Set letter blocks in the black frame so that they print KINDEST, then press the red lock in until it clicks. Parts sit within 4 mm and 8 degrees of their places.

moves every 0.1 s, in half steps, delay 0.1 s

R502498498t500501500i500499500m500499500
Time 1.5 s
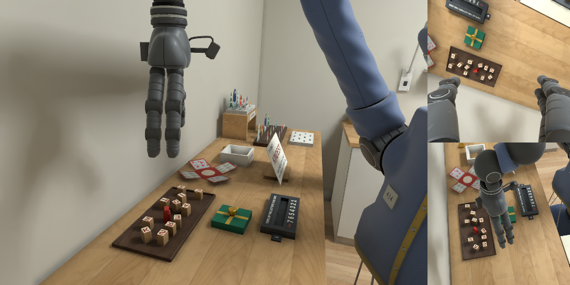C518 R481533380500600500496500400152t500408677i515590678m485590678e564445460

R504496497t500509500i500491500m500491500
Rt500512500i500488500m500488500
R504494497t500511499i500489499m500489499
R502496498t500508499i500490499m500490499
Rt500506500i500489500m500489500
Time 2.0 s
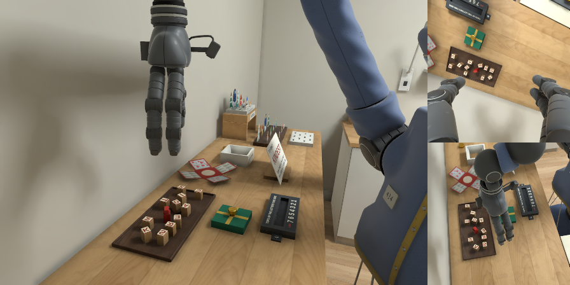C518 R481533380501600500496500400136t500420677i515578678m485578678e564445460

Rt500506500i500488500m500488500
Rt500506500i500488500m500488500
Rt500507500i500488500m500488500
Rt500508500i500488500m500488500
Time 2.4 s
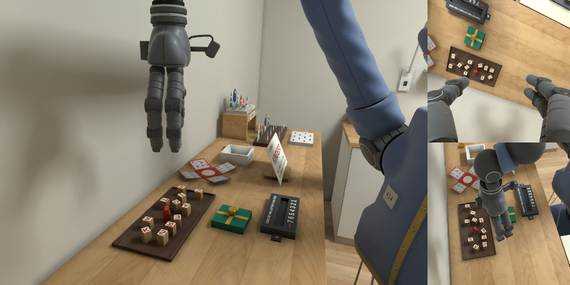C518 R481533380501600500496500400114t500428677i515564678m485564678e564445460

R505496495t500509500i500488500m500488500
Rt500509500i500488500m500488500
Rt500509500i500488500m500488500
Rt500509500i500488500m500488500
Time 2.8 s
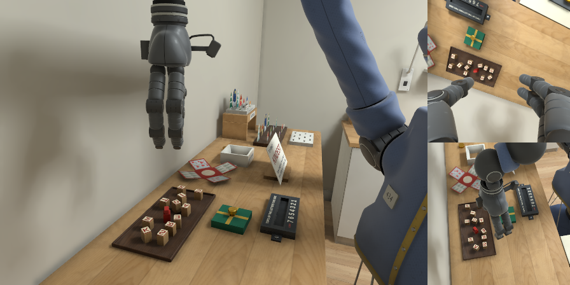C518 R482533380501600500496500400089t500438677i515550678m485550678e564445460

Rt500510500i500488500m500488500
Rt500510500i500488500m500488500
Rt500512500i500488500m500488500 B499499500
Rt500512500i500488500m500488500 B492492500
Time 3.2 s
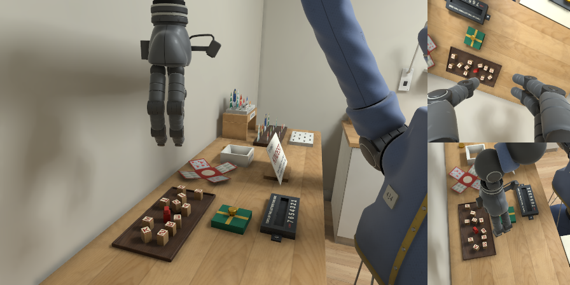C518 R482533380501600500496500400063t500450677i515535678m485535678e564445460

Rt500512500i500495500m500495500 B480481500
Rt500512500i500495500m500495500 B470471500
Rt500512500 B464466500
Rt500502500 B462465500
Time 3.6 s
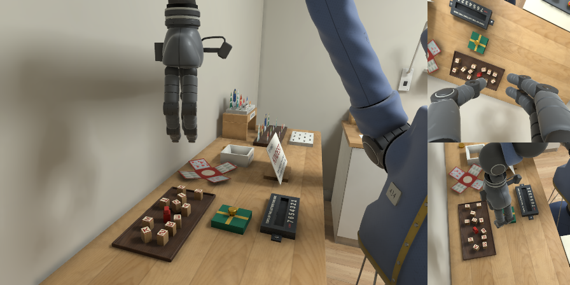C518 R487533384501600500496500400041t500463677i515526678m485526678e573445467

Rt500513496i500488497m500488497 B466468500
Rt500505500i500499500m500499500 B475475500
Rt500513496i500492497m500492497 B486486500
Rt500499501i500505501m500505501
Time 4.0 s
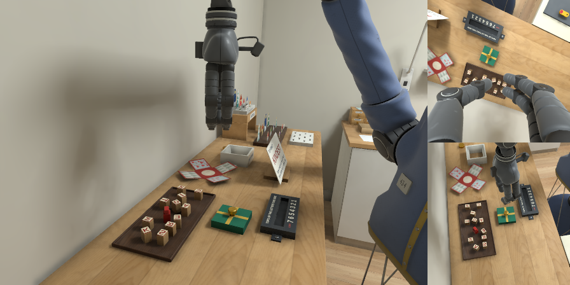C518 R504532400500600500497500400019t500476675i515518677m485518677e586445479

Rt500498501
hold
Rt500498501
hold
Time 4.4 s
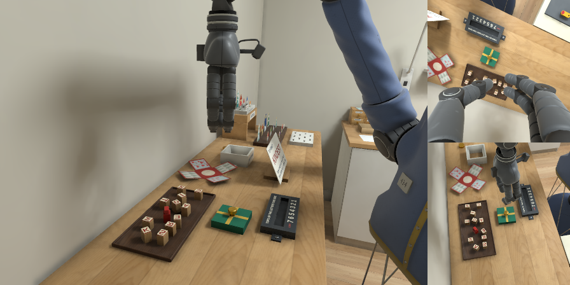C518 R504533400501600500497500400022t500477676i515521677m485521677e587445480

hold
hold
R484500493
R463504489500498500500
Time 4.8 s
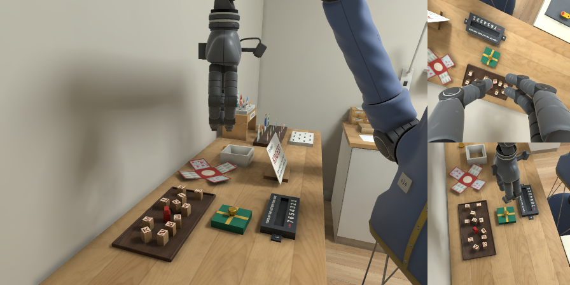C518 R505533400501600500496500400024t500476676i515522678m485522678e588445481

R433520481498494500500
R409540474498490500500
R398560472498486500500
R401574473498484502500e432556447
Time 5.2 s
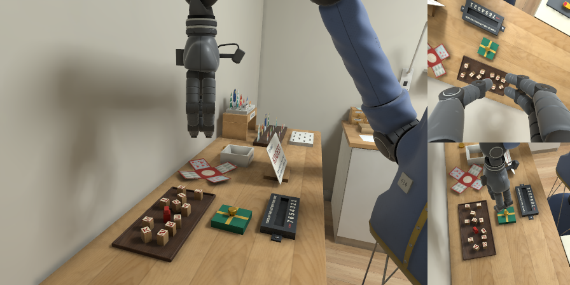C518 R491537397501600499501499400024t500476676i515522678m485522678e580450471

R409584476496484503500e433560461
R420592478496486503500
R429602482496486503500
R440604484496486503500
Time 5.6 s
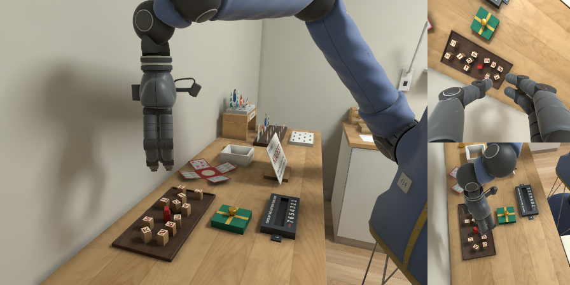C518 R471555392502600497512497401024t500476676i515522678m485522678e566463461

R457592488498490502500
R472576492499494504500
R489552494
R498530498498498502500
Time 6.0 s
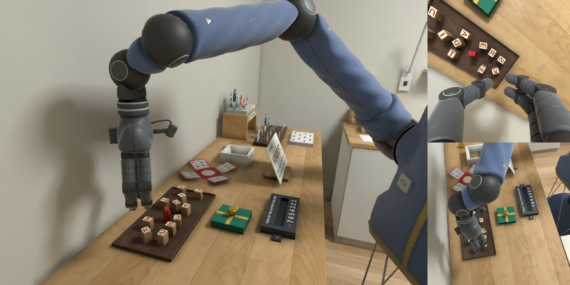C518 R461575389502600496520496402024t500476676i515522678m485522678e555475459

R502512500
hold
hold
hold
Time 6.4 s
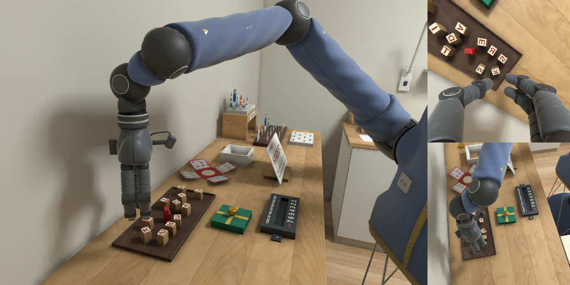C518 R460580389501600496520496402024t500476676i515522678m485522678e553477462

R502518502
R503534505e485516507
R503542505500498500500e485518507
R503534504
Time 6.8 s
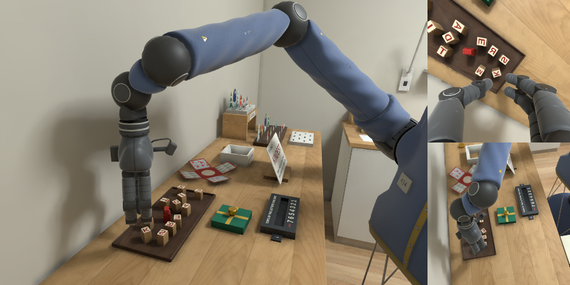C518 R460585390501600496521496402024t500476676i515522678m485522678e552478463

R502518502
hold
hold
hold
hold
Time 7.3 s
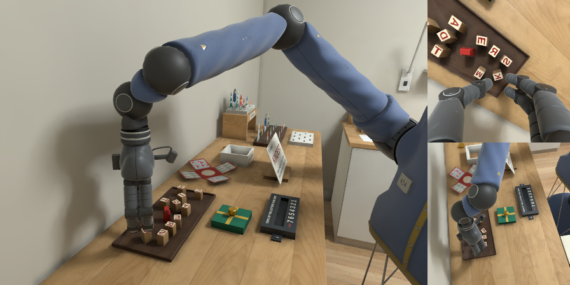C518 R461588391501600496521495402024t500476676i515522678m485522678e551480464

hold
R502498500
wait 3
R502500498
R504504499500502500500
R504506499
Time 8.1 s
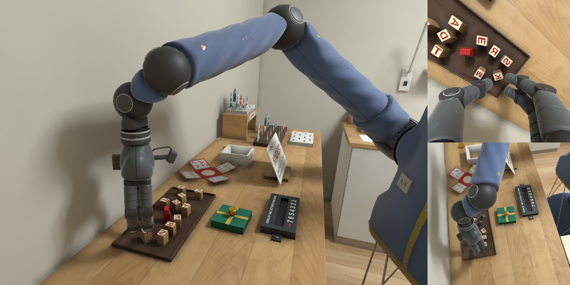C518 R460589391501600496521495402024t500476676i515522678m485522678e551480465

R502506500500502500500
R502508498
R502508498
R502508498
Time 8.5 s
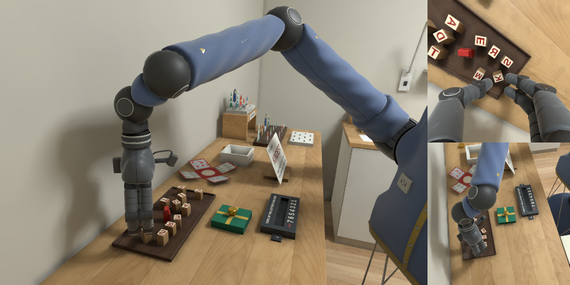C518 R461591391501600495520495402024t500476676i515522678m485522678e550481465

R502506498
R502508498
R502508500
hold
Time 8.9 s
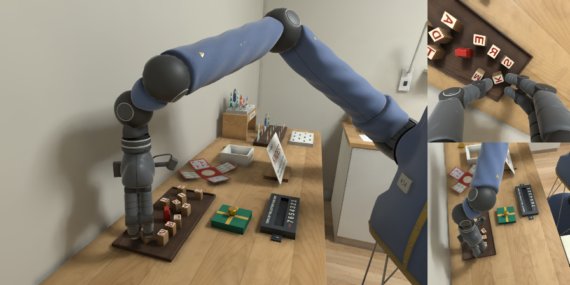C518 R461593391501600495520495402024t500476676i515522678m485522678e549482466

R502500498
hold
hold
hold
Rt500504500i500496500m500496500
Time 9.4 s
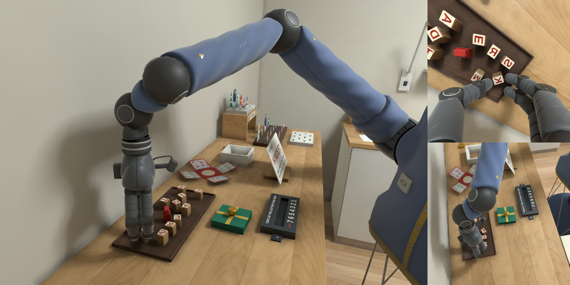C518 R461594391501600495520495402024t500476676i515522678m485522678e548482466

hold
Rt500504500i500496500m500496500
Rt500504500i500496500m500496500
Rt500499500i500501500m500496500
Rt500499500i500501500m500496500
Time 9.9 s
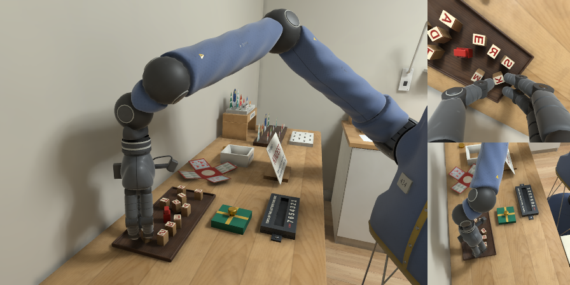C518 R461594391501600495520495402016t500480676i515519678m485518678e548482466

Rm500496500
Rm500496500
Rm500496500
Rm500496500
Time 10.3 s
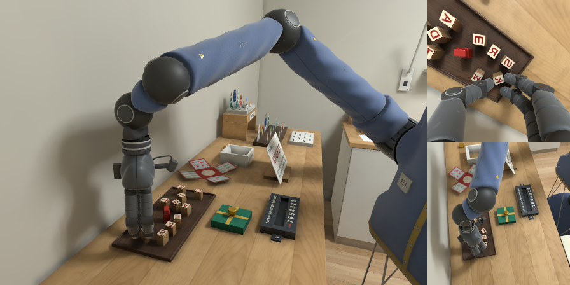C518 R461594391501600495520495402015t500479677i515520678m485513678e548482466

Rm500496500
Rm500499500
Rt500505499i500496499m500497499
Rt500503500i500497500m500497500
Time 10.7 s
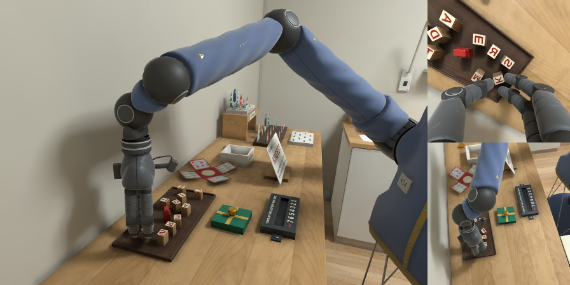C518 R461594391501600495520495402013t500479676i515520678m485509678e548482466

Rt500500501i500499500m500501500
Rt500504499i500496499m500498499
Rt500510496i500492497m500494497
Rt500513494i500490496m500491496
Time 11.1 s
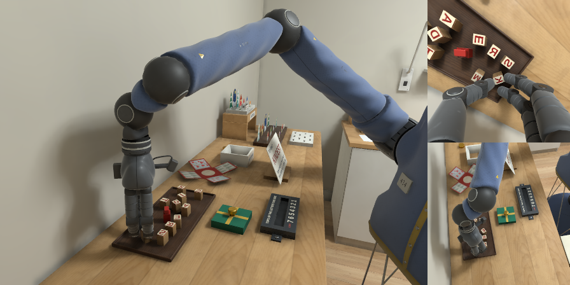C518 R461594391501600495520495402011t500480677i515519678m485508677e548482466

Ri500489496
Rt500510496i500487495m500495498
R502490500t500506498m500498500
R502474500i500493498m500499500
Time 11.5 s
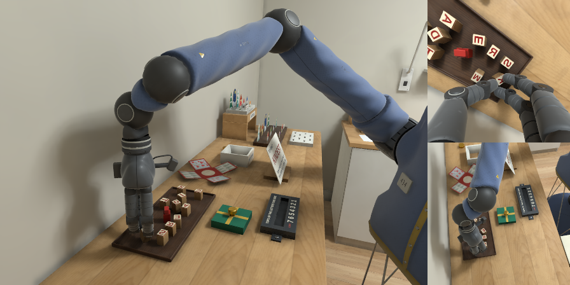C518 R461593391501600495520495402000t500488674i515517677m485501674e548482466

R515454505500490500500t500506498i500492498m500498500
R542442516500470500500t500507497i500491497
R565448528500452500500t500508497i500490497m500496499
R576462533500436500500e552436532
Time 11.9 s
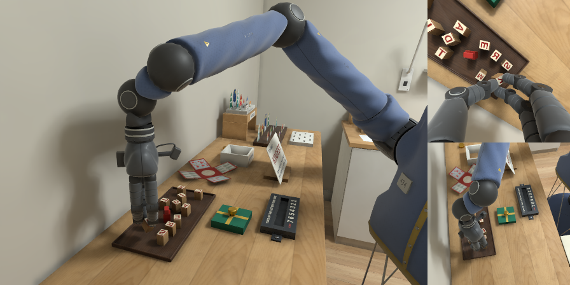C518 R464586393501600495529495405000t500488674i515517678m485501675e553476468

R578478533502426498500i500489496e547446531
R576484531502422498500e534464536
R573490530502418498500m500496498
R572490530501416496500e531472532
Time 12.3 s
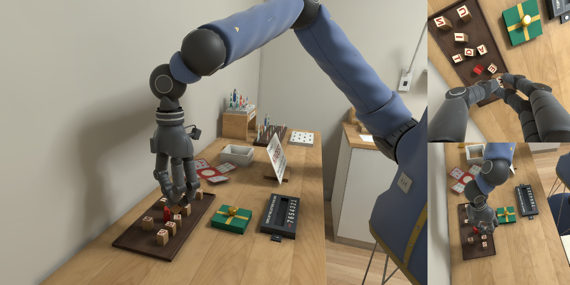C518 R479580399503600497568495427000t500488674i515516678m485500675e563464477

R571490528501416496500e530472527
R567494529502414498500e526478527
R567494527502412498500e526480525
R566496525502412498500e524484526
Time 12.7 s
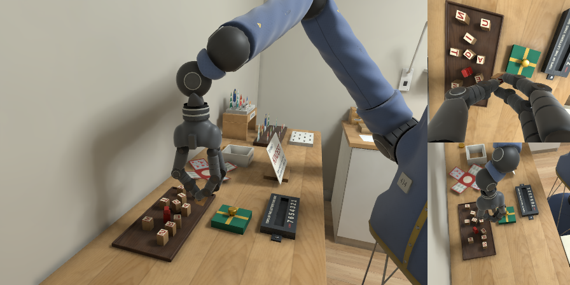C518 R495578407505600500599495488000t500488674i515516678m485500675e571457484

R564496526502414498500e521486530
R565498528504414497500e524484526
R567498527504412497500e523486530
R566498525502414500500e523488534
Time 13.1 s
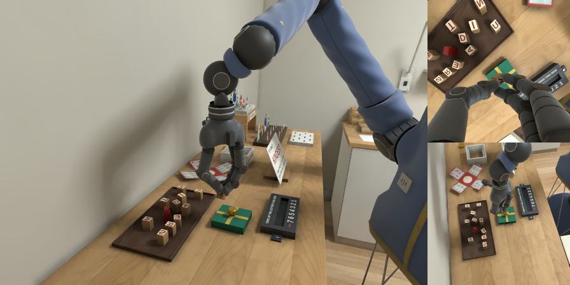C518 R509578413505600504586493551000t500489674i515515678m485500675e578453491

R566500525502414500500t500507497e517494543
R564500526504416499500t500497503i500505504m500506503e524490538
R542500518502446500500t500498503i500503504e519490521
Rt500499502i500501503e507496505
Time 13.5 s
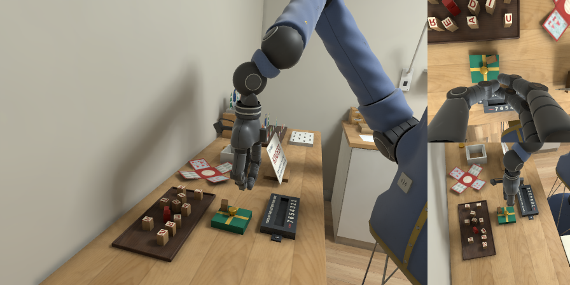C518 R523579419501600508539493592000t500490674i515507675m485502676e583450500

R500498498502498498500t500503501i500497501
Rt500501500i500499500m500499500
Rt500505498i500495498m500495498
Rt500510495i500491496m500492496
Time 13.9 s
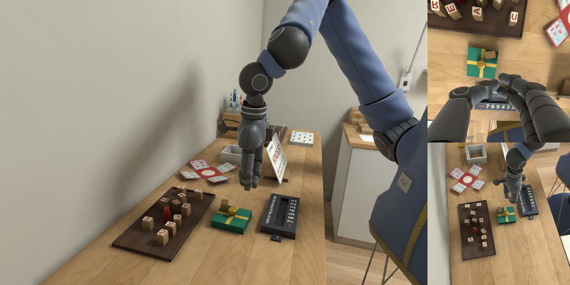C518 R524579420501600508530492595000t500490676i515508678m485506678e585449500

R500498500500504500500t500510495m500492496
R488500500495514497500t500502498i500500499m500500499
R476502503491530494500t500491501i500511501m500511501
R463508510482554490500t500486502i500516501m500516501
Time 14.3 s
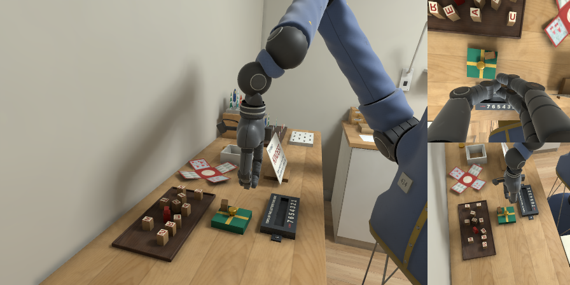C518 R524579420502600507535493593000t500492675i515505677m485504677e584450501

R456512513475574487500t500487502
R456518515469584488500i500508501m500509501e447594638
R462520512468584492500e464598642
R471522510471572498500e479588625
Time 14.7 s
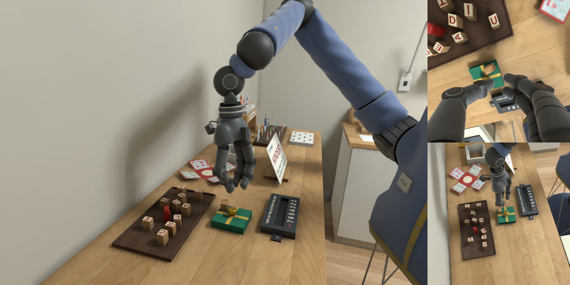C518 R515582422509599487575502566018t500479676i515520678m485519678e573465522

R479522506478556501500
R486516501486536503500
R494512499492520502500
R498504498
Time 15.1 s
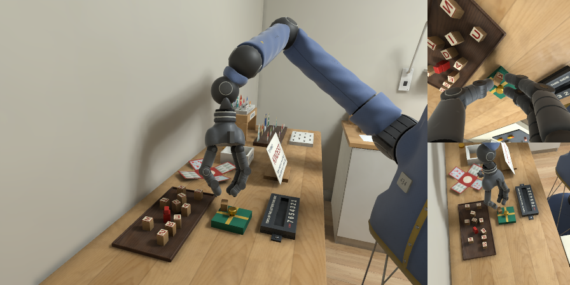C518 R509586424502595470595508530020t500478677i515520678m485521678e570479542

hold
hold
hold
R504500497
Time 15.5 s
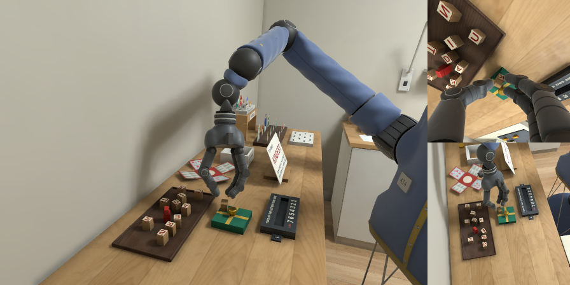C518 R509587424499595467596509525020t500478677i515520678m485521678e569481544

R504502497500502502500
R504506497
R502508498
R502508498
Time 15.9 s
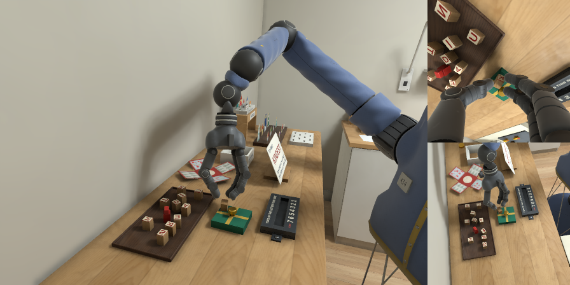C518 R509589424498595468597510524020t500478677i515520678m485521678e569481544

R502508500
R502506500
R502506498
R502508498
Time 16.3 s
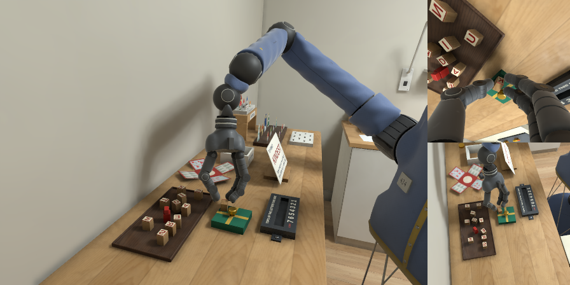C518 R509591424499595468597510524020t500478677i515520678m485521678e568482544

R502508498
R502508498
R502508498
R502506500
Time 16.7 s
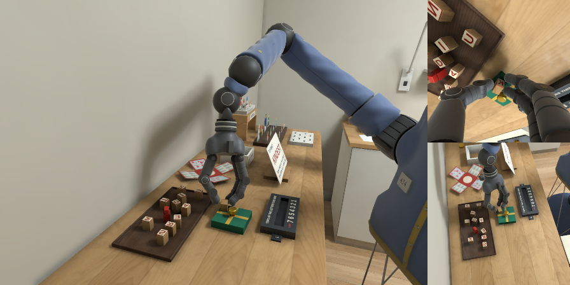C518 R509593424498595468597510524020t500478677i515520678m485521678e567483544

hold
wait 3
R502498498t500501500i500498500m500498500
Rt500505500i500495500m500495500
Rm500495500
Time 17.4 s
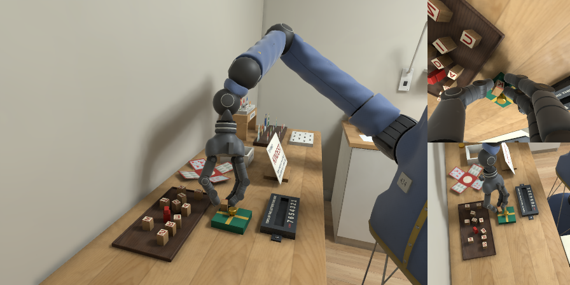C518 R509594424498595468597510524020t500478677i515520678m485520678e567484544

Rt500505500i500495500m500495500
Rt500499500i500495500m500499500
Rt500499500i500495500
Ri500495500
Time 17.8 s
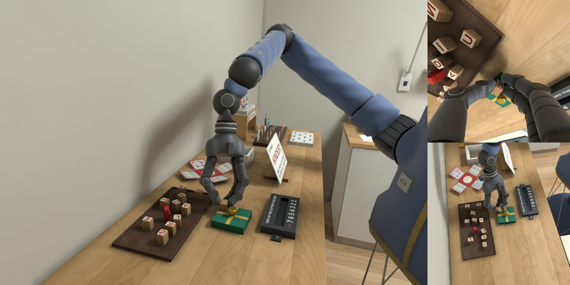C518 R509594424498595468597510524012t500481677i515513678m485517679e567484544

Ri500495500
Rt500502499i500499499m500498499
Rt500506498i500497498m500494498
Rt500508497i500496498m500493498
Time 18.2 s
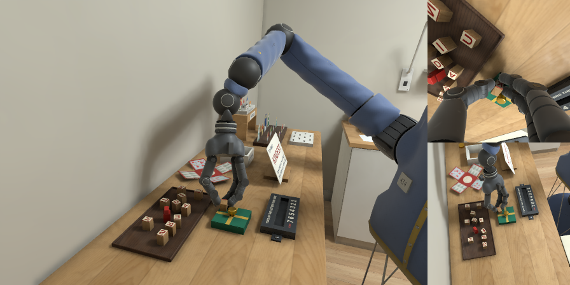C518 R509594424498595468597510524009t500481677i515509678m485516678e567484544

hold
Rt500507498i500497499m500492498
R502484498m500491497e506494499
R502466498e514484497
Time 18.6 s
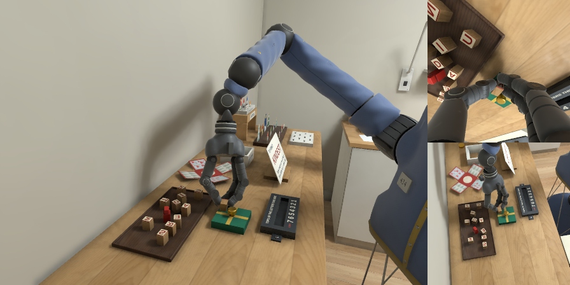C518 R509594424499595468597510524005t500484676i515505676m485517679e567484544

R507452503514486499500t500507497i500498499m500489496
R512448508534464497500e500438410
R518460507547452501500t500508497i500497499m500488496e487438376
R520480506550450504500t500509497i500497499m500487495e495430358
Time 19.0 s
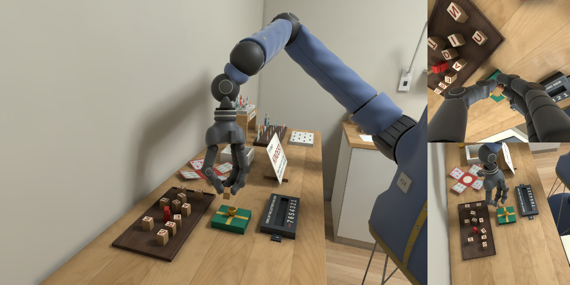C518 R510584426503598482591504541003t500485676i515504675m485517679e569475535

R520490508553448508500t500511496i500497499m500486495e517418343
R523494512556442515500i500497499m500485494e537414333
R525498513558436523500e552420334
R530502516560432533500m500484494
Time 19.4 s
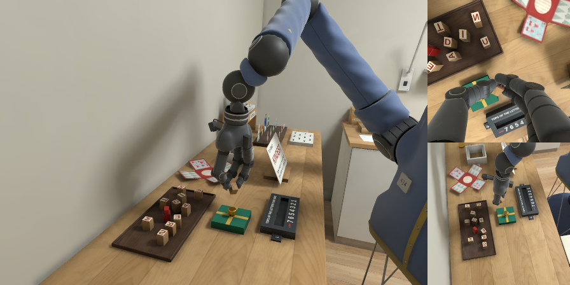C518 R514583429494598519568490572001t500485676i515501674m485517679e573459505

R530506518559430541500
R529512521553430548500
R529516521543432550500
R526526519532442547500e532486408
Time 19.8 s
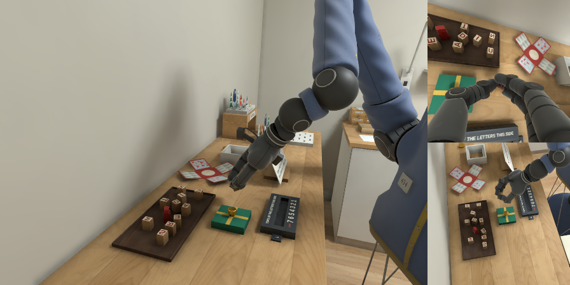C518 R519584434451577541532472591001t500485676i515500674m485517679e586446477

R519534514522456536500
R512538508513474522500
R506532501504488509500
R504520499
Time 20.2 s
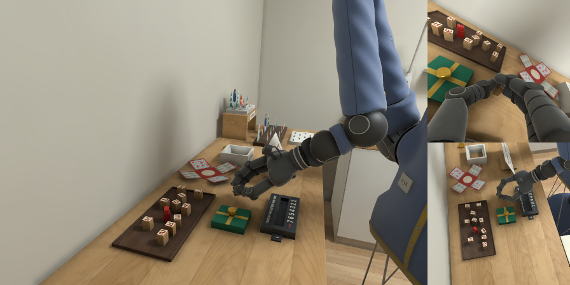C518 R521591437425558533513465593001t500485676i515500674m485517679e589446460

hold
hold
hold
hold
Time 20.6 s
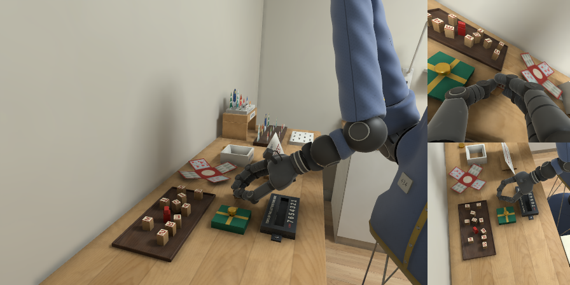C518 R521593437425557532513465593001t500485676i515500674m485517679e587447457

R502498498
hold
R501498496
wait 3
R502500500
R502504498
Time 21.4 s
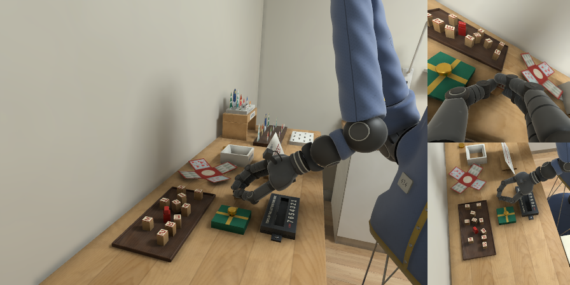C518 R521593437425557532513465593001t500485676i515500674m485517679e587447457

R502508498
R502508498
R502506498
hold
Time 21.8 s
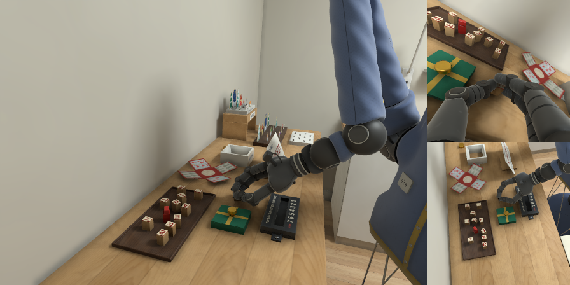C518 R521595437425557532513465593001t500485676i515500674m485517679e586449456

hold
Rt500509497
Rt500504498m500492497
Rt500500499i500501500m500501500
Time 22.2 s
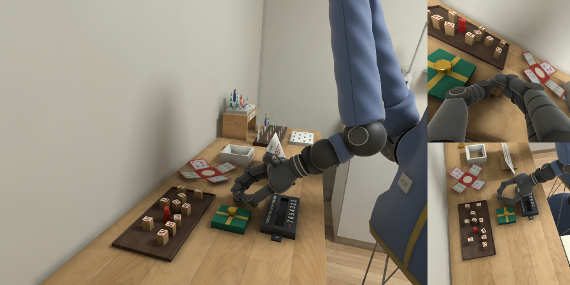C518 R521595436425557532513465593001t500485676i515500674m485517679e585449456

Rt500499500i500502500m500502500
Rt500498500i500504500m500503500
Rt500496500i500505500m500503499
Rt500491500i500515502m500507499
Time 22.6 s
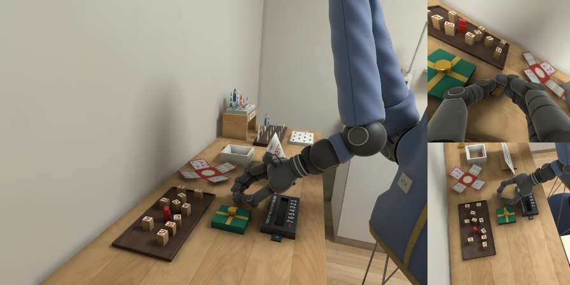C518 R521595436425557532513465593006t500483676i515503674m485520679e585449456

Rt500493500i500517503m500504499
Rt500496500i500514503m500502500
Ri500508502m500499500
Ri500505501
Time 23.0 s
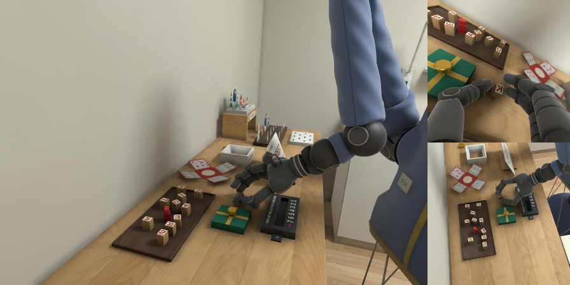C518 R521595436425557532513465593024t500476676i515519677m485524678e585449456

R502486498
R504470497e520484520
R504468501499494494500e532472548
R503478504495484485500e524472599
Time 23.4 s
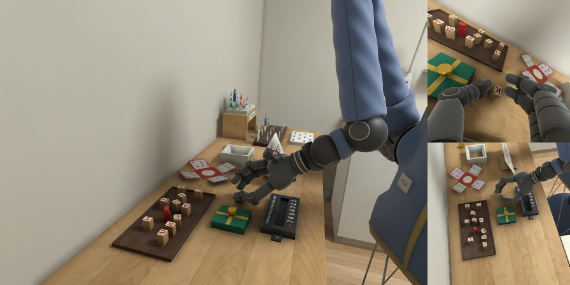C518 R521592436425558532512465593025t500476676i515523678m485523678e588447457

R501488504493478477500e509484645
R501492506492478473500e499498664
R501492506494476471500
R501492504496474468500
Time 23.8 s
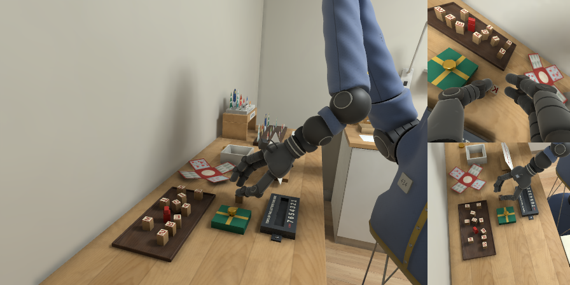C518 R522590437432571518493469595025t500476676i515523678m485523678e591443483

R500494502497470466500
R500496502497468464500
R498496502499466457500e495544626
R496498503505456446500
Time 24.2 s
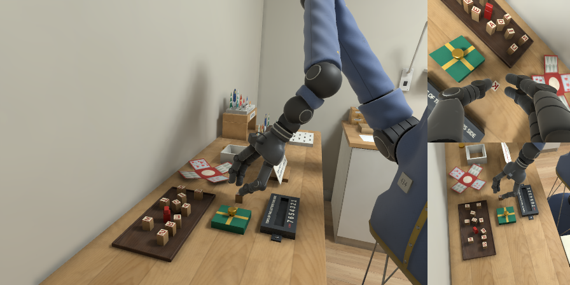C518 R522590438450587503465476590025t500476676i515523678m485523678e591449515

R496498503510450441500
R498500500512454447500e454536516
R500502498512466459500
R499502496511478473500
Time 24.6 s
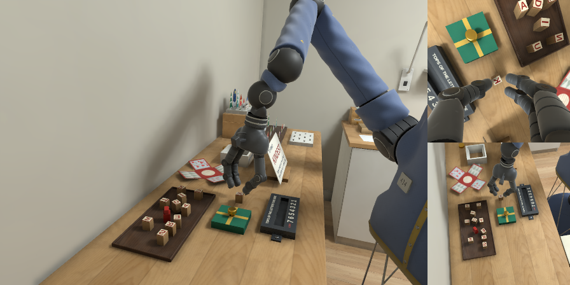C518 R522590438487599499431492572025t500476676i515523678m485523678e585457527

R502500498507486486500
hold
hold
hold
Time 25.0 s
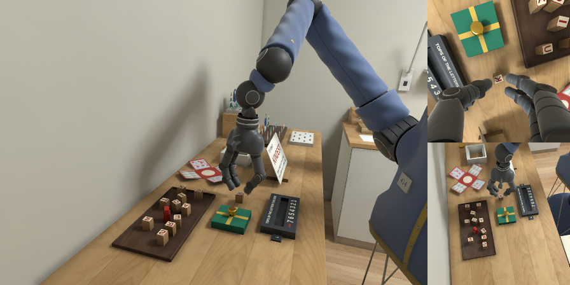C518 R522591439496600502424496565025t500476676i515523678m485523678e582458522

hold
R502500498502498500500
R502502498502494500500
R504506497500492500500
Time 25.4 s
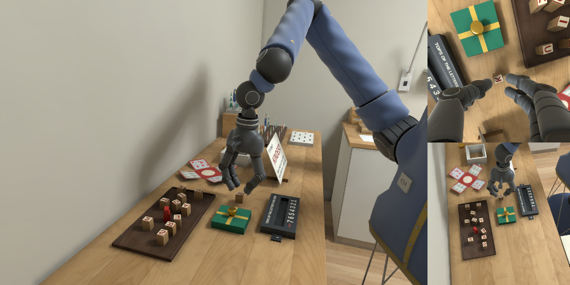C518 R522591439497600503423496564025t500476676i515523678m485523678e581458522

R504508499
R502508500500498500500
R502508498
R502508498
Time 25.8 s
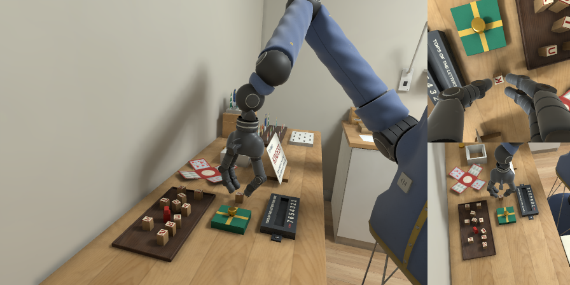C518 R522593439496600502421496562025t500476676i515523678m485523678e581458522

R502508500
R502508500
R502508498
R502506498
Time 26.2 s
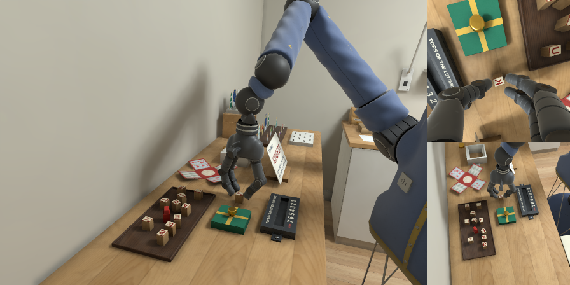C518 R522595439497600502421496562025t500476676i515523678m485523678e579459522

hold
hold
hold
R502498498t500504500i500496500m500495500
hold
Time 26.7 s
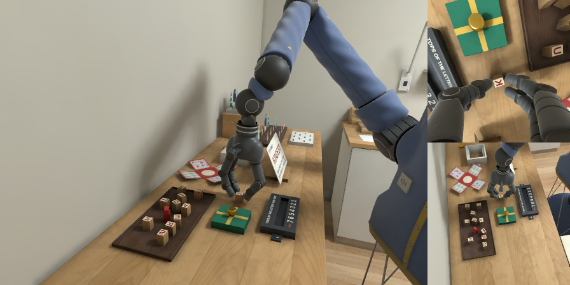C518 R522596439496600502421496562025t500476676i515523678m485523678e579460522

Rm500495500
Rt500504501i500496501m500495500
Ri500496500m500495500
Rt500499500i500501500m500495500
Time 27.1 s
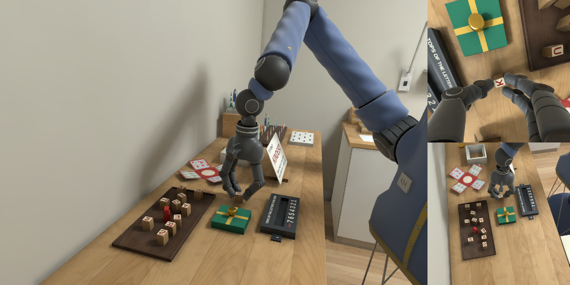C518 R522596439497600502421496562016t500480677i515519679m485517678e579460522

Rm500495500
Rm500495500
Rm500495500
Rt500501500i500498500m500499500
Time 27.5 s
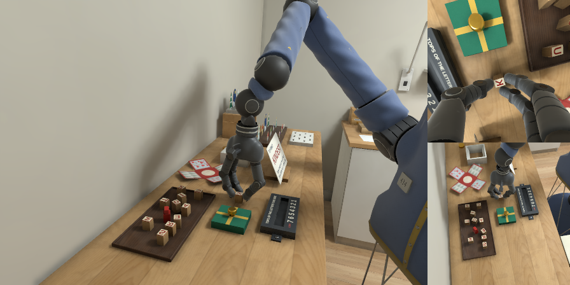C518 R522596439497600502421496562015t500479677i515520678m485511678e579460522

Rt500507498i500494498m500496498
Rt500505500i500495500m500497500
Rt500501499i500498499m500498499
Rt500505498i500494498m500496499
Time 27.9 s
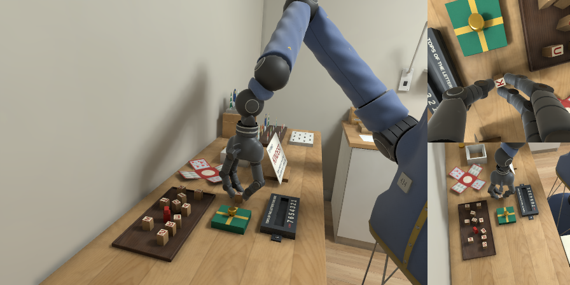C518 R522596439497600502421496562010t500481676i515519678m485508677e579460522

Rt500510495i500490496m500493496
Rt500512495i500489496m500492496
Rt500511496i500488496
Rm500497499
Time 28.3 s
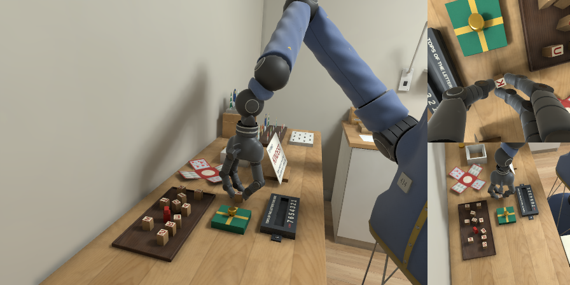C518 R522596439497600502421496562005t500483675i515519678m485501674e579460522

R502490498i500487495
R502472498m500499500
R516452497500502502500m500498500
R551438490501506504500
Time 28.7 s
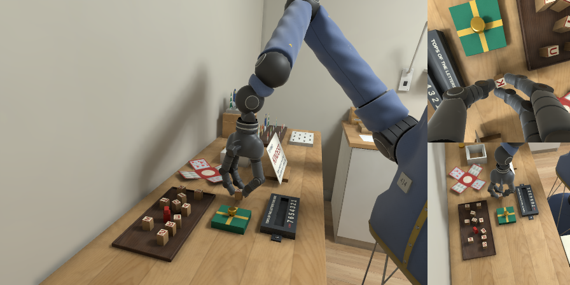C518 R522593439496600502421496562004t500483675i515519678m485501675e580459522

R586440482501508504500e539486531
R612462477501512506500e525496534
R616490476501514506500e520496518
R602510479501512504500e515492503
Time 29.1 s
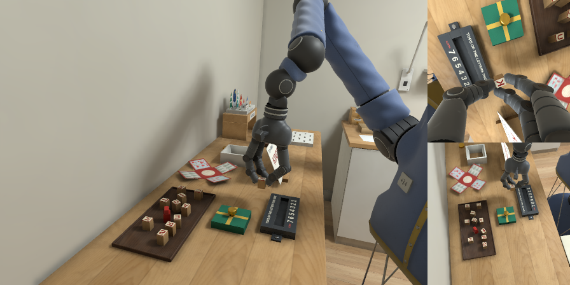C518 R541583435492600503426492567004t500483675i515519678m485500675e588455527

R574520483500508500500
R541524490
R516522497500502498500
hold
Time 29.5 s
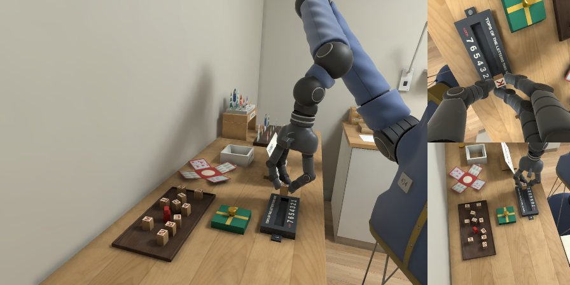C518 R554587433490599504430490571004t500483675i515519678m485500675e590454526

R504502497
R504498497
hold
R502500498
R504504497502498500500
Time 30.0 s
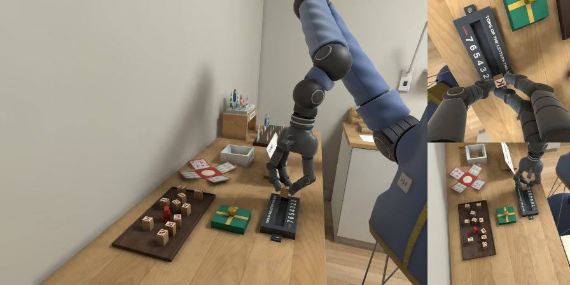C518 R555588433491600504430491571004t500483675i515519678m485500675e589455526

R504506499
R504506499502498502500i500486495
R504506499
R504508497502498500500
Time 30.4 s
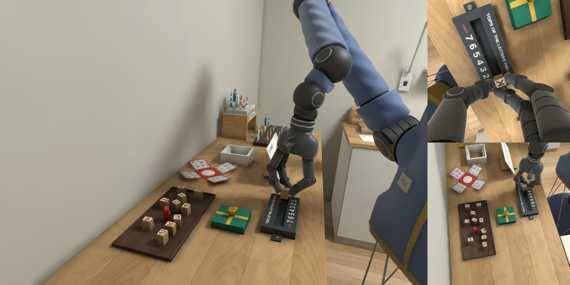C518 R555589433491600505430491570004t500483675i515519678m485500675e588455525

R504506497
R504504497
R504504499
R502504500
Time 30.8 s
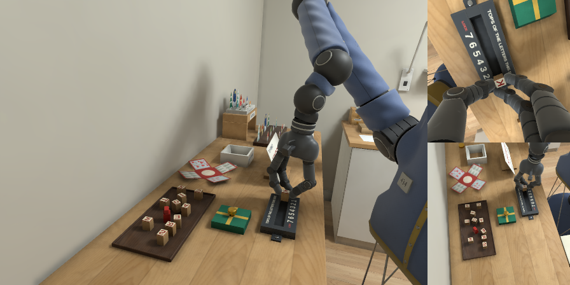C518 R555591433491599506429490569004t500483675i515519678m485500675e586455524

R502504500
R502504500
R502504502
R502504502
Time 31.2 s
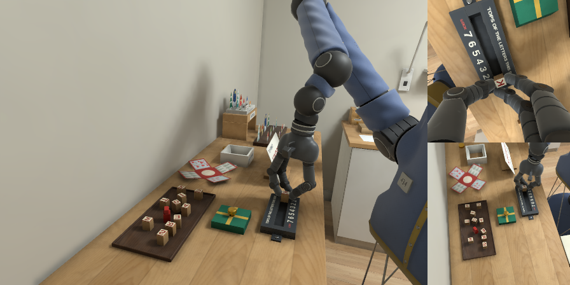C518 R555593433491599505429490569004t500483675i515519678m485500675e586456524

hold
R502500500
hold
hold
Rt500508497i500487495
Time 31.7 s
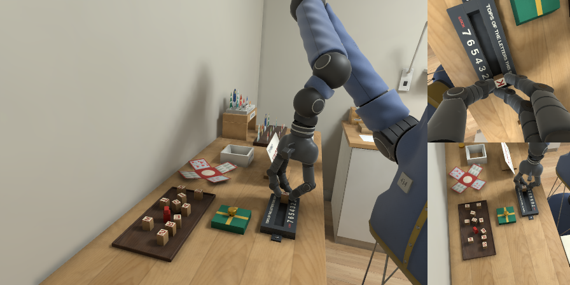C518 R556593434491599505429490569004t500483675i515519678m485500675e585456525

Rt500503499i500495499m500499500
Rt500499500i500501500m500501500
Rt500498500i500502500m500502500
Rt500497500i500503500m500504500
R504500497t500496500i500503499m500505500
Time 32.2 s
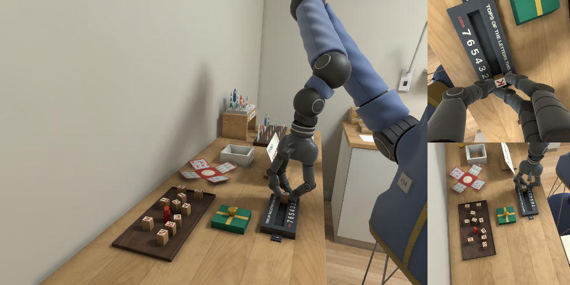C518 R556593434491599505429490569006t500482676i515521679m485500675e585456525

Rt500492501i500505500m500515502
Rt500491501i500502500m500518502
Rt500490502i500499500m500515502
Rt500491502
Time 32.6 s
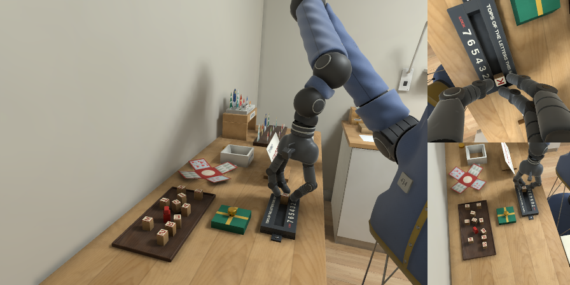C518 R556593434491599505429490569020t500477675i515525678m485514676e585456525

R502498498t500492502m500504501e504496497
R502486498t500492502e512492500
R500468498
R465458499500504500500t500502500
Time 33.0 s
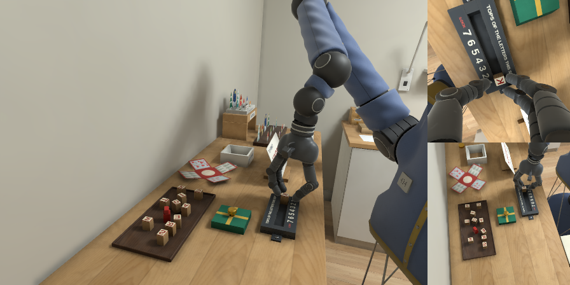C518 R556592433491599505429490569031t500469677i515523678m485522678e587455524

R422460500500508500500t500507499m500501500
R392472500500514498500t500508499e478510484
R379482498500518498500e470512475
R375488499500520498500e459518470
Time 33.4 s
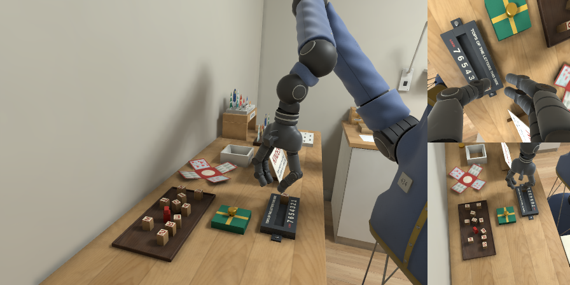C518 R541585434493600505433491573027t500473677i515523678m485523678e586455524

R373492499500522498500e453522469
R371496500498524500500e450526465
R373500499498524500500e449528461
R377502499498520500500
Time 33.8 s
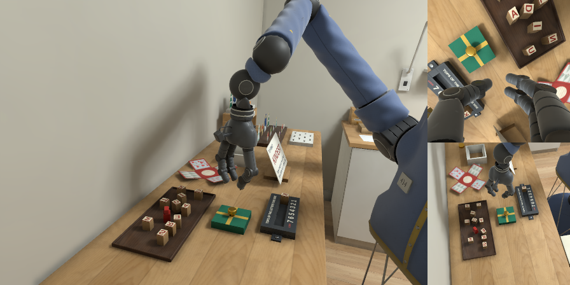C518 R514584434497600505445494583025t500475676i515523678m485523678e577460517

R380506500498518500500
R396512499500514502500
R414516499500510502500
R451518498
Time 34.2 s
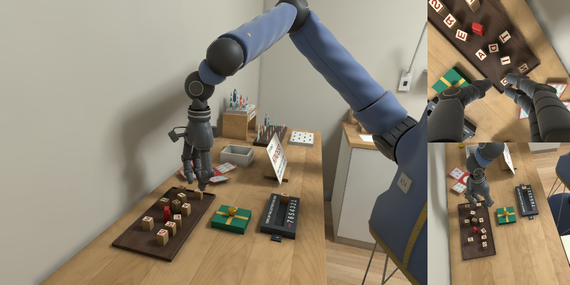C518 R489586434499600504457496590025t500475676i515523678m485523678e566466508

R482520500
R500514498
hold
R501498496500502502500
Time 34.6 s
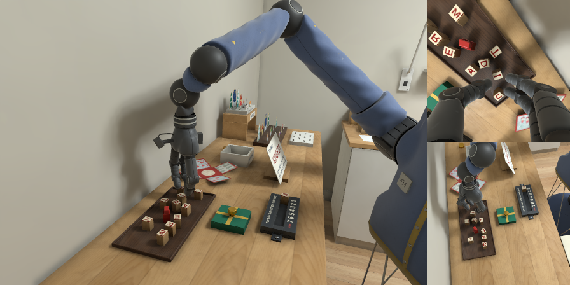C518 R482590435499600504459496591025t500475676i515523678m485523678e562470505

hold
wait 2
R502498498
R501500496
R501502494500502500500
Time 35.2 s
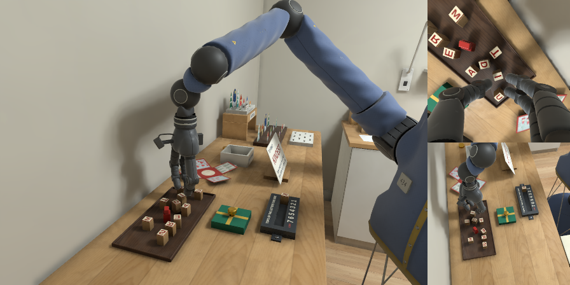C518 R481590434498600504460495591025t500475676i515523678m485523678e562470505

R500502492
R499504494500502500500
R501506496
R502508500
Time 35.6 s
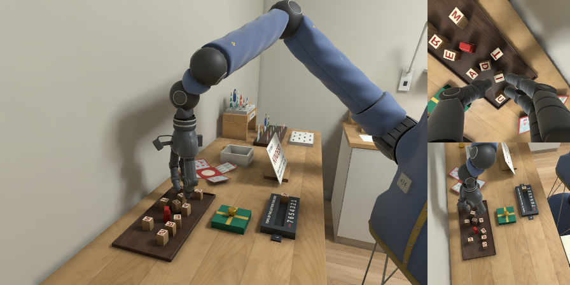C518 R481591433498600504461495592025t500475676i515523678m485523678e561471504

R502508500
R502508498
R502508498
R502506498
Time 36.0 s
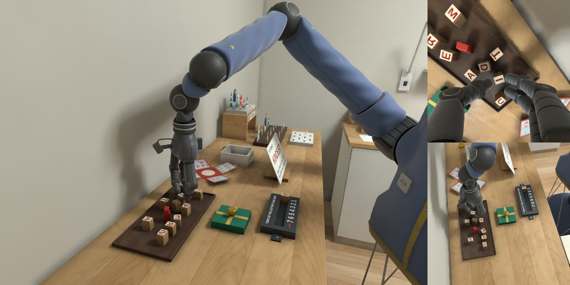C518 R481593433498600504461496592025t500475676i515523678m485523678e560472505

R502506498
R502504498
hold
hold
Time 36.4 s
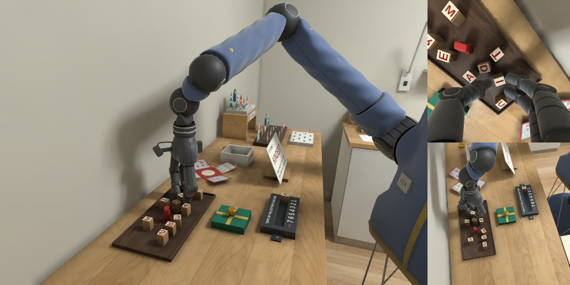C518 R481595433498600504461495592025t500475676i515523678m485523678e559473505

Rt500502500i500497500m500498500
Rt500504500i500495500m500495500
Rt500504500i500495500
Rt500504500i500495500m500495500
Rt500504500i500495500m500495500
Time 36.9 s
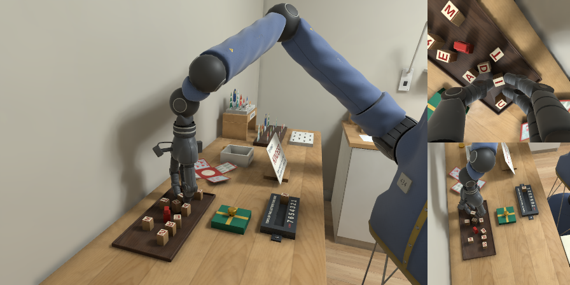C518 R481595433498600504461496592018t500479676i515519678m485519678e559473505

Rt500499500i500500499m500495500
Ri500500499m500495500
Rm500495500
Rm500495500
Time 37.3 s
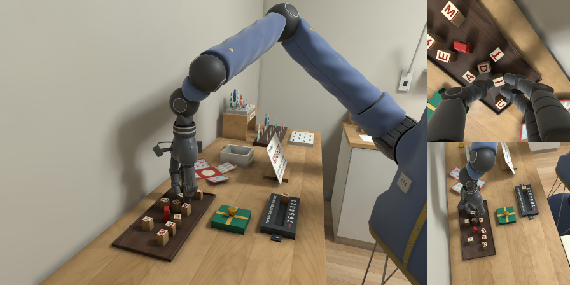C518 R481595433498600504461496592015t500478677i515519678m485513678e559473505

Rm500495500
Rt500502500i500499500m500499500
Rt500507498i500495498m500497498
Rt500512496i500491497m500493497
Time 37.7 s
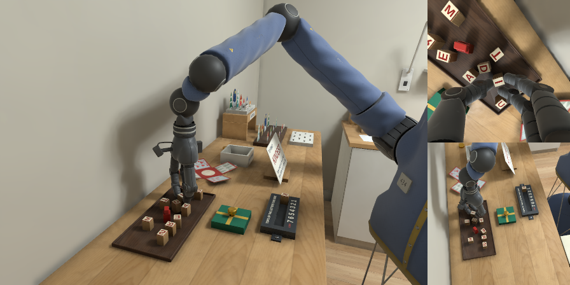C518 R481595433498600504461496592013t500478677i515519678m485509678e559473505

Rt500513495i500489496m500492496
Ri500488496
Ri500486495m500496498
hold
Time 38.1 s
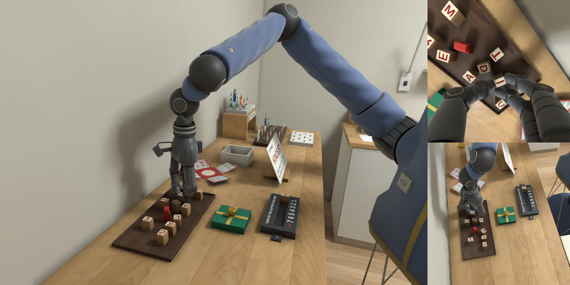C518 R481595433498600504461496592005t500483675i515519678m485501674e559473505

R502482500m500499500
R504464499500502500500e513484495
R522446496500516502500
R543440491500536502500
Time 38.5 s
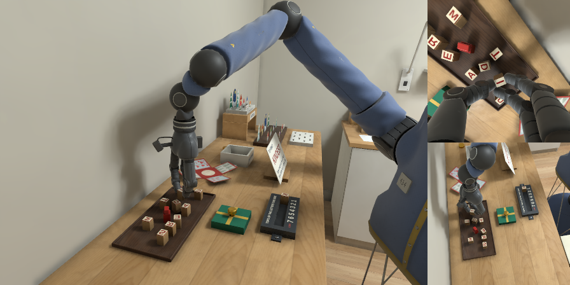C518 R481590434498600504463496593004t500483675i515519678m485500674e561471505

R562448491500556500500
R570466492502570500500
R572480491502578500500
R571486489502582500500e501508524
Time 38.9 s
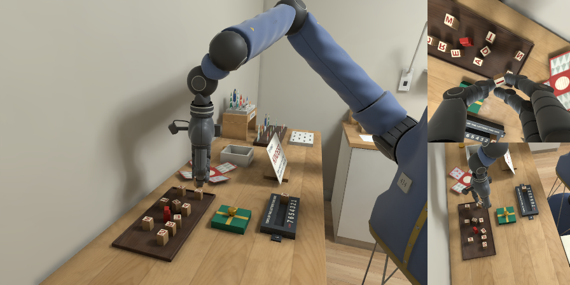C518 R494581432499600505505495600004t500483675i515519678m485500674e565467509

R570490492502586498500e499510525
R567494490502586498500e495514524
R565496491502586498500e491518526
R564498493502586498500e490522529
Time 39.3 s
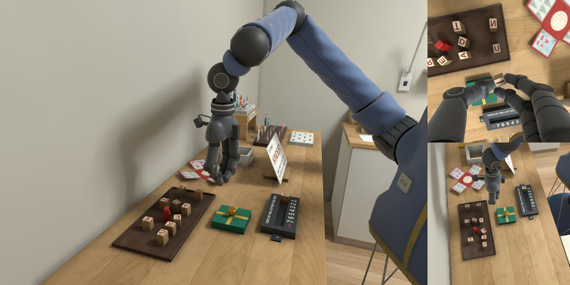C518 R509579430502600506563494577004t500483675i515519678m485500674e566468515

R563498491502586498500e490524531
R562498491502584498500e490524531
R562500491501582496500e490526533
R562502491501582496500e491528537
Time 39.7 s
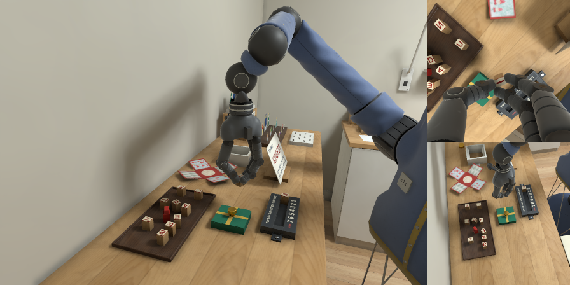C518 R521579429506600504594493532004t500483675i515519678m485500674e565472522

R564504493500580498500e492530538
R563506491500578498500e492530540
R568510492499576496500e492532538
R572516491499574496500e492534538
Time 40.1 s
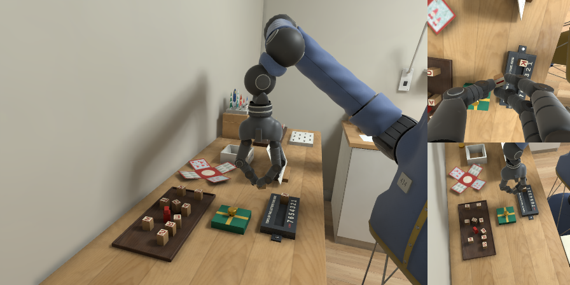C518 R536581427508600500594492467004t500483675i515519678m485500674e564478530

R568522492499566496500e495528534
R556530493499550496500e504510522
R537532492500532498500t500509497i500485495e507500513
R517528494e499506506
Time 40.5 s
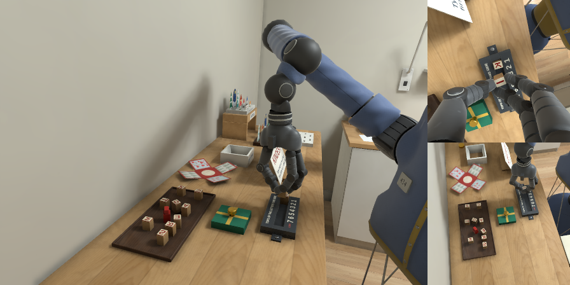C518 R549586426509600496572491431004t500483675i515519678m485500674e564481535

R505520497e493512507
R502510500
hold
hold
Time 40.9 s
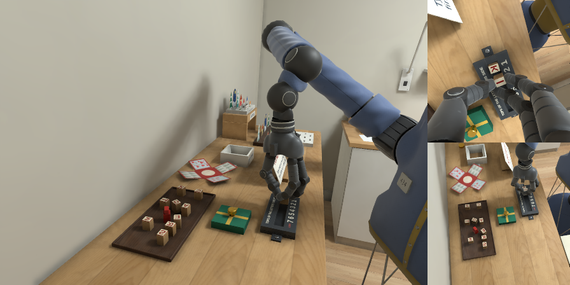C518 R550590426509599496569490429004t500483676i515519678m485500674e563482536

hold
R502498498500502502500
R502500500501502504500
R503500504503502505500i500484494m500499500
R505500503504502507500
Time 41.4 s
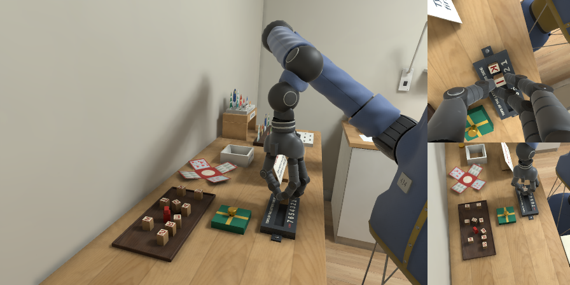C518 R550590426508600496569491428004t500483676i515519678m485500674e564482536

R505500503504500507500
R505502503
R502504502
R502504502
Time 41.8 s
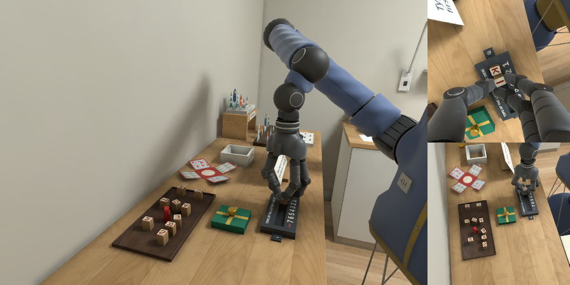C518 R550591427504600498569496428004t500483676i515519678m485500674e564480535

R502504502
R504504501
R504504501
R502504502
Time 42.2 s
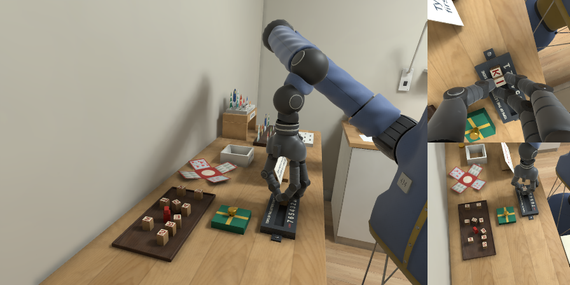C518 R550592428504600498569496428004t500483676i515519678m485500674e564481535

R502504502
hold
hold
hold
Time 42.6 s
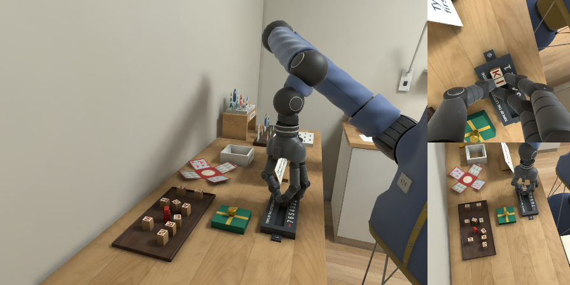C518 R551594428504600498569496428004t500483676i515519678m485499674e564482536

Rt500505498i500491497
Rt500501500i500499500
Rt500499500i500501500m500502500
Rt500497500i500502500m500503500
Rt500496499i500503499m500505500
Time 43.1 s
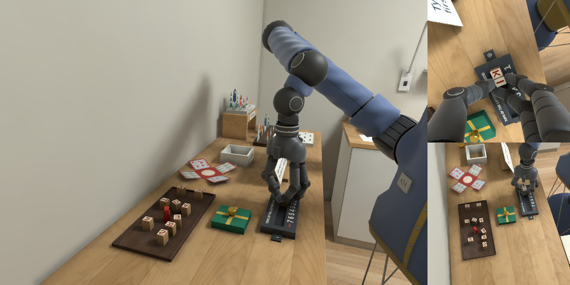C518 R551594428504600498569496428006t500482676i515521679m485500674e564482536

Rt500493500i500506500m500511502
Ri500504500m500517503
Rt500498501i500501500m500516503
Ri500498500m500512502
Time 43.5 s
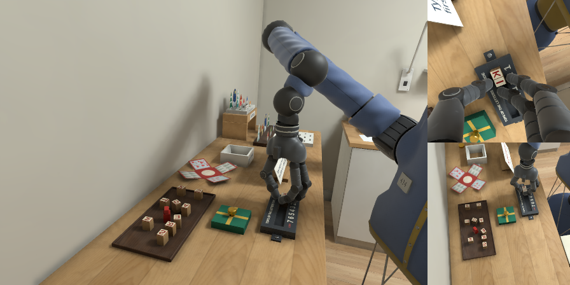C518 R551594428504600498569496428020t500476676i515525678m485510676e564482536

hold
R502490498m500503501
R502472498
R482460502e518482507
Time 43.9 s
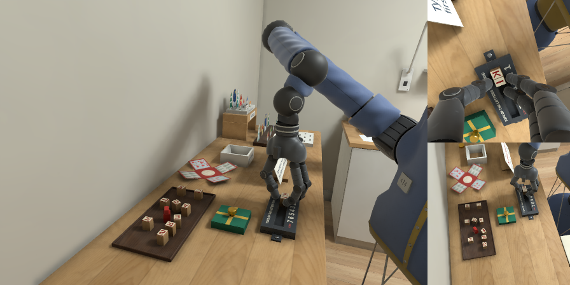C518 R551593428504600498569496428025t500476676i515524678m485522678e564482536

R441458510500502500500e517482505
R402468518e523470493
R380478523e517474484
R372484524e498492482
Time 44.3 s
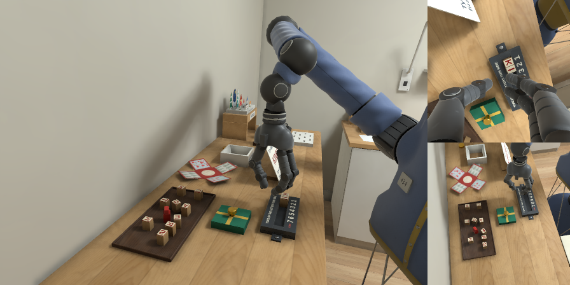C518 R539586431504600497568495427025t500476677i515523678m485523678e568477536

R370492525500502502500e481506479
R370496525e474510475
R372498524e471512469
R374502524501502504500e468516464
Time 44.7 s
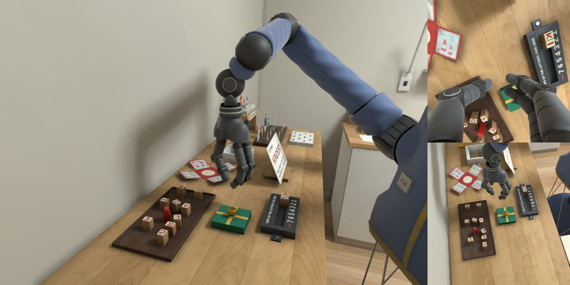C518 R515584435505600497568494427025t500476677i515523678m485523678e566476531

R374506524e465518458
R386510521e465520458
R406514517e468520462
R435518511e474520475
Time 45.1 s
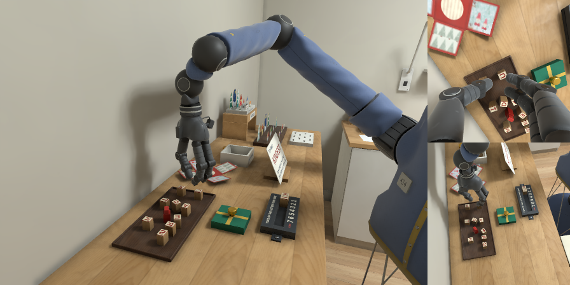C518 R485585442505600497567494426025t500476677i515523678m485523678e559479522

R468520504e482520491
R492518500e488516500
Re493510504
hold
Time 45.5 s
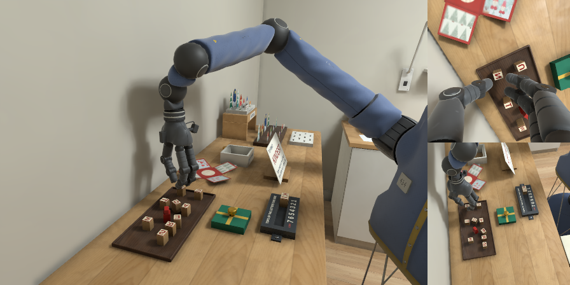C518 R476589443504600497567495426025t500476677i515523678m485523678e555482519

hold
hold
R502500500500502500500
R502500502
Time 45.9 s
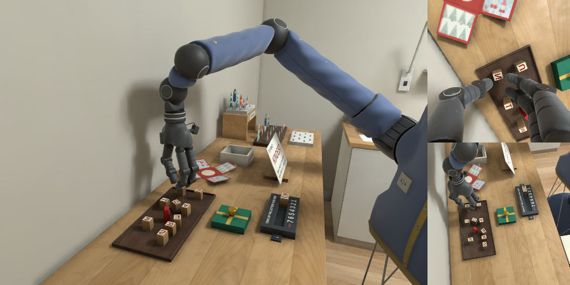C518 R476590443503600497567496426025t500476677i515523678m485523678e555482519

R502500502
R504500501
R504502501500502500500
R502506502
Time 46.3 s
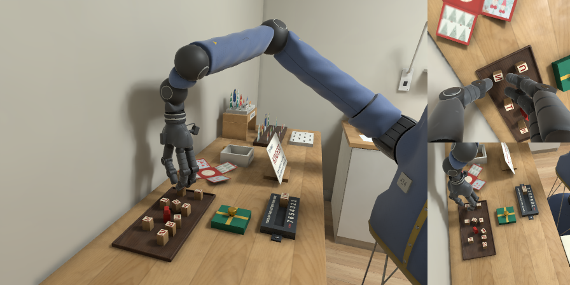C518 R476590444503600497566495425025t500476677i515523678m485523678e555483520

R502508500
R502508498
R502506498
R502506498
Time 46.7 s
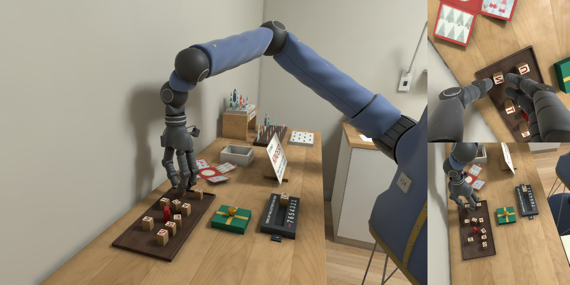C518 R476592444503600497566495425025t500476677i515523678m485523678e554484521

R502506498
R502508498
R502506498
hold
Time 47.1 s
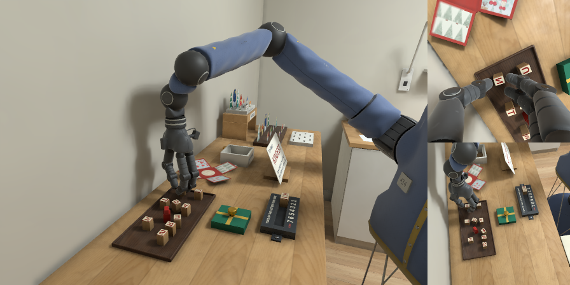C518 R476594444503600497566495425025t500476677i515523678m485523678e554485521

hold
hold
Rt500505500i500494500m500495500
hold
Rt500505500i500494500m500495500
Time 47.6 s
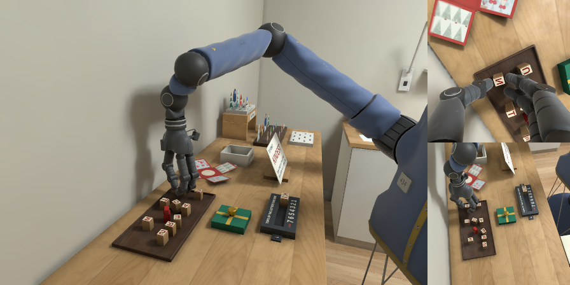C518 R476595444503600497566495425020t500478677i515521678m485520678e553486521

Rt500502500i500498500m500495500
Rt500499500i500499499m500495500
Rm500495500
Rm500495500
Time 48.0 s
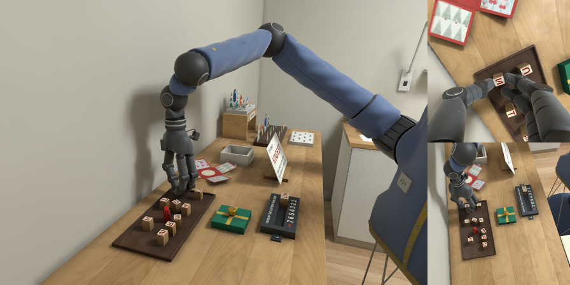C518 R476595444503600497566495425015t500479677i515519679m485514678e553486521

Rm500495500
Rt500501500m500495500
Rt500503499i500498499m500499499
Rt500508497i500494498m500496498
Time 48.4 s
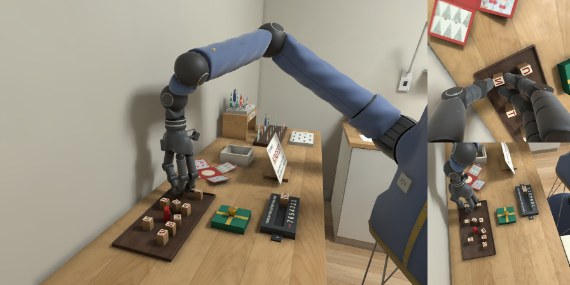C518 R476595444503600497566495425013t500479677i515519678m485509678e553486521

Rt500513495i500490497m500493496
Rt500513495i500489496m500493496
Ri500488496m500494498
R502490498i500486495m500497499
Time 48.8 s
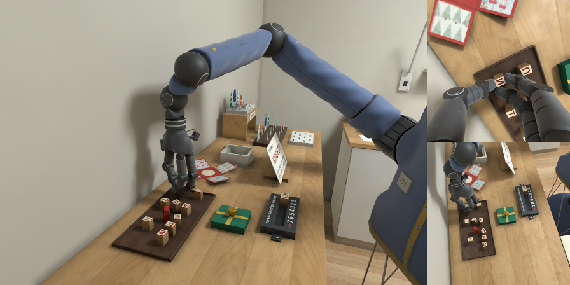C518 R476595444503600497566495425005t500483675i515520678m485502674e553486521

R504472497t500509497
R519450494e518474496
R554434483500498500500e532462506
R589434474500498498500e539464519
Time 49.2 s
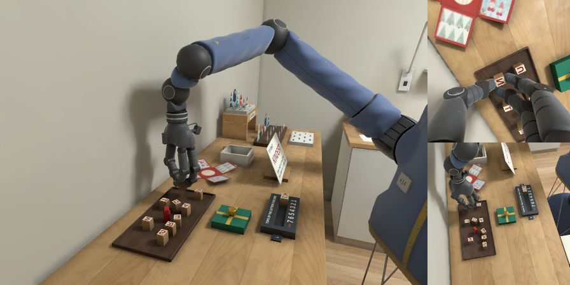C518 R478588444503600497566495425004t500483676i515519678m485501674e556483521

R616454466499498496500e536474527
R629474461499496496500e531484532
R634486458499496496500e525490532
R636494458499496494500e518494527
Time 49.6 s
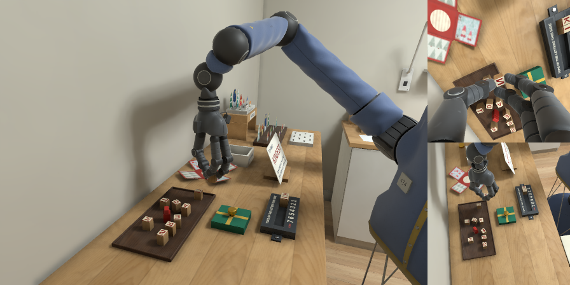C518 R503580436504600496568494427004t500483676i515519678m485501674e564475527

R636500458498496492500e513500522
R634508458498496492500e506504517
R630516459499496494500e499510515
R615524464499496494500e492514510
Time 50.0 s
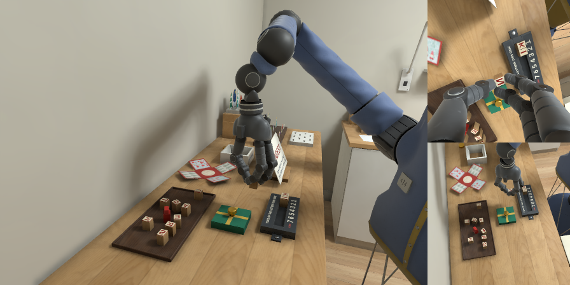C518 R528580429507600496569492428004t500483676i515519678m485501674e568474531

R590536473i500485494m500499500e485520505
R560538482
R529534490
R509524494
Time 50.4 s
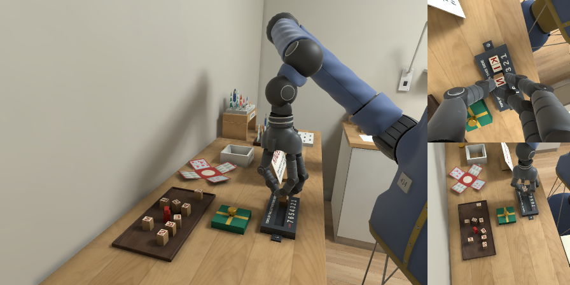C518 R548587423509600496570491430004t500483676i515519678m485500674e566476531

R502510498
hold
hold
hold
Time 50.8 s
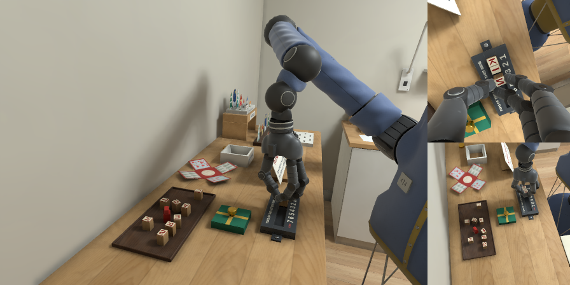C518 R548590423510599496570490430004t500483676i515519678m485500674e565478532

R502500498500502502500
R504504499503504505500
R506504499504504507500
R504504499
R502502500
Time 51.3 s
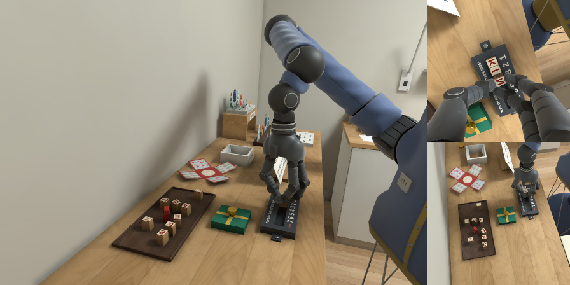C518 R549591423506600497569493428004t500483676i515519678m485500674e565477531

R502504502
R502504502
R502504500
R502506500
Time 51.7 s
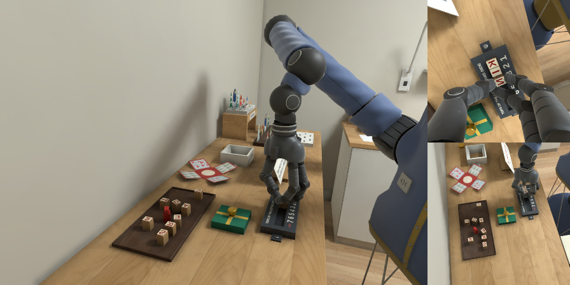C518 R549592423506600497569494428004t500483676i515519678m485500674e564478531

R504506501502500500500
R502506502
R502502500
hold
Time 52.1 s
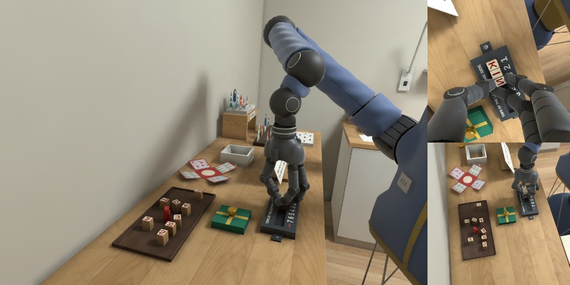C518 R549594424506600498569494428004t500483676i515519678m485500674e564479531

hold
Rt500507498i500487496
Rt500503499i500495499
Rt500499500i500501500m500501500
Rt500498500i500502500m500502500
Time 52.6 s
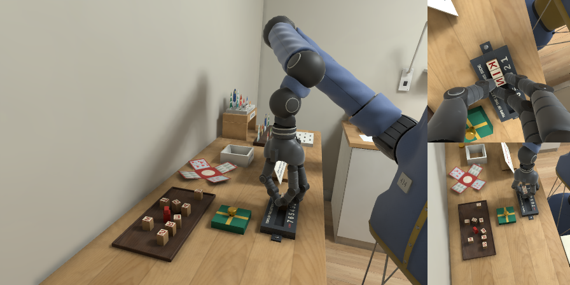C518 R549594424506600498569494428004t500483676i515520679m485500674e564479531

Rt500497500i500503499m500504500
Rt500495500i500503499m500505500
Rt500492500i500505499m500517502
Rt500491500i500503500m500517503
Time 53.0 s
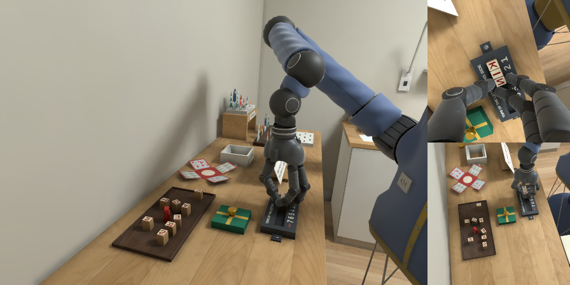C518 R549594424506600498569494428010t500480676i515523678m485503674e564479531

Rt500492501i500499500m500515503
Rm500508502
hold
Rt500497501m500502501
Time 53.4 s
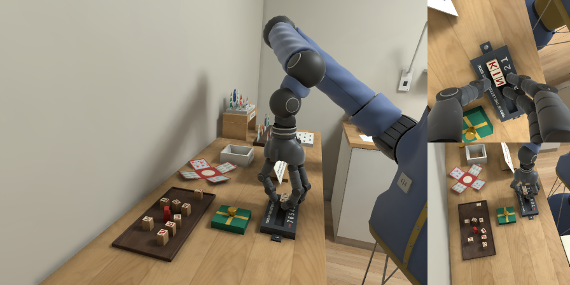C518 R549594424506600498569494428027t500473676i515524678m485520677e564479531

hold
Rt500498502
Rm500501500
hold
R502498498t500499501
R502484498
R498468498
R467456501500514500500t500503499e516486507
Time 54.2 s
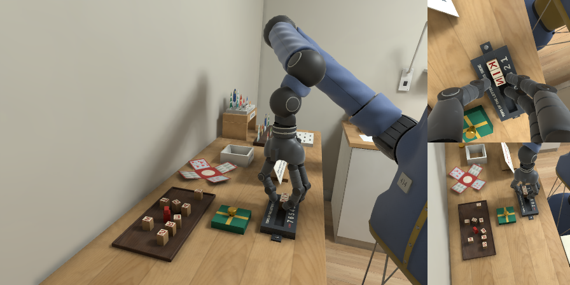C518 R549592424506600498569494428029t500472678i515523678m485523678e564478531

R433454502500530500500t500504499e511490502
R408464500500544500500e497502496
R398476502500552502500e486510493
R398484502500558502500e483510489
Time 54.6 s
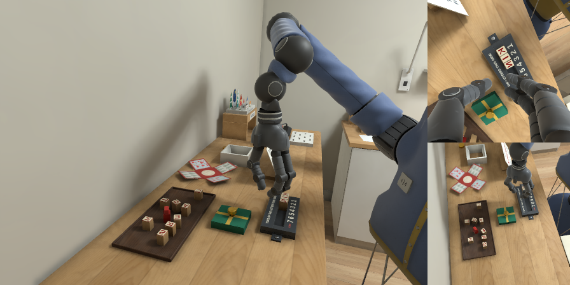C518 R536584424506600496553494416026t500475677i515523678m485523678e566476531

R400490502500564502500e495490476
R404492501501566504500e496490472
R406492501501566504500e485504475
R405496503501566504500
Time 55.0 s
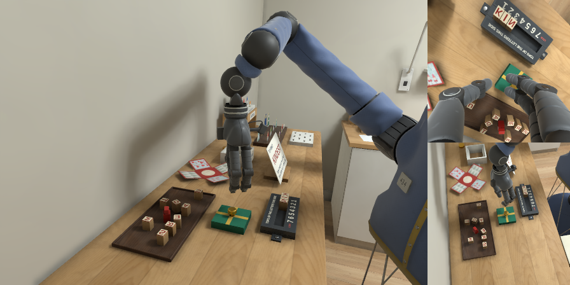C518 R514582425504600494511494401026t500475677i515523678m485523678e564475526

R403500504503566504500
R402500502503566504500e481502455
R402500500501564504500e483496448
R402500500501560504500e472512453
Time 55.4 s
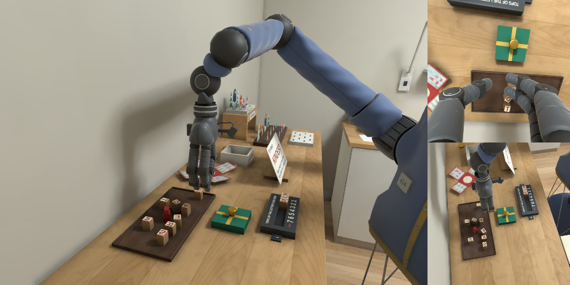C518 R493582427500600495463495407026t500475677i515523678m485523678e559478519

R402508502500554502500e460530453
R411514504502542502500
R429516500503530504500
R459516498501516504500
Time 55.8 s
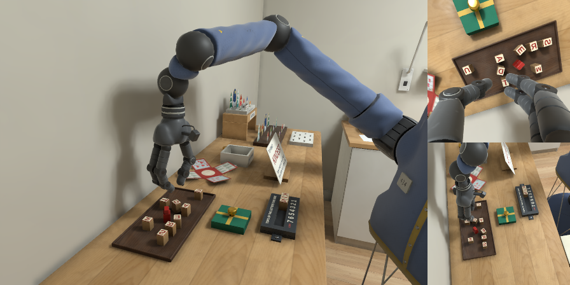C518 R472583428499600496430496428026t500475677i515523678m485523678e552481508

R485518497
R500512498
R502504498500500502500
hold
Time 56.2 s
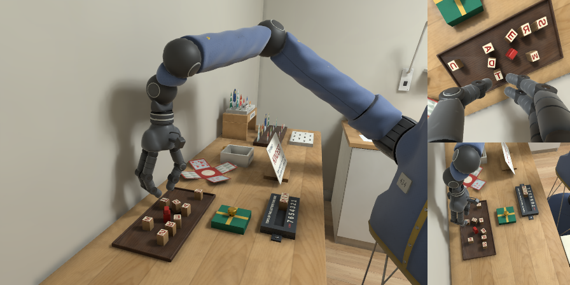C518 R467587428497600496426496433026t500475677i515523678m485523678e549485506

hold
R504498497t500501499
R503502495t500506498i500497499m500497499
R503506493t500501500i500500501m500500501
R503508495t500505499i500497499m500497499
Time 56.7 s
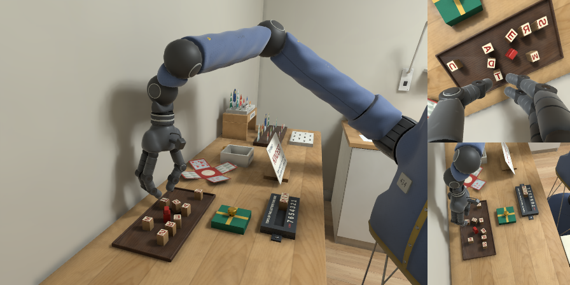C518 R467588427497600496425495434023t500477676i515523678m485523678e549485506

R504508497t500509497i500493498m500493498
R504508499t500500501i500499500m500499500
R502508498t500503500i500497500m500497500
R502508498t500494502i500502501m500503501
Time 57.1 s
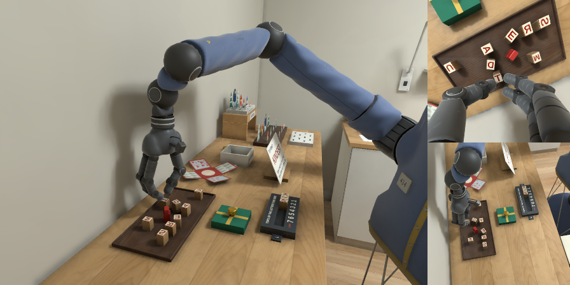C518 R467590427497600496425495434012t500484674i515518677m485518677e548487507

R502508498m500502501
R502508500i500502501
R502508500e497504496
R502508498e497504496
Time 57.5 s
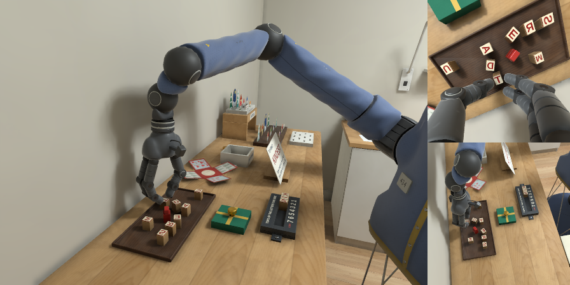C518 R467592427497600496425495433019t500478676i515520678m485520678e547488507

R502506498
R502508498
R502506500
hold
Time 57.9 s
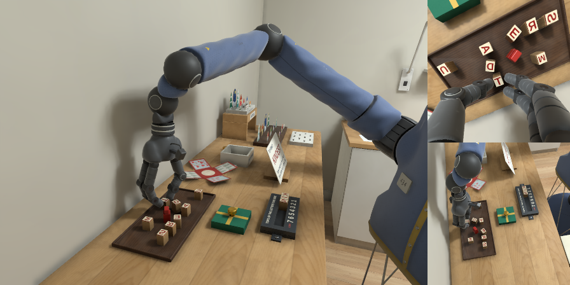C518 R467595427497600496425495433020t500478676i515521678m485521678e547488507

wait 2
R502498498
Rt500503500i500497500m500497500
Rt500504500i500495500m500495500
Rt500504500i500495500m500495500
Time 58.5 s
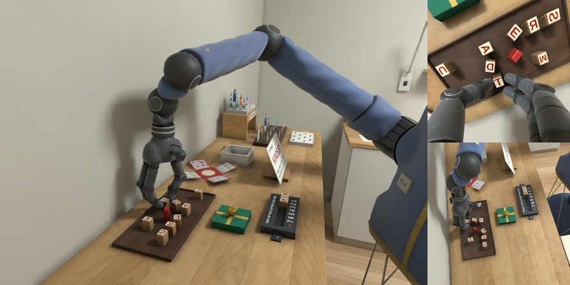C518 R467595427497600496425495433019t500478676i515520678m485520678e547489507

Rt500504500i500495500m500495500
Rt500499500i500499500m500495500
Rt500499500m500495500
Rm500495500
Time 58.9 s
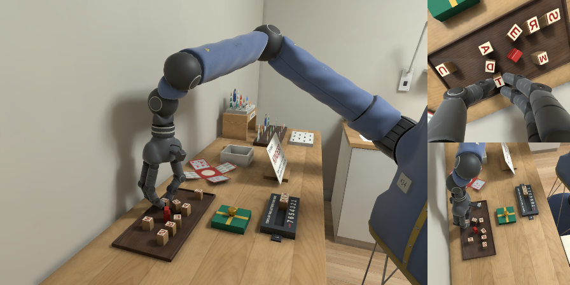C518 R467595427497600496425495433011t500482677i515517679m485514678e547489507

Rm500495500
Rt500503499i500497499m500499499
Rt500508497i500493497m500496497
Rt500512495i500490496m500493496
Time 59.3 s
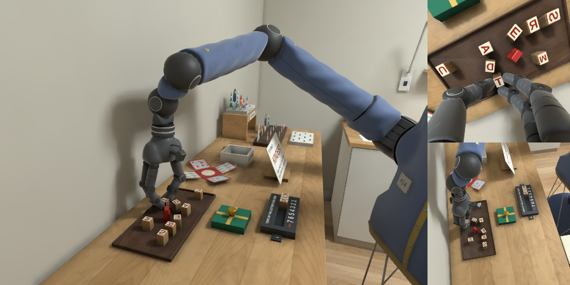C518 R467595427497600496425495434010t500481677i515517678m485509678e547489507

Rt500512495i500489496m500493497
Ri500488496
Ri500487495
R502494498
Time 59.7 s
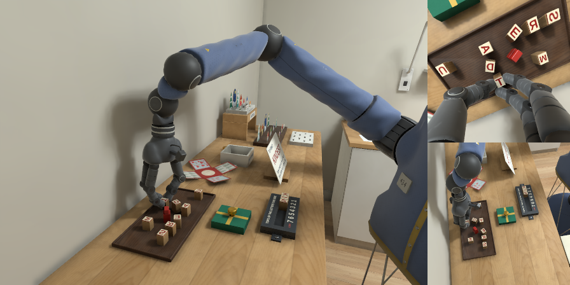C518 R467595427497600496425495434003t500484675i515516678m485503675e547489507

R502480498
R504464499500502500500
R515448513498520500500
R526444529496540503500e528472539
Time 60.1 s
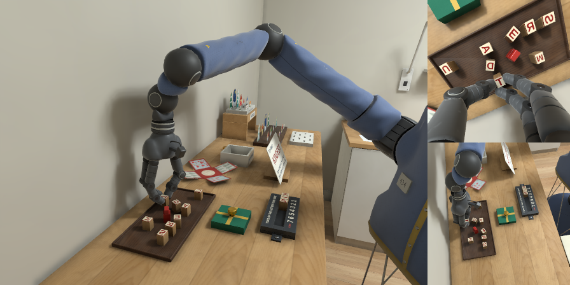C518 R467592427497600496425495434003t500484675i515516678m485503675e548487507

R537464541495558503500e536472558
R542490544495568503500e529496572
R534520538495556503500e510524567
R524538526496538501500e496532550
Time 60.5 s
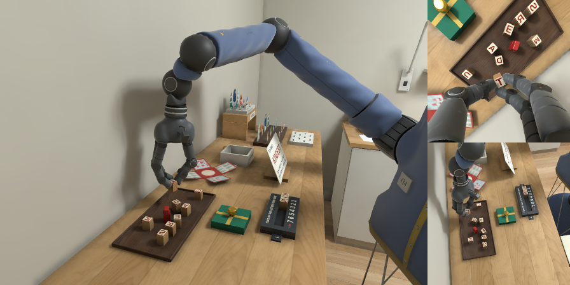C518 R474585435493600495406491468003t500484675i515516678m485503675e555482519

R514540509498520500500e489528527
R506530501500508500500
R504516497
hold
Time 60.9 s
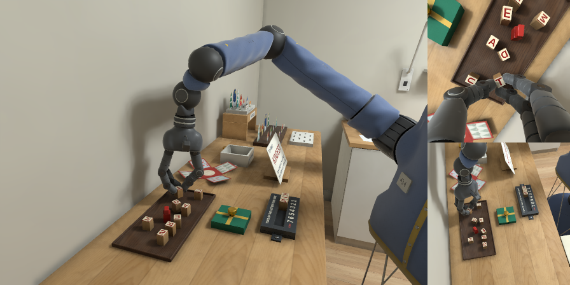C518 R477593439491599495401490486003t500484675i515516678m485503675e554487526

hold
hold
hold
R502500498
R502506500498500502500
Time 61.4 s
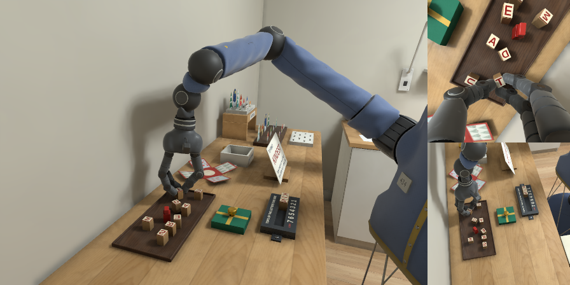C518 R477593439491599495401490486003t500484675i515516678m485503675e554488527

R502508500496502503500
R502508502
R502506500
hold
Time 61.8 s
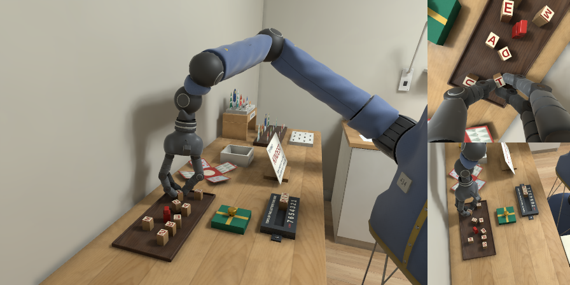C518 R477595439490599493401489487003t500484675i515516678m485503675e554490529

hold
R502498498t500508497i500488495
Rt500503499i500495498m500499500
Rt500499500i500501500m500501500
Rt500498500i500502500m500502500
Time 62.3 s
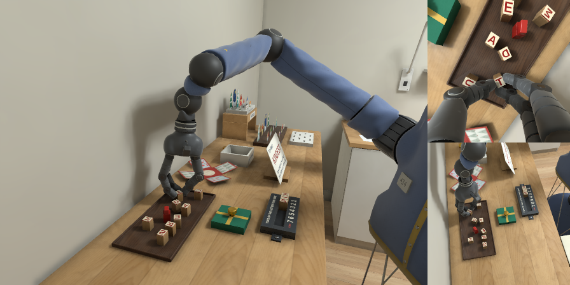C518 R477596439490599493401489487004t500484675i515517678m485503675e554490529

Rt500497500i500503500m500504500
Rt500496500i500504500m500505500
Rt500493501i500505500m500514502
Rt500495501i500503500m500514503
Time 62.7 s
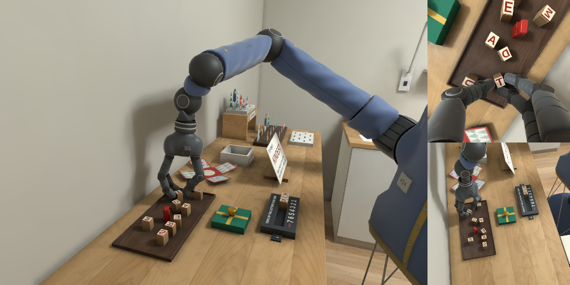C518 R477596439490599493401489487012t500480675i515521678m485508675e554490529

Rm500512503
hold
R502496498m500504501
R502480498m500502500
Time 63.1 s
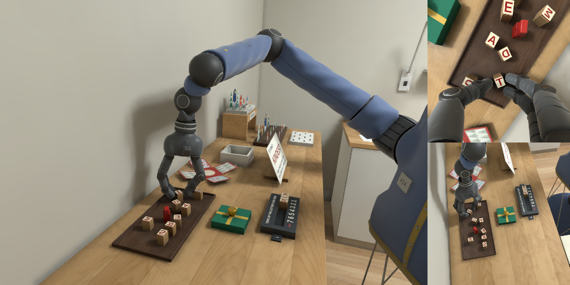C518 R477596439490599493401489487023t500476676i515523678m485521678e554490529

R501458496
R501454467504492497500e499474453
R498466431509482492500e482470404
R497480423511482492500
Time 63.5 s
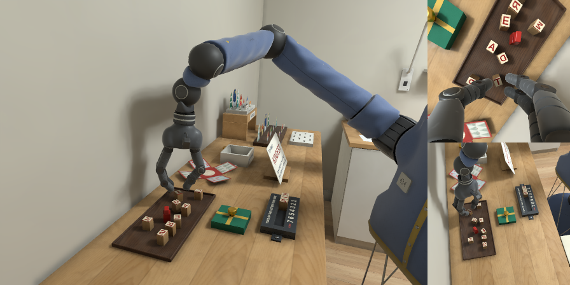C518 R477589435492599494402491483024t500476676i515523678m485522678e555486525

R498492441509488494500
R500496471
R502498489500498500500
hold
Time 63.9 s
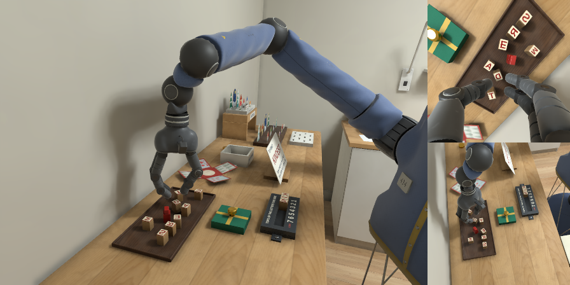C518 R476587425496600499403496475024t500476676i515523678m485523678e551483509

hold
hold
hold
Ri500498500m500499500
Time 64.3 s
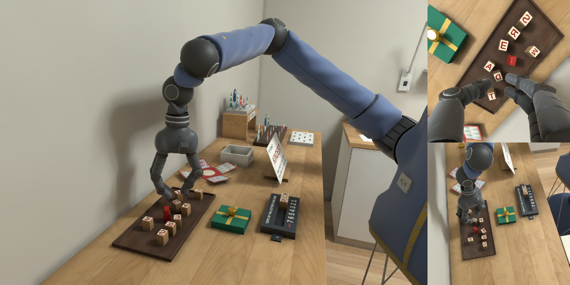C518 R476587425496600498403495475024t500476676i515523678m485523678e551483509

R502500498t500504499i500495499m500496499
R501504496t500501500i500498500m500499500
R501508496t500506499i500495499m500496499
R501508496t500500501i500501500m500500501
R502508498
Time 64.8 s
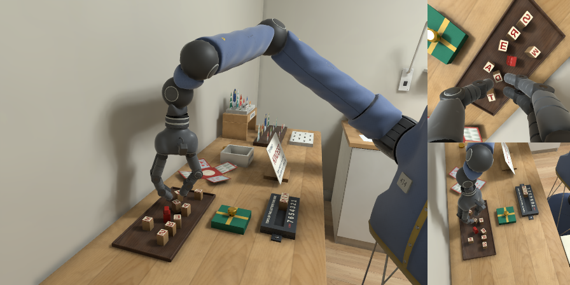C518 R476588424496600498403495475020t500478676i515520678m485521678e550484509

R502508498
R502508500
R502506500
R502508498
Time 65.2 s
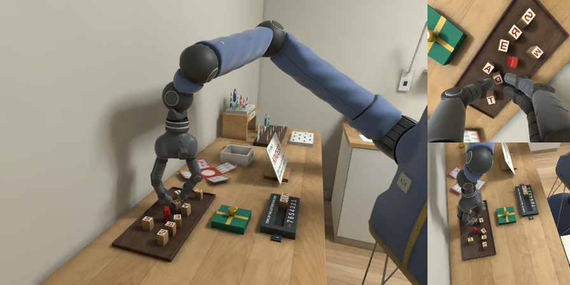C518 R476591424496600498403495475020t500478677i515521678m485521679e550485509

R502508498
R502508498
R502508500
R502508500
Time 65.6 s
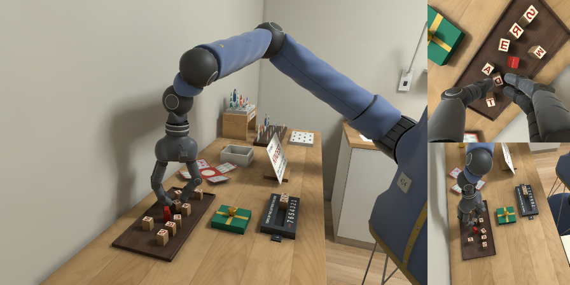C518 R476593424496600498403495475020t500478677i515521678m485521679e549487510

R502506498
R502502498e499500494
Re501498496
hold
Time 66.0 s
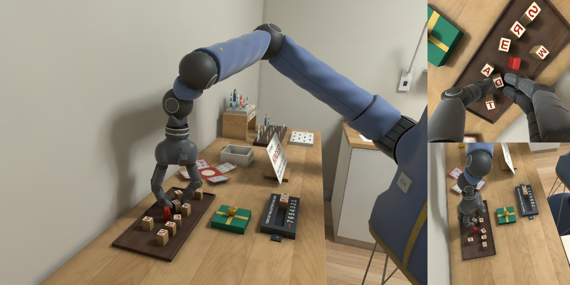C518 R476595424496600498403496475020t500478677i515521678m485521679e549487509

hold
Rt500505500i500495500m500494500
hold
Rt500505500i500495500m500494500
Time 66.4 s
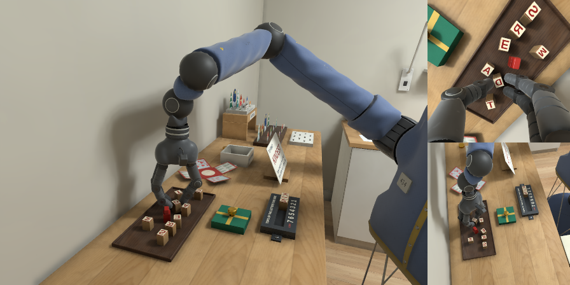C518 R476595424496600498403495475018t500479677i515520678m485520679e549487509

Rt500501500i500499500m500494500
Rm500494500
Rm500494499
Rt500504499i500497499m500498499
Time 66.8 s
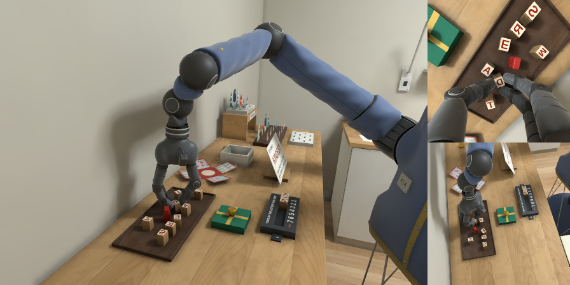C518 R476595424496600498403495475010t500482677i515518678m485512679e549487509

Rt500509497i500493498m500496498
Rt500513494i500490496m500493496
Rt500513494i500488495m500492496
Rt500512495i500486495
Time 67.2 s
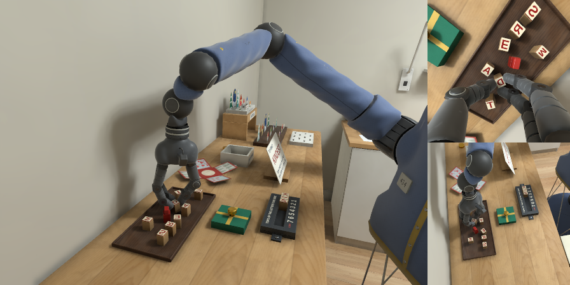C518 R476595424496600498403495475006t500484677i515517678m485508677e549487509

Ri500485495m500497500
R504490497m500498500
R504474497i500485494
R510456498500490500500
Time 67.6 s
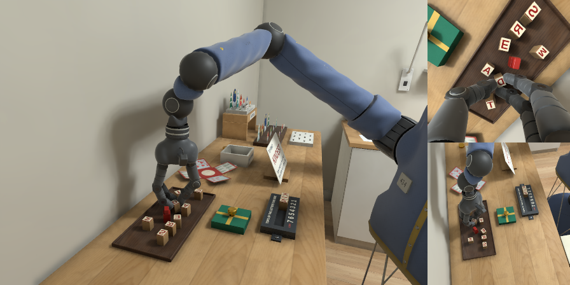C518 R476595424496600498403495475002t500486676i515518679m485504676e549486509

R527444494500470500500
R547442490500450502500
R561456488500430502500e535458513
R563472489500418500500e535462513
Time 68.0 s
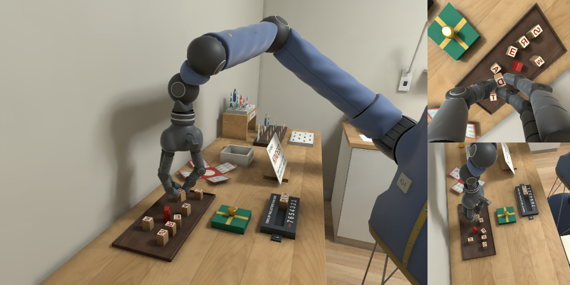C518 R481584423496600497411495456002t500486676i515518678m485504676e554480511

R561484488500414498500e531470512
R561488488500412498500e527474511
R557488488500412498500e526474509
R557490488498410498500e526474505
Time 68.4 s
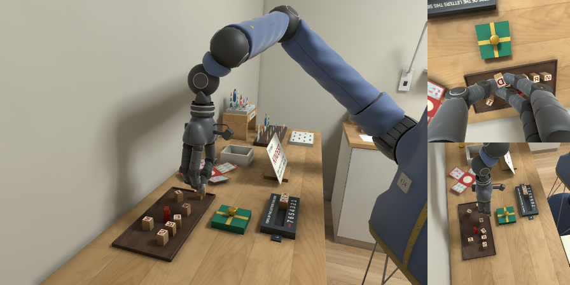C518 R494580421498600495454494411002t500486676i515518678m485504676e562472513

R555494489498408498500e524476499
R553494489500410498500e525474493
R552496487500410498500e523474485
R552496487500408498500e525472481
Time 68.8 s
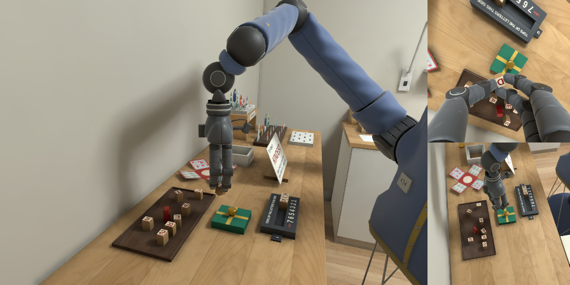C518 R506579419503600494519493402002t500486676i515518678m485504676e568466513

R552498487500408498500e526470476
R553498489500408498500e527468472
R553498489502408498500e528468470
R555500489502410498500i500484494e530468465
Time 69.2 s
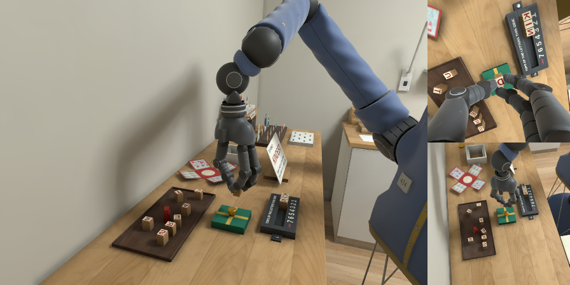C518 R517579417507600497577492436002t500486676i515518678m485504676e575458508

R556502486502410498500e533468463
R558504486502410498500e533468463
R560506486502412498500e534470465
R563508487502412498500e515486485
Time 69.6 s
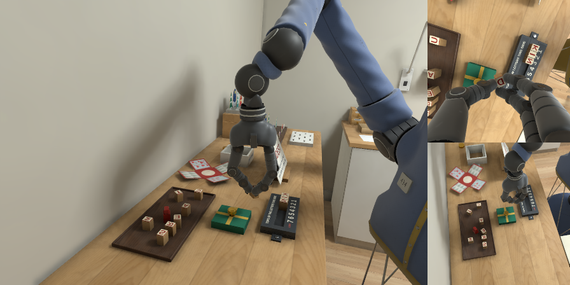C518 R529580415509600503600491498002t500486676i515518678m485504676e582451500

R567514486502416500500e505494493
R561520488500426500500e508492488
R553526489502444498500e509492482
R537530490502464498500e497500484
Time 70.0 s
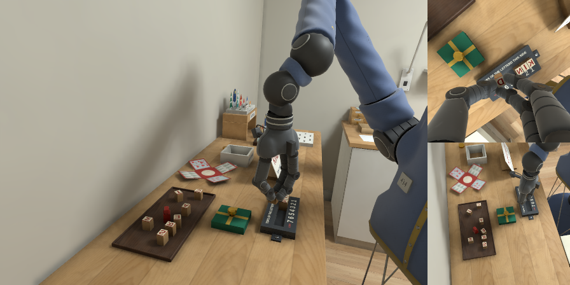C518 R542583412505600508582491556002t500486676i515518678m485504676e586447497

R519530494500482500500e486508491
R505522497i500483493m500499499e484510499
R502510500e490508502
Re496504501
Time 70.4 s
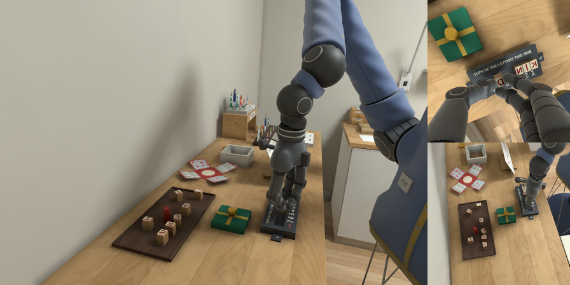C518 R547589411504599510572490569002t500486676i515517678m485504676e585448494

hold
hold
R502500498502500500500
R501502496504500499500
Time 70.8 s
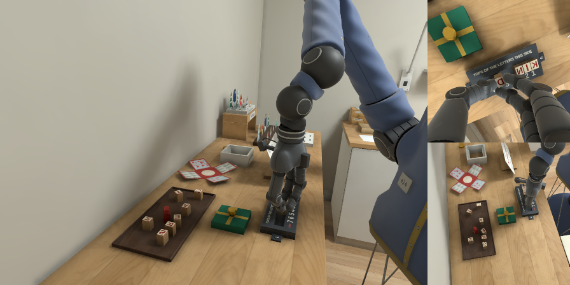C518 R547590411504599509572491569002t500486676i515517678m485504675e585448494

R501504494506500499500
R501504496
R502504498t500510496m500500501
R502504500
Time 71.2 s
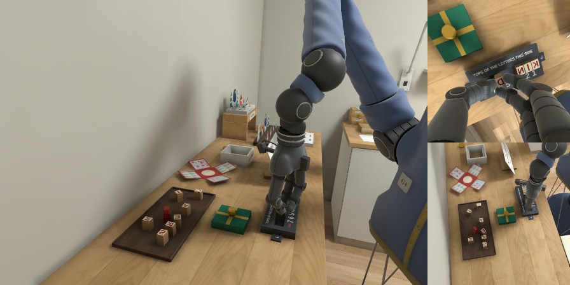C518 R547591411505599512572488569002t500486676i515517678m485504675e584448490

R502504498
R502504498
R502506498
R502506498
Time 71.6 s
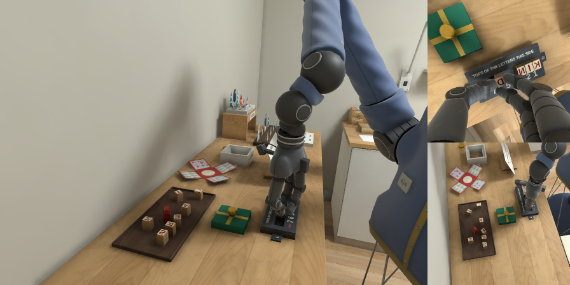C518 R547592411505599512572488569003t500486676i515517678m485504676e584448490

R502504498
hold
hold
Rt500509497i500485494m500499499
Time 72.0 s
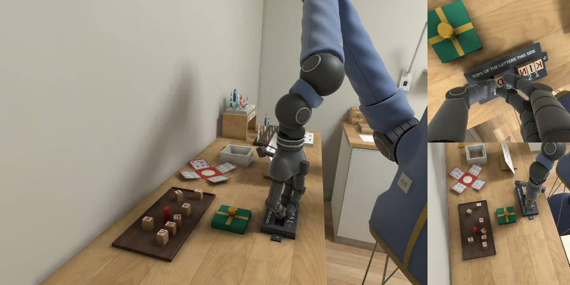C518 R547593411505599512572488569003t500486676i515517678m485504676e583449490

Rt500504499i500494498
Rt500499500i500501500m500501500
Rt500498500i500502500m500502501
Rt500497500i500503500m500504501
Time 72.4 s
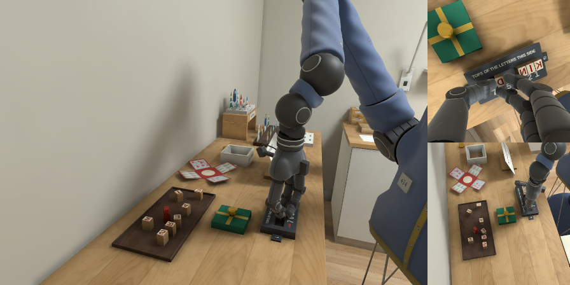C518 R547593411505599512572488569004t500485676i515518679m485504676e583449490

Rt500496499i500503499m500505500
Rt500492500i500507500m500515501
Rt500494500i500504500m500514501
Ri500501500m500512501
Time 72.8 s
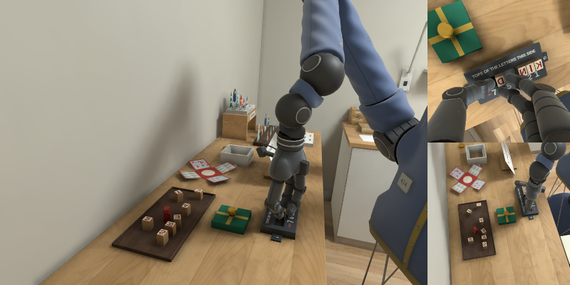C518 R547593411505599512572488569011t500481676i515521678m485508676e583449490

hold
hold
R502486498i500499500
R500468498
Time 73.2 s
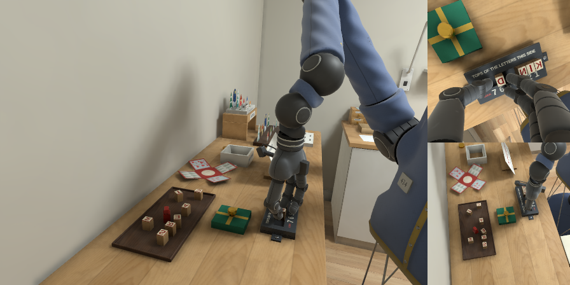C518 R547593411505599512572488569024t500476676i515524678m485522678e583449490

R473456495498502500500e517488503
R435452493498504500500
R402460491498508500500
R388474490496512501500
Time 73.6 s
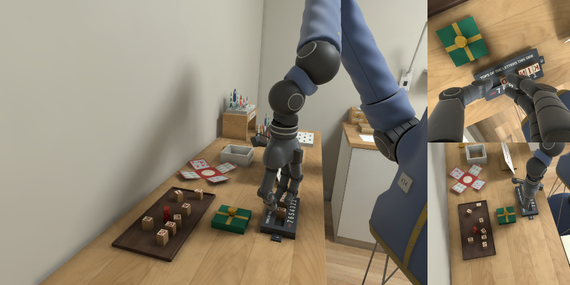C518 R540585410505599511573489568024t500476676i515523678m485523678e586447490

R383484489496514503500e466522474
R382490492495516503500e463526469
R381494490495514503500
R380498490495514505500
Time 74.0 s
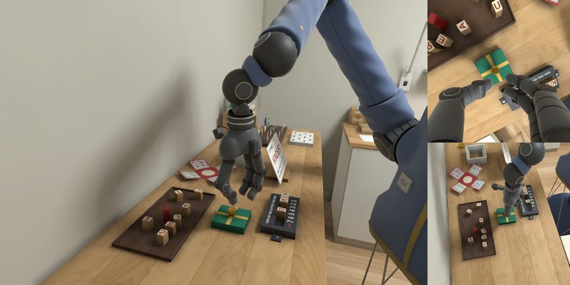C518 R515581408506600507579491561024t500476676i515523678m485523678e579451485

R383502489497514505500
R386506491497512505500e432558475
R402512491497510505500
R421518494496508503500e447552480
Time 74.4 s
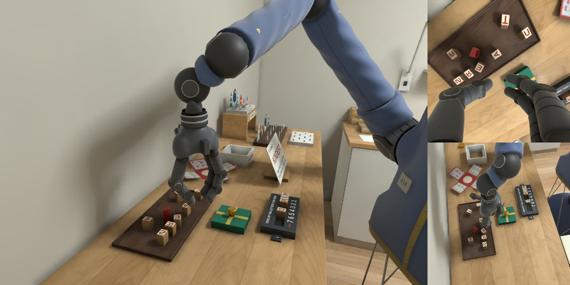C518 R492582407505600504584493554024t500476676i515523678m485523678e567460478

R456518493e459542490
R485520495e468532504
R500514498e481520508
Re490510502
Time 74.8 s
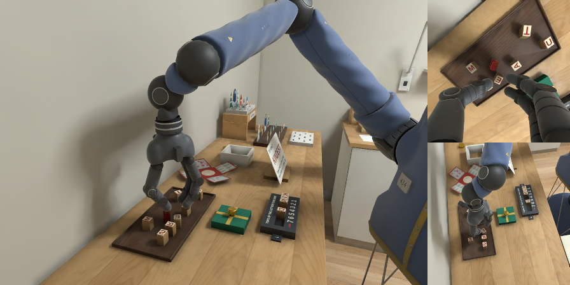C518 R478586406505600502586495550024t500476676i515523678m485523678e559469477

hold
hold
Rt500502501i500497500m500498501
R500500500t500502500m500499500
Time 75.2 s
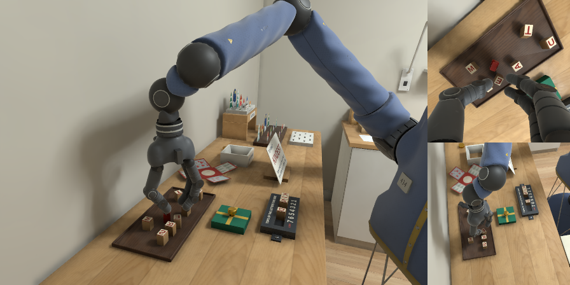C518 R478587406504600502586495550024t500476676i515523678m485523678e558469477

R500500502t500501500i500498500m500499500
R498502502m500499500
R498502500500502500500
R500504500
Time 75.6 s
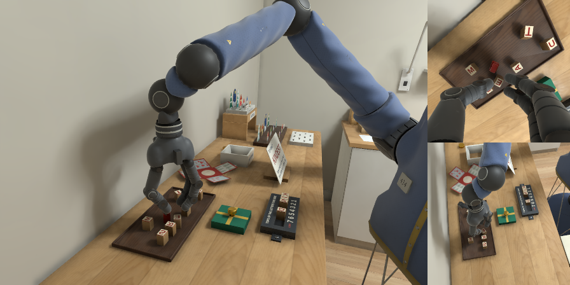C518 R477588406504600502586495550021t500478676i515521678m485521678e558470478

R502506500
R502508498
R502508498
R502508498
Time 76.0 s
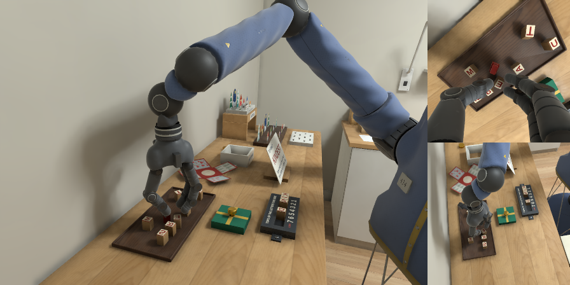C518 R477590406504600502587495549021t500478676i515521678m485521678e557471478

R502508498
R502508498
R502508500
R504508499
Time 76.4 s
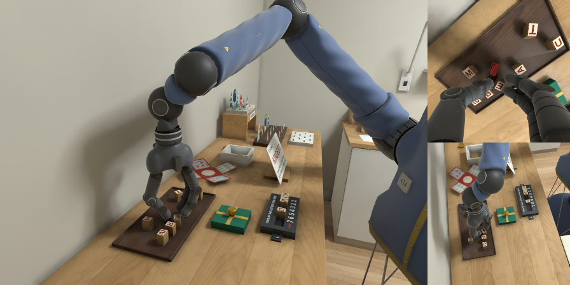C518 R477592406504600502587495549021t500477676i515521678m485521678e556472478

R504508497
R502508498
R502508498
R502506498
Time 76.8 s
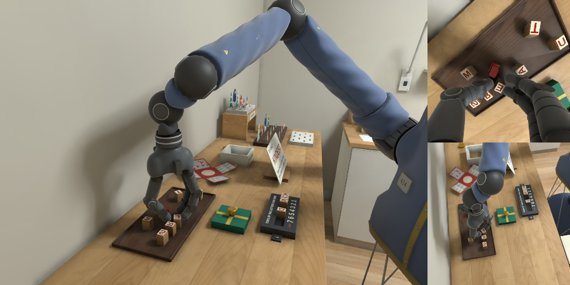C518 R477594407504600502587495549021t500477676i515521678m485521678e555473479

hold
hold
hold
Rt500505500i500495500m500495500
hold
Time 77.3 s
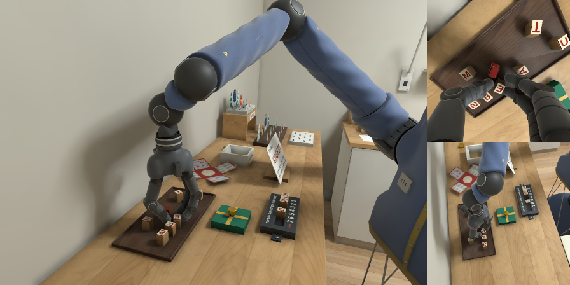C518 R477595406504600502587495549021t500478676i515521678m485521678e555473479

Rt500505500i500495500m500495500
Rt500505500i500495500m500494500
Rt500499500i500495500m500499500
Rt500499500i500494500
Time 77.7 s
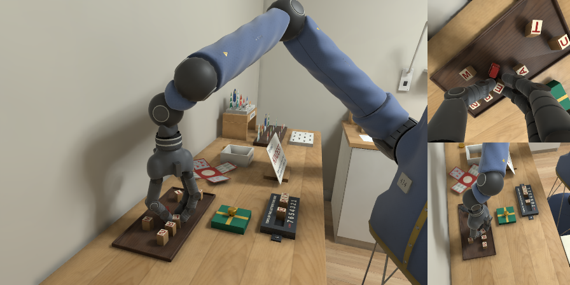C518 R477595406504600502587495549011t500483677i515514678m485517679e555473479

Ri500494500m500500499
Rt500501500i500498500m500497499
Rt500506498i500498498m500494498
Rt500511496i500495497m500490497
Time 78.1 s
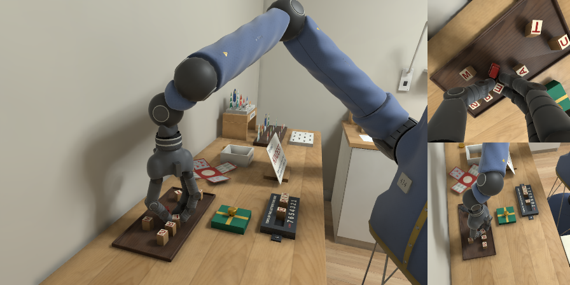C518 R477595406504600502587495549009t500481677i515509678m485517679e555473479

Rt500514494i500492496m500488496
Rm500487495
Rm500485494
Rm500484494
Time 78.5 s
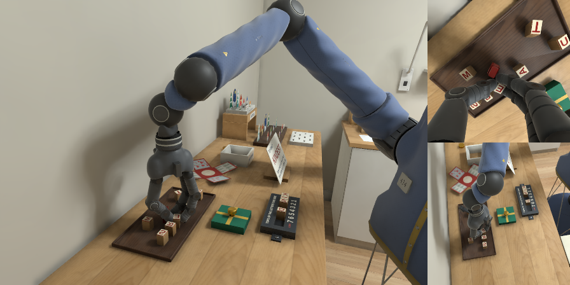C518 R477595406504600502587495549002t500486675i515503675m485517679e555473479

R502490500
R502474500
R505460503502492500500
R511450512502470500500e520478498
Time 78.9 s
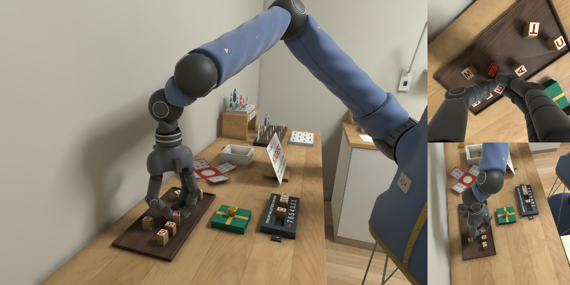C518 R477592407504600502586495550002t500486675i515503675m485517679e556472479

R517452523502446500500e522476510
R521468532502426498500e528470508
R521486534501416496500e534466495
R521492532501412496500
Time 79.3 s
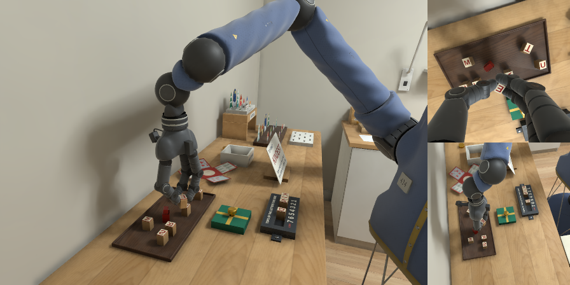C518 R481584413504600505557494582002t500486675i515503675m485517679e562466480

R521496530504412497500
R521500532504410499500
R523502532504410499500e533474499
R523506534504414497500e508494531
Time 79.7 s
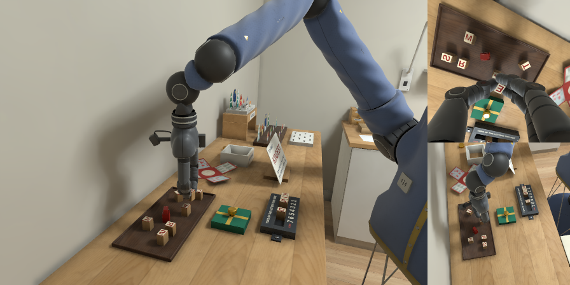C518 R484584419502600508503492600002t500486675i515503675m485517679e571457478

R519516533504426499500e485514554
R515530525502446500500e470526555
R511536514502468500500e469530539
R507530503502486500500e470530523
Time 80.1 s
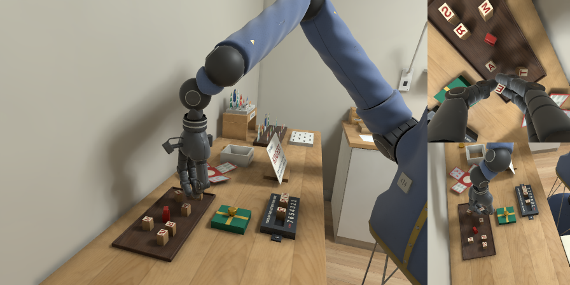C518 R488589426497600509449491585002t500486675i515503675m485517679e570458488

R504520497e474524513
R502508498
R502500500500500500500
hold
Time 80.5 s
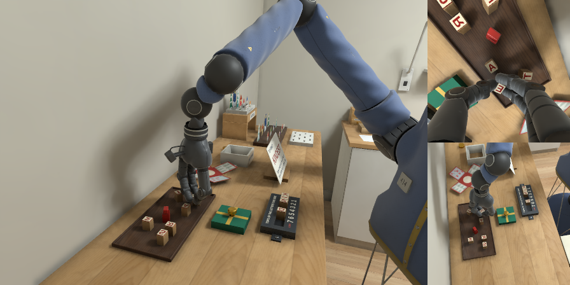C518 R489593427497599510446490583002t500486675i515503675m485517679e566462491

hold
R500500498t500510496m500483493
R500504498502498500500e486514503
R502506498502498498500e481522506
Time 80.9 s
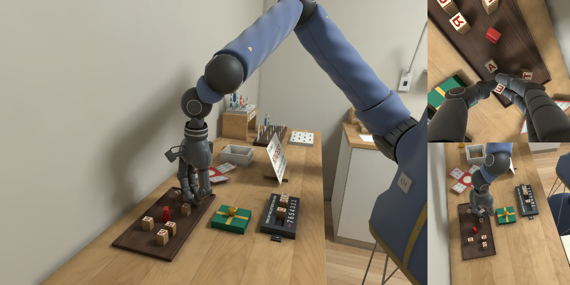C518 R489594427497599510445490583002t500485675i515503675m485517679e566462491

R502508500502498498500e479522506
R502506498e483518506
Re488512502
hold
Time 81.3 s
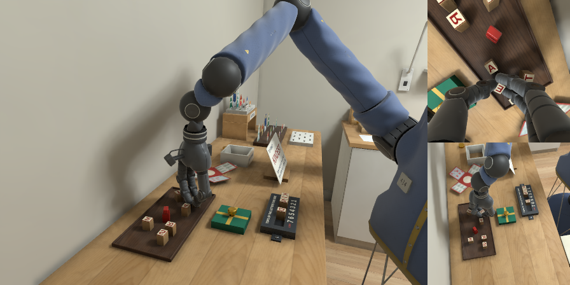C518 R488595427498599511444490582002t500485675i515503675m485517679e563466493

R504498499
hold
Rt500506498i500499500m500490496
R502498498t500501500i500499500m500498500
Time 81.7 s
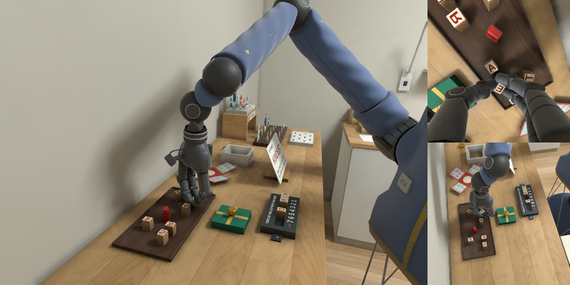C518 R489595427498599511444490582002t500485675i515503675m485517679e563466493

Rt500499500i500501500m500501500
Rt500498500i500503500m500502500
Rt500496500i500505500m500503500
Rt500493500i500511501m500505499
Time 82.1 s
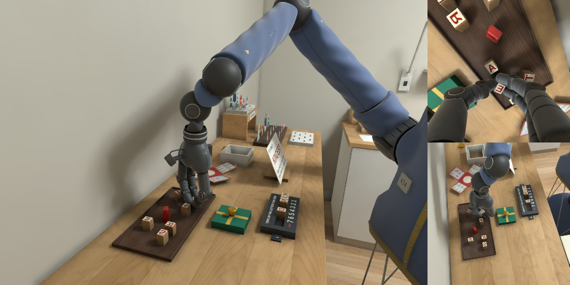C518 R489595427498599511444490582006t500483676i515504675m485519679e563466493

Rt500492500i500515502m500505499
Rt500496500i500513502m500503499
Ri500509502m500501500
Rt500500501
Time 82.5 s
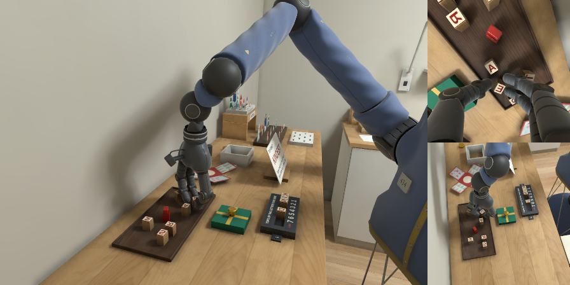C518 R489596427498599511444490582023t500476676i515519677m485524678e563466493

R502490498i500503501m500499500
R502474498e492508510
R502464498500512500500e486516519
R502474500498544500500
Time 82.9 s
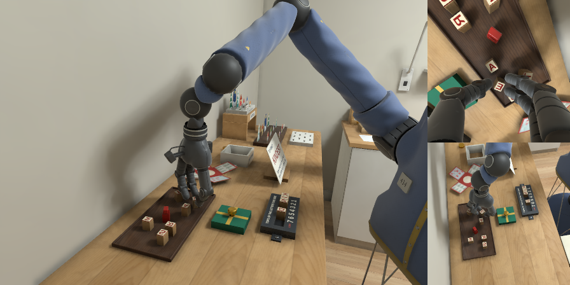C518 R489592427498599511445490583024t500476677i515522678m485523678e563466494

R502486498498572500500
R502494498498584500500
R500496498498586500500e480526512
R502498500498592502500
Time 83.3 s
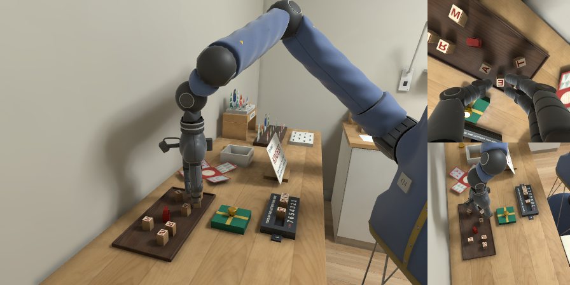C518 R489590427503600508494492599024t500476677i515522678m485523678e559471499

R504496497498596502500e479532525
R502498498498598502500
R500498500498598502500
R502498500500598502500
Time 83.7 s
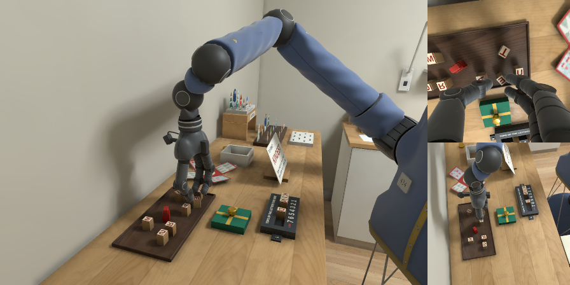C518 R489590427506600504561493579024t500476677i515522678m485523678e555477505

R504496499500598502500e481532528
R504498497500598502500
R504498497503592504500e488526521
R504500497502580502500e505498503
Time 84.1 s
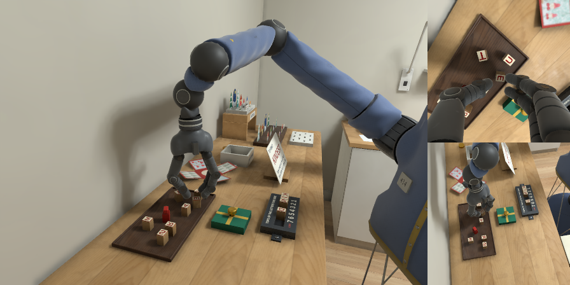C518 R489590427506600500598494519024t500476677i515522678m485523678e551484512

R503496495502564502500e522466487
R504494497500544502500e523464485
R504496497500526500500
R500500500500512500500
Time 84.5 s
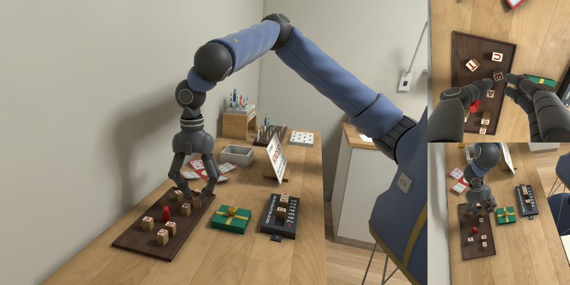C518 R489590426504600499597496477024t500476677i515522678m485523678e555480511

hold
hold
R504496497
hold
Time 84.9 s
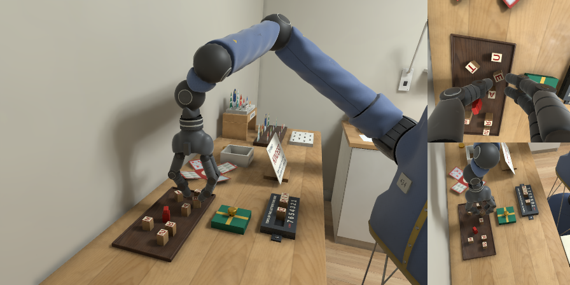C518 R489590426505600499596495474024t500476677i515522678m485523678e555480511

hold
R502500500500494500500
R502502502500484500500
R502504502500482500500
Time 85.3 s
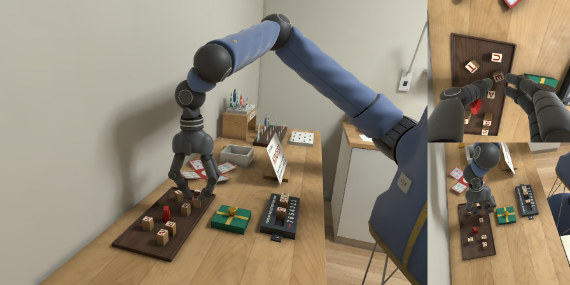C518 R489590427505600499597495477024t500476677i515522678m485523678e555480511

R502506500
R502508498
R502508498
R502508500
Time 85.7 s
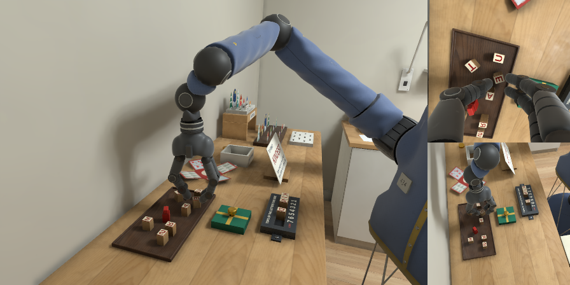C518 R489592427505600499599495483024t500476677i515522678m485523678e555480511

R502508500e496504499
R502508498
R502506498
R502506498
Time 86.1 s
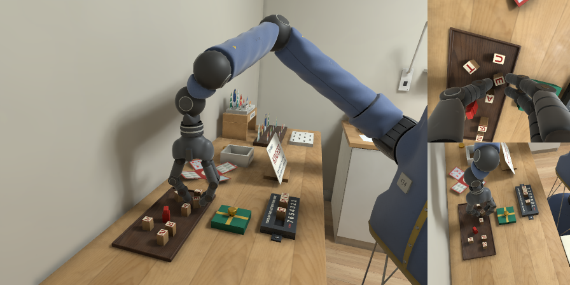C518 R489594427505600500598495483024t500476677i515522678m485523678e554480511

hold
hold
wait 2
Rt500505500i500496500m500495500
Rt500506500m500494500
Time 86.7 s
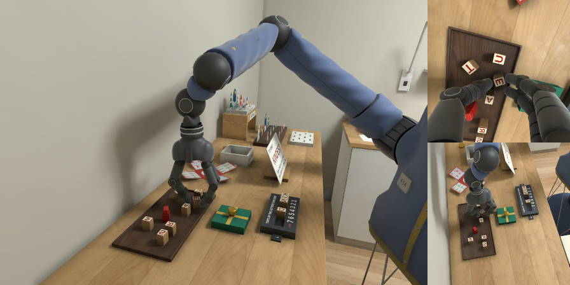C518 R489595427505600499598495483024t500476677i515522678m485523678e554481511

Rt500506500i500495500m500494500
Rt500503500i500499500m500494500
Rt500500499m500494500
Rm500494500
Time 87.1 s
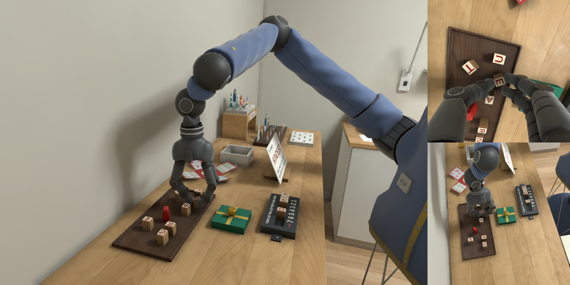C518 R489595427505600499598495483015t500481677i515520678m485517678e554481511

Rm500494500
Rm500494500
Rt500503499i500497499m500498499
Rt500509497i500493498m500496497
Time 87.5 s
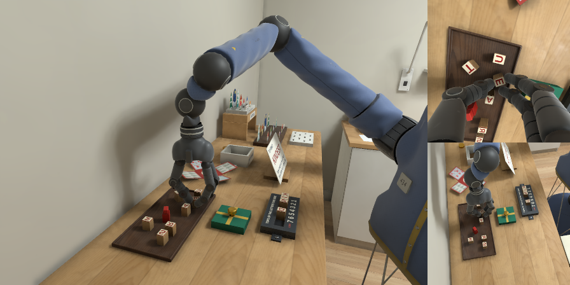C518 R489595427505600499598495483012t500480676i515520678m485509679e554481511

Rt500513495i500489496m500493495
Rt500512495i500489496
Rt500511496i500487496m500495498
hold
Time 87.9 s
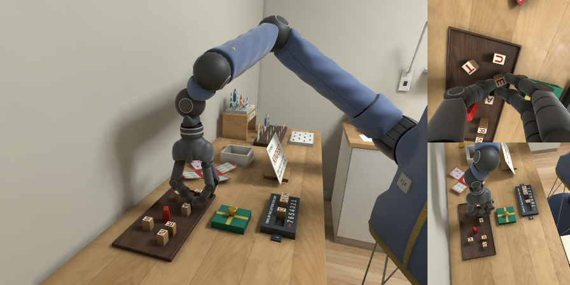C518 R489595427505600499598495483005t500484675i515520678m485503674e554481511

R502494498i500486495m500499500
R502478498i500485495m500499500
R507458496
R536438486500508500500
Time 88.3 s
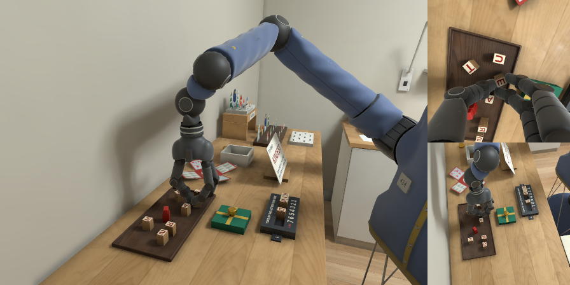C518 R489593427505600499598495483004t500485675i515521679m485501674e554480511

R568428474502520498500
R596442462502530498500e531464504
R613468454501538496500e535460501
R621486451501544494500e522480508
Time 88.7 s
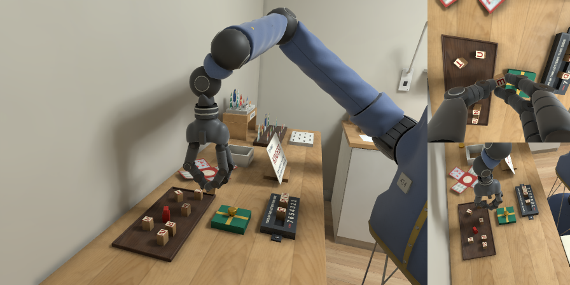C518 R499582423505600499596495474004t500484675i515521679m485501674e561473513

R623496450501546494500e503504516
R617510454500542492500e488520519
R614520456498538492500e481526516
R592532463499528494500
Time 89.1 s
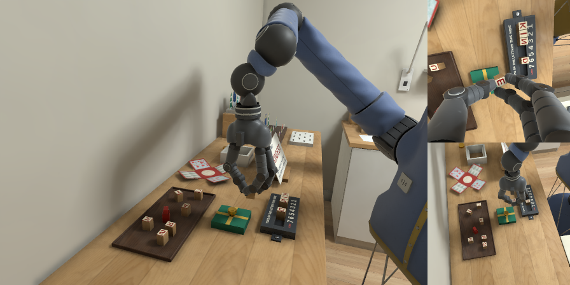C518 R527580412508600498581493442004t500484675i515521679m485501674e563471515

R568542472499518496500
R535540483499510496500
R515530493i500484494m500498499
R504516497
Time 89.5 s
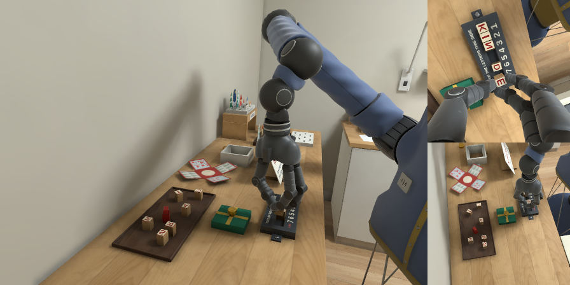C518 R542588406509600497571491430004t500484675i515521679m485501674e559476515

R502504500
hold
hold
hold
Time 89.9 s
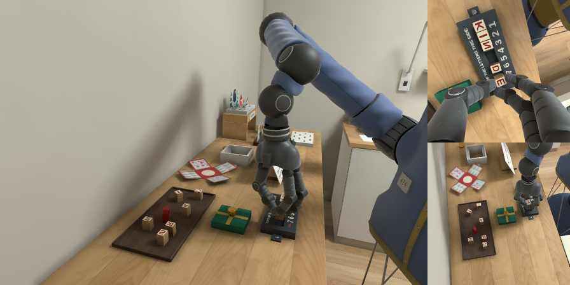C518 R542590406510599496571490430004t500484675i515520678m485500674e557478515

R502500500
R505500503500502498500
R505502505500504498500
R505502503
R504502501
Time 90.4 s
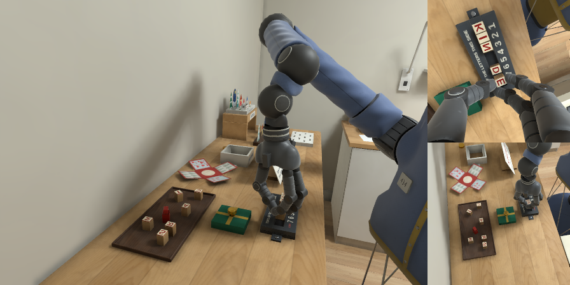C518 R542590407511599496570489429004t500484675i515520678m485500674e557479517

R504502499
R502504500
R502504500
R502504500
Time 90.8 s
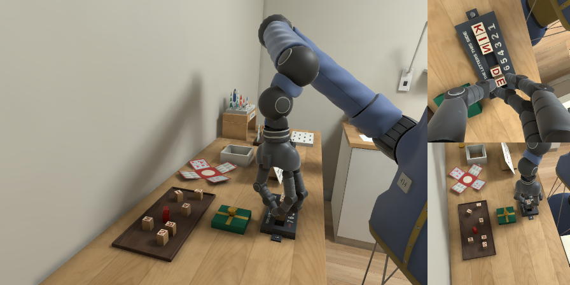C518 R543591408511599496570489429004t500484675i515520678m485500674e557480517

R502504500
R502506500t500509497
R502506500
hold
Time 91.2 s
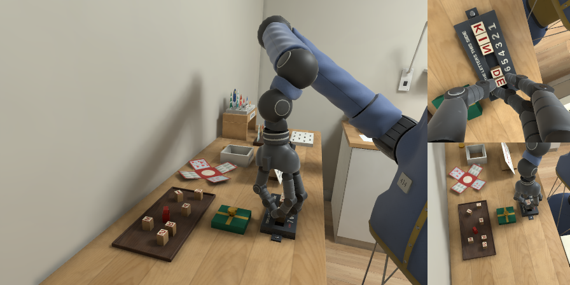C518 R543593408511599496570489429004t500484676i515520678m485500674e556480517

hold
hold
R503498504
R506498511
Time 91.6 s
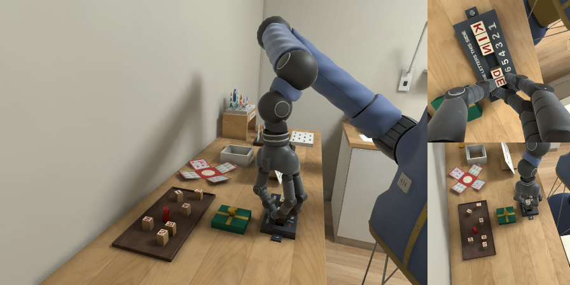C518 R543593408511599496570489429004t500484676i515520678m485500674e556481517

R510498518e508498521
R511498522e511498524
R511498522
R510498520
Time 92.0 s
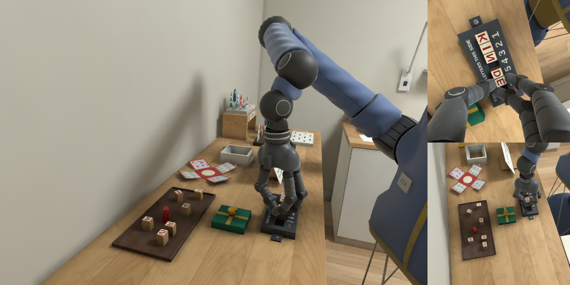C518 R544593413511599495570489429004t500484676i515520678m485500674e558480521

R507498515
R506498511502500498500
hold
hold
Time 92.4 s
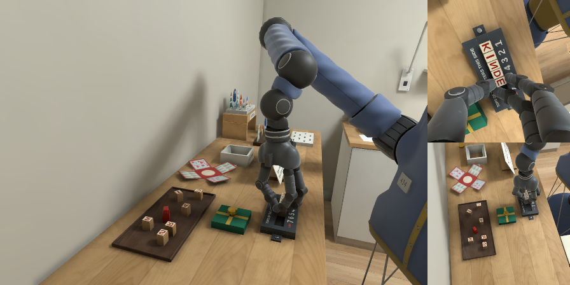C518 R546593416511599496569489429004t500484676i515520678m485500674e559481525

hold
Rt500505498i500491497
Rt500500499i500499500m500499500
Rt500498500i500501500m500502500
Rt500497500i500503500m500503500
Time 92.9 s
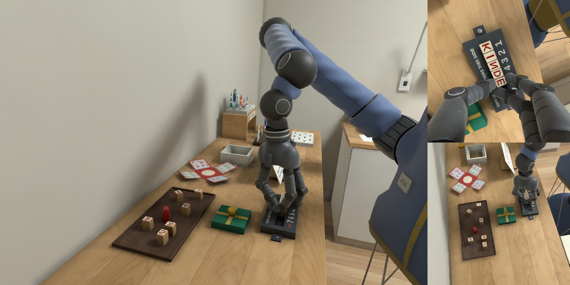C518 R546593416512599496569489429005t500483676i515522679m485500674e559481525

Rt500496500i500503499m500505500
Rt500494500i500506499m500514502
Rt500494501i500504500m500521504
Rt500495501i500501500
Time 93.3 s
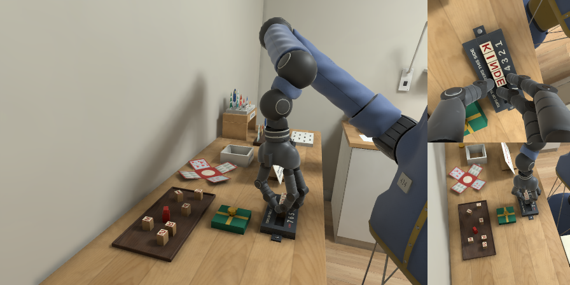C518 R546593416512599496569489429017t500478676i515526678m485509675e559481525

Rt500496501i500497500m500509502
Rt500496501i500496500m500503501
R502490500t500496501
R502472500t500496501
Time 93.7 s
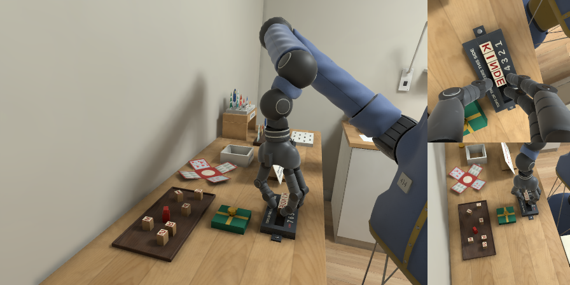C518 R546593416512599496569489429026t500475676i515524678m485522678e559481525

R477458488500500502500t500500501
R435458471t500502500e501480465
R397468456500500502500e490484441
R380480451501500504500e479492429
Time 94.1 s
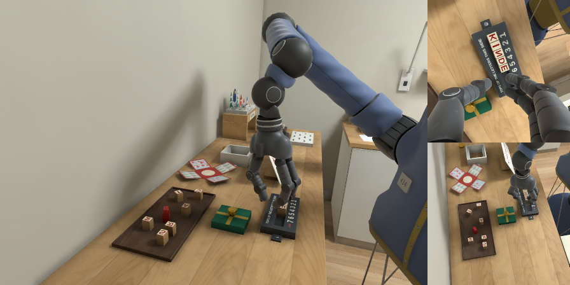C518 R536585412511599496570489429026t500474677i515523678m485522678e560477521

R373488450501500506500e474498422
R373492450501500506500e473502416
R375496450502500508500e474508411
R373500450e475512407
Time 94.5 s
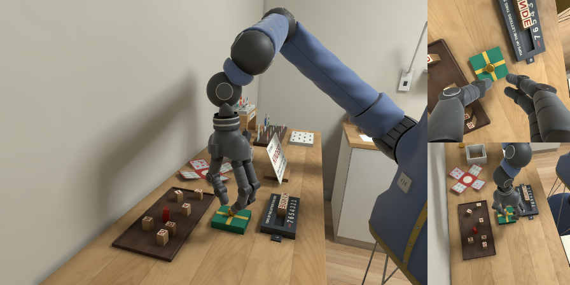C518 R509583402510599496570491429026t500475677i515523678m485522678e555476504

R373504450500502508500e474518403
R376506452500502508500
R389510457502500508500
R409514464
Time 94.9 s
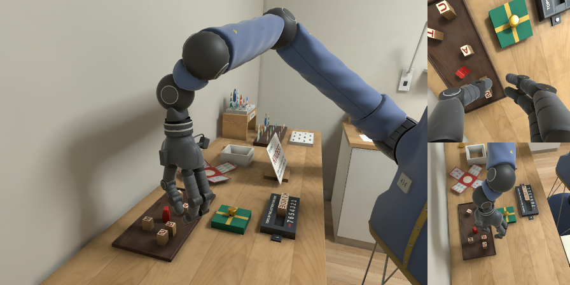C518 R482585392506600496570493429026t500475677i515523678m485522678e550479483

R439518474
R471522488
R493518497499500504500
R502508500
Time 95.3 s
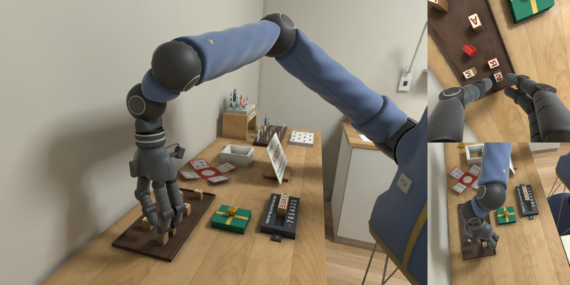C518 R471589388505600497570495429026t500475677i515523678m485522678e546485470

hold
hold
R502500498t500503499i500498499m500499500
R502504500t500507498i500495499m500496499
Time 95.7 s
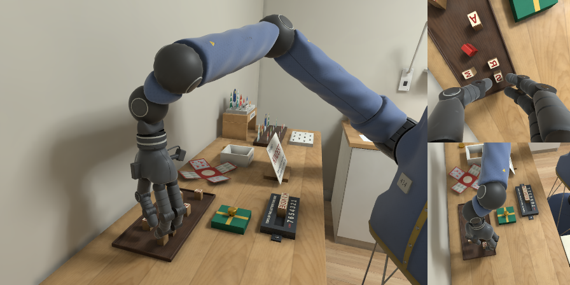C518 R471590388504600497570495429026t500475677i515523678m485522678e546485471

R504506501t500503499i500498500m500499500
R504508499t500506498i500495499m500495499
R502508500t500501500i500499500m500499500
R502508498t500498501i500501500m500501500
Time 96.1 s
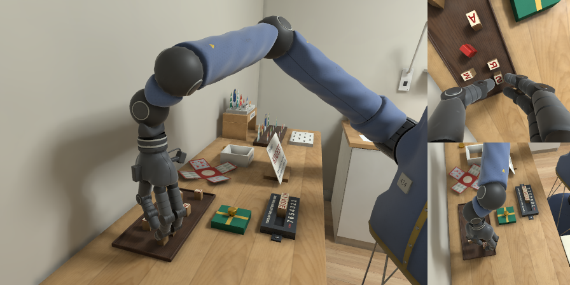C518 R471592388504600497570495429016t500481675i515519677m485519677e545486472

R502508498i500502501m500502501
R502508498
R502508500
R502506500
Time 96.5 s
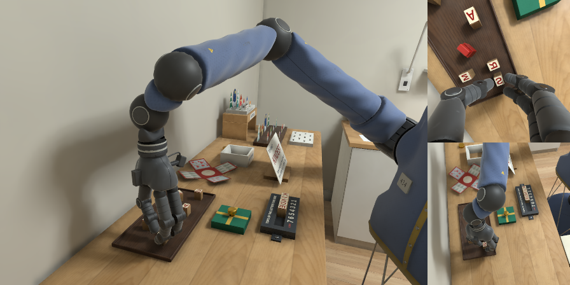C518 R471594388504600497570495429020t500478676i515521678m485521678e544487472

R502504500
hold
R504500497
hold
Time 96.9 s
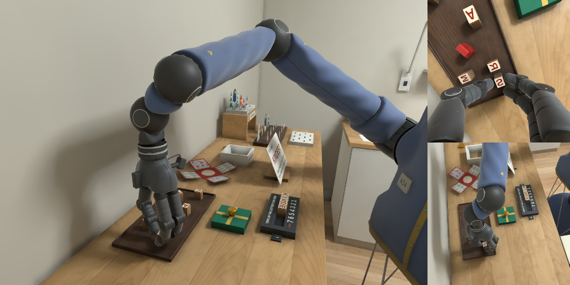C518 R471595389504600497570495429020t500478676i515521678m485521678e544488473

R502498498
Rt500504500i500495500m500495500
hold
Rt500504500i500495500m500495500
Rt500504500i500494500m500495500
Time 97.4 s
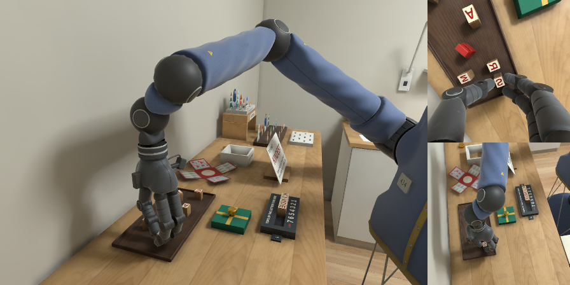C518 R471595388504600497570495429014t500481676i515518678m485518678e544488473

Rt500499500i500499500m500495500
Ri500500499m500495500
Rm500495500
Rm500495500
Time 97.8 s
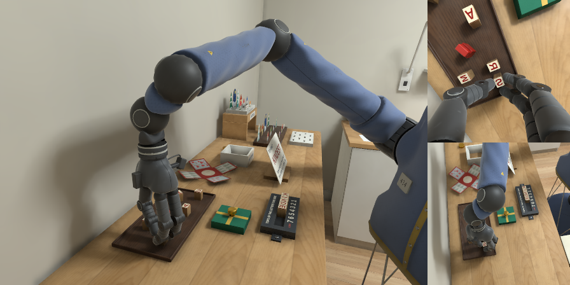C518 R471595388504600497570495429011t500481677i515517679m485512678e544488473

Rt500505499i500495499m500497499
Rt500510496i500491497m500495497
Rt500514495i500488496m500493496
Rt500512495
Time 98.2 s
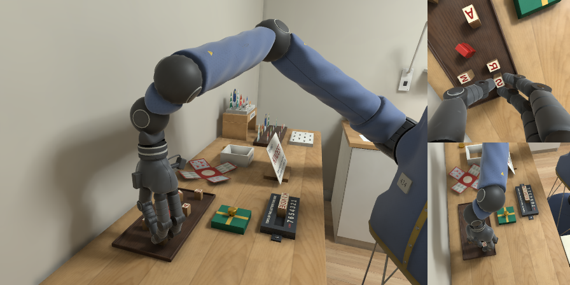C518 R471595388504600497570495429008t500482676i515516678m485508678e544488473

Ri500487495
Ri500486495
R502488498t500509497i500487496m500499500
R502470498t500506498i500489496m500501500e510486488
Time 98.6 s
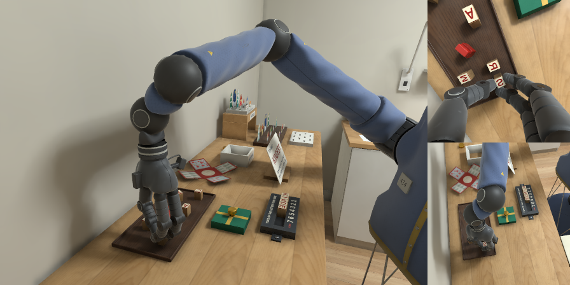C518 R471595388504600497570495429003t500484675i515516678m485504676e544488473

R517452503500506500500
R543438510500520500500m500499500
R569440517500534500500m500499500e521470553
R586456521500548498500t500508497i500488496e527464564
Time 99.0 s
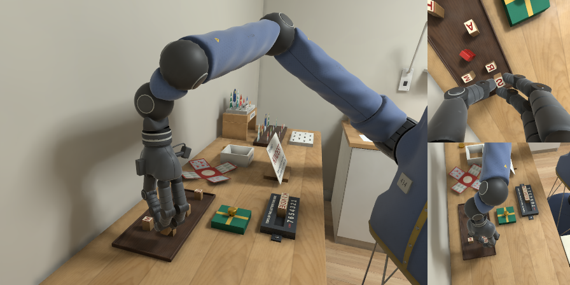C518 R475586389503600496565495424004t500484676i515516678m485505676e547483475

R595474523499558496500t500509496i500487495m500498499e522476575
R597484523499564496500t500511496i500486495m500497499e509496582
R592490522497566496500i500486494e501512584
R590494522497568495500i500485494m500496498e498520580
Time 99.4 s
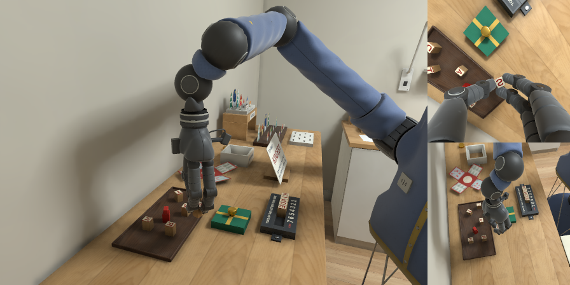C518 R494580394502600494530494405004t500484676i515516678m485505676e552477492

R592498522497570495500e499522576
R592500522497568496500
R594502522497568496500e514504560
R594506522497566496500t500511495m500498499e525488552
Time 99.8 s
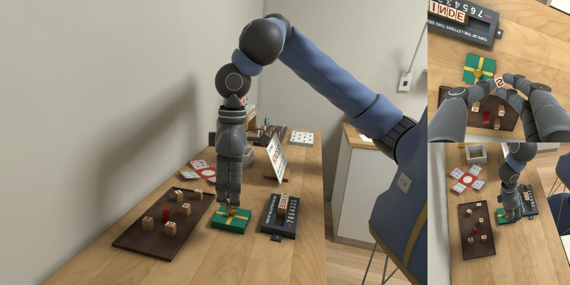C518 R513579399500600491480492402003t500484676i515516678m485504675e553480509

R596510521498562498500e520496549
R596516521498558498500e510510547
R584526520497548496500e500520539
R566534515498534498500e493522526
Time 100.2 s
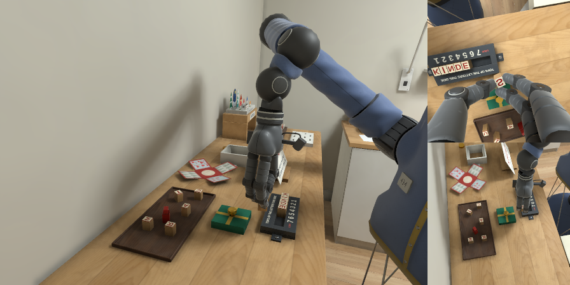C518 R530581404496599490443490419003t500484676i515516678m485504675e558479519

R542536508500520498500e488522513
R519530502e487520505
R506520499t500509496m500499500e489516504
Rt500507498i500487495m500501501
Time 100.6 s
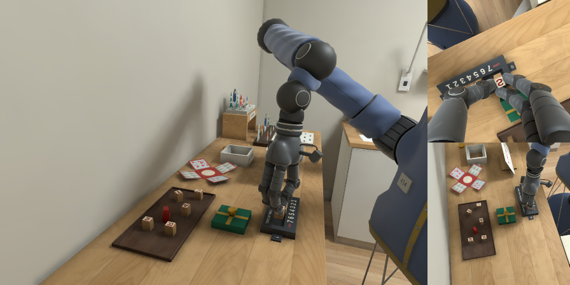C518 R542589407494599490426489434003t500485676i515516678m485504675e556482522

hold
hold
R502500498
R503504493502498500500
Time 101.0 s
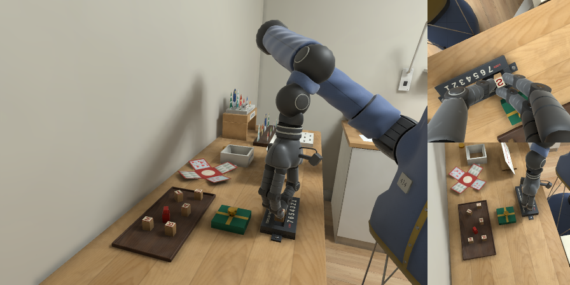C518 R543590407495599490426490434004t500484676i515516678m485505676e556483522

R503506493504498499500
R503506495t500508497i500486495m500499500
R502504498t500509496m500499499
R502502500
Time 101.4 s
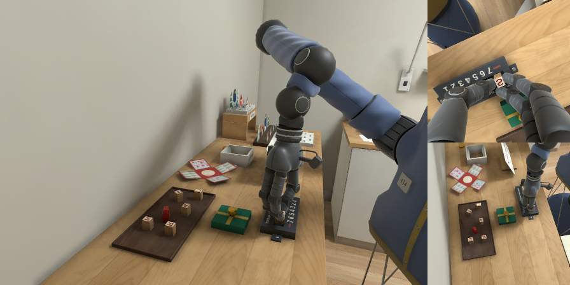C518 R543591406495600492427491433004t500484676i515516678m485505676e555483520

R502504500i500486494m500499499
R502504498
R502504498t500509496i500485494m500498500
R502504498t500510496
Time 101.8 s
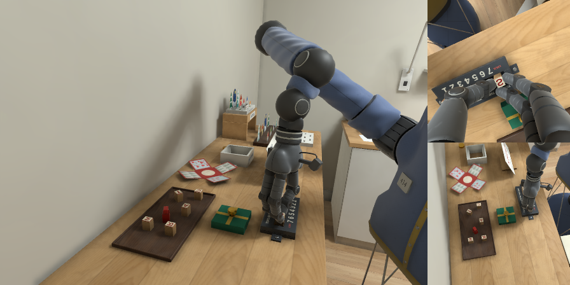C518 R543593406495600492427491433004t500484676i515516678m485505676e554484520

R502504498
hold
hold
hold
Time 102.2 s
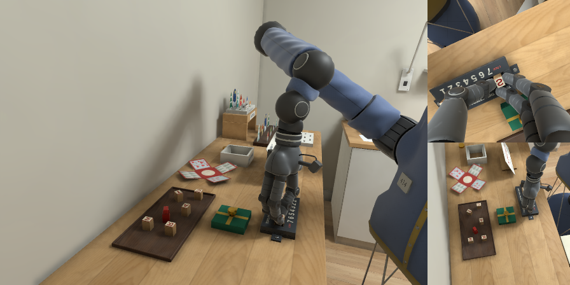C518 R543594406495600492427491433004t500484676i515516678m485504676e554485520

Rt500505498i500492497m500499499
Rt500501500i500499500m500499500
Rt500498500i500501500m500502500
Rt500497500i500503500m500503500
Rt500496499i500503499m500505500
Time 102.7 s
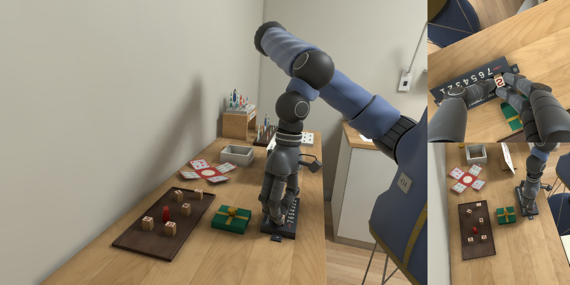C518 R543594406495600492427491433006t500483677i515517679m485505676e554485520

Rt500492500i500507500m500513501
Rt500494500i500505499m500515501
Rt500497501i500503500
Rm500507501
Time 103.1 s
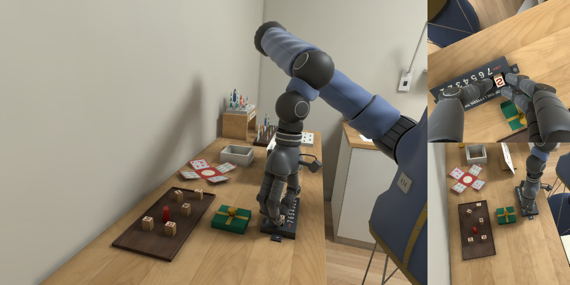C518 R543593406495600492427491433022t500476676i515523678m485518677e554485520

hold
R502488500
R502470500
R491460504500484500500e519482514
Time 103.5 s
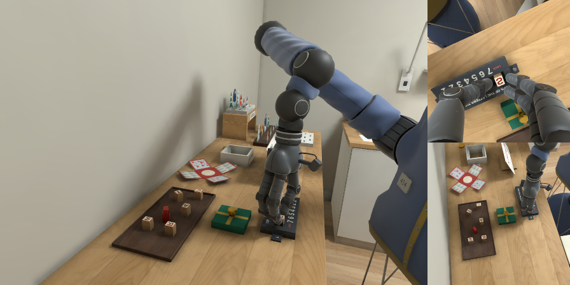C518 R543592406495600492427491433025t500476677i515524678m485522678e554484520

R466464515500454500500e519486523
R450474525502434500500e515494523
R446484525502424502500e510496518
R451490522502422502500e508494511
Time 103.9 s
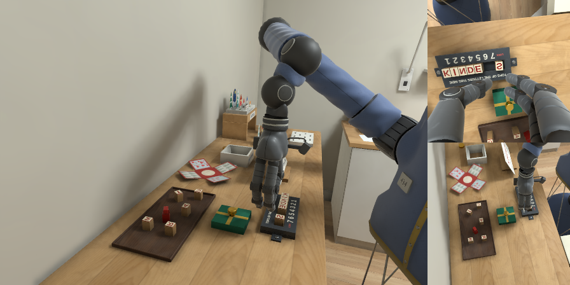C518 R535585410499600491455492411025t500475677i515523678m485522678e558481524

R457490519502420502500e509492502
R459492517502418502500e507490494
R459494517502416502500e508484488
R460496516502416502500e509480484
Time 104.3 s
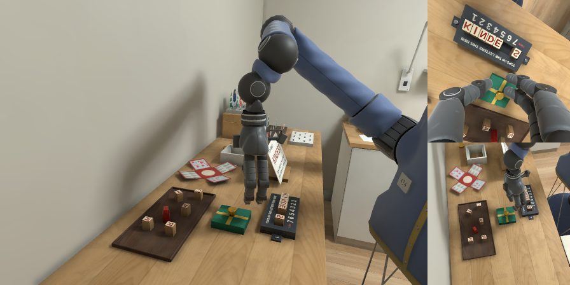C518 R525584415504600492513492401025t500475677i515523678m485522678e560479524

R463496518500416502500e510480480
R463496518500416502500e510478478
R464496515501416504500e510476471
R466496513501416504500e510476467
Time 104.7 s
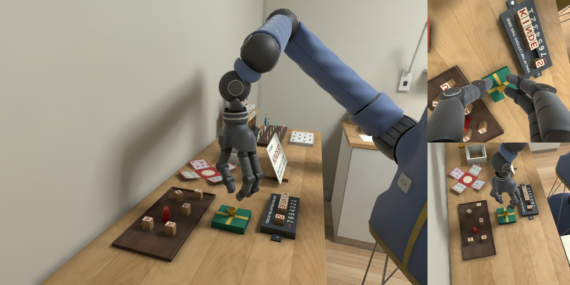C518 R517584419507600495568492427025t500475677i515523678m485522678e562474520

R464496515500414502500e511474465
R465496517502412502500
R462498516501412504500
R462498516501412504500e513476465
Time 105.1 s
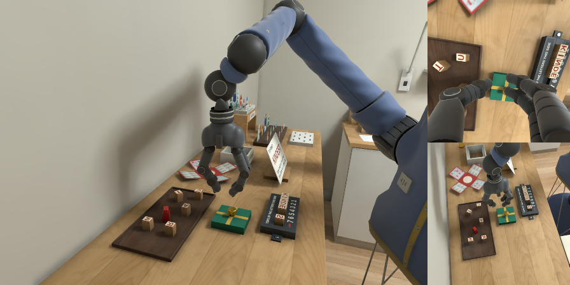C518 R508584423508600500598493483025t500475677i515523678m485522678e565468513

R463498518500410502500e515474462
R462498516500408502500e517474462
R461500518500408502500e515478464
R459500519500410502500e514480467
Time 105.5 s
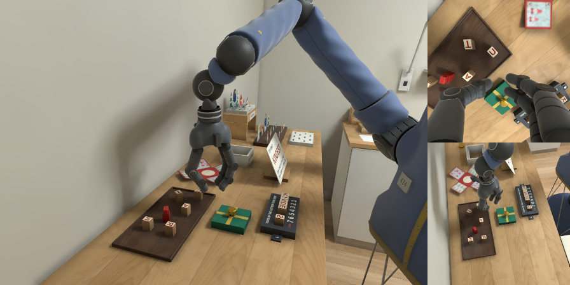C518 R500584427505600504588493548025t500475677i515523678m485522678e569463505

R455500521498408502500e512482469
R455502521498408502500e510486469
R450502525498408502500e508490468
R448504525500410500500e502494469
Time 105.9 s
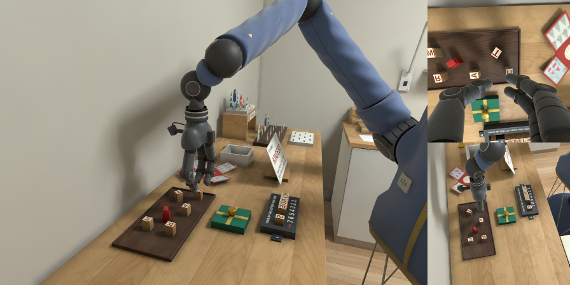C518 R490585432502600505538495593025t500475677i515523678m485522678e572458497

R450508525500422500500e487508486
R455510521500438502500e471524510
R470516514500460502500e468532523
R489520506e471530520
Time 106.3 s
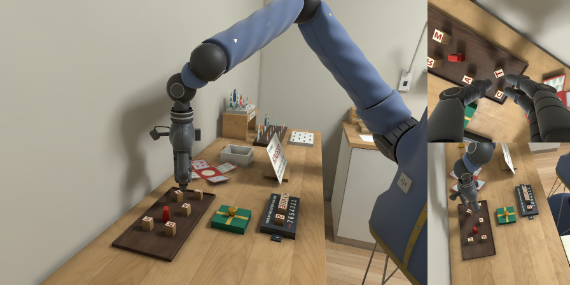C518 R479587438500600505486495599025t500475677i515523678m485522678e570459494

R498512500500496502500e482520514
hold
R504498497
R504498497500500500500
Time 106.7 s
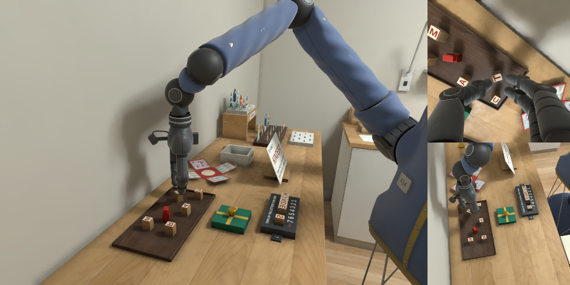C518 R478590438499600504482495598025t500475677i515523678m485522678e567463497

R502498498
R499498496
R501500494e485514505
R501500494e482520512
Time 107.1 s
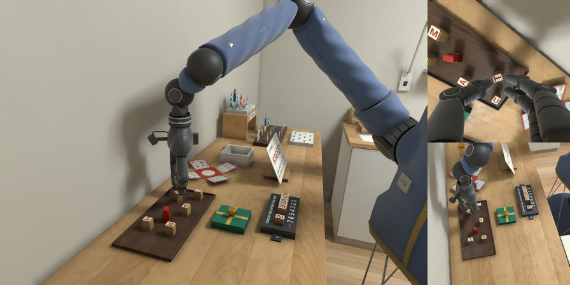C518 R478590438499600504481496598025t500475677i515523678m485522678e567463497

R501502494e480520512
R501504496e482520510
R501506496e482522512
R502508498e480524512
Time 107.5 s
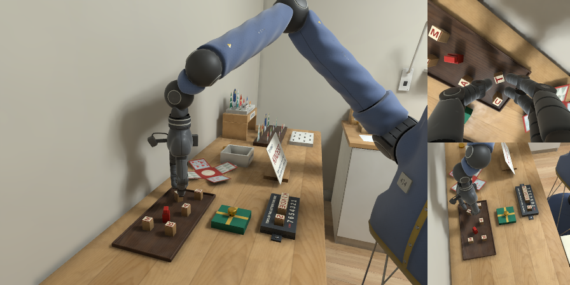C518 R478591437499600504482496598025t500475677i515523678m485522678e564466500

R502508498e480522512
R502508498e480522512
R502506498e482524514
R502506500e482524514
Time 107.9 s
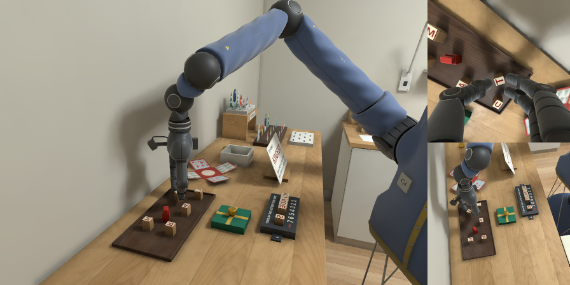C518 R478593437499600504481496598025t500475677i515523678m485522678e561470503

R502508500e482524512
Re485518507
R502500498
hold
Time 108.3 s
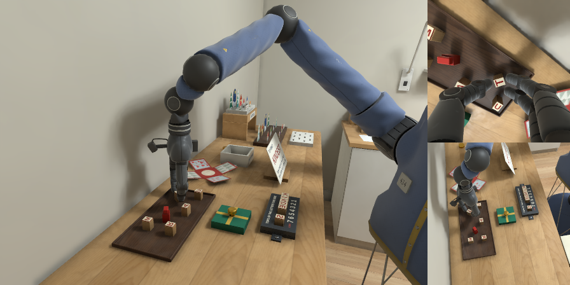C518 R478595437499600504481496598025t500475677i515523678m485522678e558474506

hold
Rt500502500i500498500m500499500
Rt500506500i500494500m500495500
hold
Rt500506500i500494500m500495500
Rt500501499i500499499m500495500
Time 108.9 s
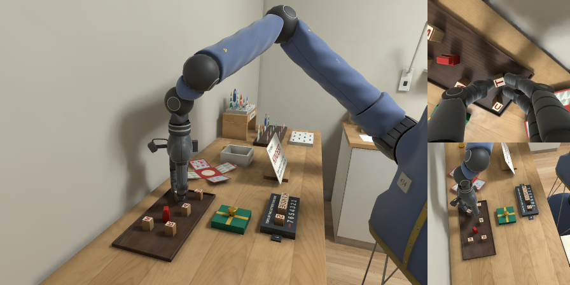C518 R478595437499600504481496598017t500480677i515520678m485519678e558474506

Rt500500499m500495500
Rm500495500
Ri500499500m500495500
Ri500500501m500495500
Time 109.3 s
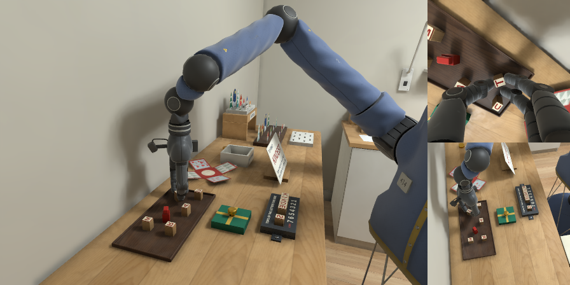C518 R478595437499600504481496598015t500480677i515520678m485514678e558474506

Ri500499500m500495500
Rt500503499i500497499m500499499
Rt500508497i500493497m500496497
Rt500513495i500489496m500493496
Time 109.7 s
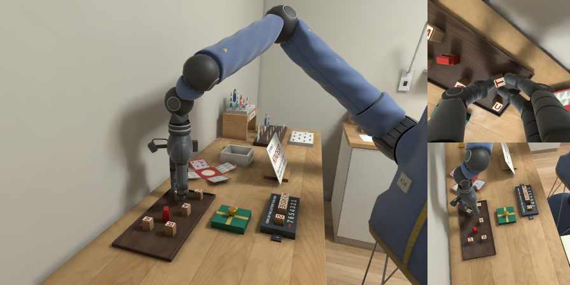C518 R478595437499600504481496598012t500480676i515520678m485508678e558474506

Ri500489496
Ri500488496m500495498
R502484498i500487495e495508505
R504464497500502500500e494510511
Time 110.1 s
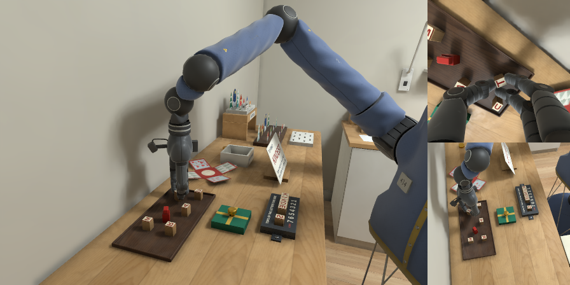C518 R478595437499600504481496598005t500483675i515520678m485503674e558474506

R520448488500516500500m500499500e502502510
R541438473500536500500e516482497
R561446459502556502500e518476490
R572462453502570502500e509488492
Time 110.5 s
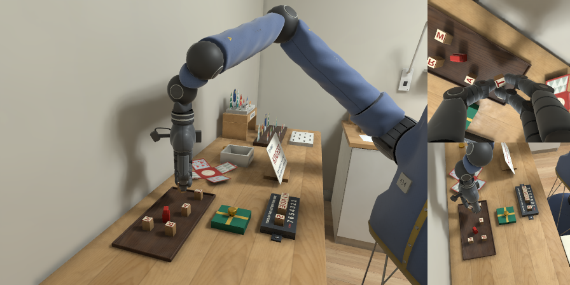C518 R482586435499600504494496600005t500483675i515520678m485502675e560472508

R572480455502578500500e496504499
R567488458502582498500e488514500
R565492458502584498500e484518501
R563494459502586498500e482520502
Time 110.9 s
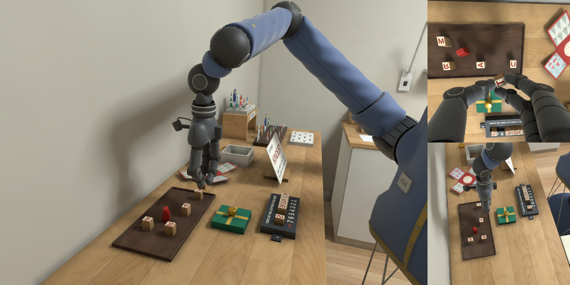C518 R495580426500600506541495591005t500483675i515520678m485502675e561471508

R563494459502584498500e482520502
R561496461502584498500e480524504
R560500463502582498500e479526506
R558500464500582498500e479528508
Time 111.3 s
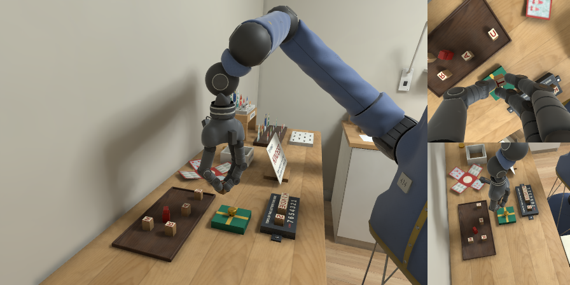C518 R510579417505600505590493543005t500483675i515520678m485502675e558475508

R559502461499580496500e477530509
R561504461499578496500e477532509
R561506461499576496500e477532507
R563510460500574498500
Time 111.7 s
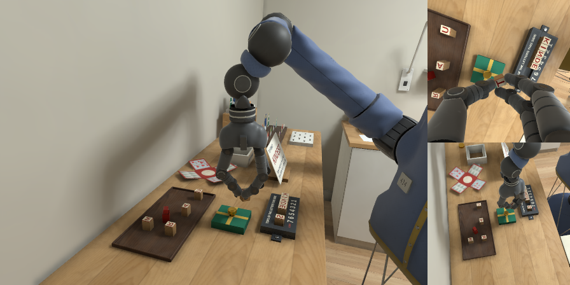C518 R522580409508600501599492485005t500483675i515520678m485502675e554480510

R569516457500572498500
R561524461499560496500e485520499
R550532467499546496500e505492493
R532532479500526498500e507488494
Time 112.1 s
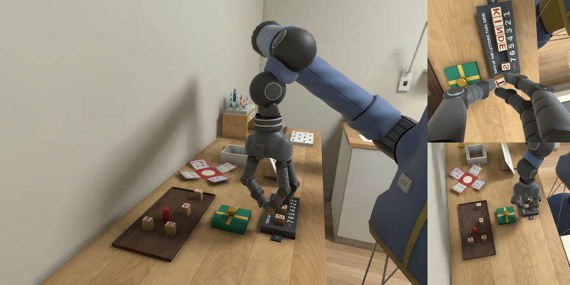C518 R534583401509600498581492442005t500483675i515520678m485502675e550485510

R514530491500510498500i500486495m500498499e496504501
R502518498
R500508500
hold
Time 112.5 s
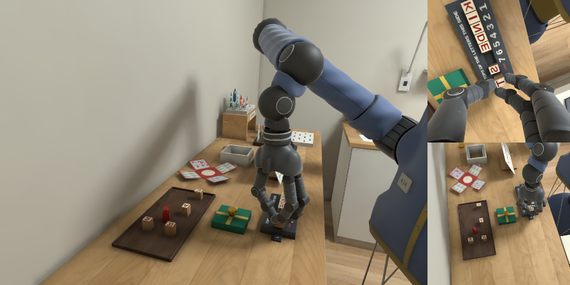C518 R540590398510599496570491429005t500483675i515520678m485502674e551484508

hold
hold
R502498502500502502500
R501500506
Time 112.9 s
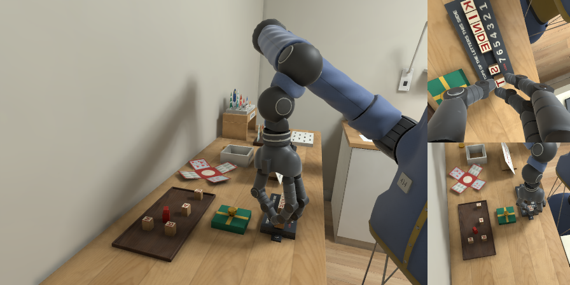C518 R540590398510599496570490430005t500483675i515520678m485502674e550484508

R504500507502502502500e505494505
R504500509e513484503
R506498507e517480505
R506498507e518480507
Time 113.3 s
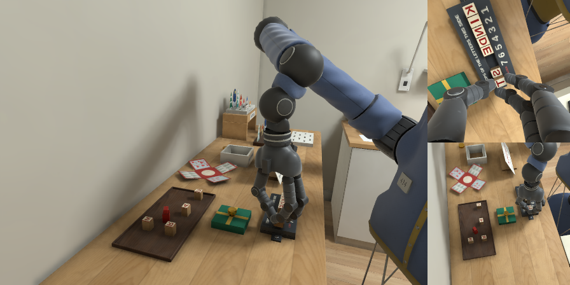C518 R540591400509600497569492429005t500483675i515520678m485502674e552482509

R506498507e512488508
R504498507
R504498509
R506498509
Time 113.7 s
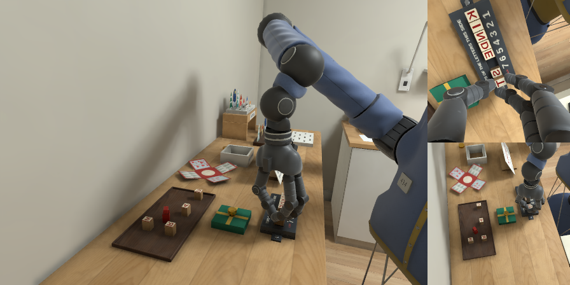C518 R541591402509600497569492428005t500483675i515520678m485502674e555479510

R505500505
R502502500
R502504498
R502504498
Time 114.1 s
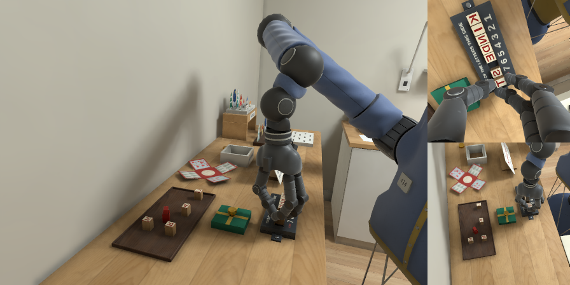C518 R541591404509600497569492428005t500483675i515520678m485502674e555480512

R502504500t500509497i500485495
R502506500
R504506499
R504506499
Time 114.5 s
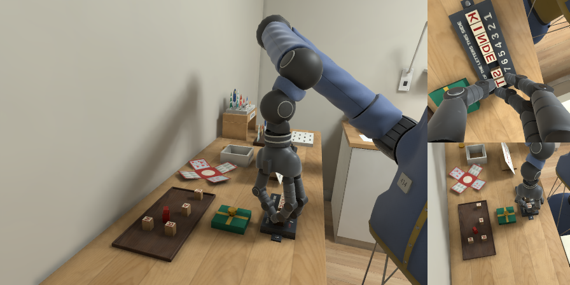C518 R541593404509600497569492428005t500483676i515519678m485502674e554480512

hold
R502500500
hold
hold
R502498502
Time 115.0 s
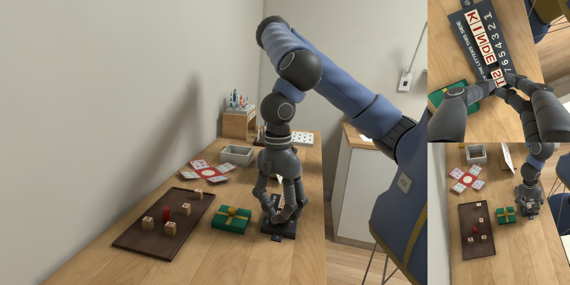C518 R542594404509600497569492428005t500483676i515519678m485502674e554481512

R505498503
R506498507
R506498509
R506498511
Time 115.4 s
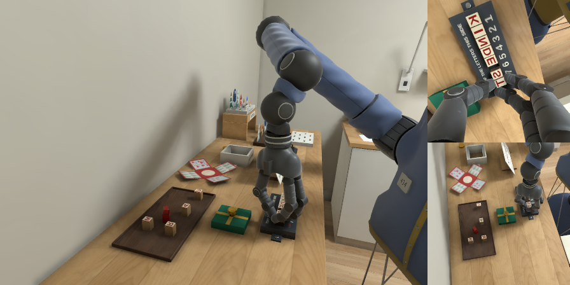C518 R542594405509600497569492429005t500483676i515519678m485502674e554481513

R506498509
R506498507
R505498503
R502498502
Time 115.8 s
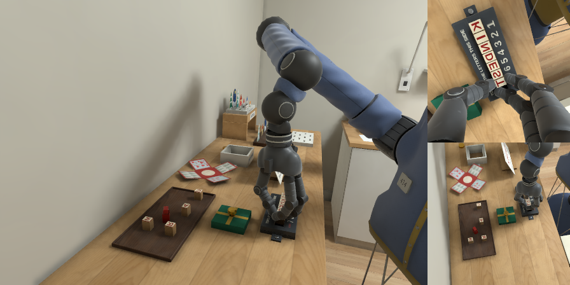C518 R543594407509600497569492429005t500483676i515519678m485502674e555481516

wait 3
Rt500505499i500492498
Rt500499500i500499500m500499500
Rt500498500i500501500m500502500
Rt500497500i500502500m500503500
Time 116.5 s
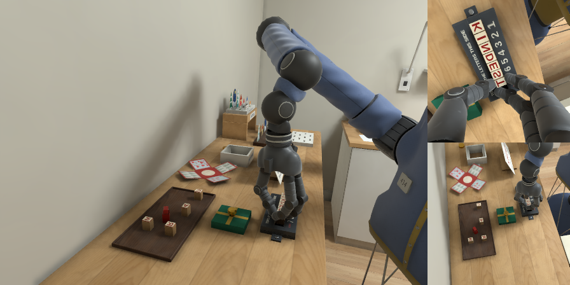C518 R543594408509600497569492429006t500483676i515520679m485502674e555481516

Rt500496500i500503499m500505500
Rt500494500i500505499m500513501
Rt500493501m500519503
Rt500493501i500501500m500517503
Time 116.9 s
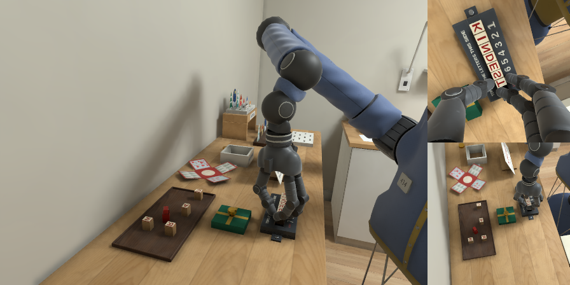C518 R543594408509600497569492429014t500479676i515523678m485508675e555481516

Rt500493501i500498500m500509502
hold
R502490498
R502474498e511486504
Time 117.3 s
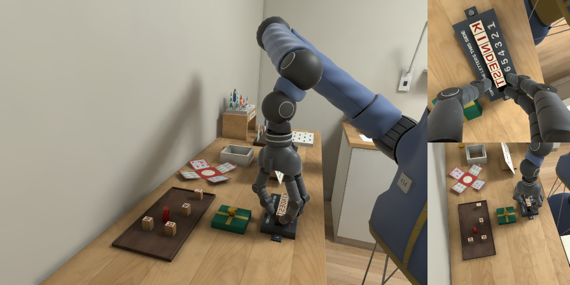C518 R543593408509600497569492429028t500473676i515524678m485523677e555481516

R484460499500506500500t500502500e515480505
R447452501500518502500t500504500e513484502
R415458503500530502500t500504500e504496497
R400470502500538502500t500503500e494506491
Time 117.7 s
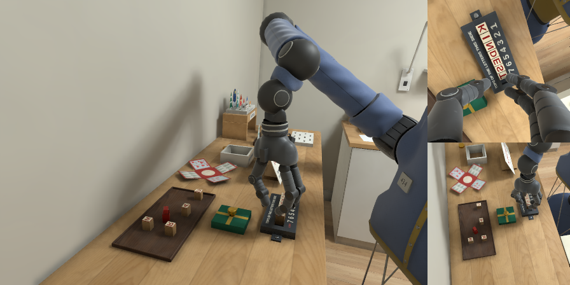C518 R538586408508600496565492425028t500473677i515523678m485523678e558478516

R396482503500544502500e498494482
R396488503501548504500e505484473
R398488502501552504500e496494472
R399494504501554504500e480512473
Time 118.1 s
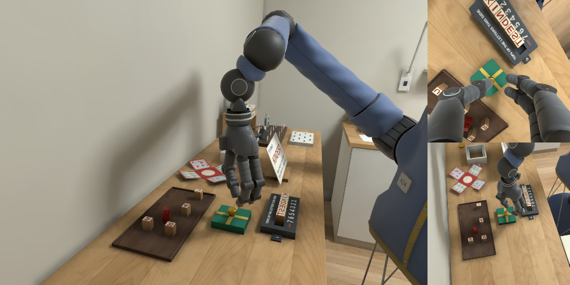C518 R515582409506600494539492408025t500475676i515523678m485523678e558476512

R397498505503552505500
R396500503503552505500e481510459
R398502500501550504500e488502449
R398504502501546504500e479512449
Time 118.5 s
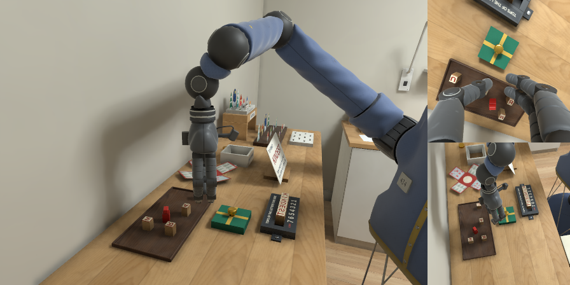C518 R496581410503600494506494400025t500476676i515523678m485523678e554478505

R405508503503536504500e472524453
R419516502503528504500e471530457
R445520501501518504500
R475520497
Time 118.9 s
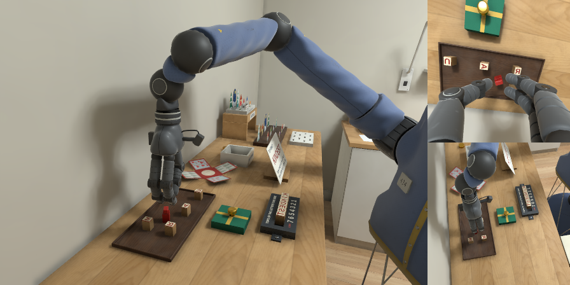C518 R472584411501600495473496404025t500476676i515523678m485523678e550481495

R496516499
hold
hold
hold
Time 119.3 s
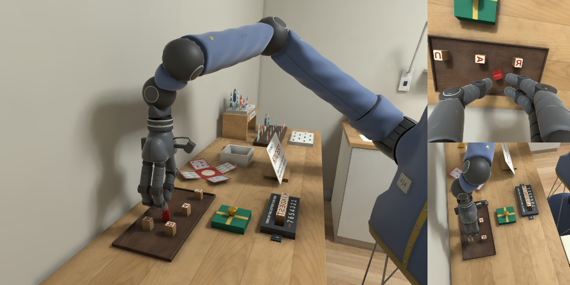C518 R469587412499600495470495405025t500476676i515523678m485523678e548484494

hold
R504500499
R506502499
R506502499
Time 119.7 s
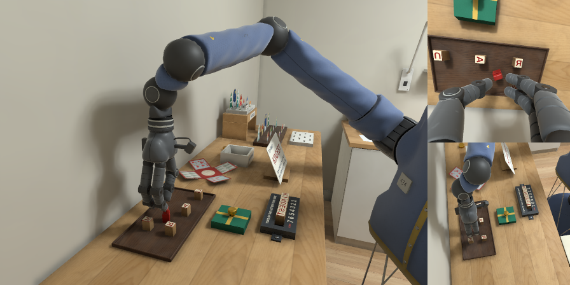C518 R469588412499600495470495405025t500476676i515523678m485523678e548484495

R506504499
R504506499
R502508498
R502508498
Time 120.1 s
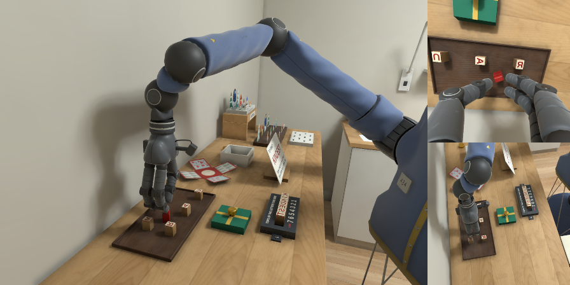C518 R470589412499600495470495405025t500476676i515523678m485523678e547485496

R504508497
R504508497
R502508498
R502508500
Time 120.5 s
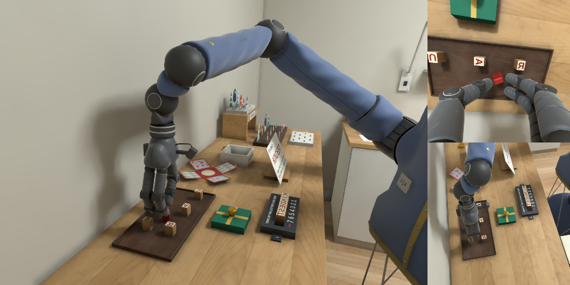C518 R470591412499600495470495405025t500476676i515523678m485523678e547486496

R502504500
R502500498
R502498498
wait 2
Rt500505500i500496500m500496500
hold
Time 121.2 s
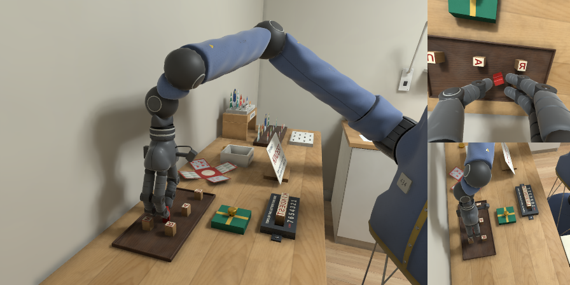C518 R470593412499600495470495405025t500476676i515523678m485523678e546487496

Rt500505500i500495500
Rt500505500i500495500m500496500
Rt500505500i500495500
Rt500499500i500501500m500496501
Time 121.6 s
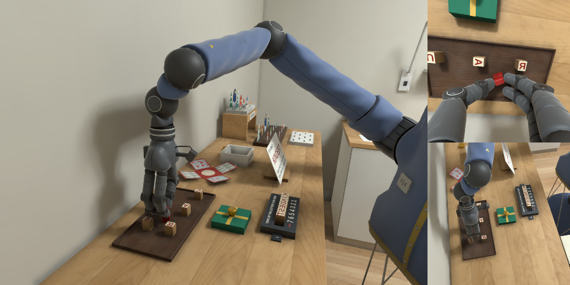C518 R470593412499600495470495405015t500481677i515519678m485519678e546487496

Rt500499500i500501500m500496501
Rm500496500
Rm500494500
Rm500494500
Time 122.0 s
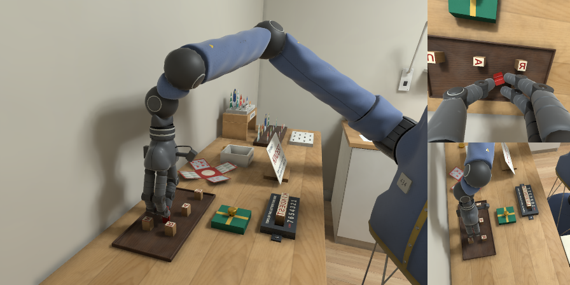C518 R470593412499600495470495405014t500481677i515519678m485514678e546487496

Rm500495500
Rt500504499i500497499m500498499
Rt500509497i500493498m500496498
Rt500513495i500489496m500493496
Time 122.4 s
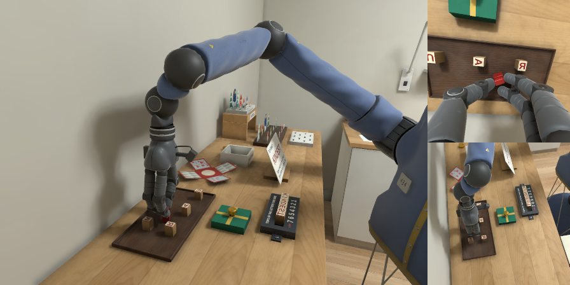C518 R470593412499600495470495405010t500481677i515519678m485509678e546487496

Rt500512494i500488495m500493496
Rt500512495i500486495m500494497
R502488498t500510496
R502470498
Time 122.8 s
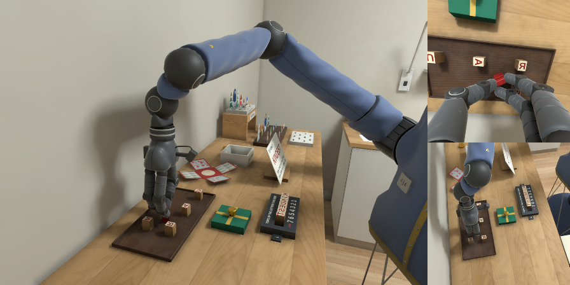C518 R470593412499600495470495405002t500486675i515520678m485502674e546487496

R520450496500496500500m500499500e517472494
R547438492500486500500
R575440489500474500500
R597458486500462498500
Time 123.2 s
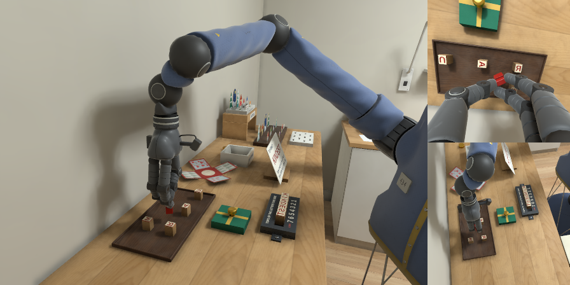C518 R474584411499600495475495403002t500486675i515520678m485501674e550481497

R605474487498454498500e534468534
R607484484497448496500e533470532
R609490484497446496500e528476527
R609496484499444496500e523482524
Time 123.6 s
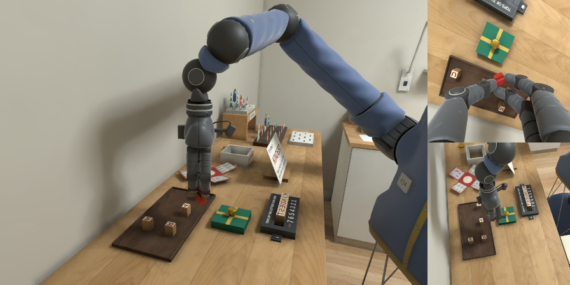C518 R495577408501600494507494400002t500486675i515520678m485501674e559473504

R609500484499444494500e520484520
R609504484499446494500e518486517
R607510482499450494500e513490514
R607518484499454496500e508496511
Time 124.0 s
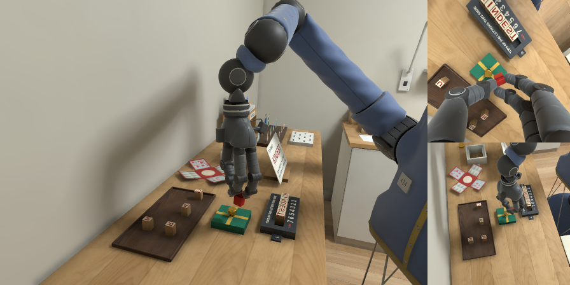C518 R518577405505600494545492411002t500486675i515520678m485501674e564468508

R595526485499462496500e501502506
R575536489499474496500e491510504
R547538490499484496500
R520532496
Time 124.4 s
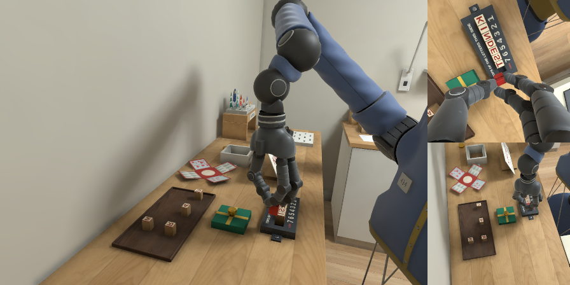C518 R538583402508600496568491427002t500486675i515520678m485501674e565467509

R505520497
hold
hold
Rt500509497i500484495
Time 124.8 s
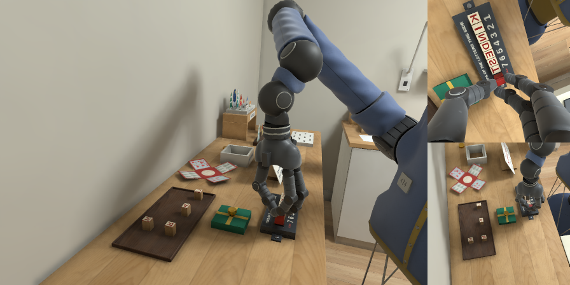C518 R541588402510599496570490429002t500486675i515520678m485501674e563469509

hold
R502500500502502500500
R503502504504506499500
R505502503506506499500
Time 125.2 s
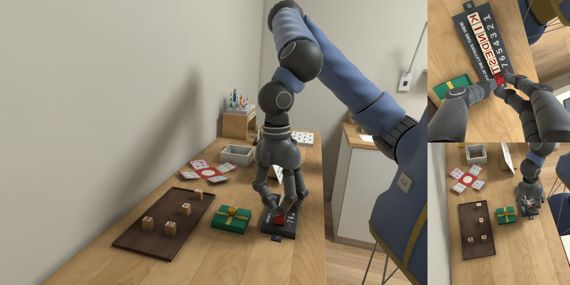C518 R541588402510599496569490428002t500485676i515519679m485501674e563469509

R504502501
R502502500
R502504500
R502506498
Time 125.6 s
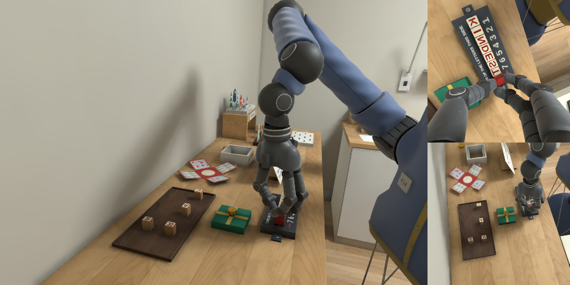C518 R541588403511599498567491426002t500485676i515519679m485501674e563469508

R502506498
R502508498
R502508498
R502506498
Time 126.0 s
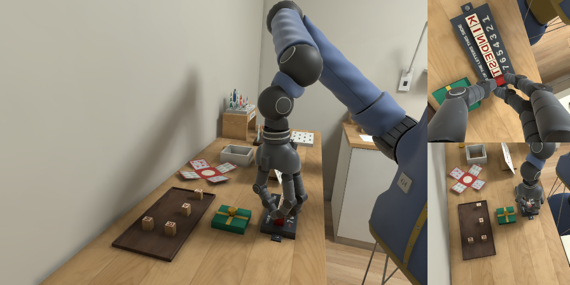C518 R541590403511599498567491426002t500485676i515519679m485501674e562470508

hold
hold
Rt500508497i500488496
Rt500503499i500496499
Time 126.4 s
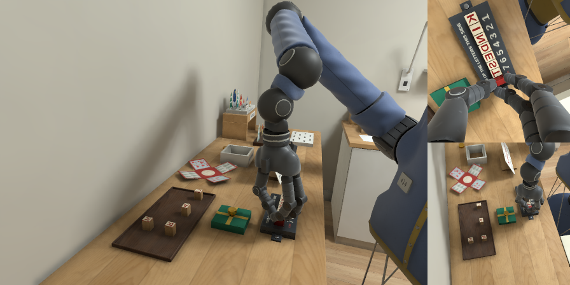C518 R541591403511599498567491426002t500485676i515519679m485501674e561471507

Rt500499500i500501500m500501500
Rt500498500i500502500m500503500
Rt500497500i500503500m500504501
Rt500496500i500504500m500505501
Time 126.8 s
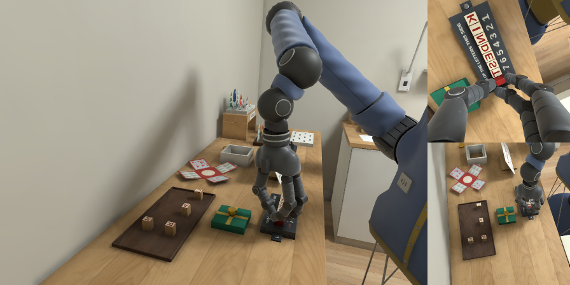C518 R541591403511599498567491426005t500483676i515521679m485501674e561471507

Rt500491500i500506499m500516502
Rt500494500i500502499m500517502
Rt500497500i500499499m500514502
Rm500508502
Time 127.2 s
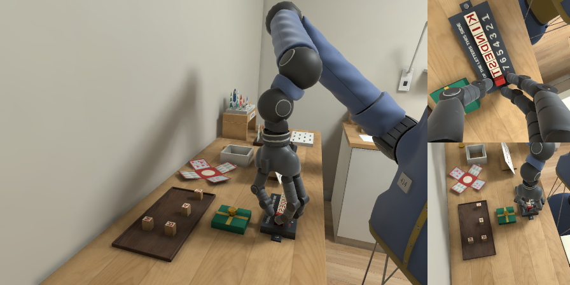C518 R541591403511599498567491426023t500475676i515525678m485517676e561471507

R502496500i500498500
R502486500
R504476497
R504474497501500506500e518482498
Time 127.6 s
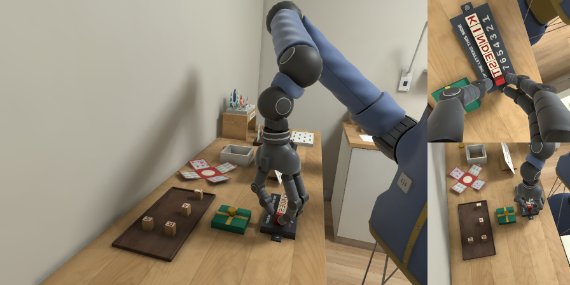C518 R541590403511599498567491426025t500476676i515523678m485522678e561470508

R504476497502500510500e522478496
R514484491503500514500e518478488
R523492483503500514500e512482481
R529500480502500510500e506488480
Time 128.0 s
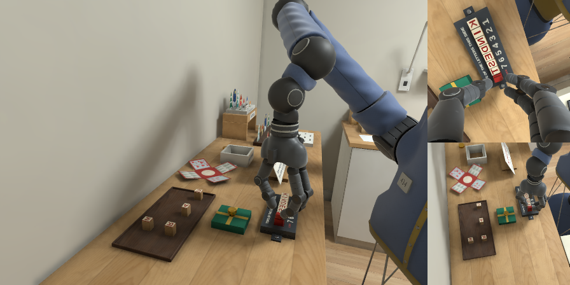C518 R543586402503600499568498426025t500476676i515523678m485522678e566466507

R527502480
R516500489
hold
hold
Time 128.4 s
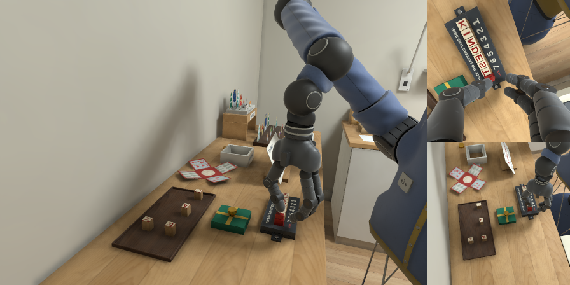C518 R547586399500600500568500426025t500476676i515523678m485522678e567464503

hold
hold
R502504498
R502510498
R502512498
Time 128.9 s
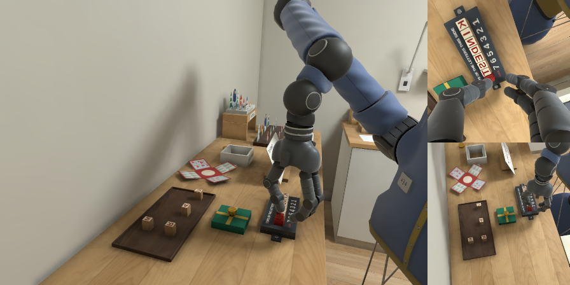C518 R547587399500600500568500426025t500476676i515523678m485522678e566464503

R504514497
R504518497t500499501
R504518497
R504520499t500498502
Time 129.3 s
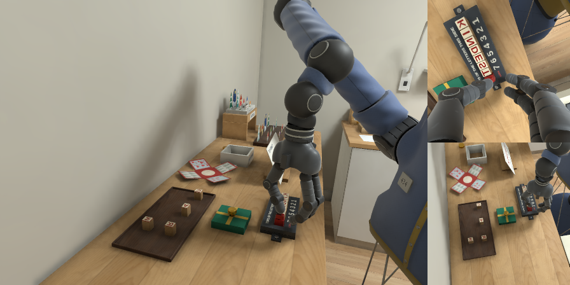C518 R546588399499600501567501426023t500477675i515523678m485522678e566464502

hold
hold
R504488497t500492503i500505500m500506500
R502454500t500481502i500514500m500514500
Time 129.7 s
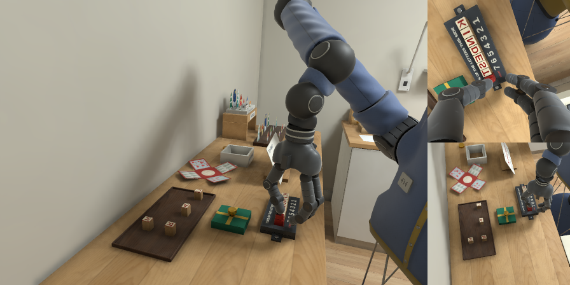C518 R547588399499600501568502426024t500476676i515523678m485522678e566464501

R500408510t500476500i500521500m500522500e542470536
R496382521497500496500t500484499i500518500e561458540
R491394535t500493499e556466546
R485424546i500504500e544478544
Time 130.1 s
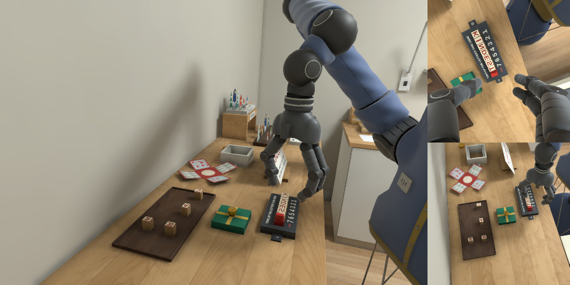C518 R546569403501600499568499426068t500453677i515543678m485543678e574458507

R484458542e528490537
R488482529e513498524
R495494513e504500511
Re501498504
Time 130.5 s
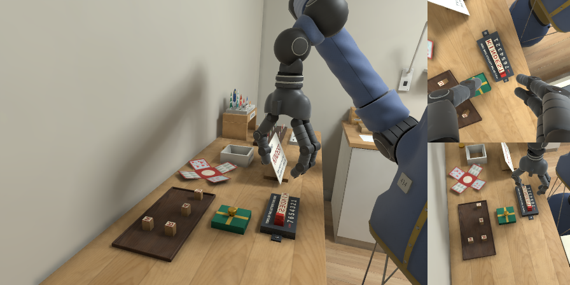C518 R542561411501600499568498426070t500453677i515545678m485545678e581456515

hold
R502498498500500500500
hold
hold
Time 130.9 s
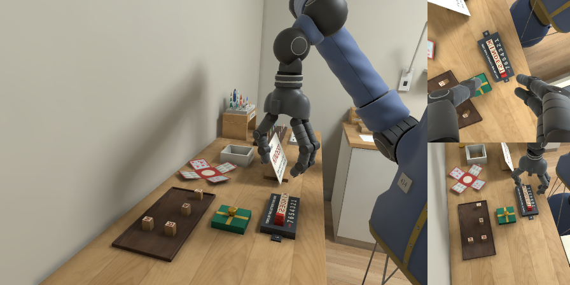C518 R542561411501600499568498426070t500453677i515545678m485545678e582455515

hold
hold
hold
hold
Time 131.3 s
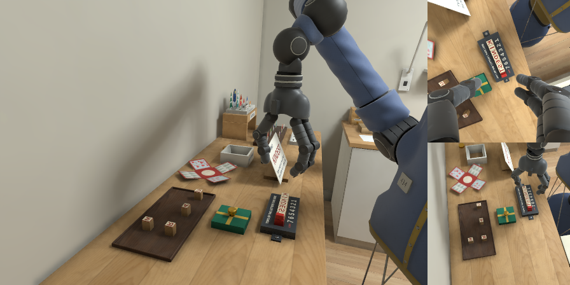C518 R542561411501600499568498426070t500453677i515545678m485545678e582455516

hold
hold
hold
hold
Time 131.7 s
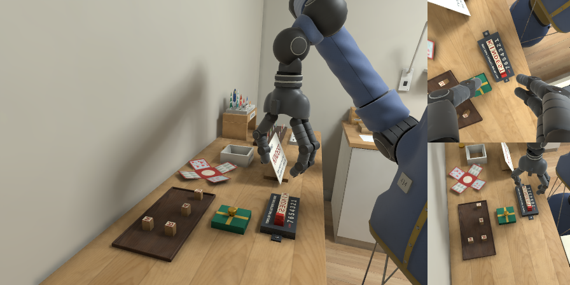C518 R542561411501600499568498426070t500453677i515545678m485545678e582455516

done
